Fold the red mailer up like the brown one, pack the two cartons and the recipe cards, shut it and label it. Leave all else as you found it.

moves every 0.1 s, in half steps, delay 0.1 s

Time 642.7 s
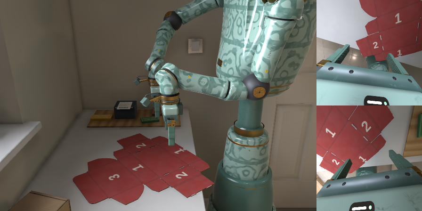C521 R497625563500600499494501600110e519529619 L508616485500600499495501600110e579572484

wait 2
R503498496498502500500
R503498490494508497500
R507496483493514495500e498498498
R509494477489518492500e496496497
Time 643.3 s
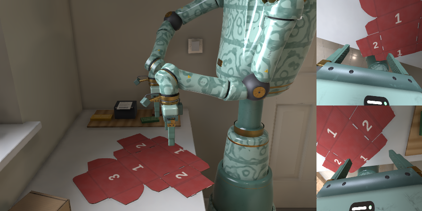C521 R497624561502600497498503600110e519529619 L508616485500600499495501600110e579572484

R508490471485522490500e498496500
R509488465484528488500e500498500
R508484457480534485500e500498500
R509480451478540483500e498498500
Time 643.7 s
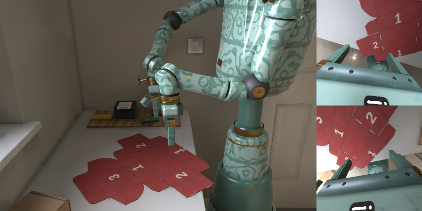C521 R499622554508598485518514597110e519528619 L508616485500600499495501600110e579572484

R506474446477544480500e498496500
R500468441473548478500e500496502
R495460437471554474500e500496502
R488454432470560471500e498496502
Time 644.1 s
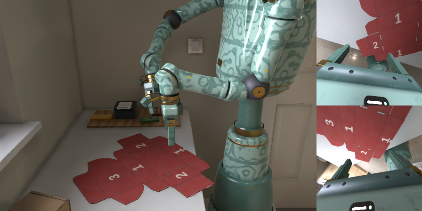C521 R500616542515592463553525581110e518527619 L508616485500600499495501600110e579572484

R480446430468564467500e498496502
R471440433467568463500e500496502
R457432435464574458500e500496502
R446428440462576454500e500498502
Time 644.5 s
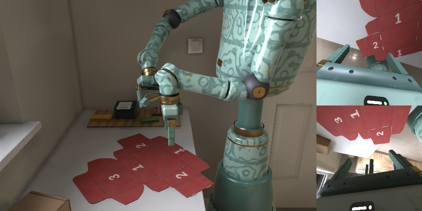C521 R494604527511576436591519538110e518526618 L508616485500600499495501600110e579572484

R435426448463578450500e500498502
R423424459461580446500e500496502
R413424471460582442500e500496502
R405428486458584437500e500496502
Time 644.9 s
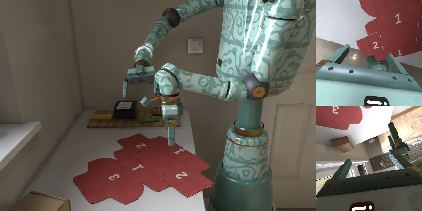C521 R479588516491553416596481478110e517525618 L508616485500600499495501600110e579572484

R401436502457584435500e498494502
R398446518455584433500
R401456530454584429500
R407468543454584429500
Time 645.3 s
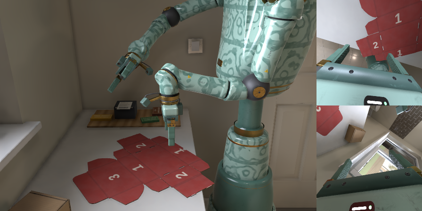C521 R457574518460538417545429446110e517524618 L508616485500600499495501600110e579572484

R416482553454584427500
R427496560452582426500
R443508562452580426500
R456516564452580424500
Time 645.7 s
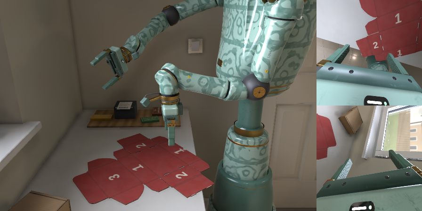C521 R439572529436542436468409472110e516522618 L508616485500600499495501600110e579572484

R469516558448578424500
R480514552444578423500e496490499
R494516544444576425500e496488499
R503512535446574428500e494486497
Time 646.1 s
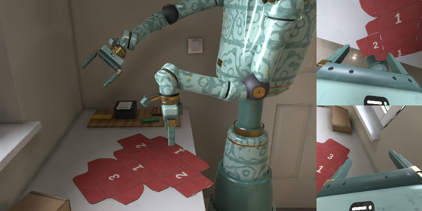C521 R433575541434560455425446538110e515521618 L508616485500600499495501600110e579572484

R506502525446576428500e495482495
R510492514445574432500e491480493
R514486504449570434500e493480493
R520492505466558439500e490478484
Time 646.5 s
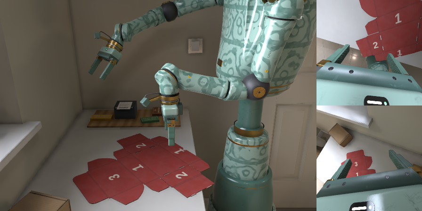C521 R435576546448576460449510586110e514517618 L508616485500600499495501600110e579572484

R527506510497538449500e486474470
R530510514518522458500e486472460
R532506515524514463500e486472456
R532496515523512467500e488470458
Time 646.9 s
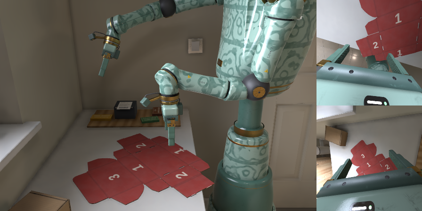C521 R439576548466589470480525595110e511512612 L508616485500600499495501600110e579572484

R530488516522510471500
R528484514520510475500
R525484512517508478500
R521482511515506482500
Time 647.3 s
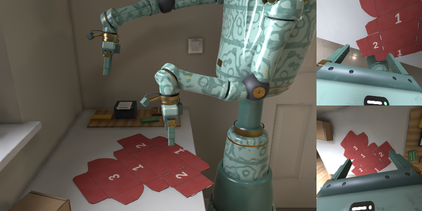C521 R446574552487598488494511599110e509507604 L508616485500600499495501600110e579572484

R519482509512504486500
R517482507512504490500
R513484506509502491500 L502498500
R510488503505502493500
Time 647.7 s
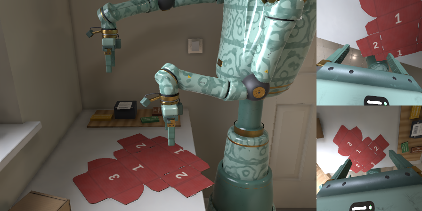C521 R450570554497600498498502600110e509504599 L508616485500600499495501600110e579572484

R506492501503502494500
R504496501502500498500
hold
hold
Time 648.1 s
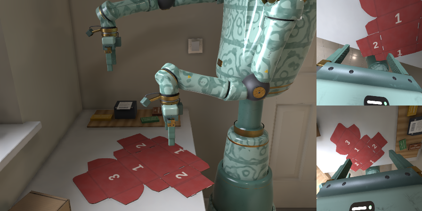C521 R451569554500600500498500600110e509503597 L508616485500600499495501600110e579572484

hold
L491492505502500502500
R500500500 L470476514503502508500e482496487
L443454530506506517500e466492473
L421432545509510523500e449488464
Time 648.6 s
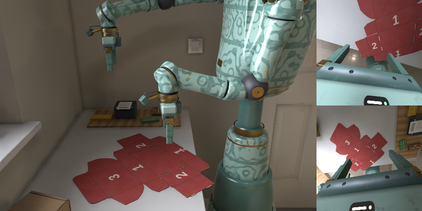C521 R451569554500600500498500600110e509503597 L506615486498600500495500600110e578572483

L413410560510512528500e434480456
L415394571512516530500e423470444
L428386579514518526500e414458437
L450390578513520520500e409446430
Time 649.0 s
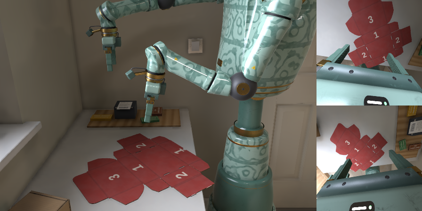C521 R451569554500600500498500600110e509503597 L489598497480598507504494600110e564567474

L476402567508520511500e410430424
L501422549504518503500e416418421
L519444523499512494500e427408421
L533464497494504485500e440404423
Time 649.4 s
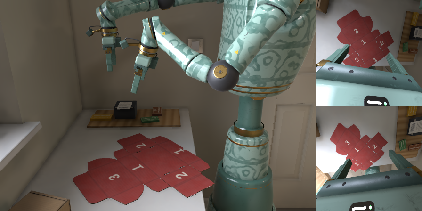C521 R451569554500600500498500600110e509503597 L480577512471594517519489597110e544553458

L540478471491496478500e456402427
L543488452490488474500e469406433
L543492441490482474500e480412441
L541494439489478476500e491424450
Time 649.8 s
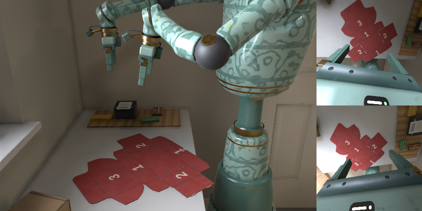C521 R451569554500600500498500600110e509503597 L489570508484598510517493598110e534532443

L534494446489480480500e497438461
L526494457492484485500e500452472
L518496472495488489500e501470482
L510498487
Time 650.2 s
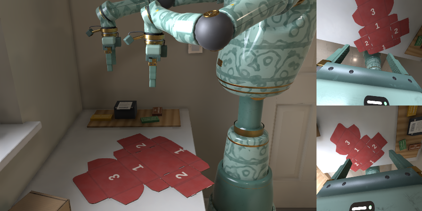C521 R451569554500600500498500600110e509503597 L496569496497600501501499600110e533518434

hold
hold
hold
R502502500 L500500500
R500508500e500508500 L500508500e496498499
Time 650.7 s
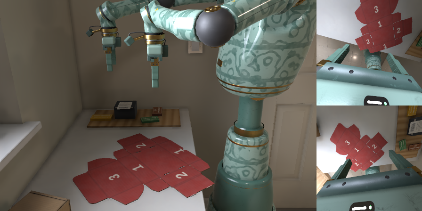C521 R451569554500600500498500600110e509503597 L497569495500600500499500600110e533517432

R500516500e500520500 L502516500e494500497
R500524500e500534502 L502524500e496508497
R502530500e500542502 L500530500e496518499
R502538500e500548502 L500538500e496524499
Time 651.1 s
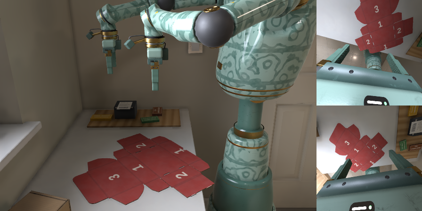C521 R451573554500600500498500600110e509507597 L497573495500600500499500600110e533517432

R502546500e500552500 L500546500e496530499
R500546500e500548500 L500544500e496530499
R500540500e498544502 L500538500e496530499
R500534500e497542504 L502536500e496530499
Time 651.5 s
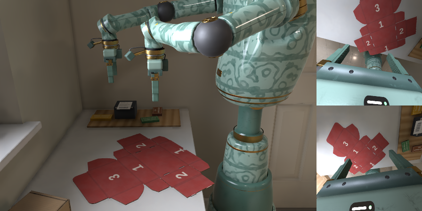C521 R451583554500600500498500600110e509518597 L497582495500600500498500600110e532524432

R502536500e497542504 L502536500e496532499
R502534500e497540504 L502534500e496530499
R502534500e497540504 L502534500e494530499
R502536500e497540504 L500534500e494530499
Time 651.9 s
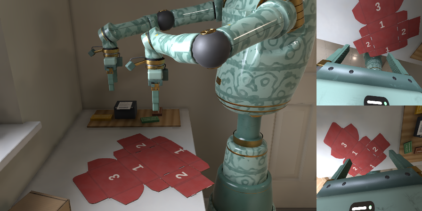C521 R451591554500600500498500600110e508527598 L497590495500600500498500600110e531530431

R502536500e498540502 L500534500e494530499
R502532500e496538501 L502532500e494530499
R500532500e495538503 L502532500e494530499
R500534500e495540503 L502536500e494534499
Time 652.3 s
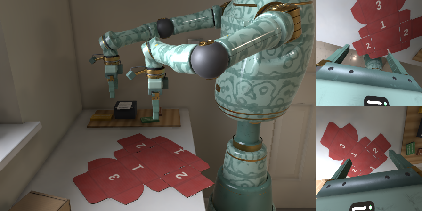C521 R451599554500600500498500600110e508536599 L497598495500600500499500600110e531537431

R500534500e495540505 L500534500e494532499
R502538500e495542505 L500536500e494534499
R502536500e495540505 L502536500e494534499
R502536500500500498500e495538503 L502536500e494532499
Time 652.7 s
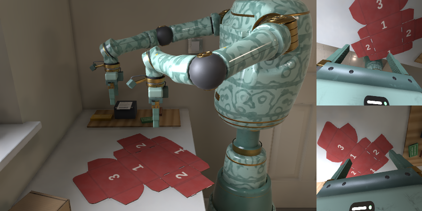C521 R451605554500600500498500600110e507545600 L497605495500600500498500600110e529544431

R500536500e493540503 L500536500e492532499
R500540500e493546507 L500540500e492536499
R500542500e493548509 L500542500e492540499
R500542500e493548509 L500542500e492540499
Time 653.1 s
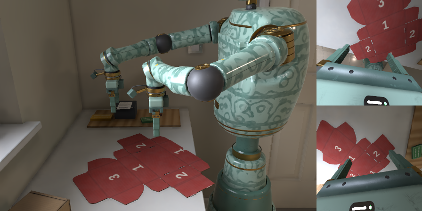C521 R451615554501600500498500600110e505554601 L497615495500600500498500600110e528552430

R502544500e493550509 L502544500e492540499
R502542500e493548509 L502542500e492540499
R502544500e493548509 L502542500e492540499
R500540500e493544509 L500540500e490536499
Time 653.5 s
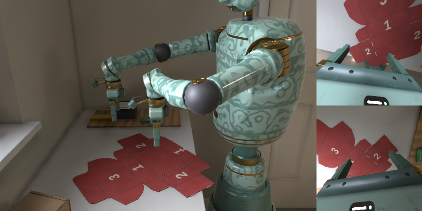C521 R451624554501600500498500600110e504565603 L497623495500600500498500600110e526561430

R500538500e493544509 L500540500e490536499
R500538500e493544509 L502540500e490536499
R502540500e490544511 L502540500e490536499
R502540500e490544511 L500540500e488536498
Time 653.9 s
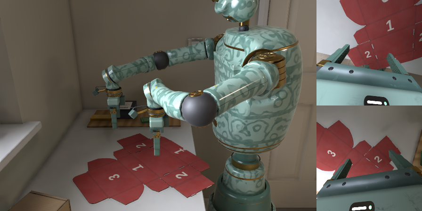C521 R451634554501600500498500600110e502575605 L497634495500600500498500600110e525569429

R502538500e490544511 L500536500e488534498
R500530500e490538513 L500528500e488530496
R502520500e490530511 L502522500e490522497
R502512500e495518507 L502514500e492510499
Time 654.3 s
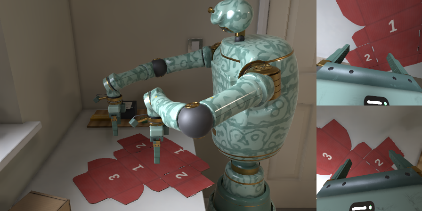C521 R451642554501600500498500600110e500584608 L497642495500600500498500600110e522576428

R502504500500500502500 L502506500
hold
hold
hold
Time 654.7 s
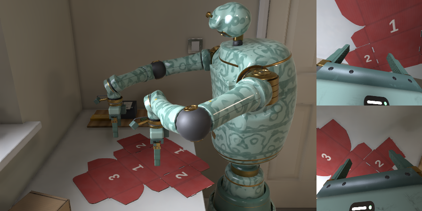C521 R451643554500600500498500600110e499586609 L497643495500600500498500600110e521577428

hold
hold
B499505497
B498516491
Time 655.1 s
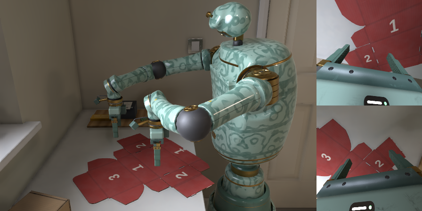C521 R451644554500600500498500600110e499586609 L497644495500600500498500600110e521578428

B497528485
B497535483
B497532484
B498521489
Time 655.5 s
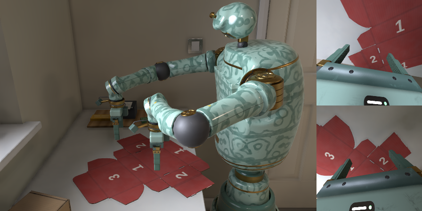C521 R454644548500600500503500600110e503586602 L497644486500600500503500600110e519578420

hold
hold
hold
hold
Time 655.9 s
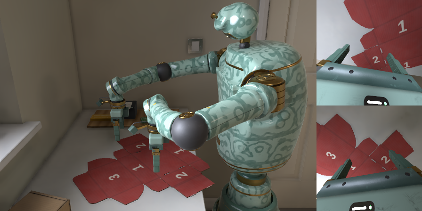C521 R454644547500600500504500600110e506586599 L497644485500600500504500600110e517578416

hold
hold
hold
R500524500500500500460 L504524499500500500460
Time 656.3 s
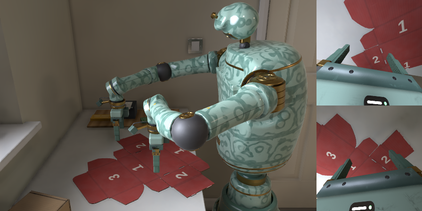C521 R455644547500600500504500600110e505586599 L497644485500600500504500600110e517578416

R500548500500500500460 L507550497500500500460
R500558500500500500460 L507560497500500500460
R500556500500500500460 L507560497500500500460
R502554500500500500460 L507556497500500502460
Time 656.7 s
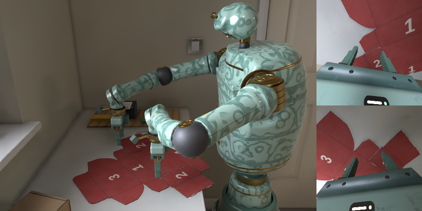C521 R454654547500600500504500600054e506591597 L498654484501600500504500600051e518583417

R502552500500500500461 L504554499500500502465
R500548500 L502550500
R500540500500500502500 L502542500
R502528500 L502528500
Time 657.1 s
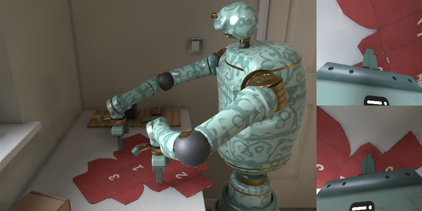C521 R454664547501600500504500600000e508597594 L499665484500600500504500600000e519591418

R502516500 L502516500
R500510500 L500510500500500500500
R500508500 L500512500
hold
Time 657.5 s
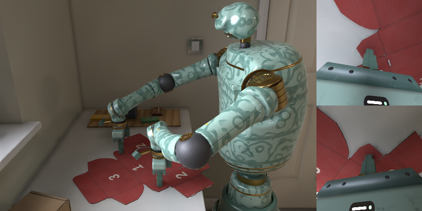C521 R454668547500600500504500600000e508599593 L499668484500600500504500600000e520593418

hold
R501506506 L494508499
R501504510 L484504500
R499502520 L468504499
R500502526 L456504500
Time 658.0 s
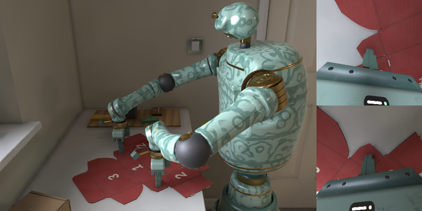C521 R454668548500600500504500600000e509599594 L497668484501600500504500600000e519593419

R500504530 L445504500
R501502535 L437504501
R505504537 L431502504
R505502537 L428502508
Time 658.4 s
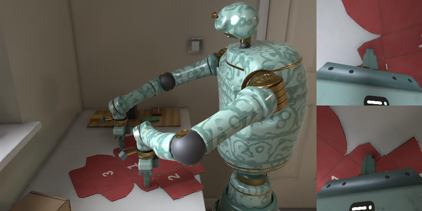C521 R455668554500600500504500600000e510599599 L487668484501600500504500600000e517593422

R509504536 L426502512
R511504534 L429502514
R514504532 L435502517
R514504528 L441502518
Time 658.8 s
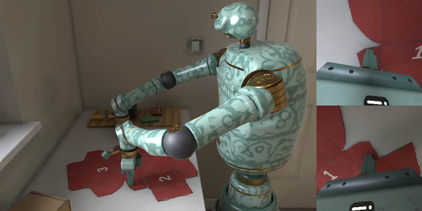C521 R456668561499600500504500600000e512599607 L472668486501600500504500600000e512593431

R513504522 L449502517
R512504516 L460502514
R508504511 L474502510
R505504507 L485502506
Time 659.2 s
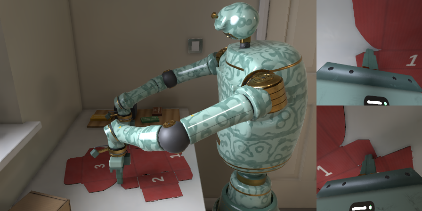C521 R459668566499600500504500600000e514599612 L460668490501600500504500600000e509594441

L490502503
R504504503 L493502503
hold
hold
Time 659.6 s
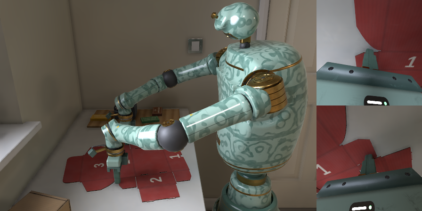C521 R460668567500600500504500600000e514599613 L458668490500600500504500600000e508594443

hold
R490478517500490500500 L517478480500492500500
R479458533500480500500 L538456459500482500500
R474470541500474500500 L555458441500476500500
R474500543500472500500 L562480434500472500500
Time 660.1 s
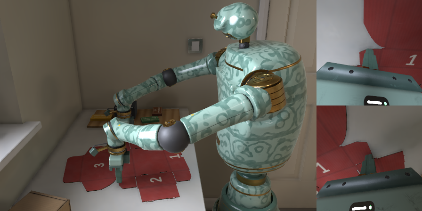C521 R457664571500600500497500600000e514597615 L461664486500600500498500600000e510591436

R482524526500482500500 L542516458500480500500
R493530505 L520544487500490498500
R498524500 L508540497
R500512498 L504520499
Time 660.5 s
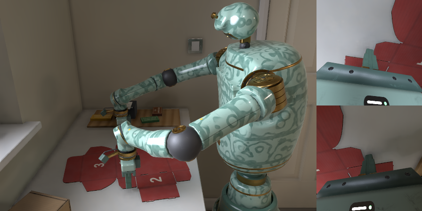C521 R453667576500600500484500599000e514598614 L470666477500600500484500599000e515591425

R502506498 L502508498
L502506500
R502504500
hold
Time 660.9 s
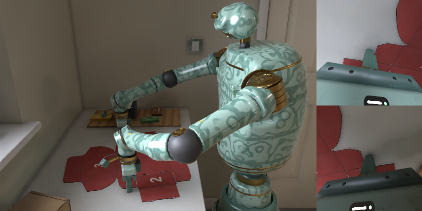C521 R453669576500600500484500599000e514599613 L471669477500600500483500599000e515593425

hold
R503502490 L500502512
R505500480 L499500520
R505498482 L499498518
R503494492 L501494508
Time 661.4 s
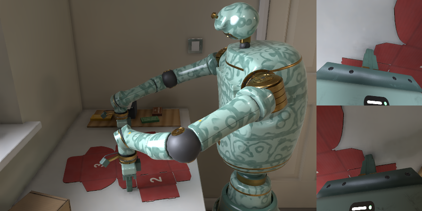C521 R454669574500600500484500599000e514599612 L471669479500600499483501599000e514593427

R501482494 L501482506
R501472492 L501472508
R502466488 L500466512
R504470488 L500466512
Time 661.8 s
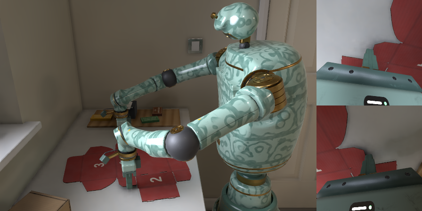C521 R454665574500600501484499599000e514598613 L471666480500600499483501599000e514591427

R500490500 L502488500
R498514514 L502514484
R498530514 L502532484
R499536506 L501536494
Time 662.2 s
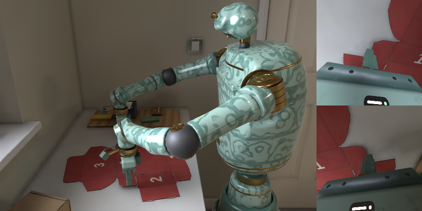C521 R454664574500600500484500599000e514597614 L471664479500600499483501599000e514590426

R503524496 L501522504
R503502490 L501502510502500500500
R504486486492498499500 L498486514508500503500
R502474486484498498500 L498474512516500504500
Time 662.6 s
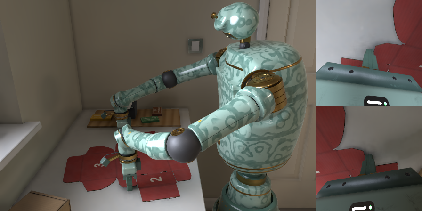C521 R454668574500600500484500599000e514600612 L471669480500600500483500599000e514593427

R503464480476500497500 L499464518526500504500
R504460472470500496500 L498460526532500505500
R507462465468500495500 L495462534532500505500
R508466457470500496500 L494466542528500504500
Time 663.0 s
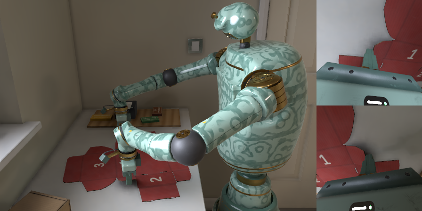C521 R454662571502599485483515597000e515598616 L470662482497599516483484597000e518592421

R509476449475500494500 L495472552524500503500
R507480451482500497500 L493478551518500505500
R510486447 L493486551
R510494445 L492496553
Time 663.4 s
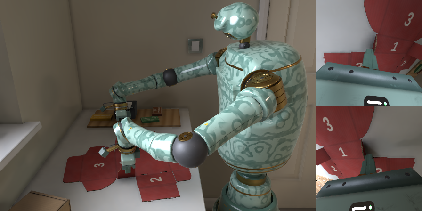C521 R456656561505594467484533593000e515598616 L469656492494594532484467593000e518593421

R510510445 L492510555
R510522445e490508470 L492522555
R509538451 L495536550
R506546458 L496546542
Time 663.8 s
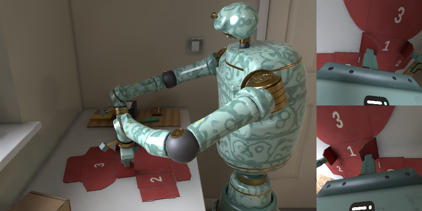C521 R458658549505594467484534593000e513600611 L466658504494594533484466593000e513595430

R506542475 L496542526
R502530486 L498530514
R503516494 L499514504
R502504500 L502502500
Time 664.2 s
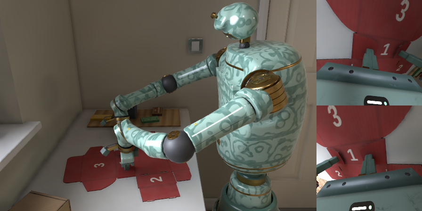C521 R459666543505594467484534593000e513604605 L465667511494594533484466593000e512600437

R500478512 L504478488
R498452528 L506450471
R492438553510500501500 L510438447490500499500e498450457
R490448569522500503500 L514448431479500495500
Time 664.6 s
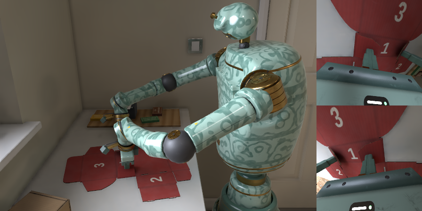C521 R458661546505594467484534593000e513602608 L466662508494594533484466593000e513597433

R491470565522500503500 L512470433477500495500
R493488551518500503500 L507488449482500495500
R496496530512500500500 L507496469488500496500
R498498512 L502498486
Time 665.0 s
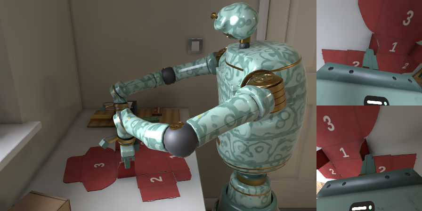C521 R456654559503598481484520597000e513595614 L468655494497598519484480597000e513589427

L501500496
hold
hold
R502498500
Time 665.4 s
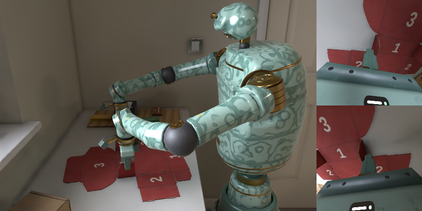C521 R456654561503598483484518597000e512594613 L468654493497598517483483597000e513588427

R505500507 L507500495
R523502540502500502500 L535502471498500500500
R547506569506500503500 L568506449494500499500
R581508566508500501500 L598508464490500499500
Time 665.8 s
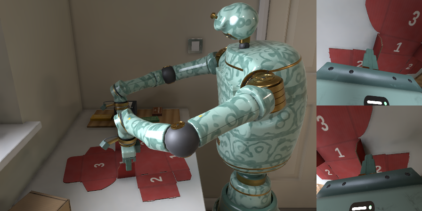C521 R458654564503599483484517597000e514595617 L471655490498599516483483597000e514588424

R608512550510498499500 L617512487490500499500
R617514543512498500500 L626516498488500498500
R617514541512500500500 L627516500488500496500
R619514541512500500500 L627516500488500496500
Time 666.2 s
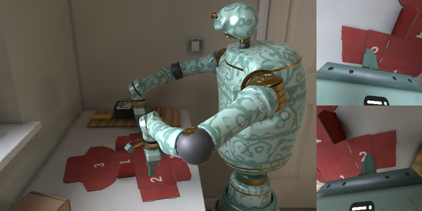C521 R478657577501600491483509598000e527594635 L495657485498600509483491598000e521587414

R614518539510500499500 L621518501488500496500
R589538527508500499500 L596536506490500497500
R561554513506500499500 L562554507
R530546504 L530548504
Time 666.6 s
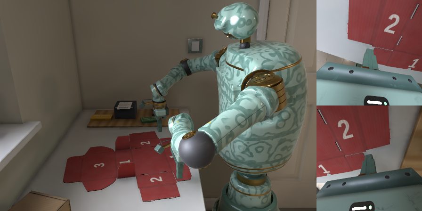C521 R501662585500600498483501599000e540593646 L520662486499600501483499599000e521591415

R508526499 L510526501498500500500
R502512500 L504512501
R500506500 L500508500
L500510500
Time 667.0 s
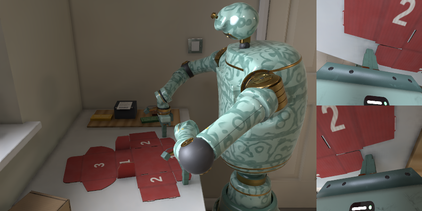C521 R505669585500600500483500599000e542596646 L524669486499600499483501599000e522596417

R502506500
hold
hold
R503504490 L500504512
R507500481 L501500522
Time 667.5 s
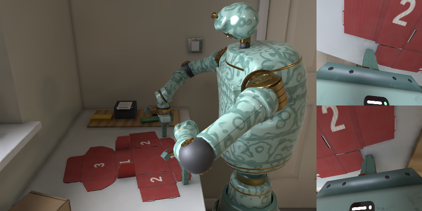C521 R505669585500600500483500599000e542596646 L524669486500600499483501599000e522595417

R507498481 L499498522
R503494492 L499492510
R501482494 L499482506
R501472492 L499472506
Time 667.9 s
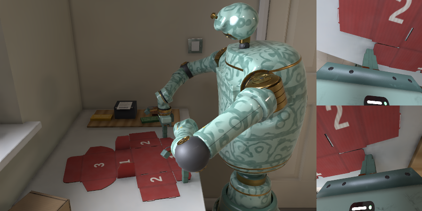C521 R506668583500600500483500599000e541597645 L524668489500600499483501599000e519596420

R502468488 L499466510
R504470488 L498468512
R502488500 L500488498
R498514514 L502514484
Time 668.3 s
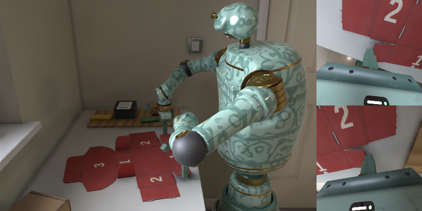C521 R506662582500600501483499599000e539594645 L523662490500600499483501599000e518592421

R498532514 L504532484
R499536506 L501538494
R501522496 L499524504
R501502490 L499502510502500500500
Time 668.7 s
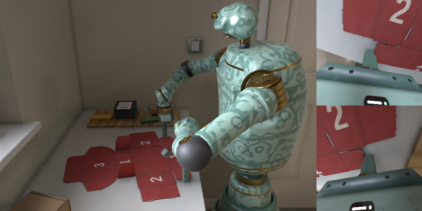C521 R506668584500600500483500599000e541596646 L524668488500600499483501599000e520595418

R504486488492500499500 L498486514510500501500
R504474488484500498500 L498474512516500502500
R505466480476500497500 L497464518523500505500
R506462475470500496500 L495460523529500506500
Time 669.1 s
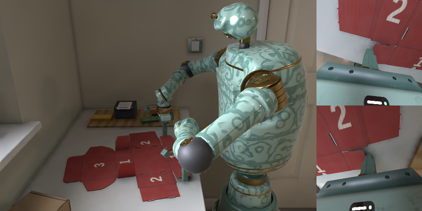C521 R506666583501600495483506598000e542595646 L524666490499600505483495598000e522595417

R507462465468500495500 L493462531532500505500
R508468457470500496500 L492466539530500504500
R509476451476500497500 L493474548524500503500
R509480453484500498500 L493478549516500504500
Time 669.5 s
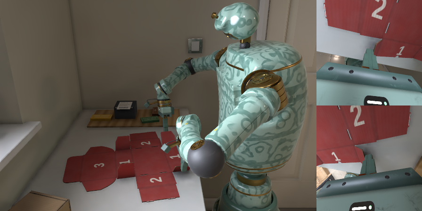C521 R507658576504596474483527595000e546593649 L523658496496596526484473595000e527594410

R510486447490500499500 L492484553510500503500
R510494443 L492494557
R510510445 L490508557
R510524447 L490522555
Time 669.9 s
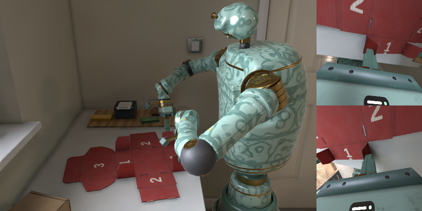C521 R509655565505594466484534593000e542595646 L521655507494594533484466593000e522597417

R509538451 L493536549
R508546459 L496546540
R506542475 L498542526
R504530486 L498530514500500500500
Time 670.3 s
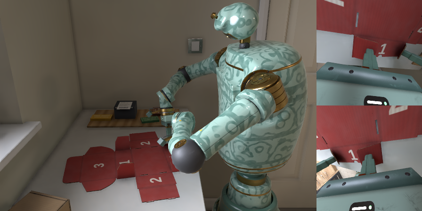C521 R511662554506594466484534593000e536602639 L518663518494594533484466593000e518603428

R501514494 L499514504
R500502500 L500502500
R498478512 L502478488
R496450528502500500500 L506450471
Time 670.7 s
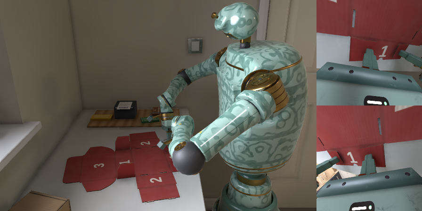C521 R511666552505594466484534593000e536605638 L518666520494594533484466593000e518605430

R493440551512500502500 L510440447490500499500
R490448569520500503500 L514448429478500497500
R488468567522500503500 L512470433477500495500
R492488553518500503500 L509490449480500495500
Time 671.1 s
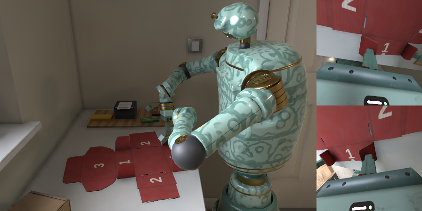C521 R509655563504596474484527595000e537596643 L520655509495596526484473595000e517595423

R496498530512500500500 L505498468488500498500
R498498512 L504498486494500499500
hold
hold
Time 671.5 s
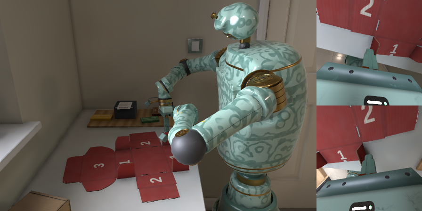C521 R508654570503598482483518597000e538593645 L521654502497598517483482597000e517591421

L500500500
hold
R504500501 L498494500497500504540
R525506508505498495500 L486466502483498518540
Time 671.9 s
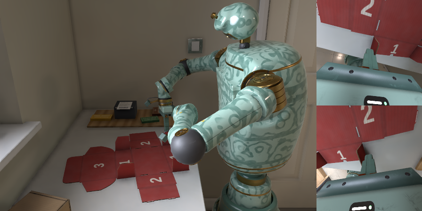C521 R508654570503598483483518597000e538592645 L521654502497599517483483597000e517591421

R547512513508498485500 L471440508471496530540
R553516512509498483500 L443446530475498523540
R552518503509498483500 L418468551485498508540
R548520489509498483500 L407490555493500495515
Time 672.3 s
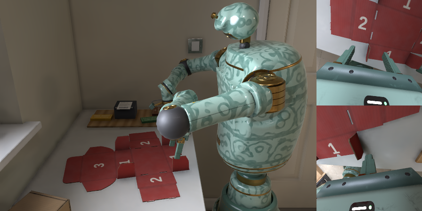C521 R517657573513598488483514598000e539593645 L511644506481598500484497599094e508580434

R540520477508498485500 L405506555496500487500
R522518473505498491500 L412534548501500480500
R504514472 L424562538503500476500
R499506482 L446586523505500482500
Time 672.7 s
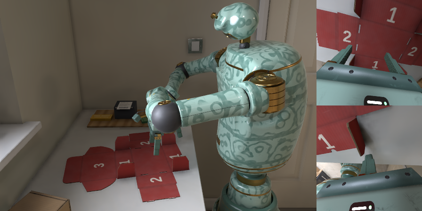C521 R524660568522597493483511598000e534596641 L494647516491600497483501599096e504581447

R501500492 L470596512503500490500
L489574505e516558512
L498548500
R500500500 L500532498
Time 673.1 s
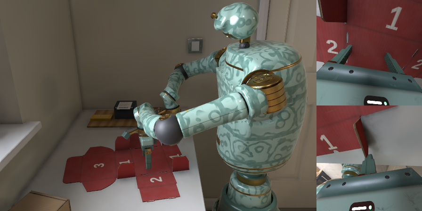C521 R524661566522597493483511598000e533597639 L486666520501600499483501599096e506594453

L502522498
L502512500
L502514500
hold
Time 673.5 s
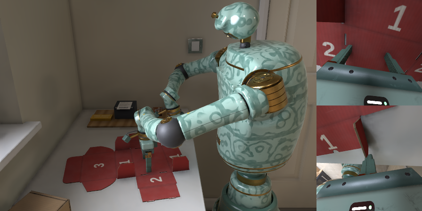C521 R524661566522597493483511598000e533597639 L486668519500600499483501599096e508597454

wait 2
R490500503
R481496503
R480482501
R480470499
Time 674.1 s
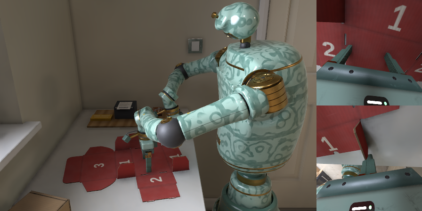C521 R522661566522597493483511598000e532597639 L486668519500600499483501599096e508597454

R474462496
R465460493
R453464491
R445472490 L502514498
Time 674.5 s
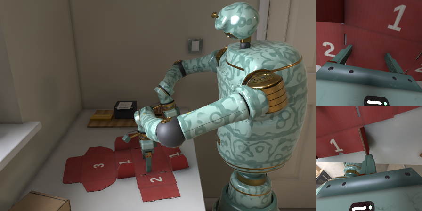C521 R517654566522597493483511598000e529592637 L486668520500600499483501599096e507597454

R435482491
R431494490
R435508491
R439520491
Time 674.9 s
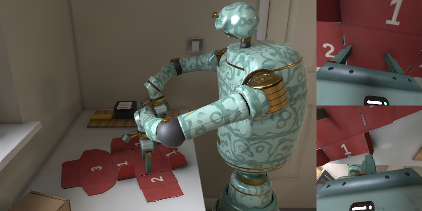C521 R507648564523597493483511598000e523589633 L485668519500600499483501598096e508597454

R446532494
R458540498
R477544503502498500500
R495540507
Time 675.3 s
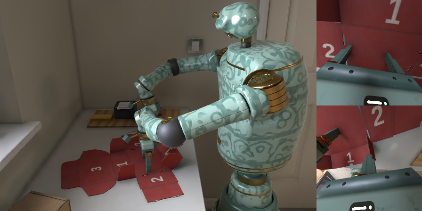C521 R494647561522597492483511598000e519588627 L485668519500600499483501599096e508597454

R517524510
R531506512502500500500
R535494509503500521500
R533484507504502541500
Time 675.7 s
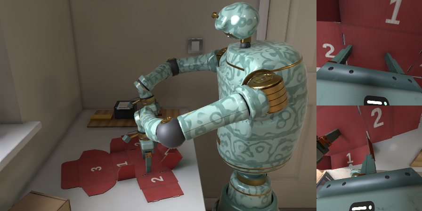C521 R494646561521598493483511598000e520588629 L485668519500600499483501599096e507597454

R530476502504502555500
R524476501504502557500
R514484500501502538500
R504494499
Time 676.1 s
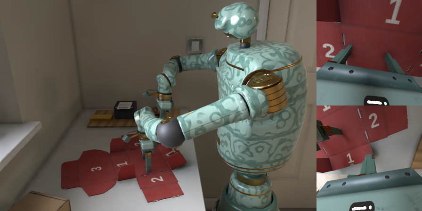C521 R502642563483598496482501598000e526586636 L485668519500600499483501599096e508597454

R500500500502500502500
hold
hold
R500500500500500500540
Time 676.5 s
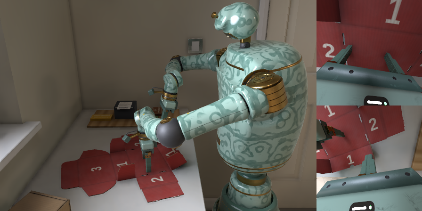C521 R502641563476597496483500599000e526586637 L485668519500600499483501599096e507597454

R498500500498500500540
R498500500500500500540
R500500500500500498540
R500500500500500498540
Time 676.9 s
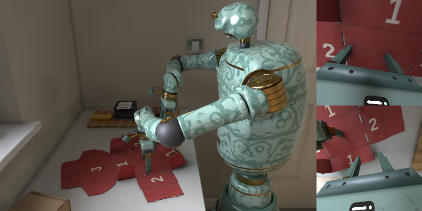C521 R502641563476597496483500599052e526586637 L485668519500600499483501599096e508597454

R500500500500500500519
hold
hold
R496506501500498502500
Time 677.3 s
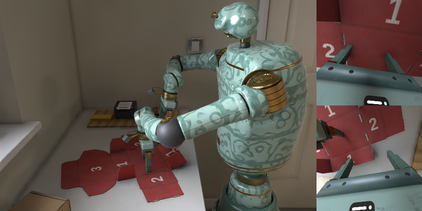C521 R503641563476597496483500599099e526586637 L485668519500600499483501599096e508597454

R486532502495496518500
R477560503491492535500
R475570503489490545500
R473566502489490545500
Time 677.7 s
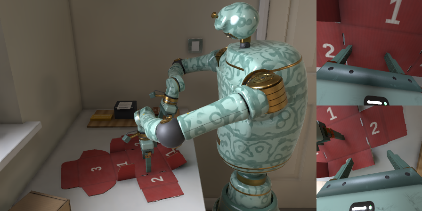C521 R500648563464593492480501598099e531593639 L485668519500600499483501599096e507597454

R476564501490490543500
R480560501493492537500
R484550500495494523500
R486538498
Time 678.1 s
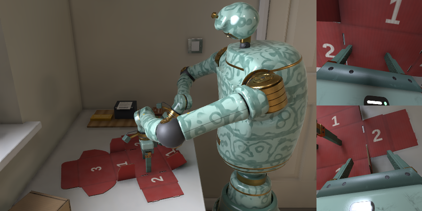C521 R494661563439577483473500596099e542604642 L485668519500600499483501599096e508597454

R480518495501500496500
R473500492504500488500
R461496488506500485500
R457498488507500481500
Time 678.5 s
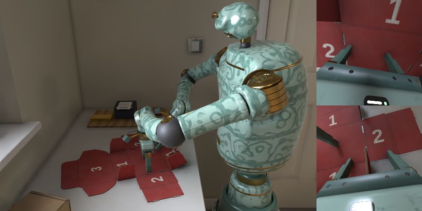C521 R490666562439577482472500596099e541605640 L485668519500600499483501598096e508597454

R453504487505500479500
R451510489505500480500e454486469
R455516489504500484500e460490470
R459522490503500490500e472498472
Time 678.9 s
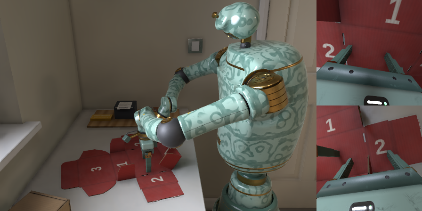C521 R482664559451586485472500596099e531602635 L485668519500600499483501598096e508597454

R467528493
R477532495 L502510498
R488528498 L501488492502500498500
L499462480503498494500
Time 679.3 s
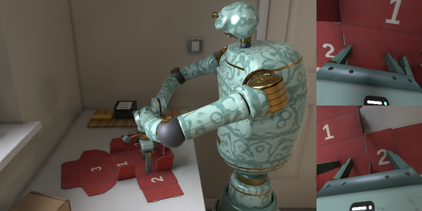C521 R475666557456589487472500596099e526601629 L485668519500600499483501598096e508597454

R499524504499502504500 L491448448504490488500
L483456421505484480500
L471470423505486479500
L460482444503490480500
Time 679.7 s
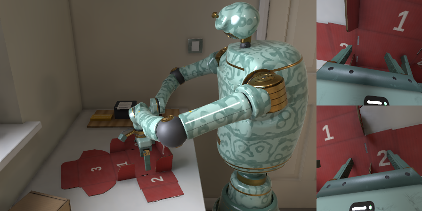C521 R474667557457589487471501596099e526601629 L485661511506600501478500597096e508591443

L451490463498496484500
L449498474498498486500
L449500478498500488500
L452500483497500490500
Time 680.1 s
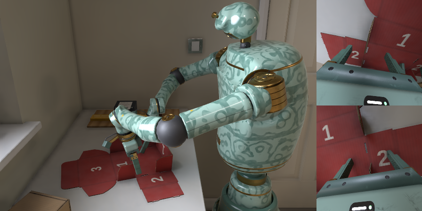C521 R474667557457589487471501596099e526601629 L476657500520598503472502596096e507589443

L469500490499500494500
L486500496498500498500
hold
hold
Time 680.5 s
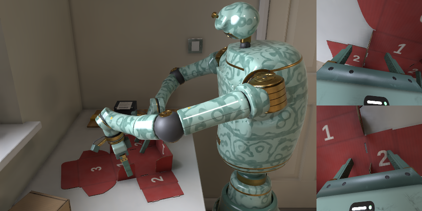C521 R474667557457589487472501596099e526601629 L468657496526596503472505596096e506589449

hold
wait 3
L498502502
hold
hold
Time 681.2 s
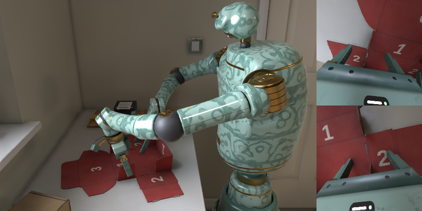C521 R474667557457589487472501596099e526601629 L467657496526597502472505596096e506589449

hold
L498500500500500500460
L498500500500500500460
L498500502500500500460
L498500502500500500460
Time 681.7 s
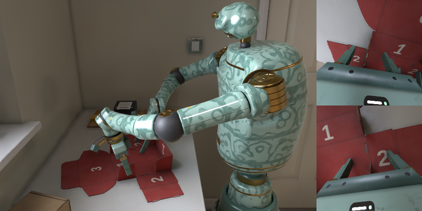C521 R474667557457589487472501596099e526601629 L467657496526597502472505596063e506589449

L498500502500500500460
L500500500500500500476
hold
L498502502
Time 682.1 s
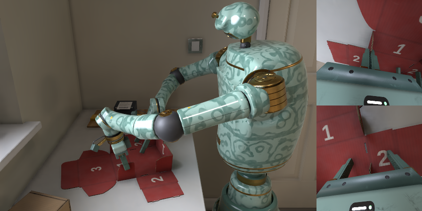C521 R474667557457589487471501596099e526601629 L467657496526597502472505596002e506589449

L499500504497498504500
L499498504494498511500
L503494507489498523500
L509492509482498538500
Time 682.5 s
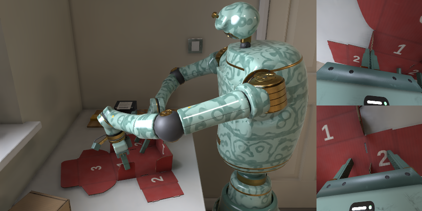C521 R474667557457589487472501596099e526601629 L468656497522597500472507596002e506588448

L516490512477496549500
L522490513474494555500
L526494516474494557500
L526498516474492557500
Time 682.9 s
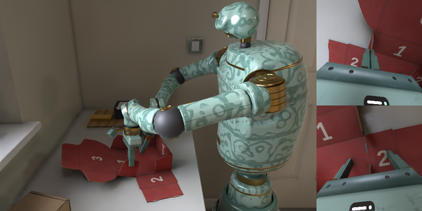C521 R474667557457589487472501596099e526601629 L471655498494599485468512594002e505583445

L524500516476492551500
L522502515481492546500
L516502512487494534500
L507500507495496518500
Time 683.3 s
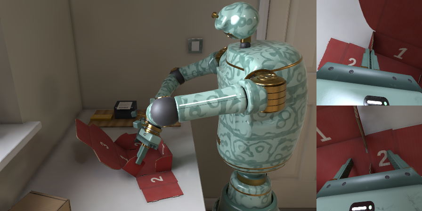C521 R474667557457589487472501596099e525601629 L477655501456583465458516589002e503580457

L501500504
L499498504502500502500
L499498504
hold
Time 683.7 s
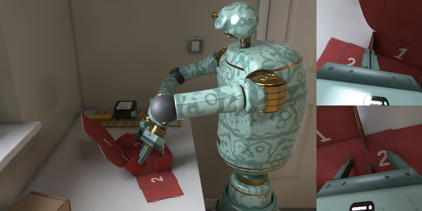C521 R474667557457589487472501596099e526601629 L478655502448575460454515588002e503580460

hold
L499498504502498502507e504526488
Le512564473
L500500502e521588465
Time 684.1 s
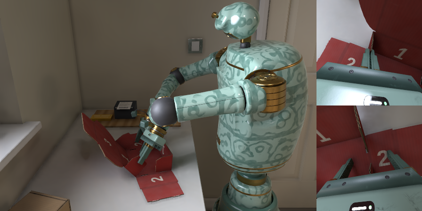C521 R474667557457589487472501596099e526601629 L478655502447575460454515588002e503582460

Le529594468
Le536594477
L500500500e544596486
L500500500500500500500e551594495
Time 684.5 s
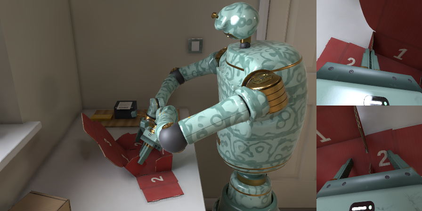C521 R474667557457589487472500596100e525601629 L478655502447575460454514588002e509601453

Le558592504
L500502500500498500500e561586513
Le564578521
L500502498e563568525
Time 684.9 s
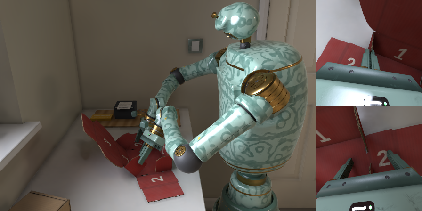C521 R474667557457589487472501596100e525601629 L478655502447575460454514588002e521620454

L502502498e559558529
Le554546530
L500502500498500500500e550538531
Le548532533
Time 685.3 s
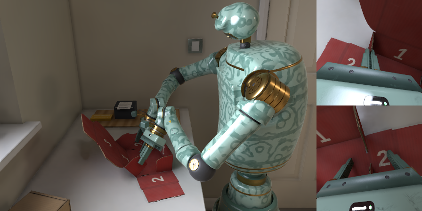C521 R474667557457589487471501596099e525601629 L478654502447575461454513588003e533632460

L500504498e546530533
Le546526535
Le545522537
Le547518541
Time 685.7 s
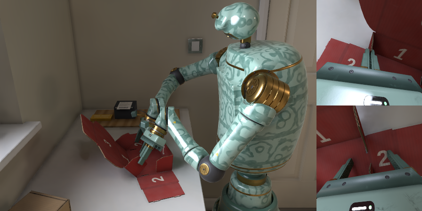C521 R474667557457589487471501596099e525601629 L478654502446574461454513588003e543639467

Le546516543
L504508501501498496500e544512543
L514512504505496495500e538510532
L523520507511494494500
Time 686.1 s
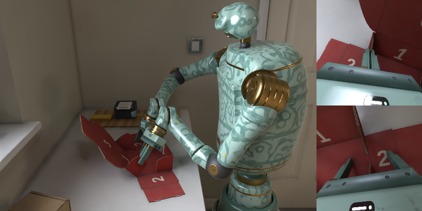C521 R474667557457589486471501596099e525601629 L478654502446575460454513588003e552642475

L529526510515494494500
L529530510515494492507
L525534510518496490500
L523534509517496492500
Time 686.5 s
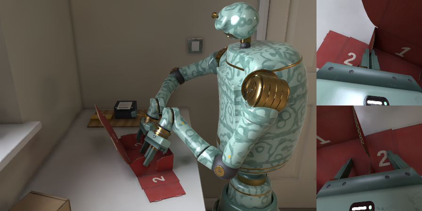C521 R474667557457589486471501596099e525601629 L484657504449578465451506587004e557644477

L519534509515498494500
L515530508513500496500
L509524505510500497500
hold
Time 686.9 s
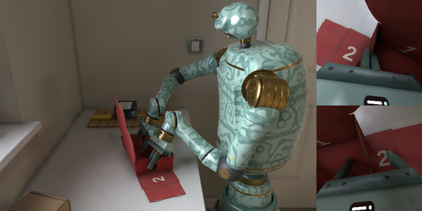C521 R474667557457589486471501596099e525601629 L487662505450582471450500586004e561645475

L502512502
hold
hold
R498516502499502510460
R494510499496500514460
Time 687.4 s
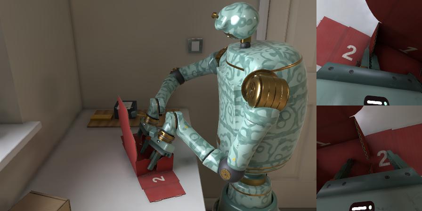C521 R474667557457589486471501596099e525601629 L487662505450582472450499586003e562645474

R494508499496500514460 L502510502
R496506499496500512460
R498506500497500510460
R500508500497500506477
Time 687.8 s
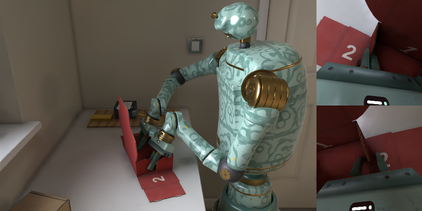C521 R473666556452586485471501596023e526602630 L487662505450582472449499586003e562645475

hold
R502512502499500504500
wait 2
L500500500500500500500
hold
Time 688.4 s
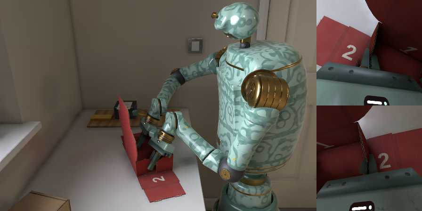C521 R472665556451586484470501596002e527602630 L487662505450582472449499586003e562645475

hold
hold
R500504502 L500500500502500500513
R500500500
R500498500 L500500502504500499500e484498484
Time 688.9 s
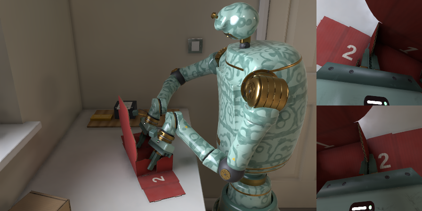C521 R472665556451586484471501596002e527602630 L487662505450582472450499586003e562645475

Le466494469
Le461492462
L502500500502500498500e459490462
R500500500 L502500500e457488463
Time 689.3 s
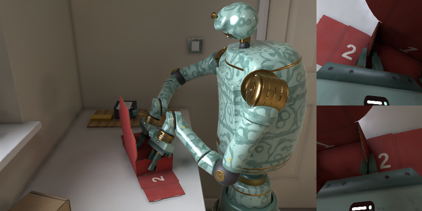C521 R472665556450585484471501596002e527602630 L487662505451583473450499586016e557644469

L502496502e464486471
L524466514e505500519
L547434525
R504500501500504502500 L538446518500502500500
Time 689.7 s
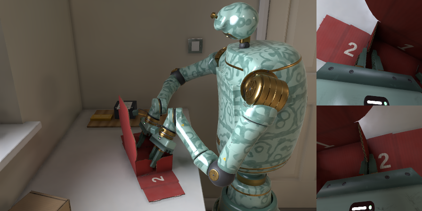C521 R472665556450585484471501596002e527602630 L491657507451583473450498587016e551643466

R506500501500506500500 L510478503500504500500
R508500499500510500500 L491498493500510500500
R512500502500514500500 L487500490498514500500
R518498503500518502500 L487498492500518500500
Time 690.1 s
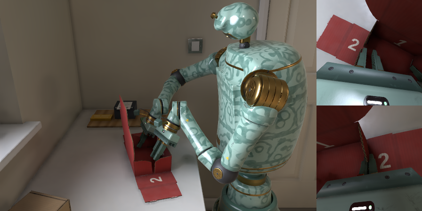C521 R474665556449585487477501597002e527603630 L492653508449583476455498589016e556644471

R520498503500522502500 L483498493500520500500
R520500501500522500500 L481500491500522500500
R520500499500520500500 L483498490502524498500e468486445
R518500501500518502500 L499470476512528490500e485492447
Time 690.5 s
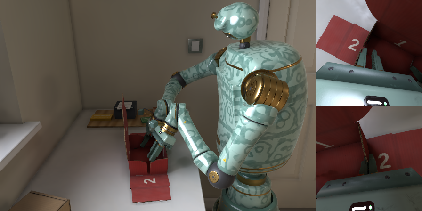C521 R478665557448585495492501600002e528606628 L489652506446583484470499595016e550642462

R516500500500518500500 L514440458523536481500
R512500498498514500500 L509446435536542473500e499488421
R508500497494508501500 L492468414543542468500e482458358
R504500501490504501500 L484476401553536469500e506458359
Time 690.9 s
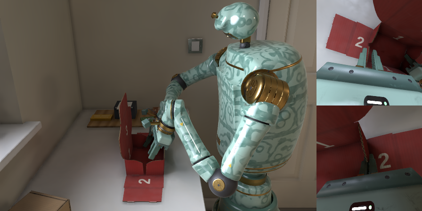C521 R481665557447585500504502600002e528608626 L490643495460590516496481598016e548640449

R502500502486502502500 L483480396559526472500e536478406
R504500503481500503500 L481484394562520477500e539486437
R502500502477498503500 L479488394564516479500e525484451
R499500504475500503500 L478492398564516479500e506478458
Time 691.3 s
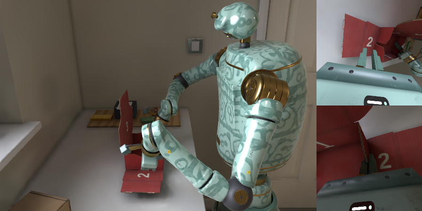C521 R482665557447584491505514599002e531608630 L486639473485579559507441580016e553634426

R499500504475500503500 L481498408561516481500e489472466
R502502502477500503500 L486518443549512485500
R502502502479500503500 L493540479534508489500
R500502502486498502500 L498536500517504492500
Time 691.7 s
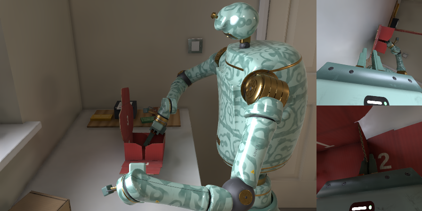C521 R481665558446582479506529596002e536606636 L482640456501551586504414551016e551629419

L500516502
R500500502 L502504502500500500500
R500500500500500502500
hold
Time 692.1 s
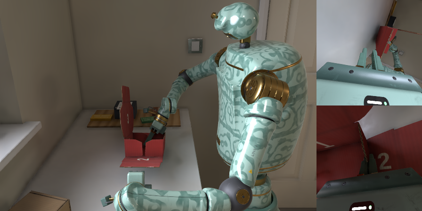C521 R482665558447580473505535594002e538606638 L482644456504544590502410543016e550629420

L500500500
R500500500 L499502504500500500528
L499510534504502499500
L499520566510504499500e495528548
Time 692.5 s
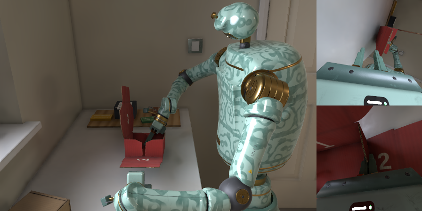C521 R482665558447580473505534594002e538606638 L481645457504544590502410544027e550629421

L500522573510502499500e498530554
L502516559506500499500e504524543
R500500500499500504500 L505506549
L504500541
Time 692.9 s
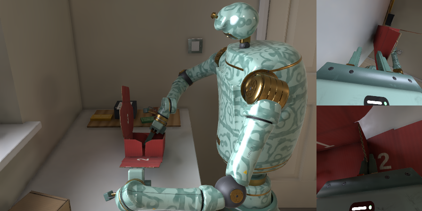C521 R481665558447580474505534594002e538606638 L481649472505538592502407538044e549635431

R500500500504500503500 L502496527496500501500
R500500498510500501500 L500494512494500501500
R501500496518500501500 L499500506492500501500
R499500496524500499500 L501510504490500501500
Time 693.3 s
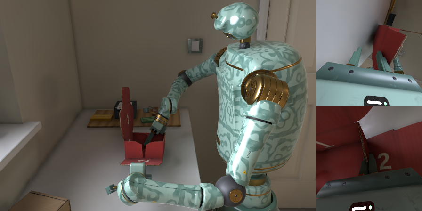C521 R482665558447582478505529595002e537606637 L482649477505541591502409541044e550637433

R499500496528500500500 L503518508490500501500
R499500496530500500500e464506458 L502520514492500501500
R501500496528500500500 L503514525490500501500
R499500496526500500500 L503508535490500501500
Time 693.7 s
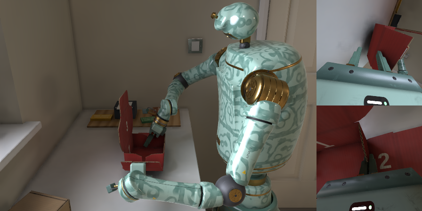C521 R481665557447585495505509599002e531608630 L482652479505547588503412547044e550637435

R500500498516500500500 L503494549e500510530
R500500498508500501500 L504482559e497512536
L505482565e497510538
L504488567e497508538
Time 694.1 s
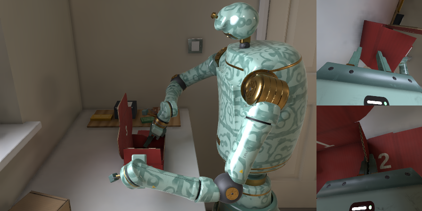C521 R482665556448585503505500600002e527609625 L483651490505550586503414550044e550639441

L504490557490500501500e494504529
L504490545482500501500
L502492531486500500500
L502498516494500499500
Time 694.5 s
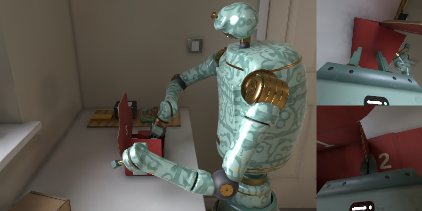C521 R481665557448585502505500600002e527609626 L483649501504558582503418557044e549640446

L503500507
hold
L502502502
hold
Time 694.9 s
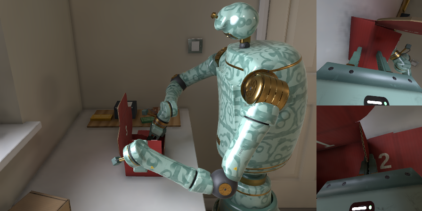C521 R481665557448585503505500600002e527609625 L483648502504559581503419559044e548640447

hold
L501506508476500501500
L502510516453500503500e468484499
L501514518443500504500e459478502
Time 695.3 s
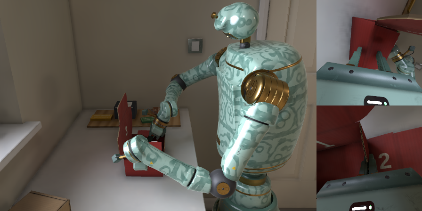C521 R481665557448585503505500600002e527609625 L483649503504564577503423564044e547639447

L502520512441500504500e455476504
L497528510442496512500e468484514
R498498498502500502500 L491536507446492525500e490498527
L485540506452490536500
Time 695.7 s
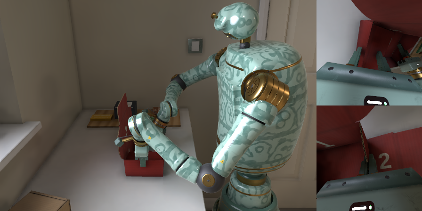C521 R482665557448586503505500600002e527609625 L482653505496593537505463593044e538634447

R500500498499500504500 L482540501457490544500
L480538495465492546500
R500500498500498502500 L481532491474496543500
L488522488484498530500
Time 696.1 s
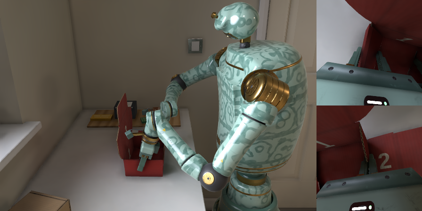C521 R482665557448585503506500600002e527609625 L479660506469594510506491599044e541637452

L494510489493500519500
L497506493497500510500
L499504496497500504500
L498502498500500502500
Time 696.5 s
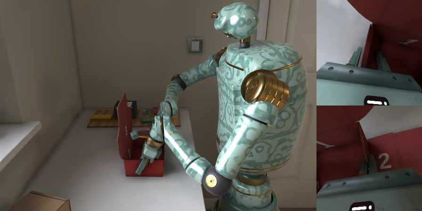C521 R481665557448585502505501600002e527609625 L477663504454589503506500600044e544638449

L500502498
hold
hold
R500500500500500502500 L499502490500500500460
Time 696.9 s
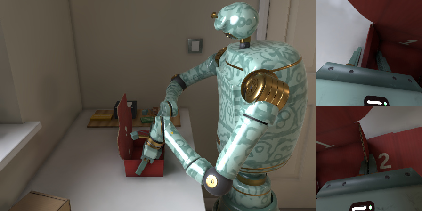C521 R482665557448585502505500600002e527609625 L477663504453588503506500600044e544638448

L498504484500500500460
L498502486498500500473
hold
hold
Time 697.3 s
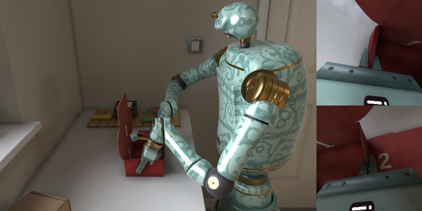C521 R482665557448585502506501600002e527609625 L477663501453588503506500600009e545638446

hold
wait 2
L500510502500498500508
L500514502
L500520500
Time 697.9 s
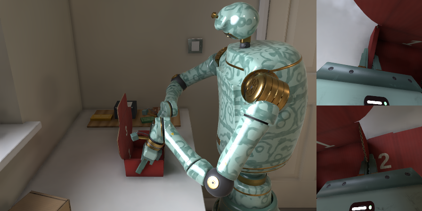C521 R482665557448585502506501600002e527609625 L477663501453588502506501600009e545638447

L500524500500500500508
L500528500
L500524500
hold
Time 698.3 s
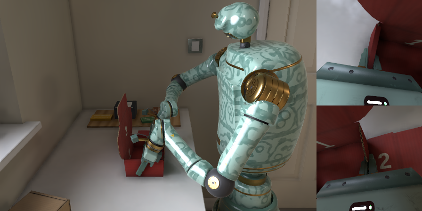C521 R482665557448585502506501600002e527609625 L477665501453588503507501600010e545638446

L498516500
L498510502
L498504502
L498504502502498502500
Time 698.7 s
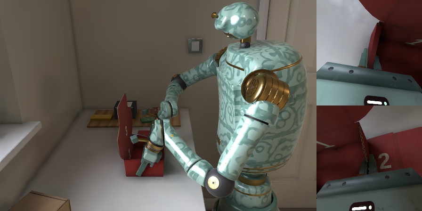C521 R482665557448585502506501600002e527609625 L477665501454589502506501600010e545638446

hold
hold
R498500500500500502540 L498500500500498502490
R504492501500500502540 L498498500
R526458500500500502527
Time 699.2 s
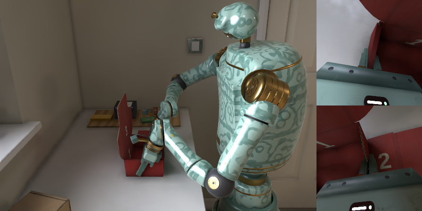C521 R482665557448585502506501600017e527609625 L477665501454589502506500600009e545638446

R549420499498498500500 L500498502
R551408511489498492500e504454539
R542414530477498480500
R525436552462496470500 L500498500504500501500
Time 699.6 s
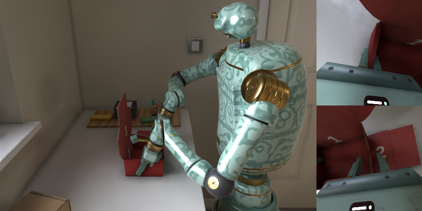C521 R489654557448586500504503600044e528604630 L477665501453588502505500600009e545638447

R508460570451492465500 L500498500508500501500
R498472583442488469500 L500498498510500499500
R493480590438486479500 L500500498514500500500
R489484593439486487500 L500498498518500501500
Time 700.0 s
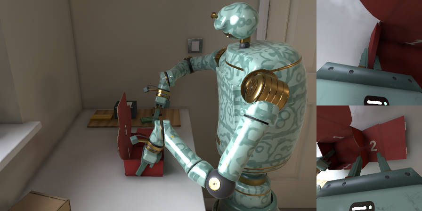C521 R493641572472590466504536593044e548589651 L477665501453588506505496600009e546638445

R487484593443488490500 L500498498518500499500
R487490591445488488500 L501500496520500499500e509494467
R487496587443488488500e505524497 L499500496524500499500
R489510561447488490500e486550486 L499498496524500499500
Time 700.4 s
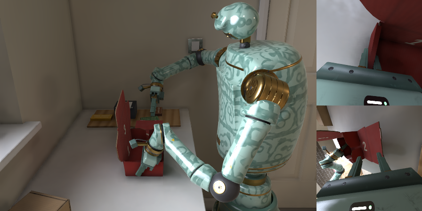C521 R490639592486569429502572570044e563582658 L477665501454587518505482598009e548638439

R492530525460490494500e479578475 L500498498520500499500
R495534503476494497500e488580474 L500500498514500500500
R500522498490496497500e497550481 L500500498508500501500
R503508496e499520492 L502500498504500501500
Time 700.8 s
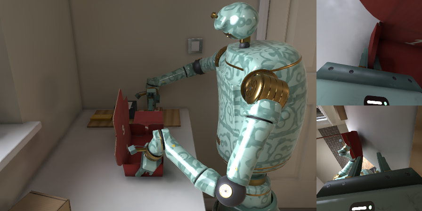C521 R488644601494545411502589545044e560596654 L477665500455584531505468594009e551637434

R503502496500500500500
hold
R500500500
hold
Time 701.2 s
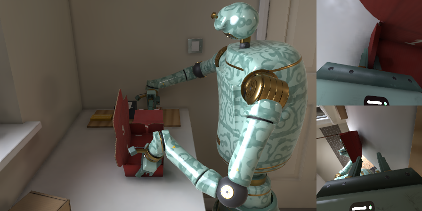C521 R488645600495544410502590544044e560599653 L477665500455583533505466594009e551637433

hold
hold
L502498500
hold
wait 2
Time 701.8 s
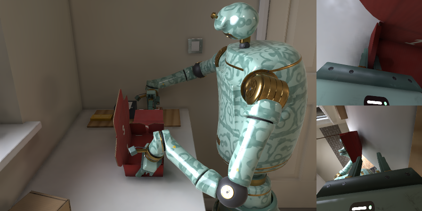C521 R488645600495544410502590544044e560599653 L477665500455583532505466594009e552637433

R495510467494498501500e494528485
R489520436490498501500e488556470
R492522430490498501500e492558469
R496514441494500501500e495540477
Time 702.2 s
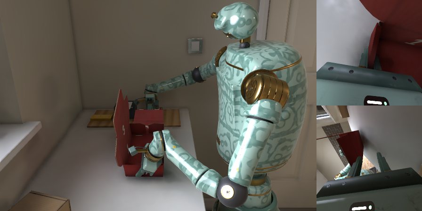C521 R487648592496539408502592539044e559605650 L477665500455583532505466594009e552637433

R499506451
R498498459
R500496474502500498500 L502498500494500501500
R499494490506500499500 L502498500488500500500
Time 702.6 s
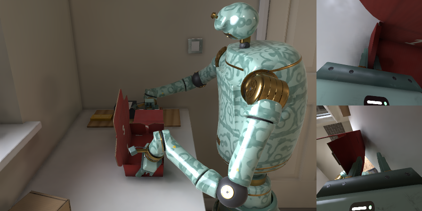C521 R486649582496538408502593538044e558611646 L477665500455583532505467594009e552637433

R501502496510500499500 L502498502482500501500
R501512496510500499500 L499500504476500501500
R501518490508500499500 L501500504472500500500
R500518484508500499500 L501500504469500502500
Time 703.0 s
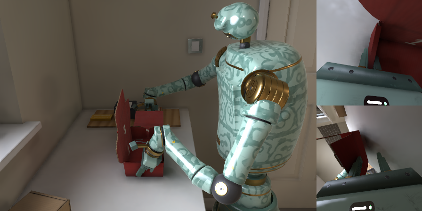C521 R486650580496544410502590544044e557610646 L477665501454587519506482598009e549637438

R499514476510500499500 L501498504471500502500
R499506465512500500500 L502498502476500501500
R497492451 L500498502486500502500
R499482439500500500500 L500500500494500501500
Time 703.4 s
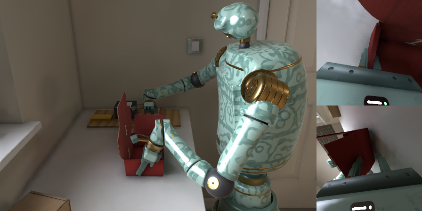C521 R486653574496550414503586550044e556611645 L477665501453588502505501600009e545638445

R498482433
R497488435502500500500
R498490443510500499500 L502500500498500500500
R498490457518500501500
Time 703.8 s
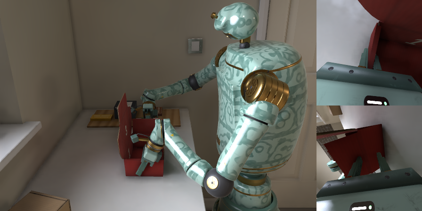C521 R485650560496552415503585552043e551613642 L477665501453588501506501600009e545638446

R500492472514500500500
hold
R503500494
hold
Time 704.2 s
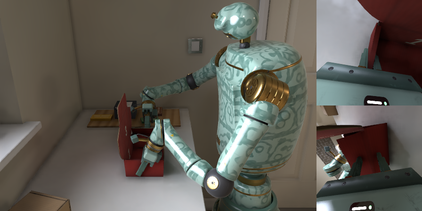C521 R485648556496559419503581559043e547612640 L477665501453589501506502600009e545638446

hold
hold
R501506490522498499500
R503512482547498497500
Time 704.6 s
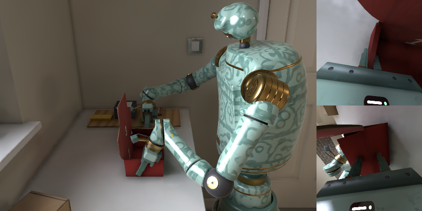C521 R485648555496560420503580560044e547612640 L477665501454589501506502600009e545638446

R501516482557500496500
R500522488559502498500
R495528493560506507500 L499498504500500502500
R488536496558508518500
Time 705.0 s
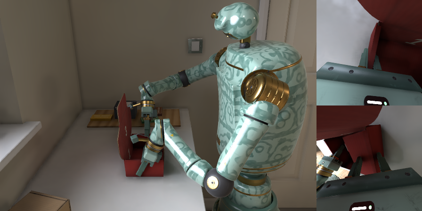C521 R485652553496588453504547588044e535606636 L477665501454589501506502600009e545638446

R484540500552510530500 L499498504502500502500
R481540503547510539500
R481536507540508542500
R482530512533504539500 L502498502502502502500
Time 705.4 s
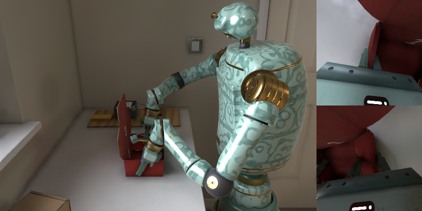C521 R481659553471595490504512599044e526606626 L477665501454589501505501600009e545638446

R488520510518502529500 L502498500
R495510509508500517500
R499506506505500509500
hold
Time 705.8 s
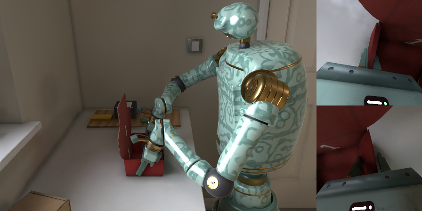C521 R479662554454589501504501600044e526610623 L477665501454589502505501600009e545638446

R500502502
hold
hold
hold
R499502508502498500460
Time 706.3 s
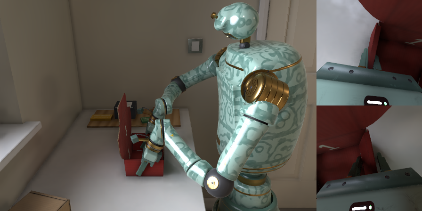C521 R479663554453588502505501600044e527611623 L477665502453588502505501600009e545638446

R498502514502498500460
R500502512500498500470 L500498498500500500500
hold
hold
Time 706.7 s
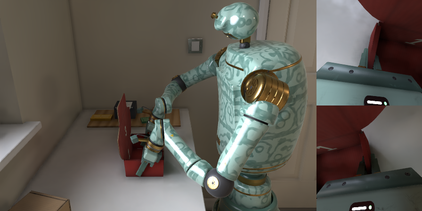C521 R478663557453588501504501600009e528610625 L477665501454589502505501600009e545638446

hold
R502508498502500500497
R500514498
R500520498
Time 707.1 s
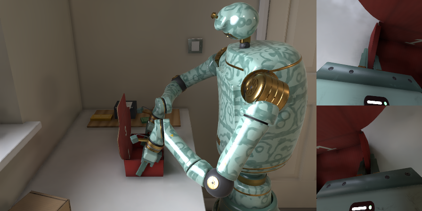C521 R478663557453588502504500600009e527610625 L477665501454589502505501600009e545638446

R502528500500500500508
R502532500
R500528500500500500508
hold
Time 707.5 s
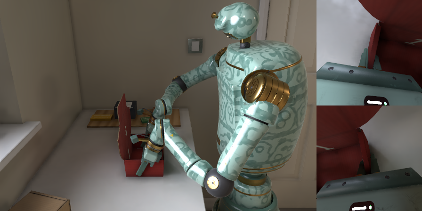C521 R479665557453588501504500600010e528611624 L477665501454589502505501600009e545638446

hold
R500510500
R500504500
hold
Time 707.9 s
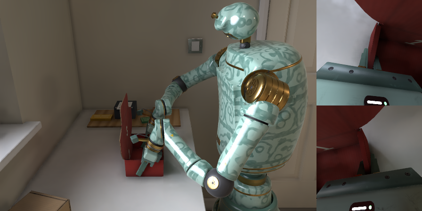C521 R479665557454589501504500600010e528611624 L477665501454589502505501600009e545638446

hold
R500502498500498502540 L500498502502502502527
R504494499500498502540 L504494503
R524456501500500500540 L521462497
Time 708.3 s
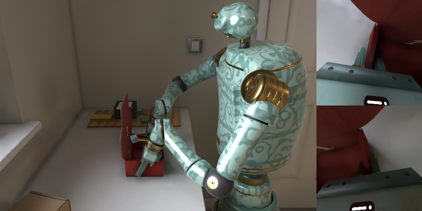C521 R479665557454589501503500600011e528611624 L477665501454589502505500600026e545638446

R546414507501500496534 L539428494500500498500
R550404531501500482500 L548418487506498489500e512510532
R544418559499502467500 L546424476509498477500e506510543
R530442569497510467500 L533438468512500473500e486494516
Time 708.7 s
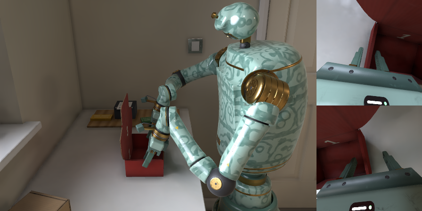C521 R487649561462592501503500600076e528604629 L486650499458591505505497600036e547640449

R518466571497520475500 L523450467514502474500e451462445
R512478568498524484500 L519456464514502474500e432434395
R511484576500530488500 L524456457516502472500e444420381
R510492596499544492500 L536450445521502469500e472416375
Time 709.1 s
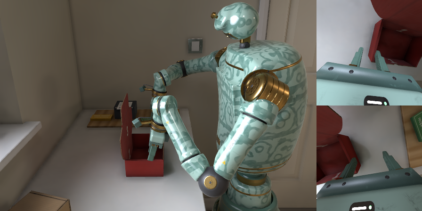C521 R491642575477597503515501599076e533593640 L490641493474596514505487599036e539633441

R510498617499558496500 L546444432523504469500e502416371
R509498622498564498500 L551446425524506471500e529426383
R509498620500562500500 L543456438521506479500e539450415
R509500620500562500500 L523476465512504488500
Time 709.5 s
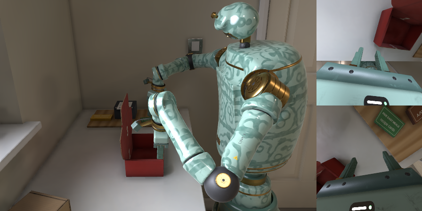C521 R493641602484598510558501582076e546586651 L501629477497595531503469595036e539616415

R507498620500562500500 L507492491
R507498620500562498500
R509498619500562498500
R509498619500562500500
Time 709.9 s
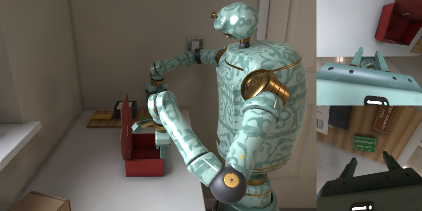C521 R494641629491598516589501546076e559580658 L503627475501594534503466594036e542613409

R510498615500560500500
R510498617500560498500
R506498596500550500500
R503500551500526500500
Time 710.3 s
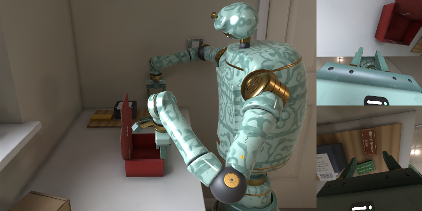C521 R496641654500599517600500502076e566576660 L503627475501594534503466594036e542613409

R502500514500508500500
hold
R500498498502500500500
hold
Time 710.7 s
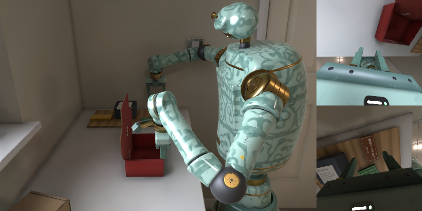C521 R496641658501599517600500494076e567575660 L503627475501594534503466594036e542613409

hold
hold
R500546500500498500493
R498590498500496500500
R500590500
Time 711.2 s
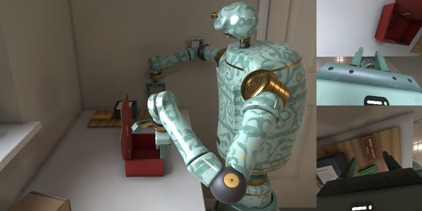C521 R496645658501599517600500494075e566576659 L503627475501594534503466594036e542613409

R500572500
R502554500
R502538498
R500522500
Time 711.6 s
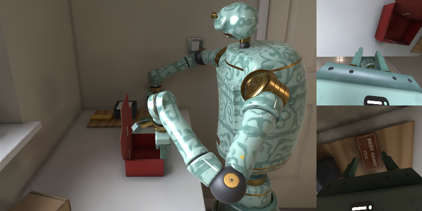C521 R496661658501599517600500495069e563582658 L503627475501594534503466594036e542613409

R500510500
hold
hold
hold
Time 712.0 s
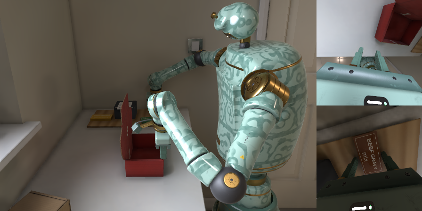C521 R496665658501599517600500496069e562583658 L503627475501594534503466594036e542613409

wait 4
R502498498500500500497
R502498498500500500496
hold
R500500500500500500497
hold
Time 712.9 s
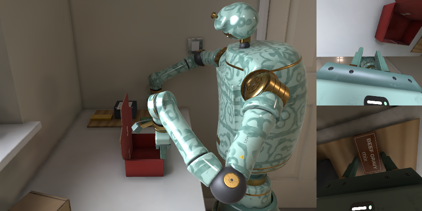C521 R496664658501599517600500496065e562583658 L503627475501594534503466594036e542613409

R500498500500500500497
hold
R500498500500500500497
hold
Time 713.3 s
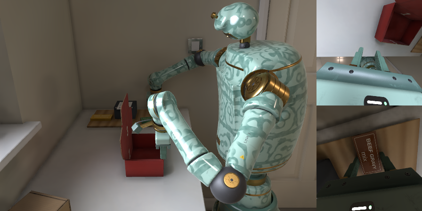C521 R496664658501599517600500495059e562583658 L503627475501594534503466594036e542613409

R500500500500500500497
hold
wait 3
R502474500
R502444498500498500500
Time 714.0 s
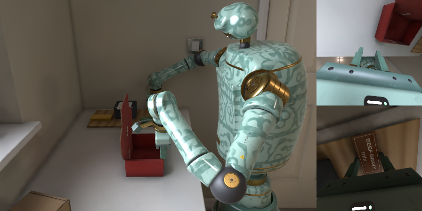C521 R496664658501599517600500495057e562583658 L503627475501594534503466594036e542613409

R499416490500494500500
R497400475500484500500
R494418443500462500500
R490446412500442500500
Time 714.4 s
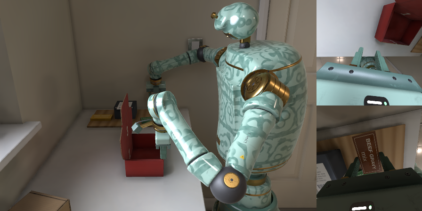C521 R495645654499598517600500505057e566578659 L503627475501594534503466594036e542613409

R488472399500434498500
R489484393498430498500
R489492393498430500500e469510491
R489498393500430500500e461512488
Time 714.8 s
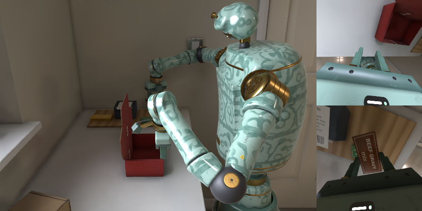C521 R493640632491598515585500553057e563578659 L503627475501594534503466594036e542613409

R491500394500430500500
R491500394498430500500
R491500392498430500500
R490500389500432500500
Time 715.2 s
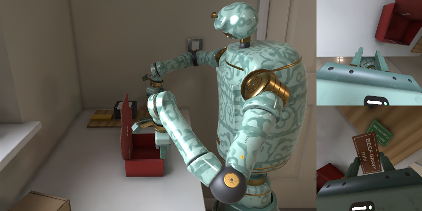C521 R491640608484598508545500589057e553582655 L503627475501594534503466594036e542613409

R490498387500442500500
R491498381498452500500
R491498380498472500500
R489500379500490500500
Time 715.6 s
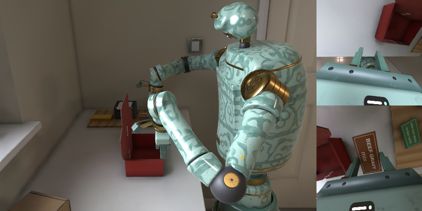C521 R489640583483598501505500600057e539589646 L503627475501594534503466594036e542613409

R489498381500498500500
R489498379
R489498377
R491498381
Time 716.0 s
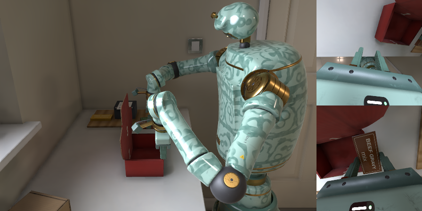C521 R487640556483599501503500600057e520592627 L503627475501594534503466594036e542613409

R490498383e450504396
R490500387e462508396
R490506400
R490512416
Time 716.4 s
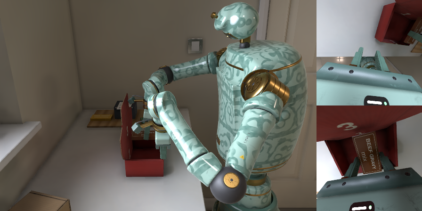C521 R485640531483599501503499600057e508592604 L503627475501594534503466594036e542613409

R492518432
R492518442
R495512465
R498506488
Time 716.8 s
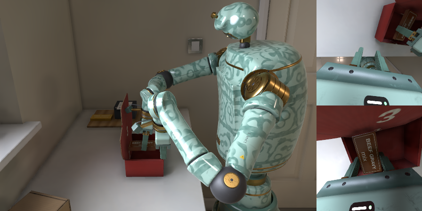C521 R483643516483599501503500600057e506594588 L503627475501594534503466594036e542613409

R498502500
hold
hold
hold
R498524502500500502500
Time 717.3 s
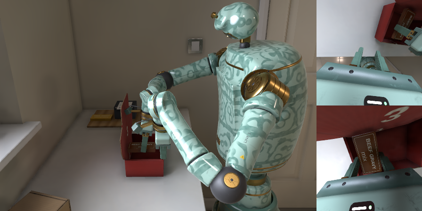C521 R483644515483599500503500600057e506594586 L503627475501594534503466594036e542613409

R493552503
R495568503
R500570502e521550495
R502562500
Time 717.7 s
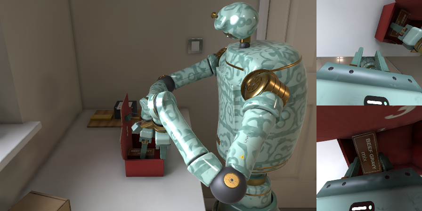C521 R482654516483598500503500600057e508600586 L503627475501594534503466594036e542613409

R500550500
R500534500
R502518500
R502510500
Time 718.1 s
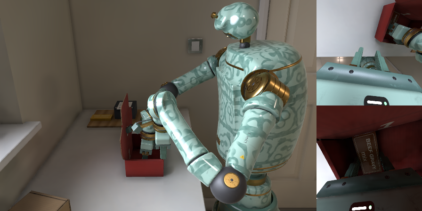C521 R482665516483598501503500600057e512608585 L503627475501594534503466594036e542613409

R500506500
hold
hold
R500500500
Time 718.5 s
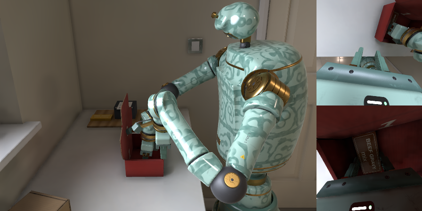C521 R482666516482598500503500600057e512608585 L503627475501594534503466594036e542613409

hold
hold
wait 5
R500498500500500500520
R500500500
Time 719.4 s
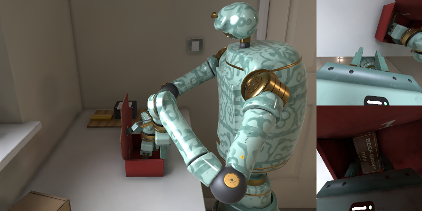C521 R482666516482598500503500600057e512608585 L503627475501594534503466594036e542613409

R502502500
R502502500
hold
R502484500
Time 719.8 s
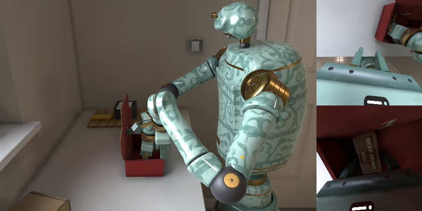C521 R482667516482598500503500600077e512609585 L503627475501594534503466594036e542613409

R502456500
R504426501500500502500
R508400501501500504500
R511398522
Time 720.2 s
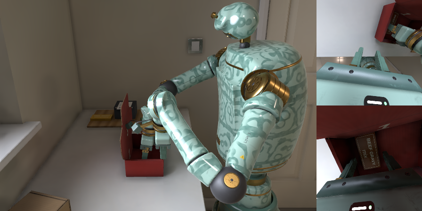C521 R482658516481598500503501600077e510604586 L503627475501594534503466594036e542613409

R512412554502500502500
R512446587
R511478609500500500500
R511494619e535502610
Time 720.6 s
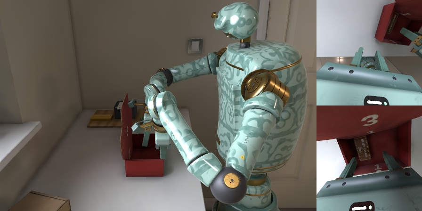C521 R484640523479598500503500600077e507592598 L503627475501594534503466594036e542613409

R511500619e547506608
R511502621e555502607
R513500619e564498602
R513502621
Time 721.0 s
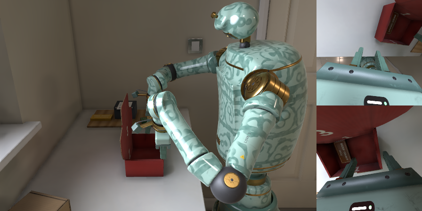C521 R486639552479598500503501600077e516593622 L503627475501594534503466594036e542613409

R509502620
R508502616
R508502612
R506502584
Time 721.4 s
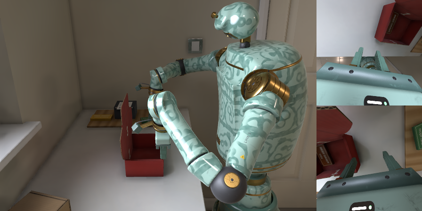C521 R488639578479598500503501600077e533590642 L503627475501594534503466594036e542613409

R502500543
R500500512
hold
hold
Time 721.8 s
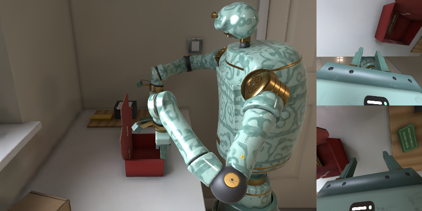C521 R489640589479598500503500600077e542588649 L503627475501594534503466594036e542613409

hold
hold
R502498502500502500500 B500499502
R505498505 B500498505
R507500507500504500500 B499498508
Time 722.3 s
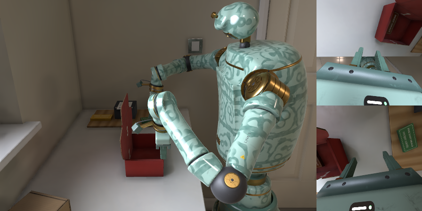C521 R489640590479598501503500600077e542588649 L503627475501594534503466594036e542613409

R507500507500504500500 B499497509
R511498508500504500500 B499496511
R512500512500506500500 B499495513
R512500514500506500500 B499495515
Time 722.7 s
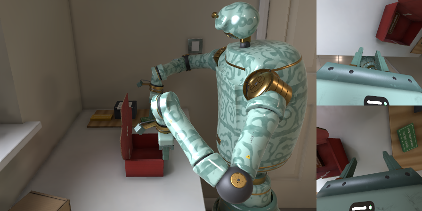C521 R489640589479598501503500600077e541587650 L505627473500594534500466594036e545613409

R514500514500506500500 B499495517
R516500514500508500500 B498494519
R516498516500508500500 B498493520
R518498519500508500500 B498493521
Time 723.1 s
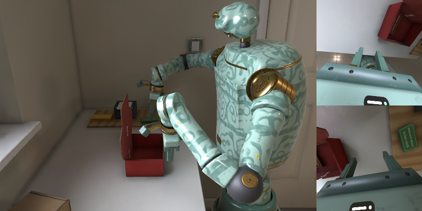C521 R489640589479598501503500600077e538586651 L508627471498594534495466594036e552613409

R518500519500510500500 B499493522
R518500517500510500500 B499492522
R518500519500508500500 B498492522
R519500521500508500500 B498492523
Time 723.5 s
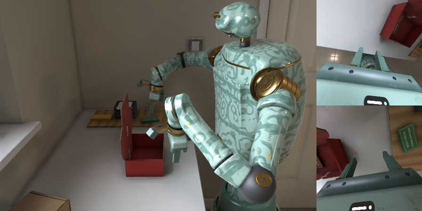C521 R488640589479598501504500600077e534584653 L512627468496594534489466593036e560613409

R521498521500510500500 B498492524
R519498519500510498500 B498492524
R518500519500508498500 B498492523
R518500519500508500500 B498493521
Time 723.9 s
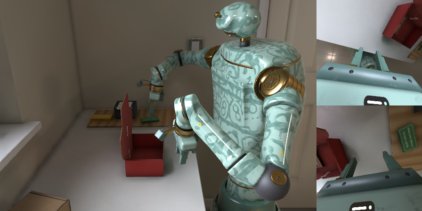C521 R489640589479598501504500600077e530582655 L517627466494594533483466592036e569613411

R518498519500508500500 B498493521
R518498515500508500500 B499493520
R516500514500508500500 B499494519
R512500516500508500500 B499494517
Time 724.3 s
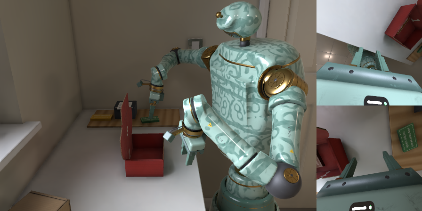C521 R489640589479598500503500600077e527579657 L522627464491594533476466591036e577613412

R512498514500506500500 B499495515
R512500512500504500500 B499495514
R511500510500504500500 B499496512
R507500507500504500500 B499497509
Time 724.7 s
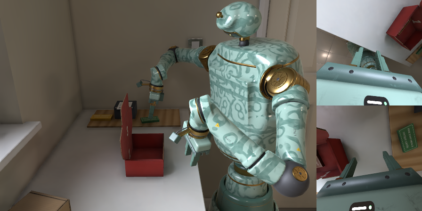C521 R488640590479598500503500600077e524577658 L525627463490594532472466590036e583613414

R505498505 B499498507
R506498503500502500500 B499498505
B500499503
R502500502
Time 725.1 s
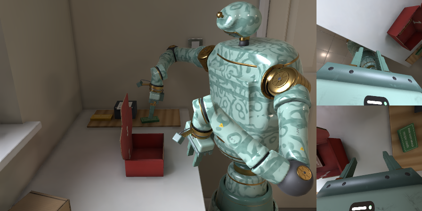C521 R489640589479598500503500600077e522576658 L527627462489594532470466589036e586613414

hold
R500500500
hold
hold
hold
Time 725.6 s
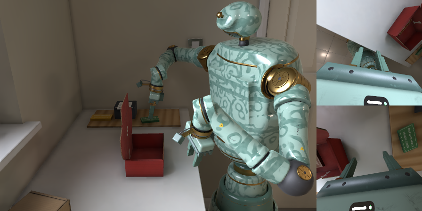C521 R488640589479598500503500600077e522576658 L527627462489594532470466589036e586613414

R462500529
R421500559500502500500
R407500571
R409500570
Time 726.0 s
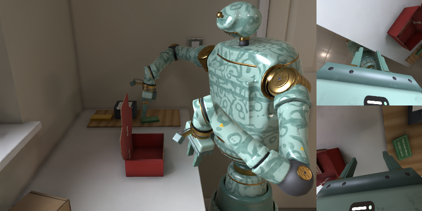C521 R477640597479598501504500600077e524574659 L527627462489594532470466589036e586613414

R407498569500502502500
R407498569
R407498569
R405500571502502500500
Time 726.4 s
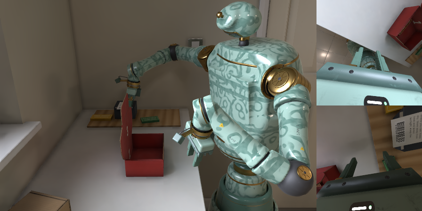C521 R460640610479598500505501600077e524574659 L527627462489594532470466589036e586613414

R407500569
R407498568502502502500
R407498569
R407498569500502502500
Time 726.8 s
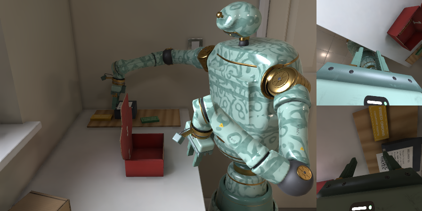C521 R436640628480598501506500600077e516579654 L527627462489594532470466589036e586613414

R410498566
R417500561502502502500
R448500539
R478498515
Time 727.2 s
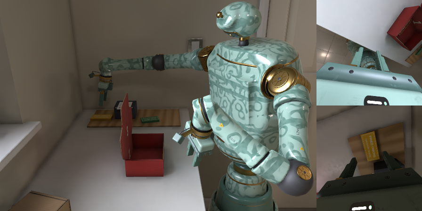C521 R418641641480598500507501600077e503584640 L526627462489594532470466589036e586613414

hold
hold
hold
hold
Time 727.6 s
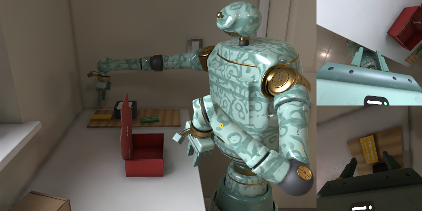C521 R416640642479598501507500600077e500584637 L527627462489594532470466589036e586613414

hold
R506544499500498500492
R509586495e503526494
R505590497500498500500
R502570500
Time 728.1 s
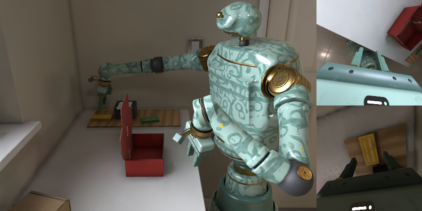C521 R417650641480598501506500600077e501587636 L527627462489594532470466589036e586613414

R502552498
R502538500
R500522500
R500510500
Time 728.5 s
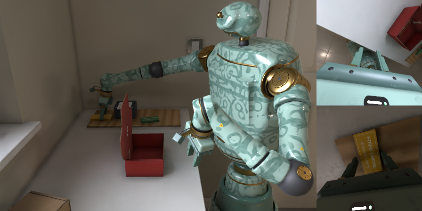C521 R418663641479598501506500600069e499592632 L527627462489594532470466589036e586613414

hold
hold
hold
R502498502500500500497
R502498500500500500496
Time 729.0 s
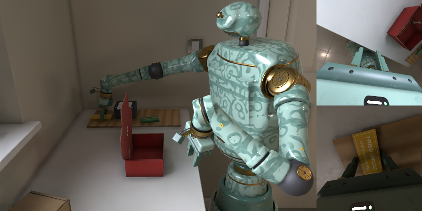C521 R418664641479598501506500600069e499593631 L527627462489594532470466589036e586613414

R500498500500500500497
hold
R500500500500500500497
hold
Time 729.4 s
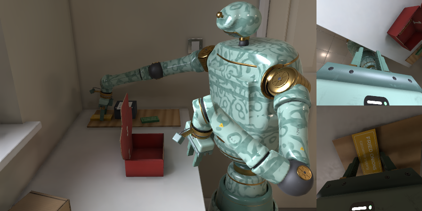C521 R418664641479598501506500600063e499593631 L527627462489594532470466589036e586613414

R502498500500500500497
hold
R500498500500500500497
hold
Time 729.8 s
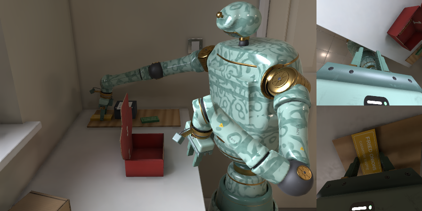C521 R418664641480598501506500600057e499593631 L527627462489594532470466589036e586613414

hold
hold
R502472500
R502442500
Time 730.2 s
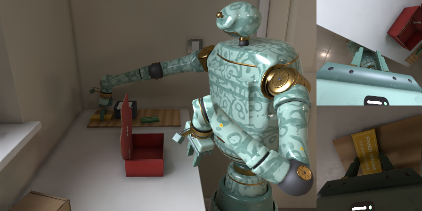C521 R418664641480598501506500600057e499593631 L526627462489594532470466589036e586613414

R502410500
R507390495
R529396478
R559420458
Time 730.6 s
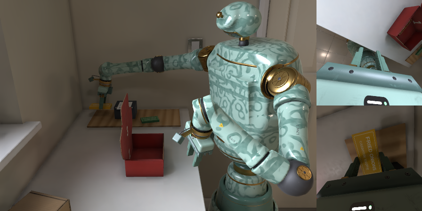C521 R419644640479598501506500600057e502586638 L526627462489594532470466589036e586613414

R583456441
R599486429
R604500424498498498500
R604502424
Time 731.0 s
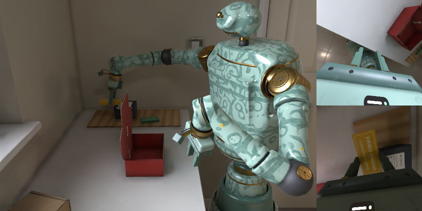C521 R437635627478598502506499600057e515579652 L527627462489594532470466589036e586613414

R606504424498498498500
R604508424
R604510424498498498500
R602512426
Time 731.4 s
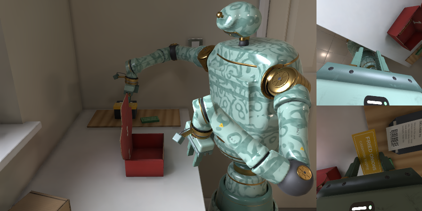C521 R459636611478598502505499600057e524574659 L527627462489594532470466589036e586613414

R604514426
R600514423
R587512412498498498500
R567510400e438548455
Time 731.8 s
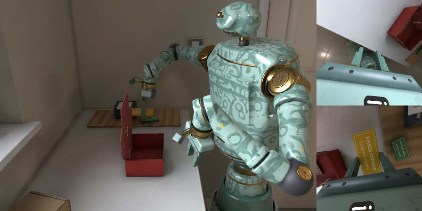C521 R481639595479598501504500600057e525574659 L527627462489594532470466589036e586613414

R532506387e411558429
R504502377e399558403
R490502375
R487500381
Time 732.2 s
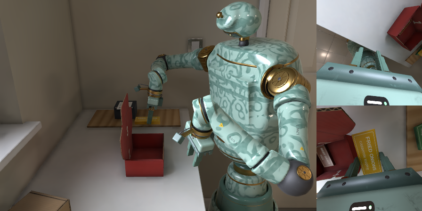C521 R487640570479598501504500600057e507586645 L526627462489594532470466589036e586613414

R489506395
R489512409
R490518426
R492518440
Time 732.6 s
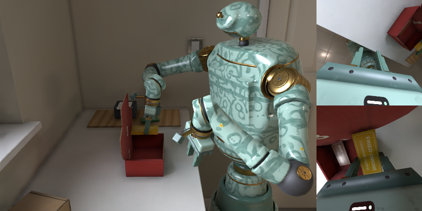C521 R484642550480598501504500600057e493592622 L527627462489594532470466589036e586613414

R495512465
R498504486
R500502498
hold
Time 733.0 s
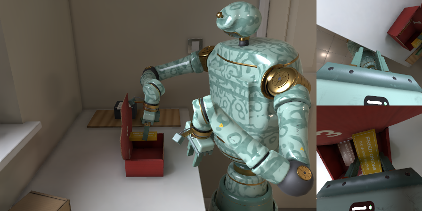C521 R483644541480598501504500600057e491594613 L527627462489594532470466589036e586613414

hold
hold
R498524500
R494552497
R496566497
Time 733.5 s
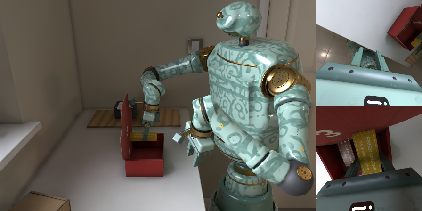C521 R483647541480598501504500600057e491596613 L527627462489594532470466589036e586613414

R500570500500500502500e522548499
R502562502
R502548502
R500530500
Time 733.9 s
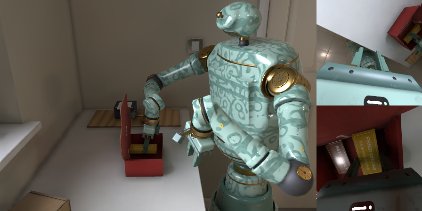C521 R483660540479598501504500600057e495605613 L527627462489594532470466589036e586613414

R500516500
R500510500
R502506500
hold
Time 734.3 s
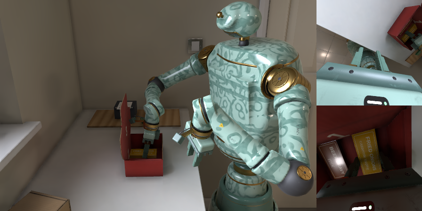C521 R482666540479598501504500600057e497608613 L527627462489594532470466589036e586613414

R502504500
hold
hold
R500500500
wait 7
R500500500500500500520
R502502500
hold
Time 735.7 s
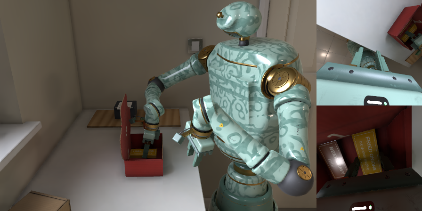C521 R482666540479598501504500600065e497608613 L527627462489594532470466589036e586613414

hold
R500494500500500498500
R502470500501500496500
R504442501499498492500
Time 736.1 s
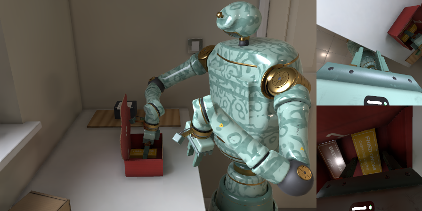C521 R482666540479598501504500600077e497608613 L527627462489594532470466589036e586613414

R506412501499498482500
R509396509500498474500
R512404540501498476500
R514430573501498482500
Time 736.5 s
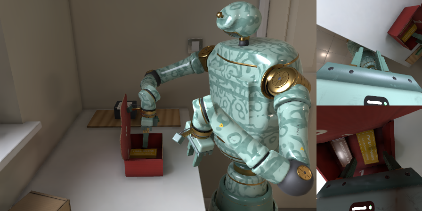C521 R484649541491600500502500600077e492597614 L527627462489594532470466589036e586613414

R514462599
R514488615501500496500
R513500621
R511502621
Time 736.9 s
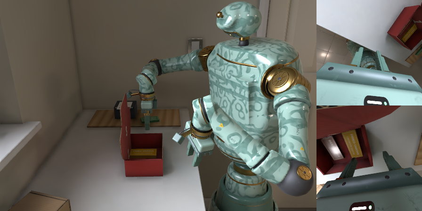C521 R486639561499600500501500600077e498588633 L527627462489594532470466589036e586613414

R508502616
R505502604
R503502565
R501500524
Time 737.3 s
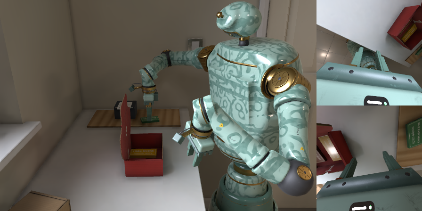C521 R487640586499600500501500600077e515580653 L527627462489594532470466589036e586613414

R499500504
hold
hold
hold
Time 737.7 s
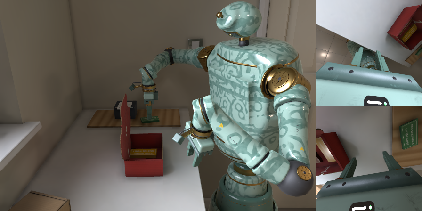C521 R487640589500600500501500600077e518578655 L526627462489594532470466589036e586613414

R500498498
R499498496 B500500498
R495500495500498500500 B499501496
R491500493 B499502493
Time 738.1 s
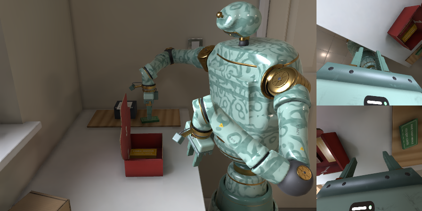C521 R487640589500600500501500600077e518579655 L526627462489594532470466589036e586613414

R490498486500496500500 B498503491
R486498484500494500500 B498503488
R482500483500494500500 B497504486
R481500481500494500500 B497505483
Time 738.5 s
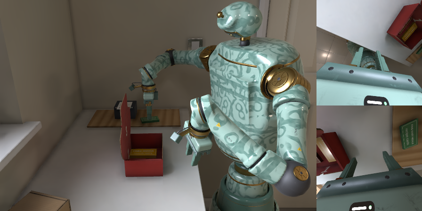C521 R487640589500600500501500600077e519580654 L525627464490594532473466590036e584613414

R479500477500492500500 B497505481
R477498475500492500500 B497505480
R475500476500492500500 B496505479
R473500474500492502500 B496506478
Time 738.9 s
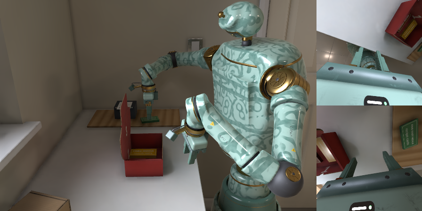C521 R487640589500600500501500600077e522583652 L523627466492594533478466591036e579613414

R474498472500490502500 B496506478
R474498472500490500500 B496506478
R474500472500492500500 B496506477
R476500472500492500500 B496506477
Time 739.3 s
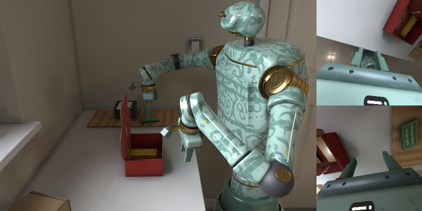C521 R487640588500600500501500600077e526586650 L521627470494594533484466593036e573613413

R475498474500490500500 B496506479
R475498476500492502500 B496506480
R479500477500492502500 B496505481
R481500479500494500500e483514479 B497504483
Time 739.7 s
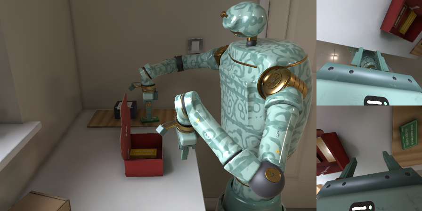C521 R487640588500600500501500600077e530588647 L519627473497594534490466594036e567613414

R482500483498494500500 B498504485
R486500486500494500500 B498504487
R488498488 B498503490
R491498491500498502500 B498502492
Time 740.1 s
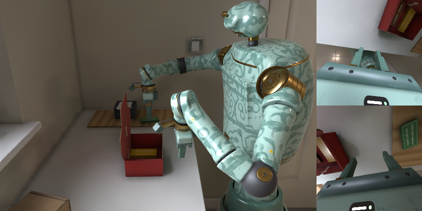C521 R487640589500600500501500600077e533590645 L518627476498594534494466594036e562613414

R497498495 B499501495
R498500498
hold
hold
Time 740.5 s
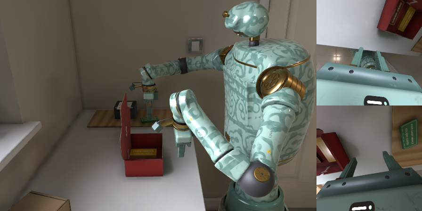C521 R487640589500600500501500600077e534590644 L517627477499594534496466594036e561613414

hold
R502500555500492500500
R500500609500486500500
R503500632500484500500
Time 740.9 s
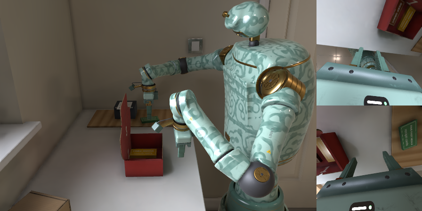C521 R487640593500600500499500600077e536590647 L517627477499594534496466594036e561613414

R504500630500482500500
R502500626500482500500
R502500613500484500500
R501500575502490500500
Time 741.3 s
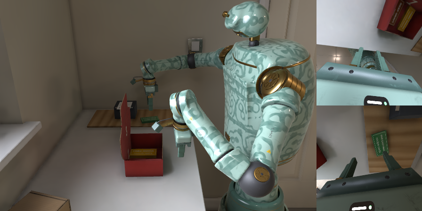C521 R487640621500600499486500599077e550586658 L517627477499594534496466594036e561613414

R500500526
R499500504
hold
hold
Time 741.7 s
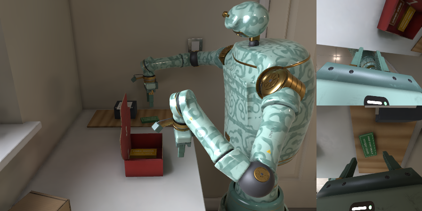C521 R487641631500600500482500598077e554584660 L517627477499594534496466594036e561613414

R502544498500498500494
R504586499500496500500
R504590501
R502574500
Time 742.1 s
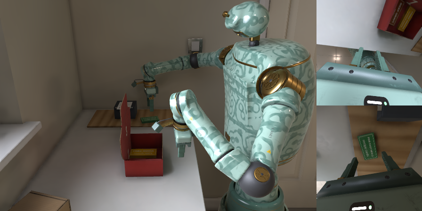C521 R487650631500600500480500598071e554588659 L517627477499594534496466594036e561613414

R500554500
R500538500
R502522500
R502510500
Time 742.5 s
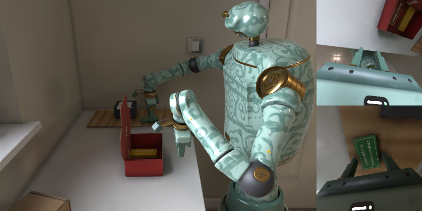C521 R487663631500600500480500598071e554593657 L517627477499594534496466594036e561613414

hold
hold
hold
R500498500500500500497
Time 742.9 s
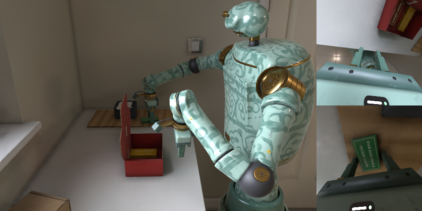C521 R488665631500600500480500598071e554593657 L517627477499594534496466594036e561613414

hold
R500498500500500500497
hold
R500500500500500500497
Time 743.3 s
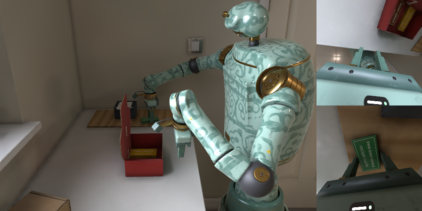C521 R487665631500600500480500598065e554593657 L517627477499594534496466594036e561613414

hold
R502500500500500500497
hold
R500498500500500500497
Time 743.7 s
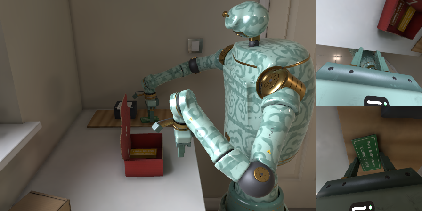C521 R487665631500600500480500598059e554593657 L517627477499594534496466594036e561613414

hold
hold
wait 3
R502470498
R503438496
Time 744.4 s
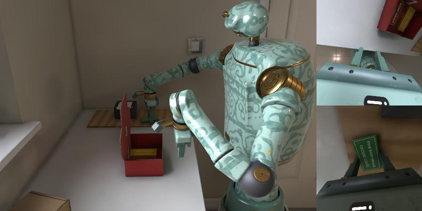C521 R487664631500600500480500598058e553593657 L517627477499594534496466594036e561613414

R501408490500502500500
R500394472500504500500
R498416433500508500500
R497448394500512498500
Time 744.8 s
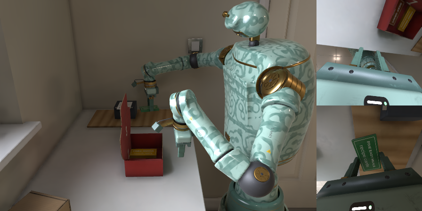C521 R487644627499600500482499598058e554587659 L517627477499594534496466594036e561613414

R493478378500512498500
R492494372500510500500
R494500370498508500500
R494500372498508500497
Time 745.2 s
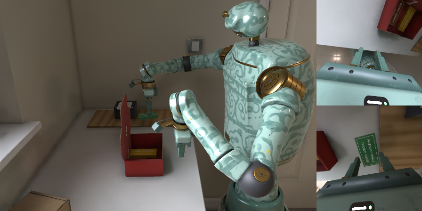C521 R486640600500600501490499600056e541589651 L517627477499594534496466594036e561613414

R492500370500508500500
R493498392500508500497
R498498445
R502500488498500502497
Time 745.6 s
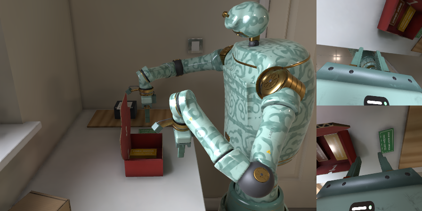C521 R485640575500600501496499600049e526591635 L517627477499594534496466594036e561613414

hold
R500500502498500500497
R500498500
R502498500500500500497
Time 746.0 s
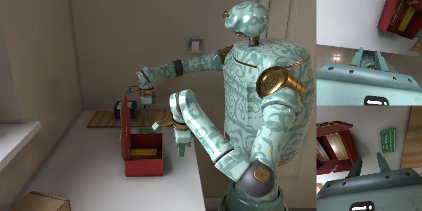C521 R485640575500600500496500600043e526591635 L517627477499594534496466594036e561613414

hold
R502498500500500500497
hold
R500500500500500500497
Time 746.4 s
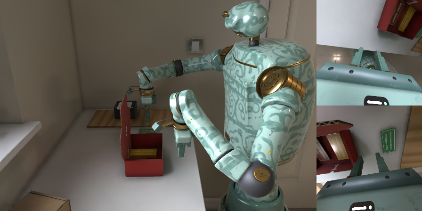C521 R485640575500600500496500600037e526591635 L517627477499594534496466594036e561613414

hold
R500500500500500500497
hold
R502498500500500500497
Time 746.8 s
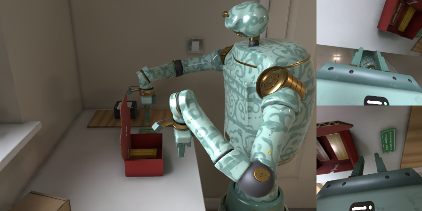C521 R485640575500600500496500600031e526591635 L517627477499594534496466594036e561613414

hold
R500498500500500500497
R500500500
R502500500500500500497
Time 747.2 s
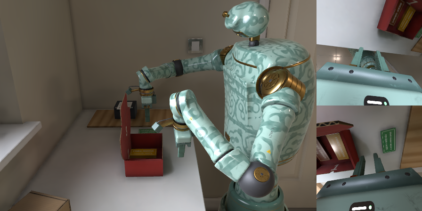C521 R485640575500600500496500600025e526591635 L517627477499594534496466594036e561613414

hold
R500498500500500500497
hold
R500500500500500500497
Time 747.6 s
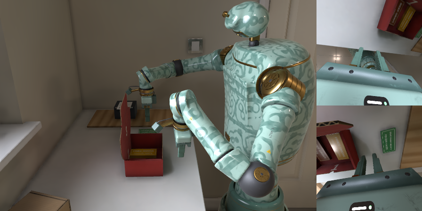C521 R485640575500600500496500600019e526591635 L517627477499594534496466594036e561613414

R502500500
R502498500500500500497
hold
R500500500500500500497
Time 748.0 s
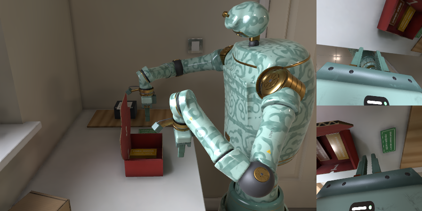C521 R485640575500600500496500600013e526591635 L517627477499594534496466594036e561613414

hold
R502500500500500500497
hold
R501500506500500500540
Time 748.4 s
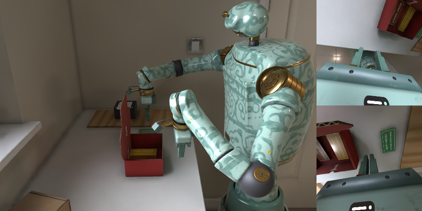C521 R485640575500600500496500600005e526591635 L517627477499594534496466594036e561613414

R501506535500498500540
R502514567500498502540
R502518581500498502529
R503524577500498500500
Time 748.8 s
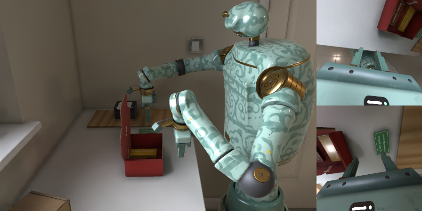C521 R485642584500600500495500600074e530591640 L517627477499594534496466594036e561613414

R501542561
R500558540
R501566518502498500500
R501570506
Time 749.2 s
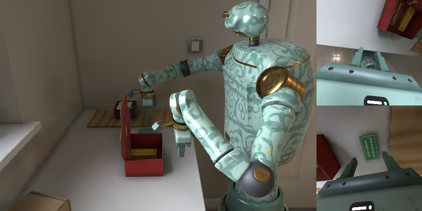C521 R485653596500600500494500600074e538594646 L517627477499594534496466594036e561613414

R502560500
R502544500
R502534500
R500526500
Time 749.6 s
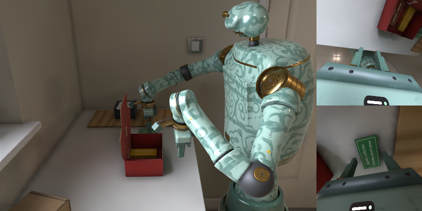C521 R485665596500600500493500600074e539600644 L517627477499594534496466594036e561613414

R500518498
R500508498
R500502500
hold
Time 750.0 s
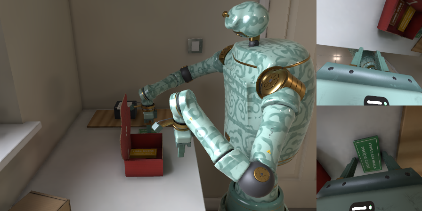C521 R485668596500600500493500600074e539602643 L517627477499594534496466594036e561613414

hold
R502498500500500500497
R502498500500500500496
hold
R500500500500500500497
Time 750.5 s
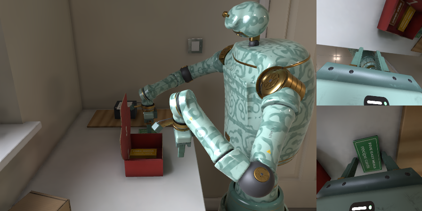C521 R485668596500600500493500600070e539602644 L517627477499594534496466594036e561613414

hold
R500500500500500500497
hold
R502498500500500500497
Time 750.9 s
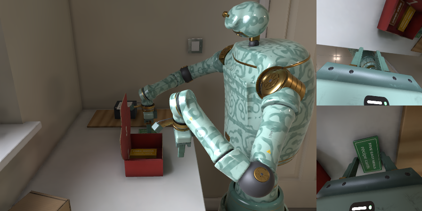C521 R485668596500600500493500600064e539602643 L517627477499594534496466594036e561613414

hold
R500498500500500500497
hold
R500500500500500500497
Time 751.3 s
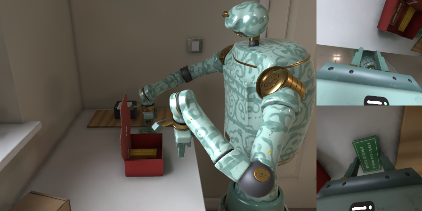C521 R485668596500600500493500600058e539602643 L517627477499594534496466594036e561613414

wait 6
R502500500
hold
hold
R502478500
R502452500
R503426496
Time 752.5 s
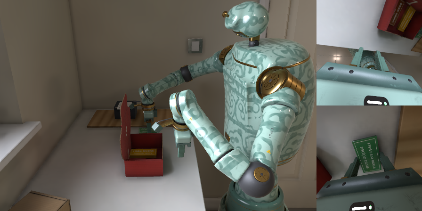C521 R485665596500600500493500600057e539601644 L517627477499594534496466594036e561613414

R505412491
R504412474500502500500
R503422452500506500500
R502444430500508500500
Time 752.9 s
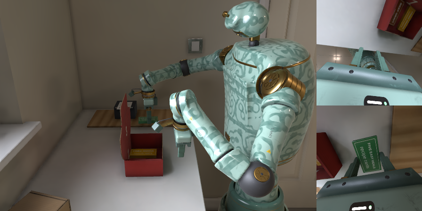C521 R486647592499600500495500600057e537593646 L517627477499594534496466594036e561613414

R501468411500508500500e451498448
R496482400498506500500
R491490396498506500500
R487496395
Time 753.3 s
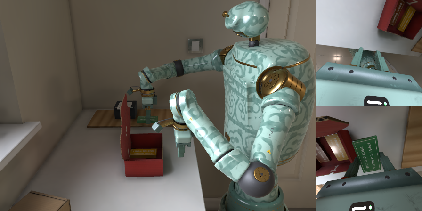C521 R486641572500600500500500600057e527592635 L517627477499594534496466594036e561613414

R487500397500500500500
R489506409
R491512424
R491516436e486518441
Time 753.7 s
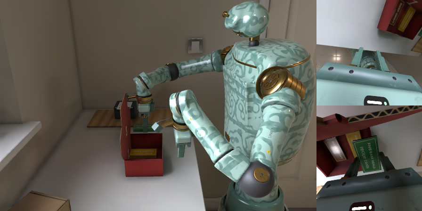C521 R483641551500600501501499600057e517591618 L517627477499594534496466594036e561613414

R494518447
R497512467
R500506486
R501502496
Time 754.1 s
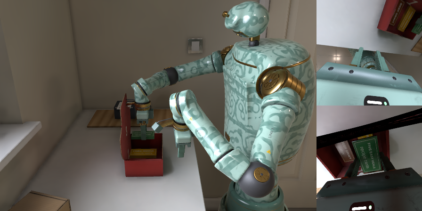C521 R482644541500600500501500600057e514594607 L517627477499594534496466594036e561613414

hold
hold
hold
R500530500
R499562496
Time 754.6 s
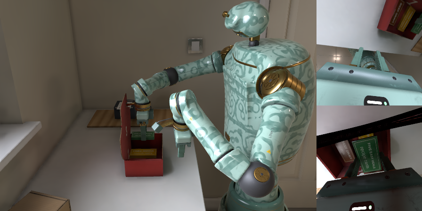C521 R482645541500600500501500600057e514594606 L517627477499594534496466594036e561613414

R499574496
R500568500
R500548500
R500526500
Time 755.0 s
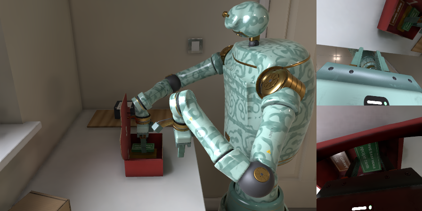C521 R482661541500600500501500600057e517603604 L517627477499594534496466594036e561613414

R502512500
R502506500
hold
hold
R500500502500500500512 L500500500500500500464
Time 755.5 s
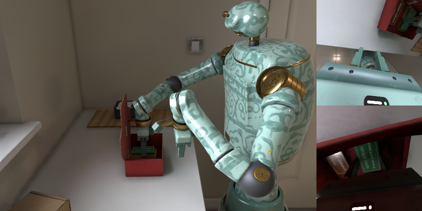C521 R482663540500600500501500600058e518605603 L517627477499594534496466594036e561613414

hold
hold
hold
R502482498 L502498500
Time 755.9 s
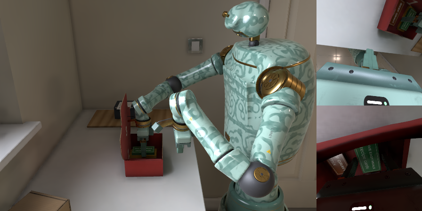C521 R481664541500600500501500600070e518605603 L517627477499594534496466594000e561613414

R504454499
R510422501
R515398506498496502500
R517398523492482503500e497458550
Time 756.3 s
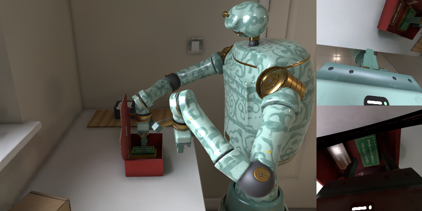C521 R482654541500600500501500600070e516600605 L517627477499594534496466594000e561613414

R520420545481464505500
R520438559475454508500 L484482516504500501500
R519450565474450510500 L456454542510502499500
R519456567474448510500 L433434557516504500500e421476545
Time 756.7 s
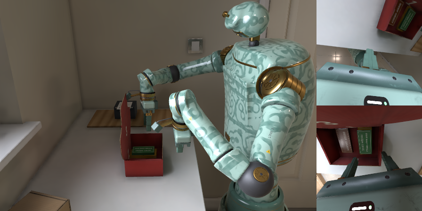C521 R486636549496599487478512597070e519595621 L516626478499594535496465594000e559612415

R519458567472448510500 L429428560518504501500e419474555
R515458565472448512500 L428428562518504501500e425472560
R506458559473450516500 L430428563516504502500e430468563
R489464547475452521500 L431430561516502502500e436466566
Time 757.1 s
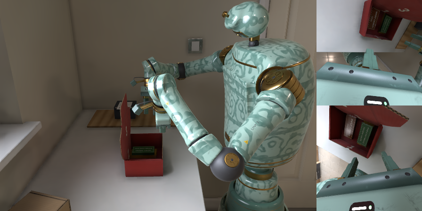C521 R490626564496594465441526576070e532596639 L500611491500588547499453588000e542606426

R469470536477454523500 L427432560518502503500e441466570
R453472530476454527500 L422440564516502502500e444464579
R446472525473456531500 L420454567512502502500e449462590
R444474522473458531500 L417464571508500501500e456460597
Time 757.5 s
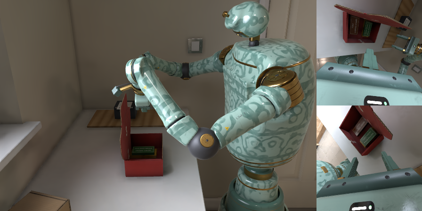C521 R485620572497586449417526550070e538599644 L486598502501583556501444583000e528598441

R445474518475458533500 L415470573506498501500e463452604
R442480496475462531500 L424488576506498501500e473458603
R439490459476468529500 L442514583e486472599
R453498449483478522500 L462524567
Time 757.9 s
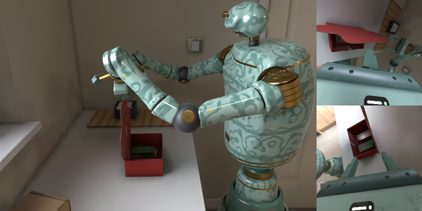C521 R472614576498573431402512516070e534602638 L468591518502580560501440580000e520587463

R476500468492490511500 L481514534
R495498489497498504500 L495504507
R503498496500500502500 L502500500
hold
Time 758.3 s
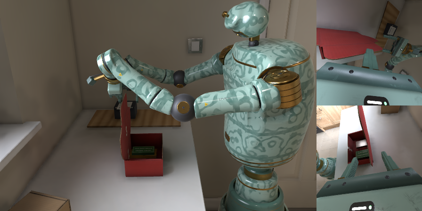C521 R464614569500564423400501501070e529605630 L460594529501579561501439579000e519585473

hold
hold
R499522478500502498464 L496510512
R497544453e495530463 L495520523
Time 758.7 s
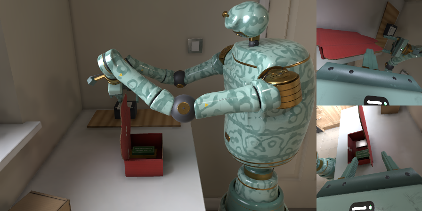C521 R464614568499564423400500501070e529605630 L460594529501579561501439579000e519585473

R496554441500500498500 L492524527500502500500
R498548441 L492522525
R501538452 L494518527
R503528466 L495516523
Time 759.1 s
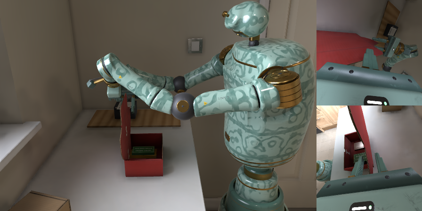C521 R463624557500564423400502501034e528611622 L458599535502579561501438579000e520585478

R501514480 L498512516
R501506492 L499506508
hold
hold
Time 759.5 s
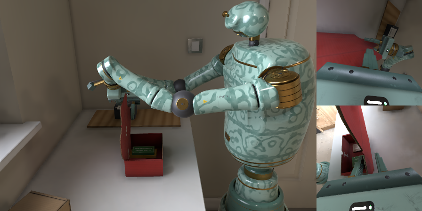C521 R464628552500564424400502502034e529614618 L457602538501579561501439579000e520584481

R500498500
hold
R500500498500500500466
hold
hold
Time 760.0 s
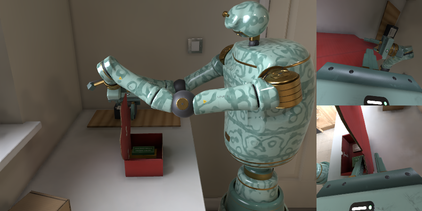C521 R463629552500564424400502502016e529614618 L457602538501579561501439579000e520584481

hold
hold
L508498499
L512498500
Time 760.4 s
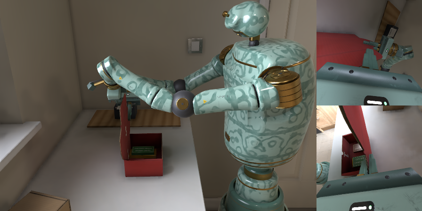C521 R464629552500564423400502501002e528614618 L458602538501579561501439579000e520584481

L514498498
L516498498
L518496501
L524496499
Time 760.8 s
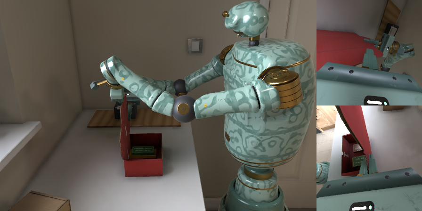C521 R463629552500564423400502501002e529614618 L460601538501579561501439579000e520588479

L531498498
L535502499
L536510499
L538516499
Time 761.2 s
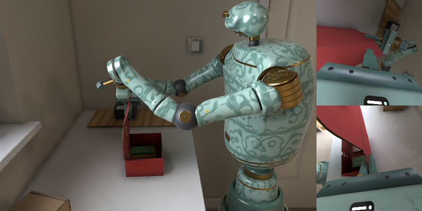C521 R464629551500564423400500500003e529614618 L467601538500579561502439579000e522593476

L536528499
L534536501e519546495
L526542500
L518542501
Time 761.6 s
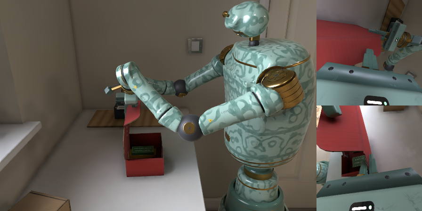C521 R464629551500564423400500500003e529614618 L473607538500579561502439579000e525602473

L510542499
L504538501
L500534500
L498530502
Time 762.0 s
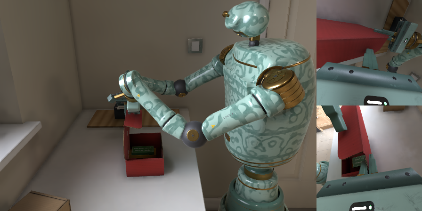C521 R464629551500564423400500500003e529614618 L475614538500579562502438579000e528609473

L496524501
L498512500
L504490501
L506472501
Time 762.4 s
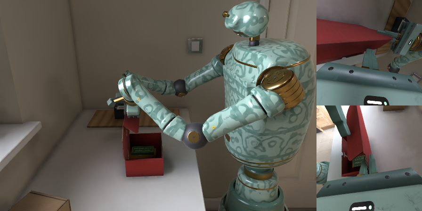C521 R464629552500564423400501501003e528614618 L475618538501579562502438579000e529610473

L502458500500500500500e488480502
L496458499
L494470501
L498486500
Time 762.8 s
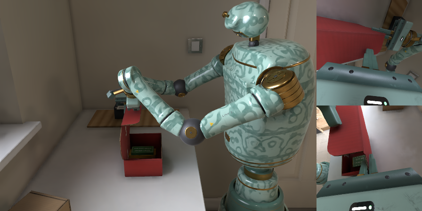C521 R463629552500564423400502502002e528614618 L475611538501579562502438579000e527606473

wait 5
R502498498
hold
hold
hold
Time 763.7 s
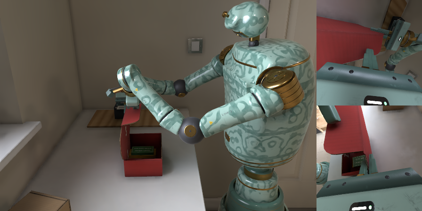C521 R464629552500564424400502502002e529614618 L475609538501579562502438579000e526605473

R500498498500500500513 L498482457499512510534
L496468415497524518500
L495480394496536526500e499490437
R502498502 L493498394495544534500
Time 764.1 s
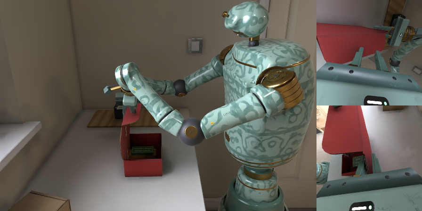C521 R463628551500564424400502502015e528614618 L474605526501580560517440579034e525603466

R501500518510500499500 L492510398493548537500e507496434
R502500531520500501500 L492510398493550537500e508490428
R501498535526500502500 L490510404495550536500e509486437
R501500535526500502500 L488510415493550533500e507484449
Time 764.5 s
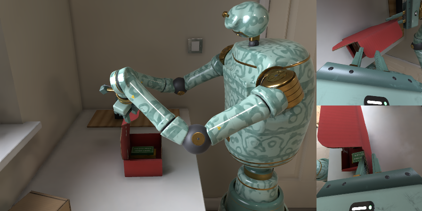C521 R463628555500570428400501502015e528612620 L473606507501582557554452569034e527602452

R501498538526498502500 L485510435493550533500e503482464
R501500538524498499500 L481510453493550533500e499484480
R501498536524500501500 L479510461493550533500e495482489
R501498535524500501500 L479512463493552531500e496486497
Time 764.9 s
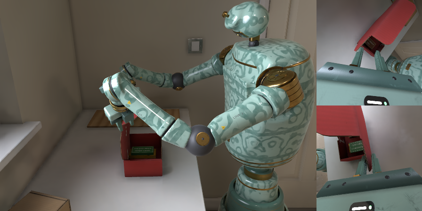C521 R463629564499584445400500501015e526606623 L469609490501585552589475539034e528599444

R501498520516498500500 L479512465493550531500e496486499
L478516471493548531500e495496505
R502500500500500500500 L485532490495534523500
L492548511496520512500
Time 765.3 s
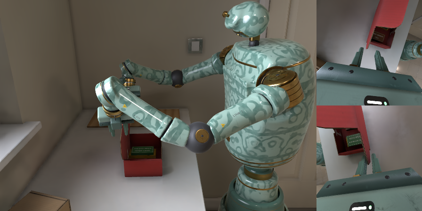C521 R463629567499588453400499501015e525603625 L464613483500588548600497505034e527596444

L497550522497508506500
L501548524
L503544525
L501538520
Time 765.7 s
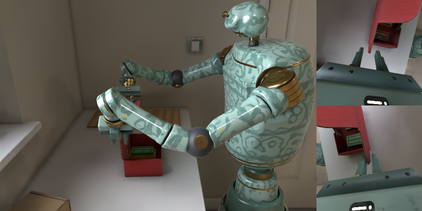C521 R463628568499588453400499501015e525603625 L463624488500588547600501499034e528603449

L500524514
L501510506
hold
hold
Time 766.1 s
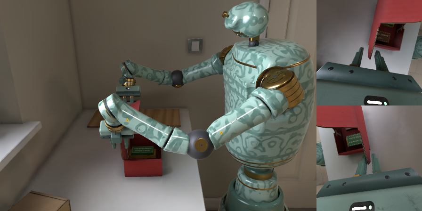C521 R463628568499588453400499501015e525603625 L463628491500588547600501499034e529606452

hold
hold
R500498500500498500485 L502498498500500500466
R500498500500496502500 L505498497500498500500
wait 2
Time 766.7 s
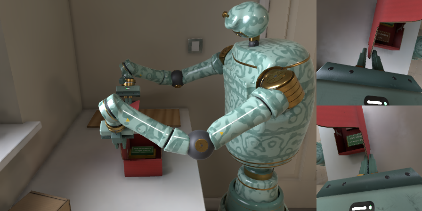C521 R463628567499588453400499499002e525603625 L463628490499588547600501500003e529607451

R500498500500500500500
hold
hold
hold
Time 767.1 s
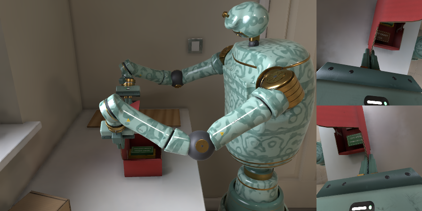C521 R463628567500588453400499499002e525603625 L463628490499588547600501500002e529607451

R512500500500524500507 L510500501502476500507e519526493
R521500497500546500500 L520500501502454500500e535546481
R527500496500554500500 L528500504502444500500e540550477
R525500494500556500500 L525500506500444500500e535540481
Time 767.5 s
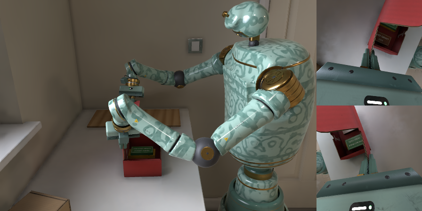C521 R466628567489588454402498521002e528605628 L466629491488588546597502522003e533612449

R523500491500556500500 L521500509500446498500e530532486
R524500489500554500500 L521500511500446498500e525526492
R522500487500554500500 L520498513502446500500e523522497
R520500485498554500500 L518500513502446500500e518520503
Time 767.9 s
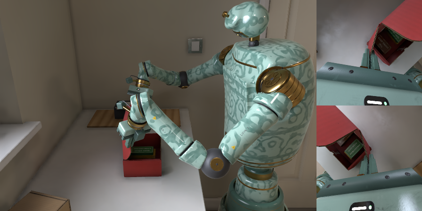C521 R471628565470588462420498560003e534607634 L471629493470588537580502560003e541620446

R519502482498554500500 L518500517502446500500e513516510
R515502480500554502500e489508478 L516500518502446500500e506514515
R513502478500556502500e482508469 L515500520502446500500e503512523
R511502477498556502500e477504464 L513500520502446500500e500510530
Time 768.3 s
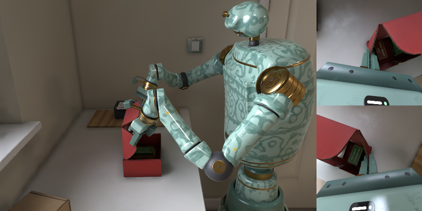C521 R474628562458587475447498585003e533608632 L474629496457587525553502585003e544624448

R509502477498554502500e473502460 L511500522502448500500e497508538
R507502477497554504500 L509502523504446503500
R505504477497554506500 L507502523504448503500
R503502480497548504500 L505502521504452503500
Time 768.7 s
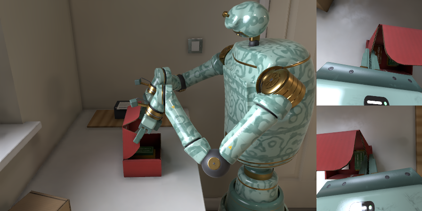C521 R477629556448586496491500600003e528609624 L477629501448585504510501600003e544626456

R502502488498530502507 L504502515504468503500
R501502494500514500500 L503502507502488500500
hold
L500500500
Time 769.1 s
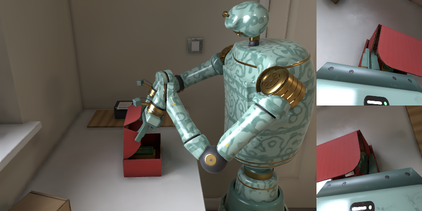C521 R477629553447585505511501599003e524608617 L477629504447584495491500600003e544628464

hold
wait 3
R512510502500500512500 L510510499500498512500
R522520501500500526500 L520520499500498526500
R528526500502502529500 L527524498500498530500
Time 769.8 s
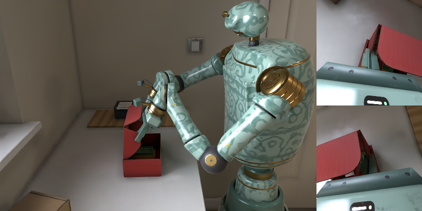C521 R477629553446584505511501599003e525609617 L477629504446584496491499600003e545629462

R524528501500502528500 L523526497500498528500
R520530501500500528500 L518528499500500528507
R520534501502500527500 L518530499498500528500
R518534503500502526500 L516532498498498528500
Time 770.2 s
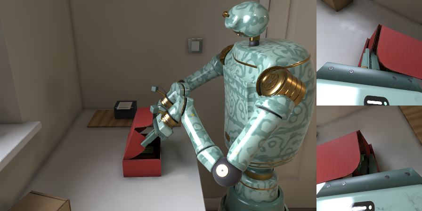C521 R482634553427569504510504599003e532616621 L483635504427569496491496600003e553632449

R516536502500502526500 L514534498498498526500e523502465
R514538502501502524500 L510534499499498524500e518500474
R510536501499502518500 L508534499499498520500e516504486
R508528501499502508500 L506524501499498510500e511506495
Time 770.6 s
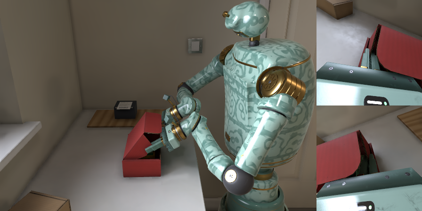C521 R486640553413548505508506599003e536620624 L486641504413548496493495600003e558632440

R504518503498502500500 L502516500
hold
hold
hold
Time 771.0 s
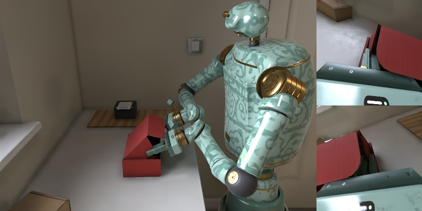C521 R487643553408539504508507599003e537621624 L487644504408539496494494600003e560632438

R498500500500500500500
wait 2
R500500500
hold
R500500500500502500511
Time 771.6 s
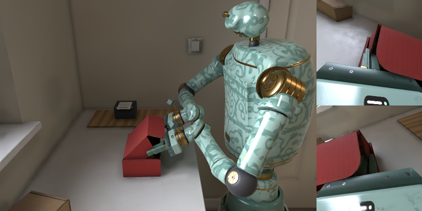C521 R487643553408539504507506600003e537620624 L487644504408540496493494600003e560632438

hold
R500500500
hold
R504502501500500498500
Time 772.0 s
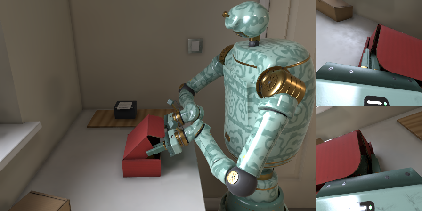C521 R487643554408539504508506600014e538621624 L487644504408540496493494600003e560632439

R516506500499502494500
R532506501499500492500
R546504501506490485500
R556504506512484475500e509494520
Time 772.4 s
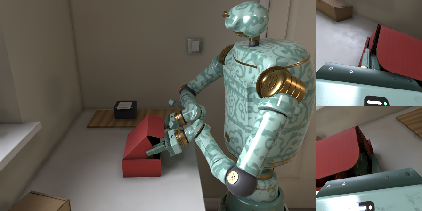C521 R490644554410543505508507599014e540623624 L487644504408540496493494600003e560632439

R552502520508488471500
R537496538501496466500
R505478561488498454500
R475458575478496442500
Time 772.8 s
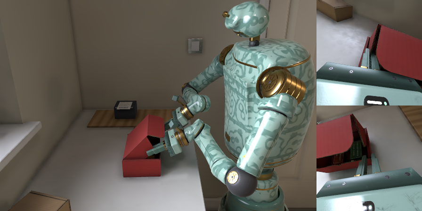C521 R500645557418558500500501600014e543621630 L487644504408540496493494600003e560632439

R454450566473492437500
R439450544470490439500
R418452510470488441500
R404456482470486443500
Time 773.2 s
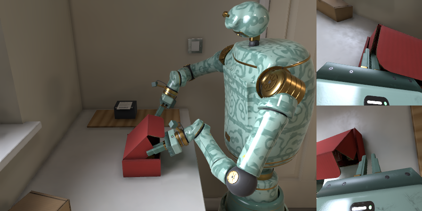C521 R494637571450585485499516599014e543599648 L487644504408540496493494600003e560632439

R404462462469484447500
R417466446472486454500
R453482417482490469500
R486498389490494484500
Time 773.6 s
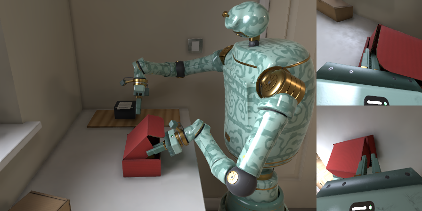C521 R473627564495591460500540592014e527593635 L487644504408540495493495600003e560632439

R503508379495498493500
R507510382497498495500
R507516394496498497500
R506524414496498497500
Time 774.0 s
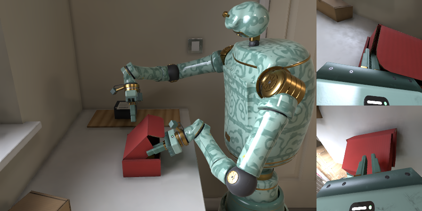C521 R471627542505589455500545589014e517594616 L487644504408540495493495600003e560632439

R507532451
R509534483
R506524499
R502512500
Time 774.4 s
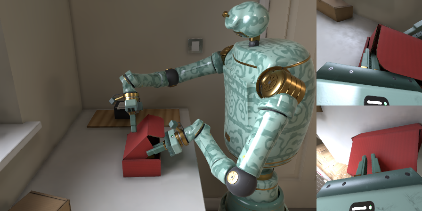C521 R473633527507588453500547588014e515597607 L487644504408540496493495600003e560632439

hold
hold
L500500500500500500500
hold
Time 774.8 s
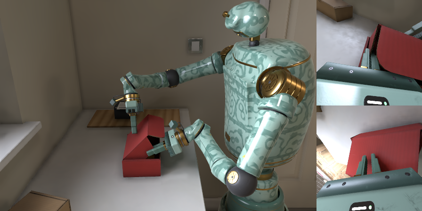C521 R473634527507588453500547588013e516598608 L487644504408539496493495600003e560632439

hold
hold
R502506500 L500500500500500498511
hold
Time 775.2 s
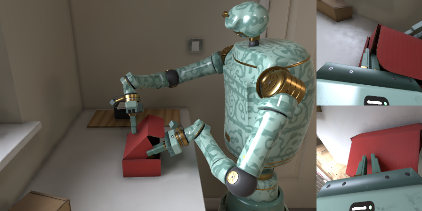C521 R473634527507588453500547588013e516598608 L487644504408539496493495600008e560632439

hold
R504506501 L510502499503498496500
R504508501 L527506498501498494500
R506508501 L545504498496508487500
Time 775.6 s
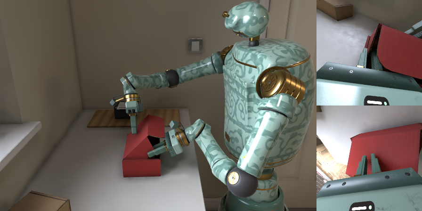C521 R473634527507588453500547588013e516598608 L489645504409541496493494600014e560633439

R506508501 L557502496491516477500e515496478
R506508501 L553502483492512471500
R506508501 L543500468499504467500
R506506501 L525482453512504457500e509486467
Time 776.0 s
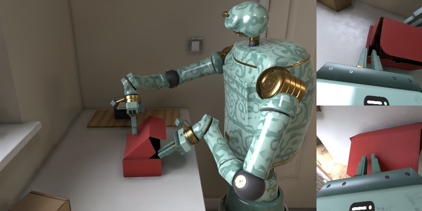C521 R474635527507588453500547588013e516598608 L500645501418557501500499600014e565633435

R506506501 L512460443526506445500e489464452
R506508501 L512446459533508442500e468450453
L517438482535510442500e453438461
R504506501 L523436520532512444500e434436478
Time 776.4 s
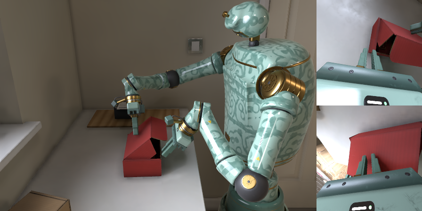C521 R475636527507588453500547588013e516599609 L504637492446582518502480598014e563626426

L527436554530514448500
L516456585521512465500
L500484609509506483500e428492577
L493500618e437506598
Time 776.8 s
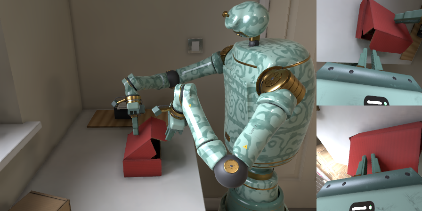C521 R475636527507588453500547588014e517599609 L508627505475590536501463593014e548615427

L492504614e450506598
L495502578
L497500534
L499500508
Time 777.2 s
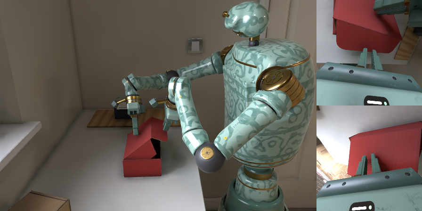C521 R475636527507588453500547588013e516599609 L506627525476590536501463593014e537615446

hold
hold
hold
L498520502500498500500
L495538503500496500500
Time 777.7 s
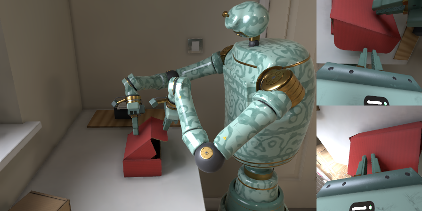C521 R475636527507588453500547588013e516599609 L506628526476590536501463593014e537616447

L492534503
L486522502
L482516501e511516510
L480512499
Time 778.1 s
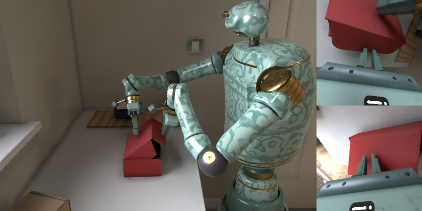C521 R475636527507588453500547588014e517599609 L504634526476590536499463593014e540620448

L478510499
R502504500 L480512499
R504506501 L488522500
R508510501 L496536499
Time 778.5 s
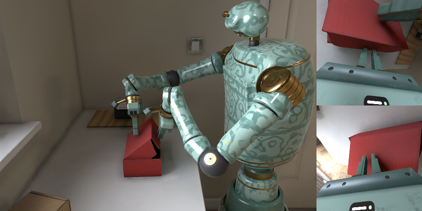C521 R475636527507588453500547588013e517599609 L500637526476590536499463593014e541622450

R508514501 L500534500
R508514501 L502524500
R508514501 L502516500500500502500
R508516501 L502512498
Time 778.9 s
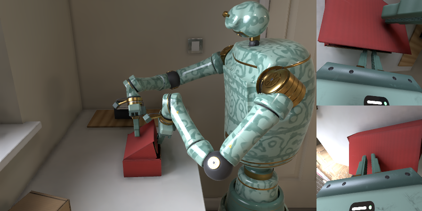C521 R476638527507588453500547588013e517600609 L499644526476590536499463593014e544625450

R508518501 L502508498
R508518501 L504502501
R508518501 L516496500
R506520501 L530488500e507506497
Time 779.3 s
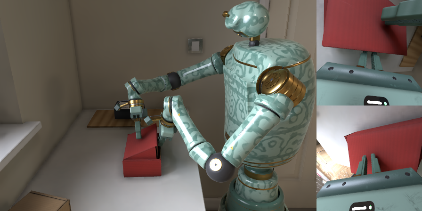C521 R477640527507588453500547588013e518602610 L500646526475590536499463593014e546627450

R506518501 L534478501
R504516501 L532472503
R504514501 L522478501
L510490501
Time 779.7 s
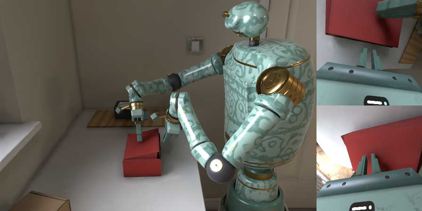C521 R478644527507588453500547588013e519604610 L507641526475590536499463593014e546626449

L502496500
L502498500
hold
hold
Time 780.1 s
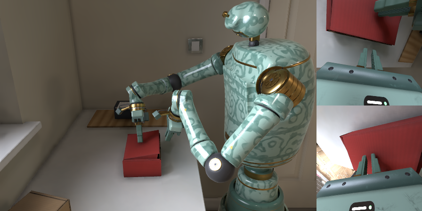C521 R479644527507588453500547588013e519604610 L508640526475590536499463593014e545626448

R498466528501490504533 L500500500500500500486
R494436556503476510500
R489446573504460517500
R486474581505450521500 L496498501498500498500
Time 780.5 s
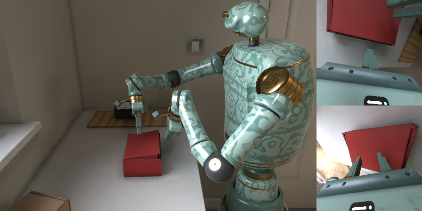C521 R478636535507589455486546588046e519600614 L508640526475590536499463593000e545626448

R482486584505446523500 L464492499489502494500
R484490585507444523500 L436488499479502491500
R484490587507444523500 L433506501477502491500
R484490585505446523500 L452526499481502493500e478486537
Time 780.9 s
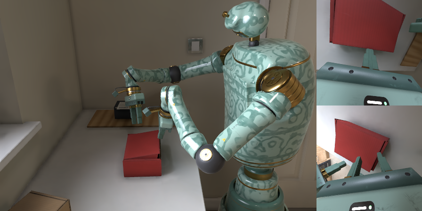C521 R474634551509592461449538577046e521597622 L500639526479594529499471596000e538620452

R484488583505446523500 L476534499e503510525
R484488583506444525500 L496536499
R484488583506444525500 L504532499500500502500
R482490582507444523500 L504528499
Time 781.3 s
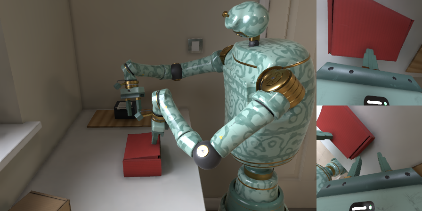C521 R470631570507594467416523550046e524595629 L493645526482596521499479598000e537619457

R482490580508444517500e508500513 L502518498
R483492574510444512500
R485496564516444504500
R486498557521444497500
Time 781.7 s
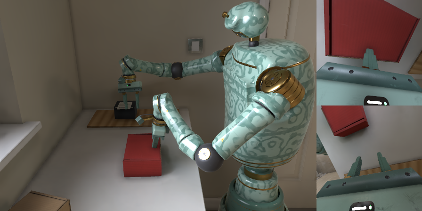C521 R466630587506597475401509511046e526594633 L494650526482596521499479598000e538622457

R489500551526446490500
R487500547528448486500e467458463
R488500545529450482500e466450459
R488500543529452482500e466452455
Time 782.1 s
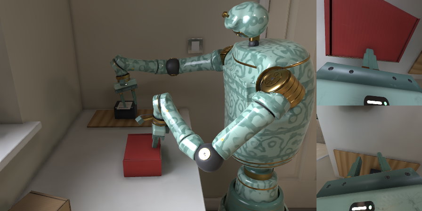C521 R463630599518598497406517472046e520587627 L494650526482596521499479598000e538622457

R486500540531452482500e471460451
R484498540531452480500e474468444
R484498540531452480500e479484447
R484496540531450482500e486496458
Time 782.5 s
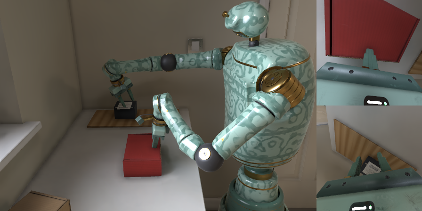C521 R459630610529591531429542444046e513579616 L494650526482596521499479598000e538622457

R482496538531450482500
R480496538531452482500
R480498538533452481500
R478498537531450480500
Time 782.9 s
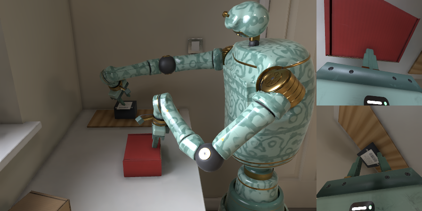C521 R455629619524576560459564435046e511580607 L494650526482596521499479598000e539621457

R476500537531450480500
R479508535529454482500
R484526524520466487500
R490542515513480494500
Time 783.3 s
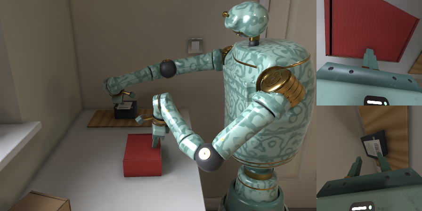C521 R451630626511560580489580441046e512585607 L494649526482596521499479598000e539621457

R495532505506490499500
R500512502
R502502500500498500500
hold
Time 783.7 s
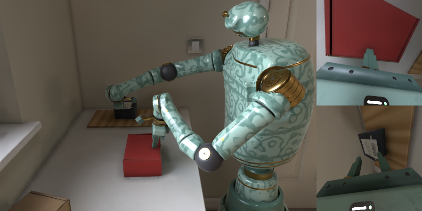C521 R449636628504554584497584446046e513589607 L494649526482596521499479598000e539621457

hold
hold
R500522512 L497470490
R499542524 L492446475504500503500
R500540528500498500500 L483448449507500505500
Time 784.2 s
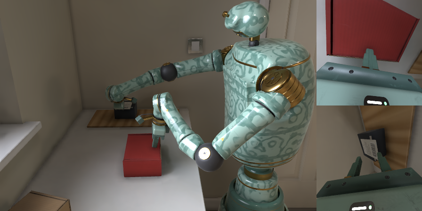C521 R449638629504554584497584446046e513590607 L494647525482596521499479598000e538620456

R500526526 L476460426511500506500
R503510525 L473468419511498506500e523500439
R501500520 L474472426509498507500e524502449
R500496514 L484482453505500505500
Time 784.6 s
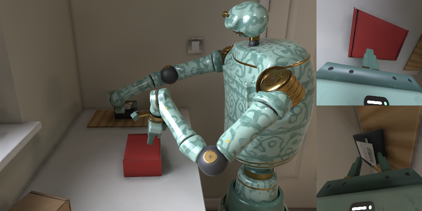C521 R449645635504554584498584446046e514592607 L489638511478594528500472596000e539617444

L495492481
hold
hold
hold
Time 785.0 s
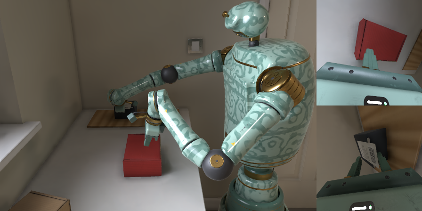C521 R449644636503554584498584446046e514592609 L487635505476592530500469595000e541617439

R502500500500500500460
R502500500500500500460
R502498500500500500471
hold
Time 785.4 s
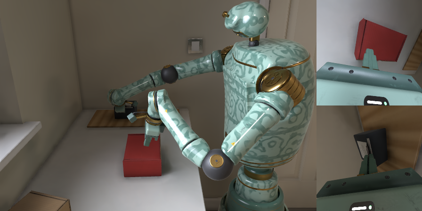C521 R449645636503554584498584446002e514592609 L487635505476592530500469595000e541617440

R500486500
R500468500
R502448502
R503430505e499462532
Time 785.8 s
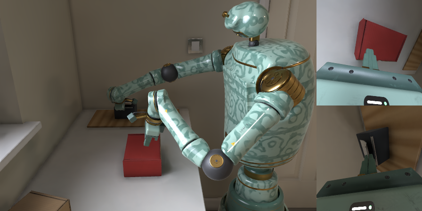C521 R449640636503554584498584446000e514591610 L487635505476592530500469595000e541617440

R507424497495508503500
R512424484487522508500
R518440472478536513500
R522466463473544518500
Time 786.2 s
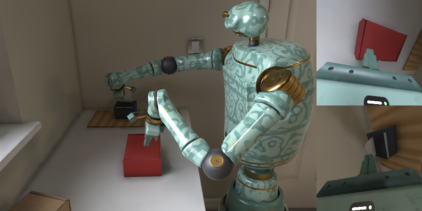C521 R451624634509561579488580441000e514582616 L487635505476592530500469595000e541617440

R524486457471550520500e492464487
R525494455469552520500e495460493
R523498453469552520500
R523500453469552520500
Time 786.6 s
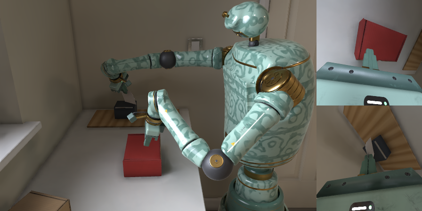C521 R456621625525579557454561435000e512574614 L487635505476592530500469595000e541617440

R521498453467552521500
R519498454467550521500
R519498452467550519500
R517498452469552520500
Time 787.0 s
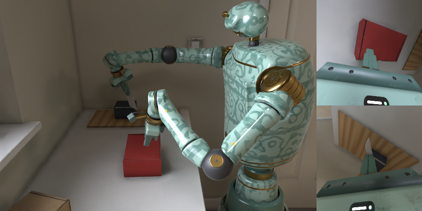C521 R460621616527592529426539445000e515570620 L487635505476592530500469595000e541617440

R517496450467552519500
R517496450467552519500
R516496448469554518500
R514498443470554512500
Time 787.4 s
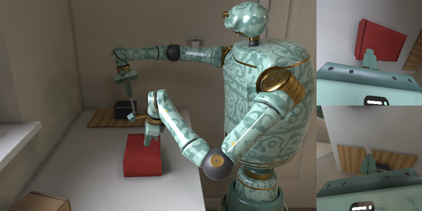C521 R464620604516598494404514476000e521570633 L487635505476592530500469595000e541617440

R517500436469556504500
R518502428472556496500
R521506422474554484500
R522508416475550474500
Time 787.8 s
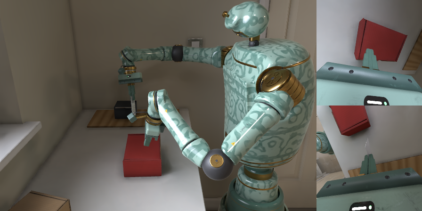C521 R467620591508595471401511511000e527572641 L487635505476592530500469595000e541617440

R523512410476548468500
R523512408477548464500
R521510410477548464500
R521510412479548467500
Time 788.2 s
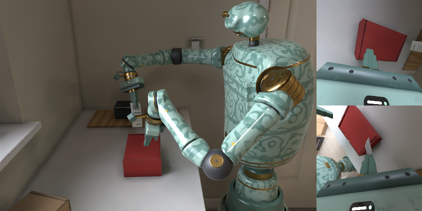C521 R473622570515584449421541545000e526575639 L487635505476592530500469595000e541617440

R521510412479548467500
R521512410477548466500
R519510410477548466500
R517510411477548466500
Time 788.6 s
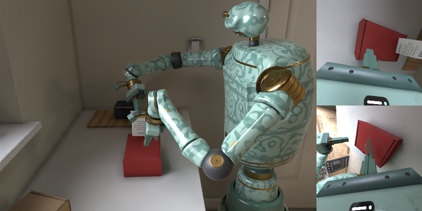C521 R477624550513571431454566559000e525581636 L487635505476592530500469595000e541617440

R516510413477548466500
R516510413479548467500e497518490
R514508433483538475500e497510492
R507504467490520488500e500506498
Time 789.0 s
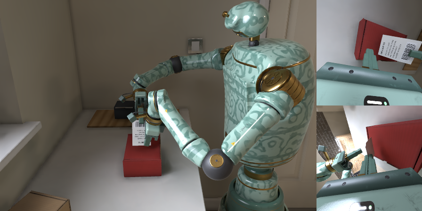C521 R481626532503557418495582557000e524586634 L487635505476592530500470595000e541617440

hold
hold
hold
hold
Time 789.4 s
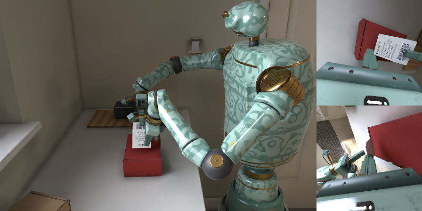C521 R481627530500554416500584554000e524586634 L487635505476592530500469595000e541617440

R501514496
R503532496500498500500 L499502506
R501538506 L489518537
R501536518 L478534570502498500500
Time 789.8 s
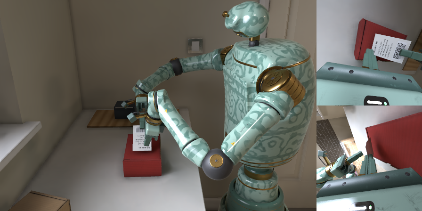C521 R481630529501554416500584554000e524589633 L486635505476592530500469595000e541617440

R500536526 L478538568
R500538526 L485534548
R501540518 L495528523e506518529
R502538512 L499526508
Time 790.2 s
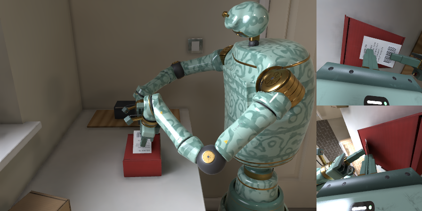C521 R481639534501554416500584554000e527593634 L482644519476592530499469595000e539620451

R501524508 L500524502
L500518502
L502512500
L502508498
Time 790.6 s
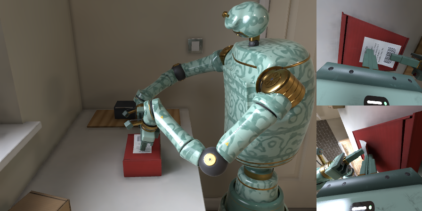C521 R481644536501554416500584554000e528597634 L481648519475592530499468595000e541623453

hold
hold
R502498500500500500516 L500506498
R502498502 L502510498
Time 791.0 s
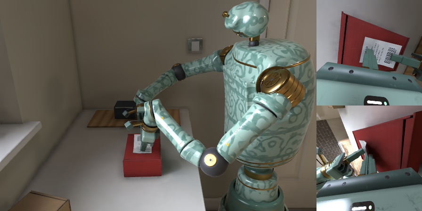C521 R481644536501554416500584554000e528596634 L482649519475592531499468595000e541624453

R500498514 L502510498498498500500
R500498528
R501496535
R500492540
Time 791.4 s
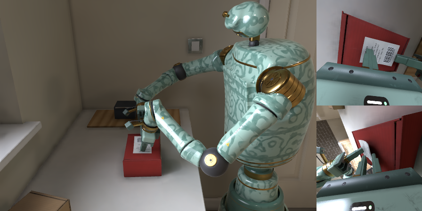C521 R481643540501554416500584554016e529596636 L482649519475592530499468595000e542624453

R500478557
R500462573
R500444583e532460547
R500428583 L502506498
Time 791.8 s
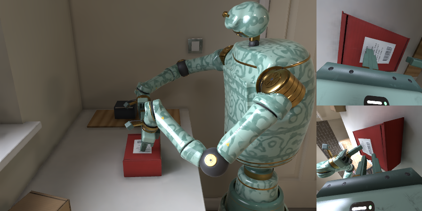C521 R481637554501554416500584554016e534593644 L482649519475592530499468595000e542624453

R500412569 L502496498
R500408555 L502484502
R502440531 L501476518
L501480535
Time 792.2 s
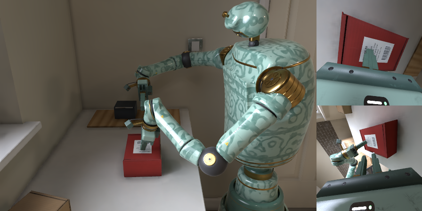C521 R481620568500554416499584554016e541584652 L482647520475592530499469595000e541623453

R500498500 L500496542
L500512540
L501522524
L501524506
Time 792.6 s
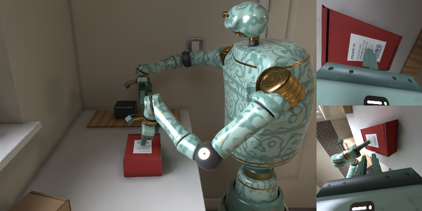C521 R481619568501554416500584554016e542582653 L481647528475592530499469595000e538622460

L502514500
hold
L502496500
L502482502
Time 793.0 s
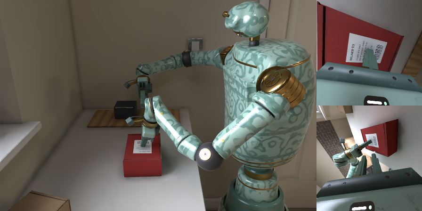C521 R481619568501554416500584554016e542582653 L481649528475592530499469595000e539623460

L501476518
L501482535
L502496543
L500510540
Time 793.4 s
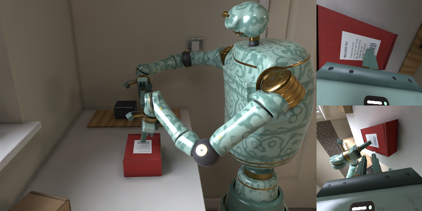C521 R481619568501554416500584554016e542583653 L481645534475592530499469595000e537621464

L501522522
L501524506
L502514500
hold
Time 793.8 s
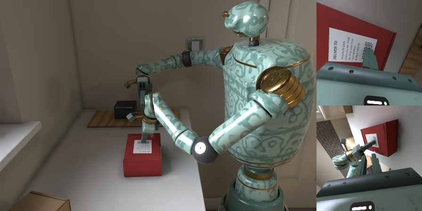C521 R481619568501554416499584554016e542582653 L481649538475592530499469595000e537621468

L500494500
L500482500
L500472500
L502472498
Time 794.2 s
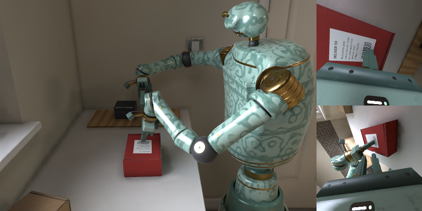C521 R481619568501554416500584554016e542583653 L481648538475592530499469595000e536621468

L502480500
L502490500
hold
hold
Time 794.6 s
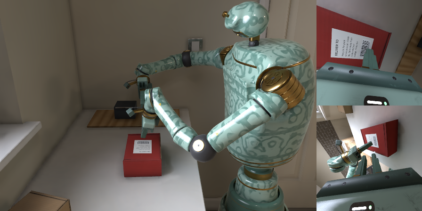C521 R481619568501554416500584554016e542583653 L482643538475592530499469595000e535619468

hold
R500498500500500500540 L510462475498502498540
R500498500500500500540 L520430446497502495540
R502498498500500500540 L530438417495502493540
R502500498500500500524 L537456396493502491540e498476413
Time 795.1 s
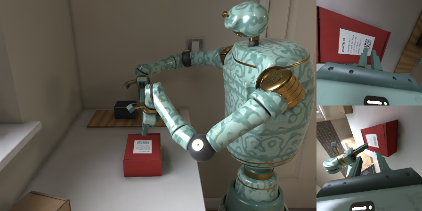C521 R480619568501554416500584554056e542582653 L484636533476593529499470595028e533616463

L541466387491502491540e506470402
L541468385492502489500e511460395
L543468387492502489500e517454395
L543466385492502489500e525452397
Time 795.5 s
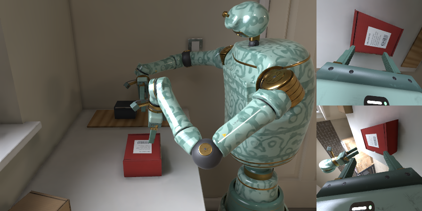C521 R481619568501554416500584554080e542582653 L492628509482595524499475597080e535610443

L541468387491502491500e534450404
L539470395491502491500e539452415
L526480433
L510492475497502495500
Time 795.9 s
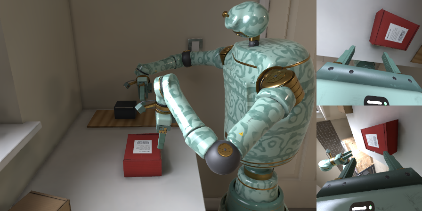C521 R481619568501554416500584554080e542582653 L501621485489598519499481598080e542600422

L503498494
hold
hold
hold
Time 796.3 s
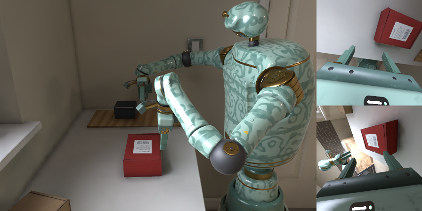C521 R481619568501554416500584554080e542583653 L502620482491598517499483598080e543598419

hold
hold
hold
hold
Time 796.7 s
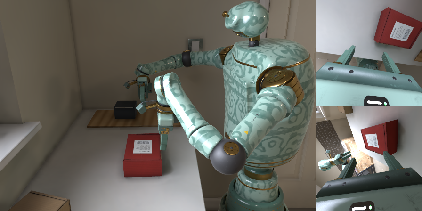C521 R481619568501554416500584554080e542583653 L502620482491598517499483598080e543598419

hold
hold
hold
hold
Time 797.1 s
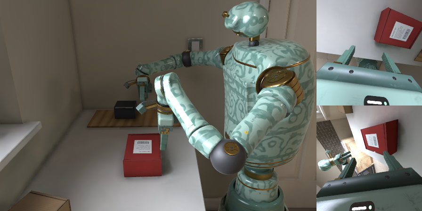C521 R481619568501554416500584554080e542583653 L502620482491598517499483598080e543598419

done
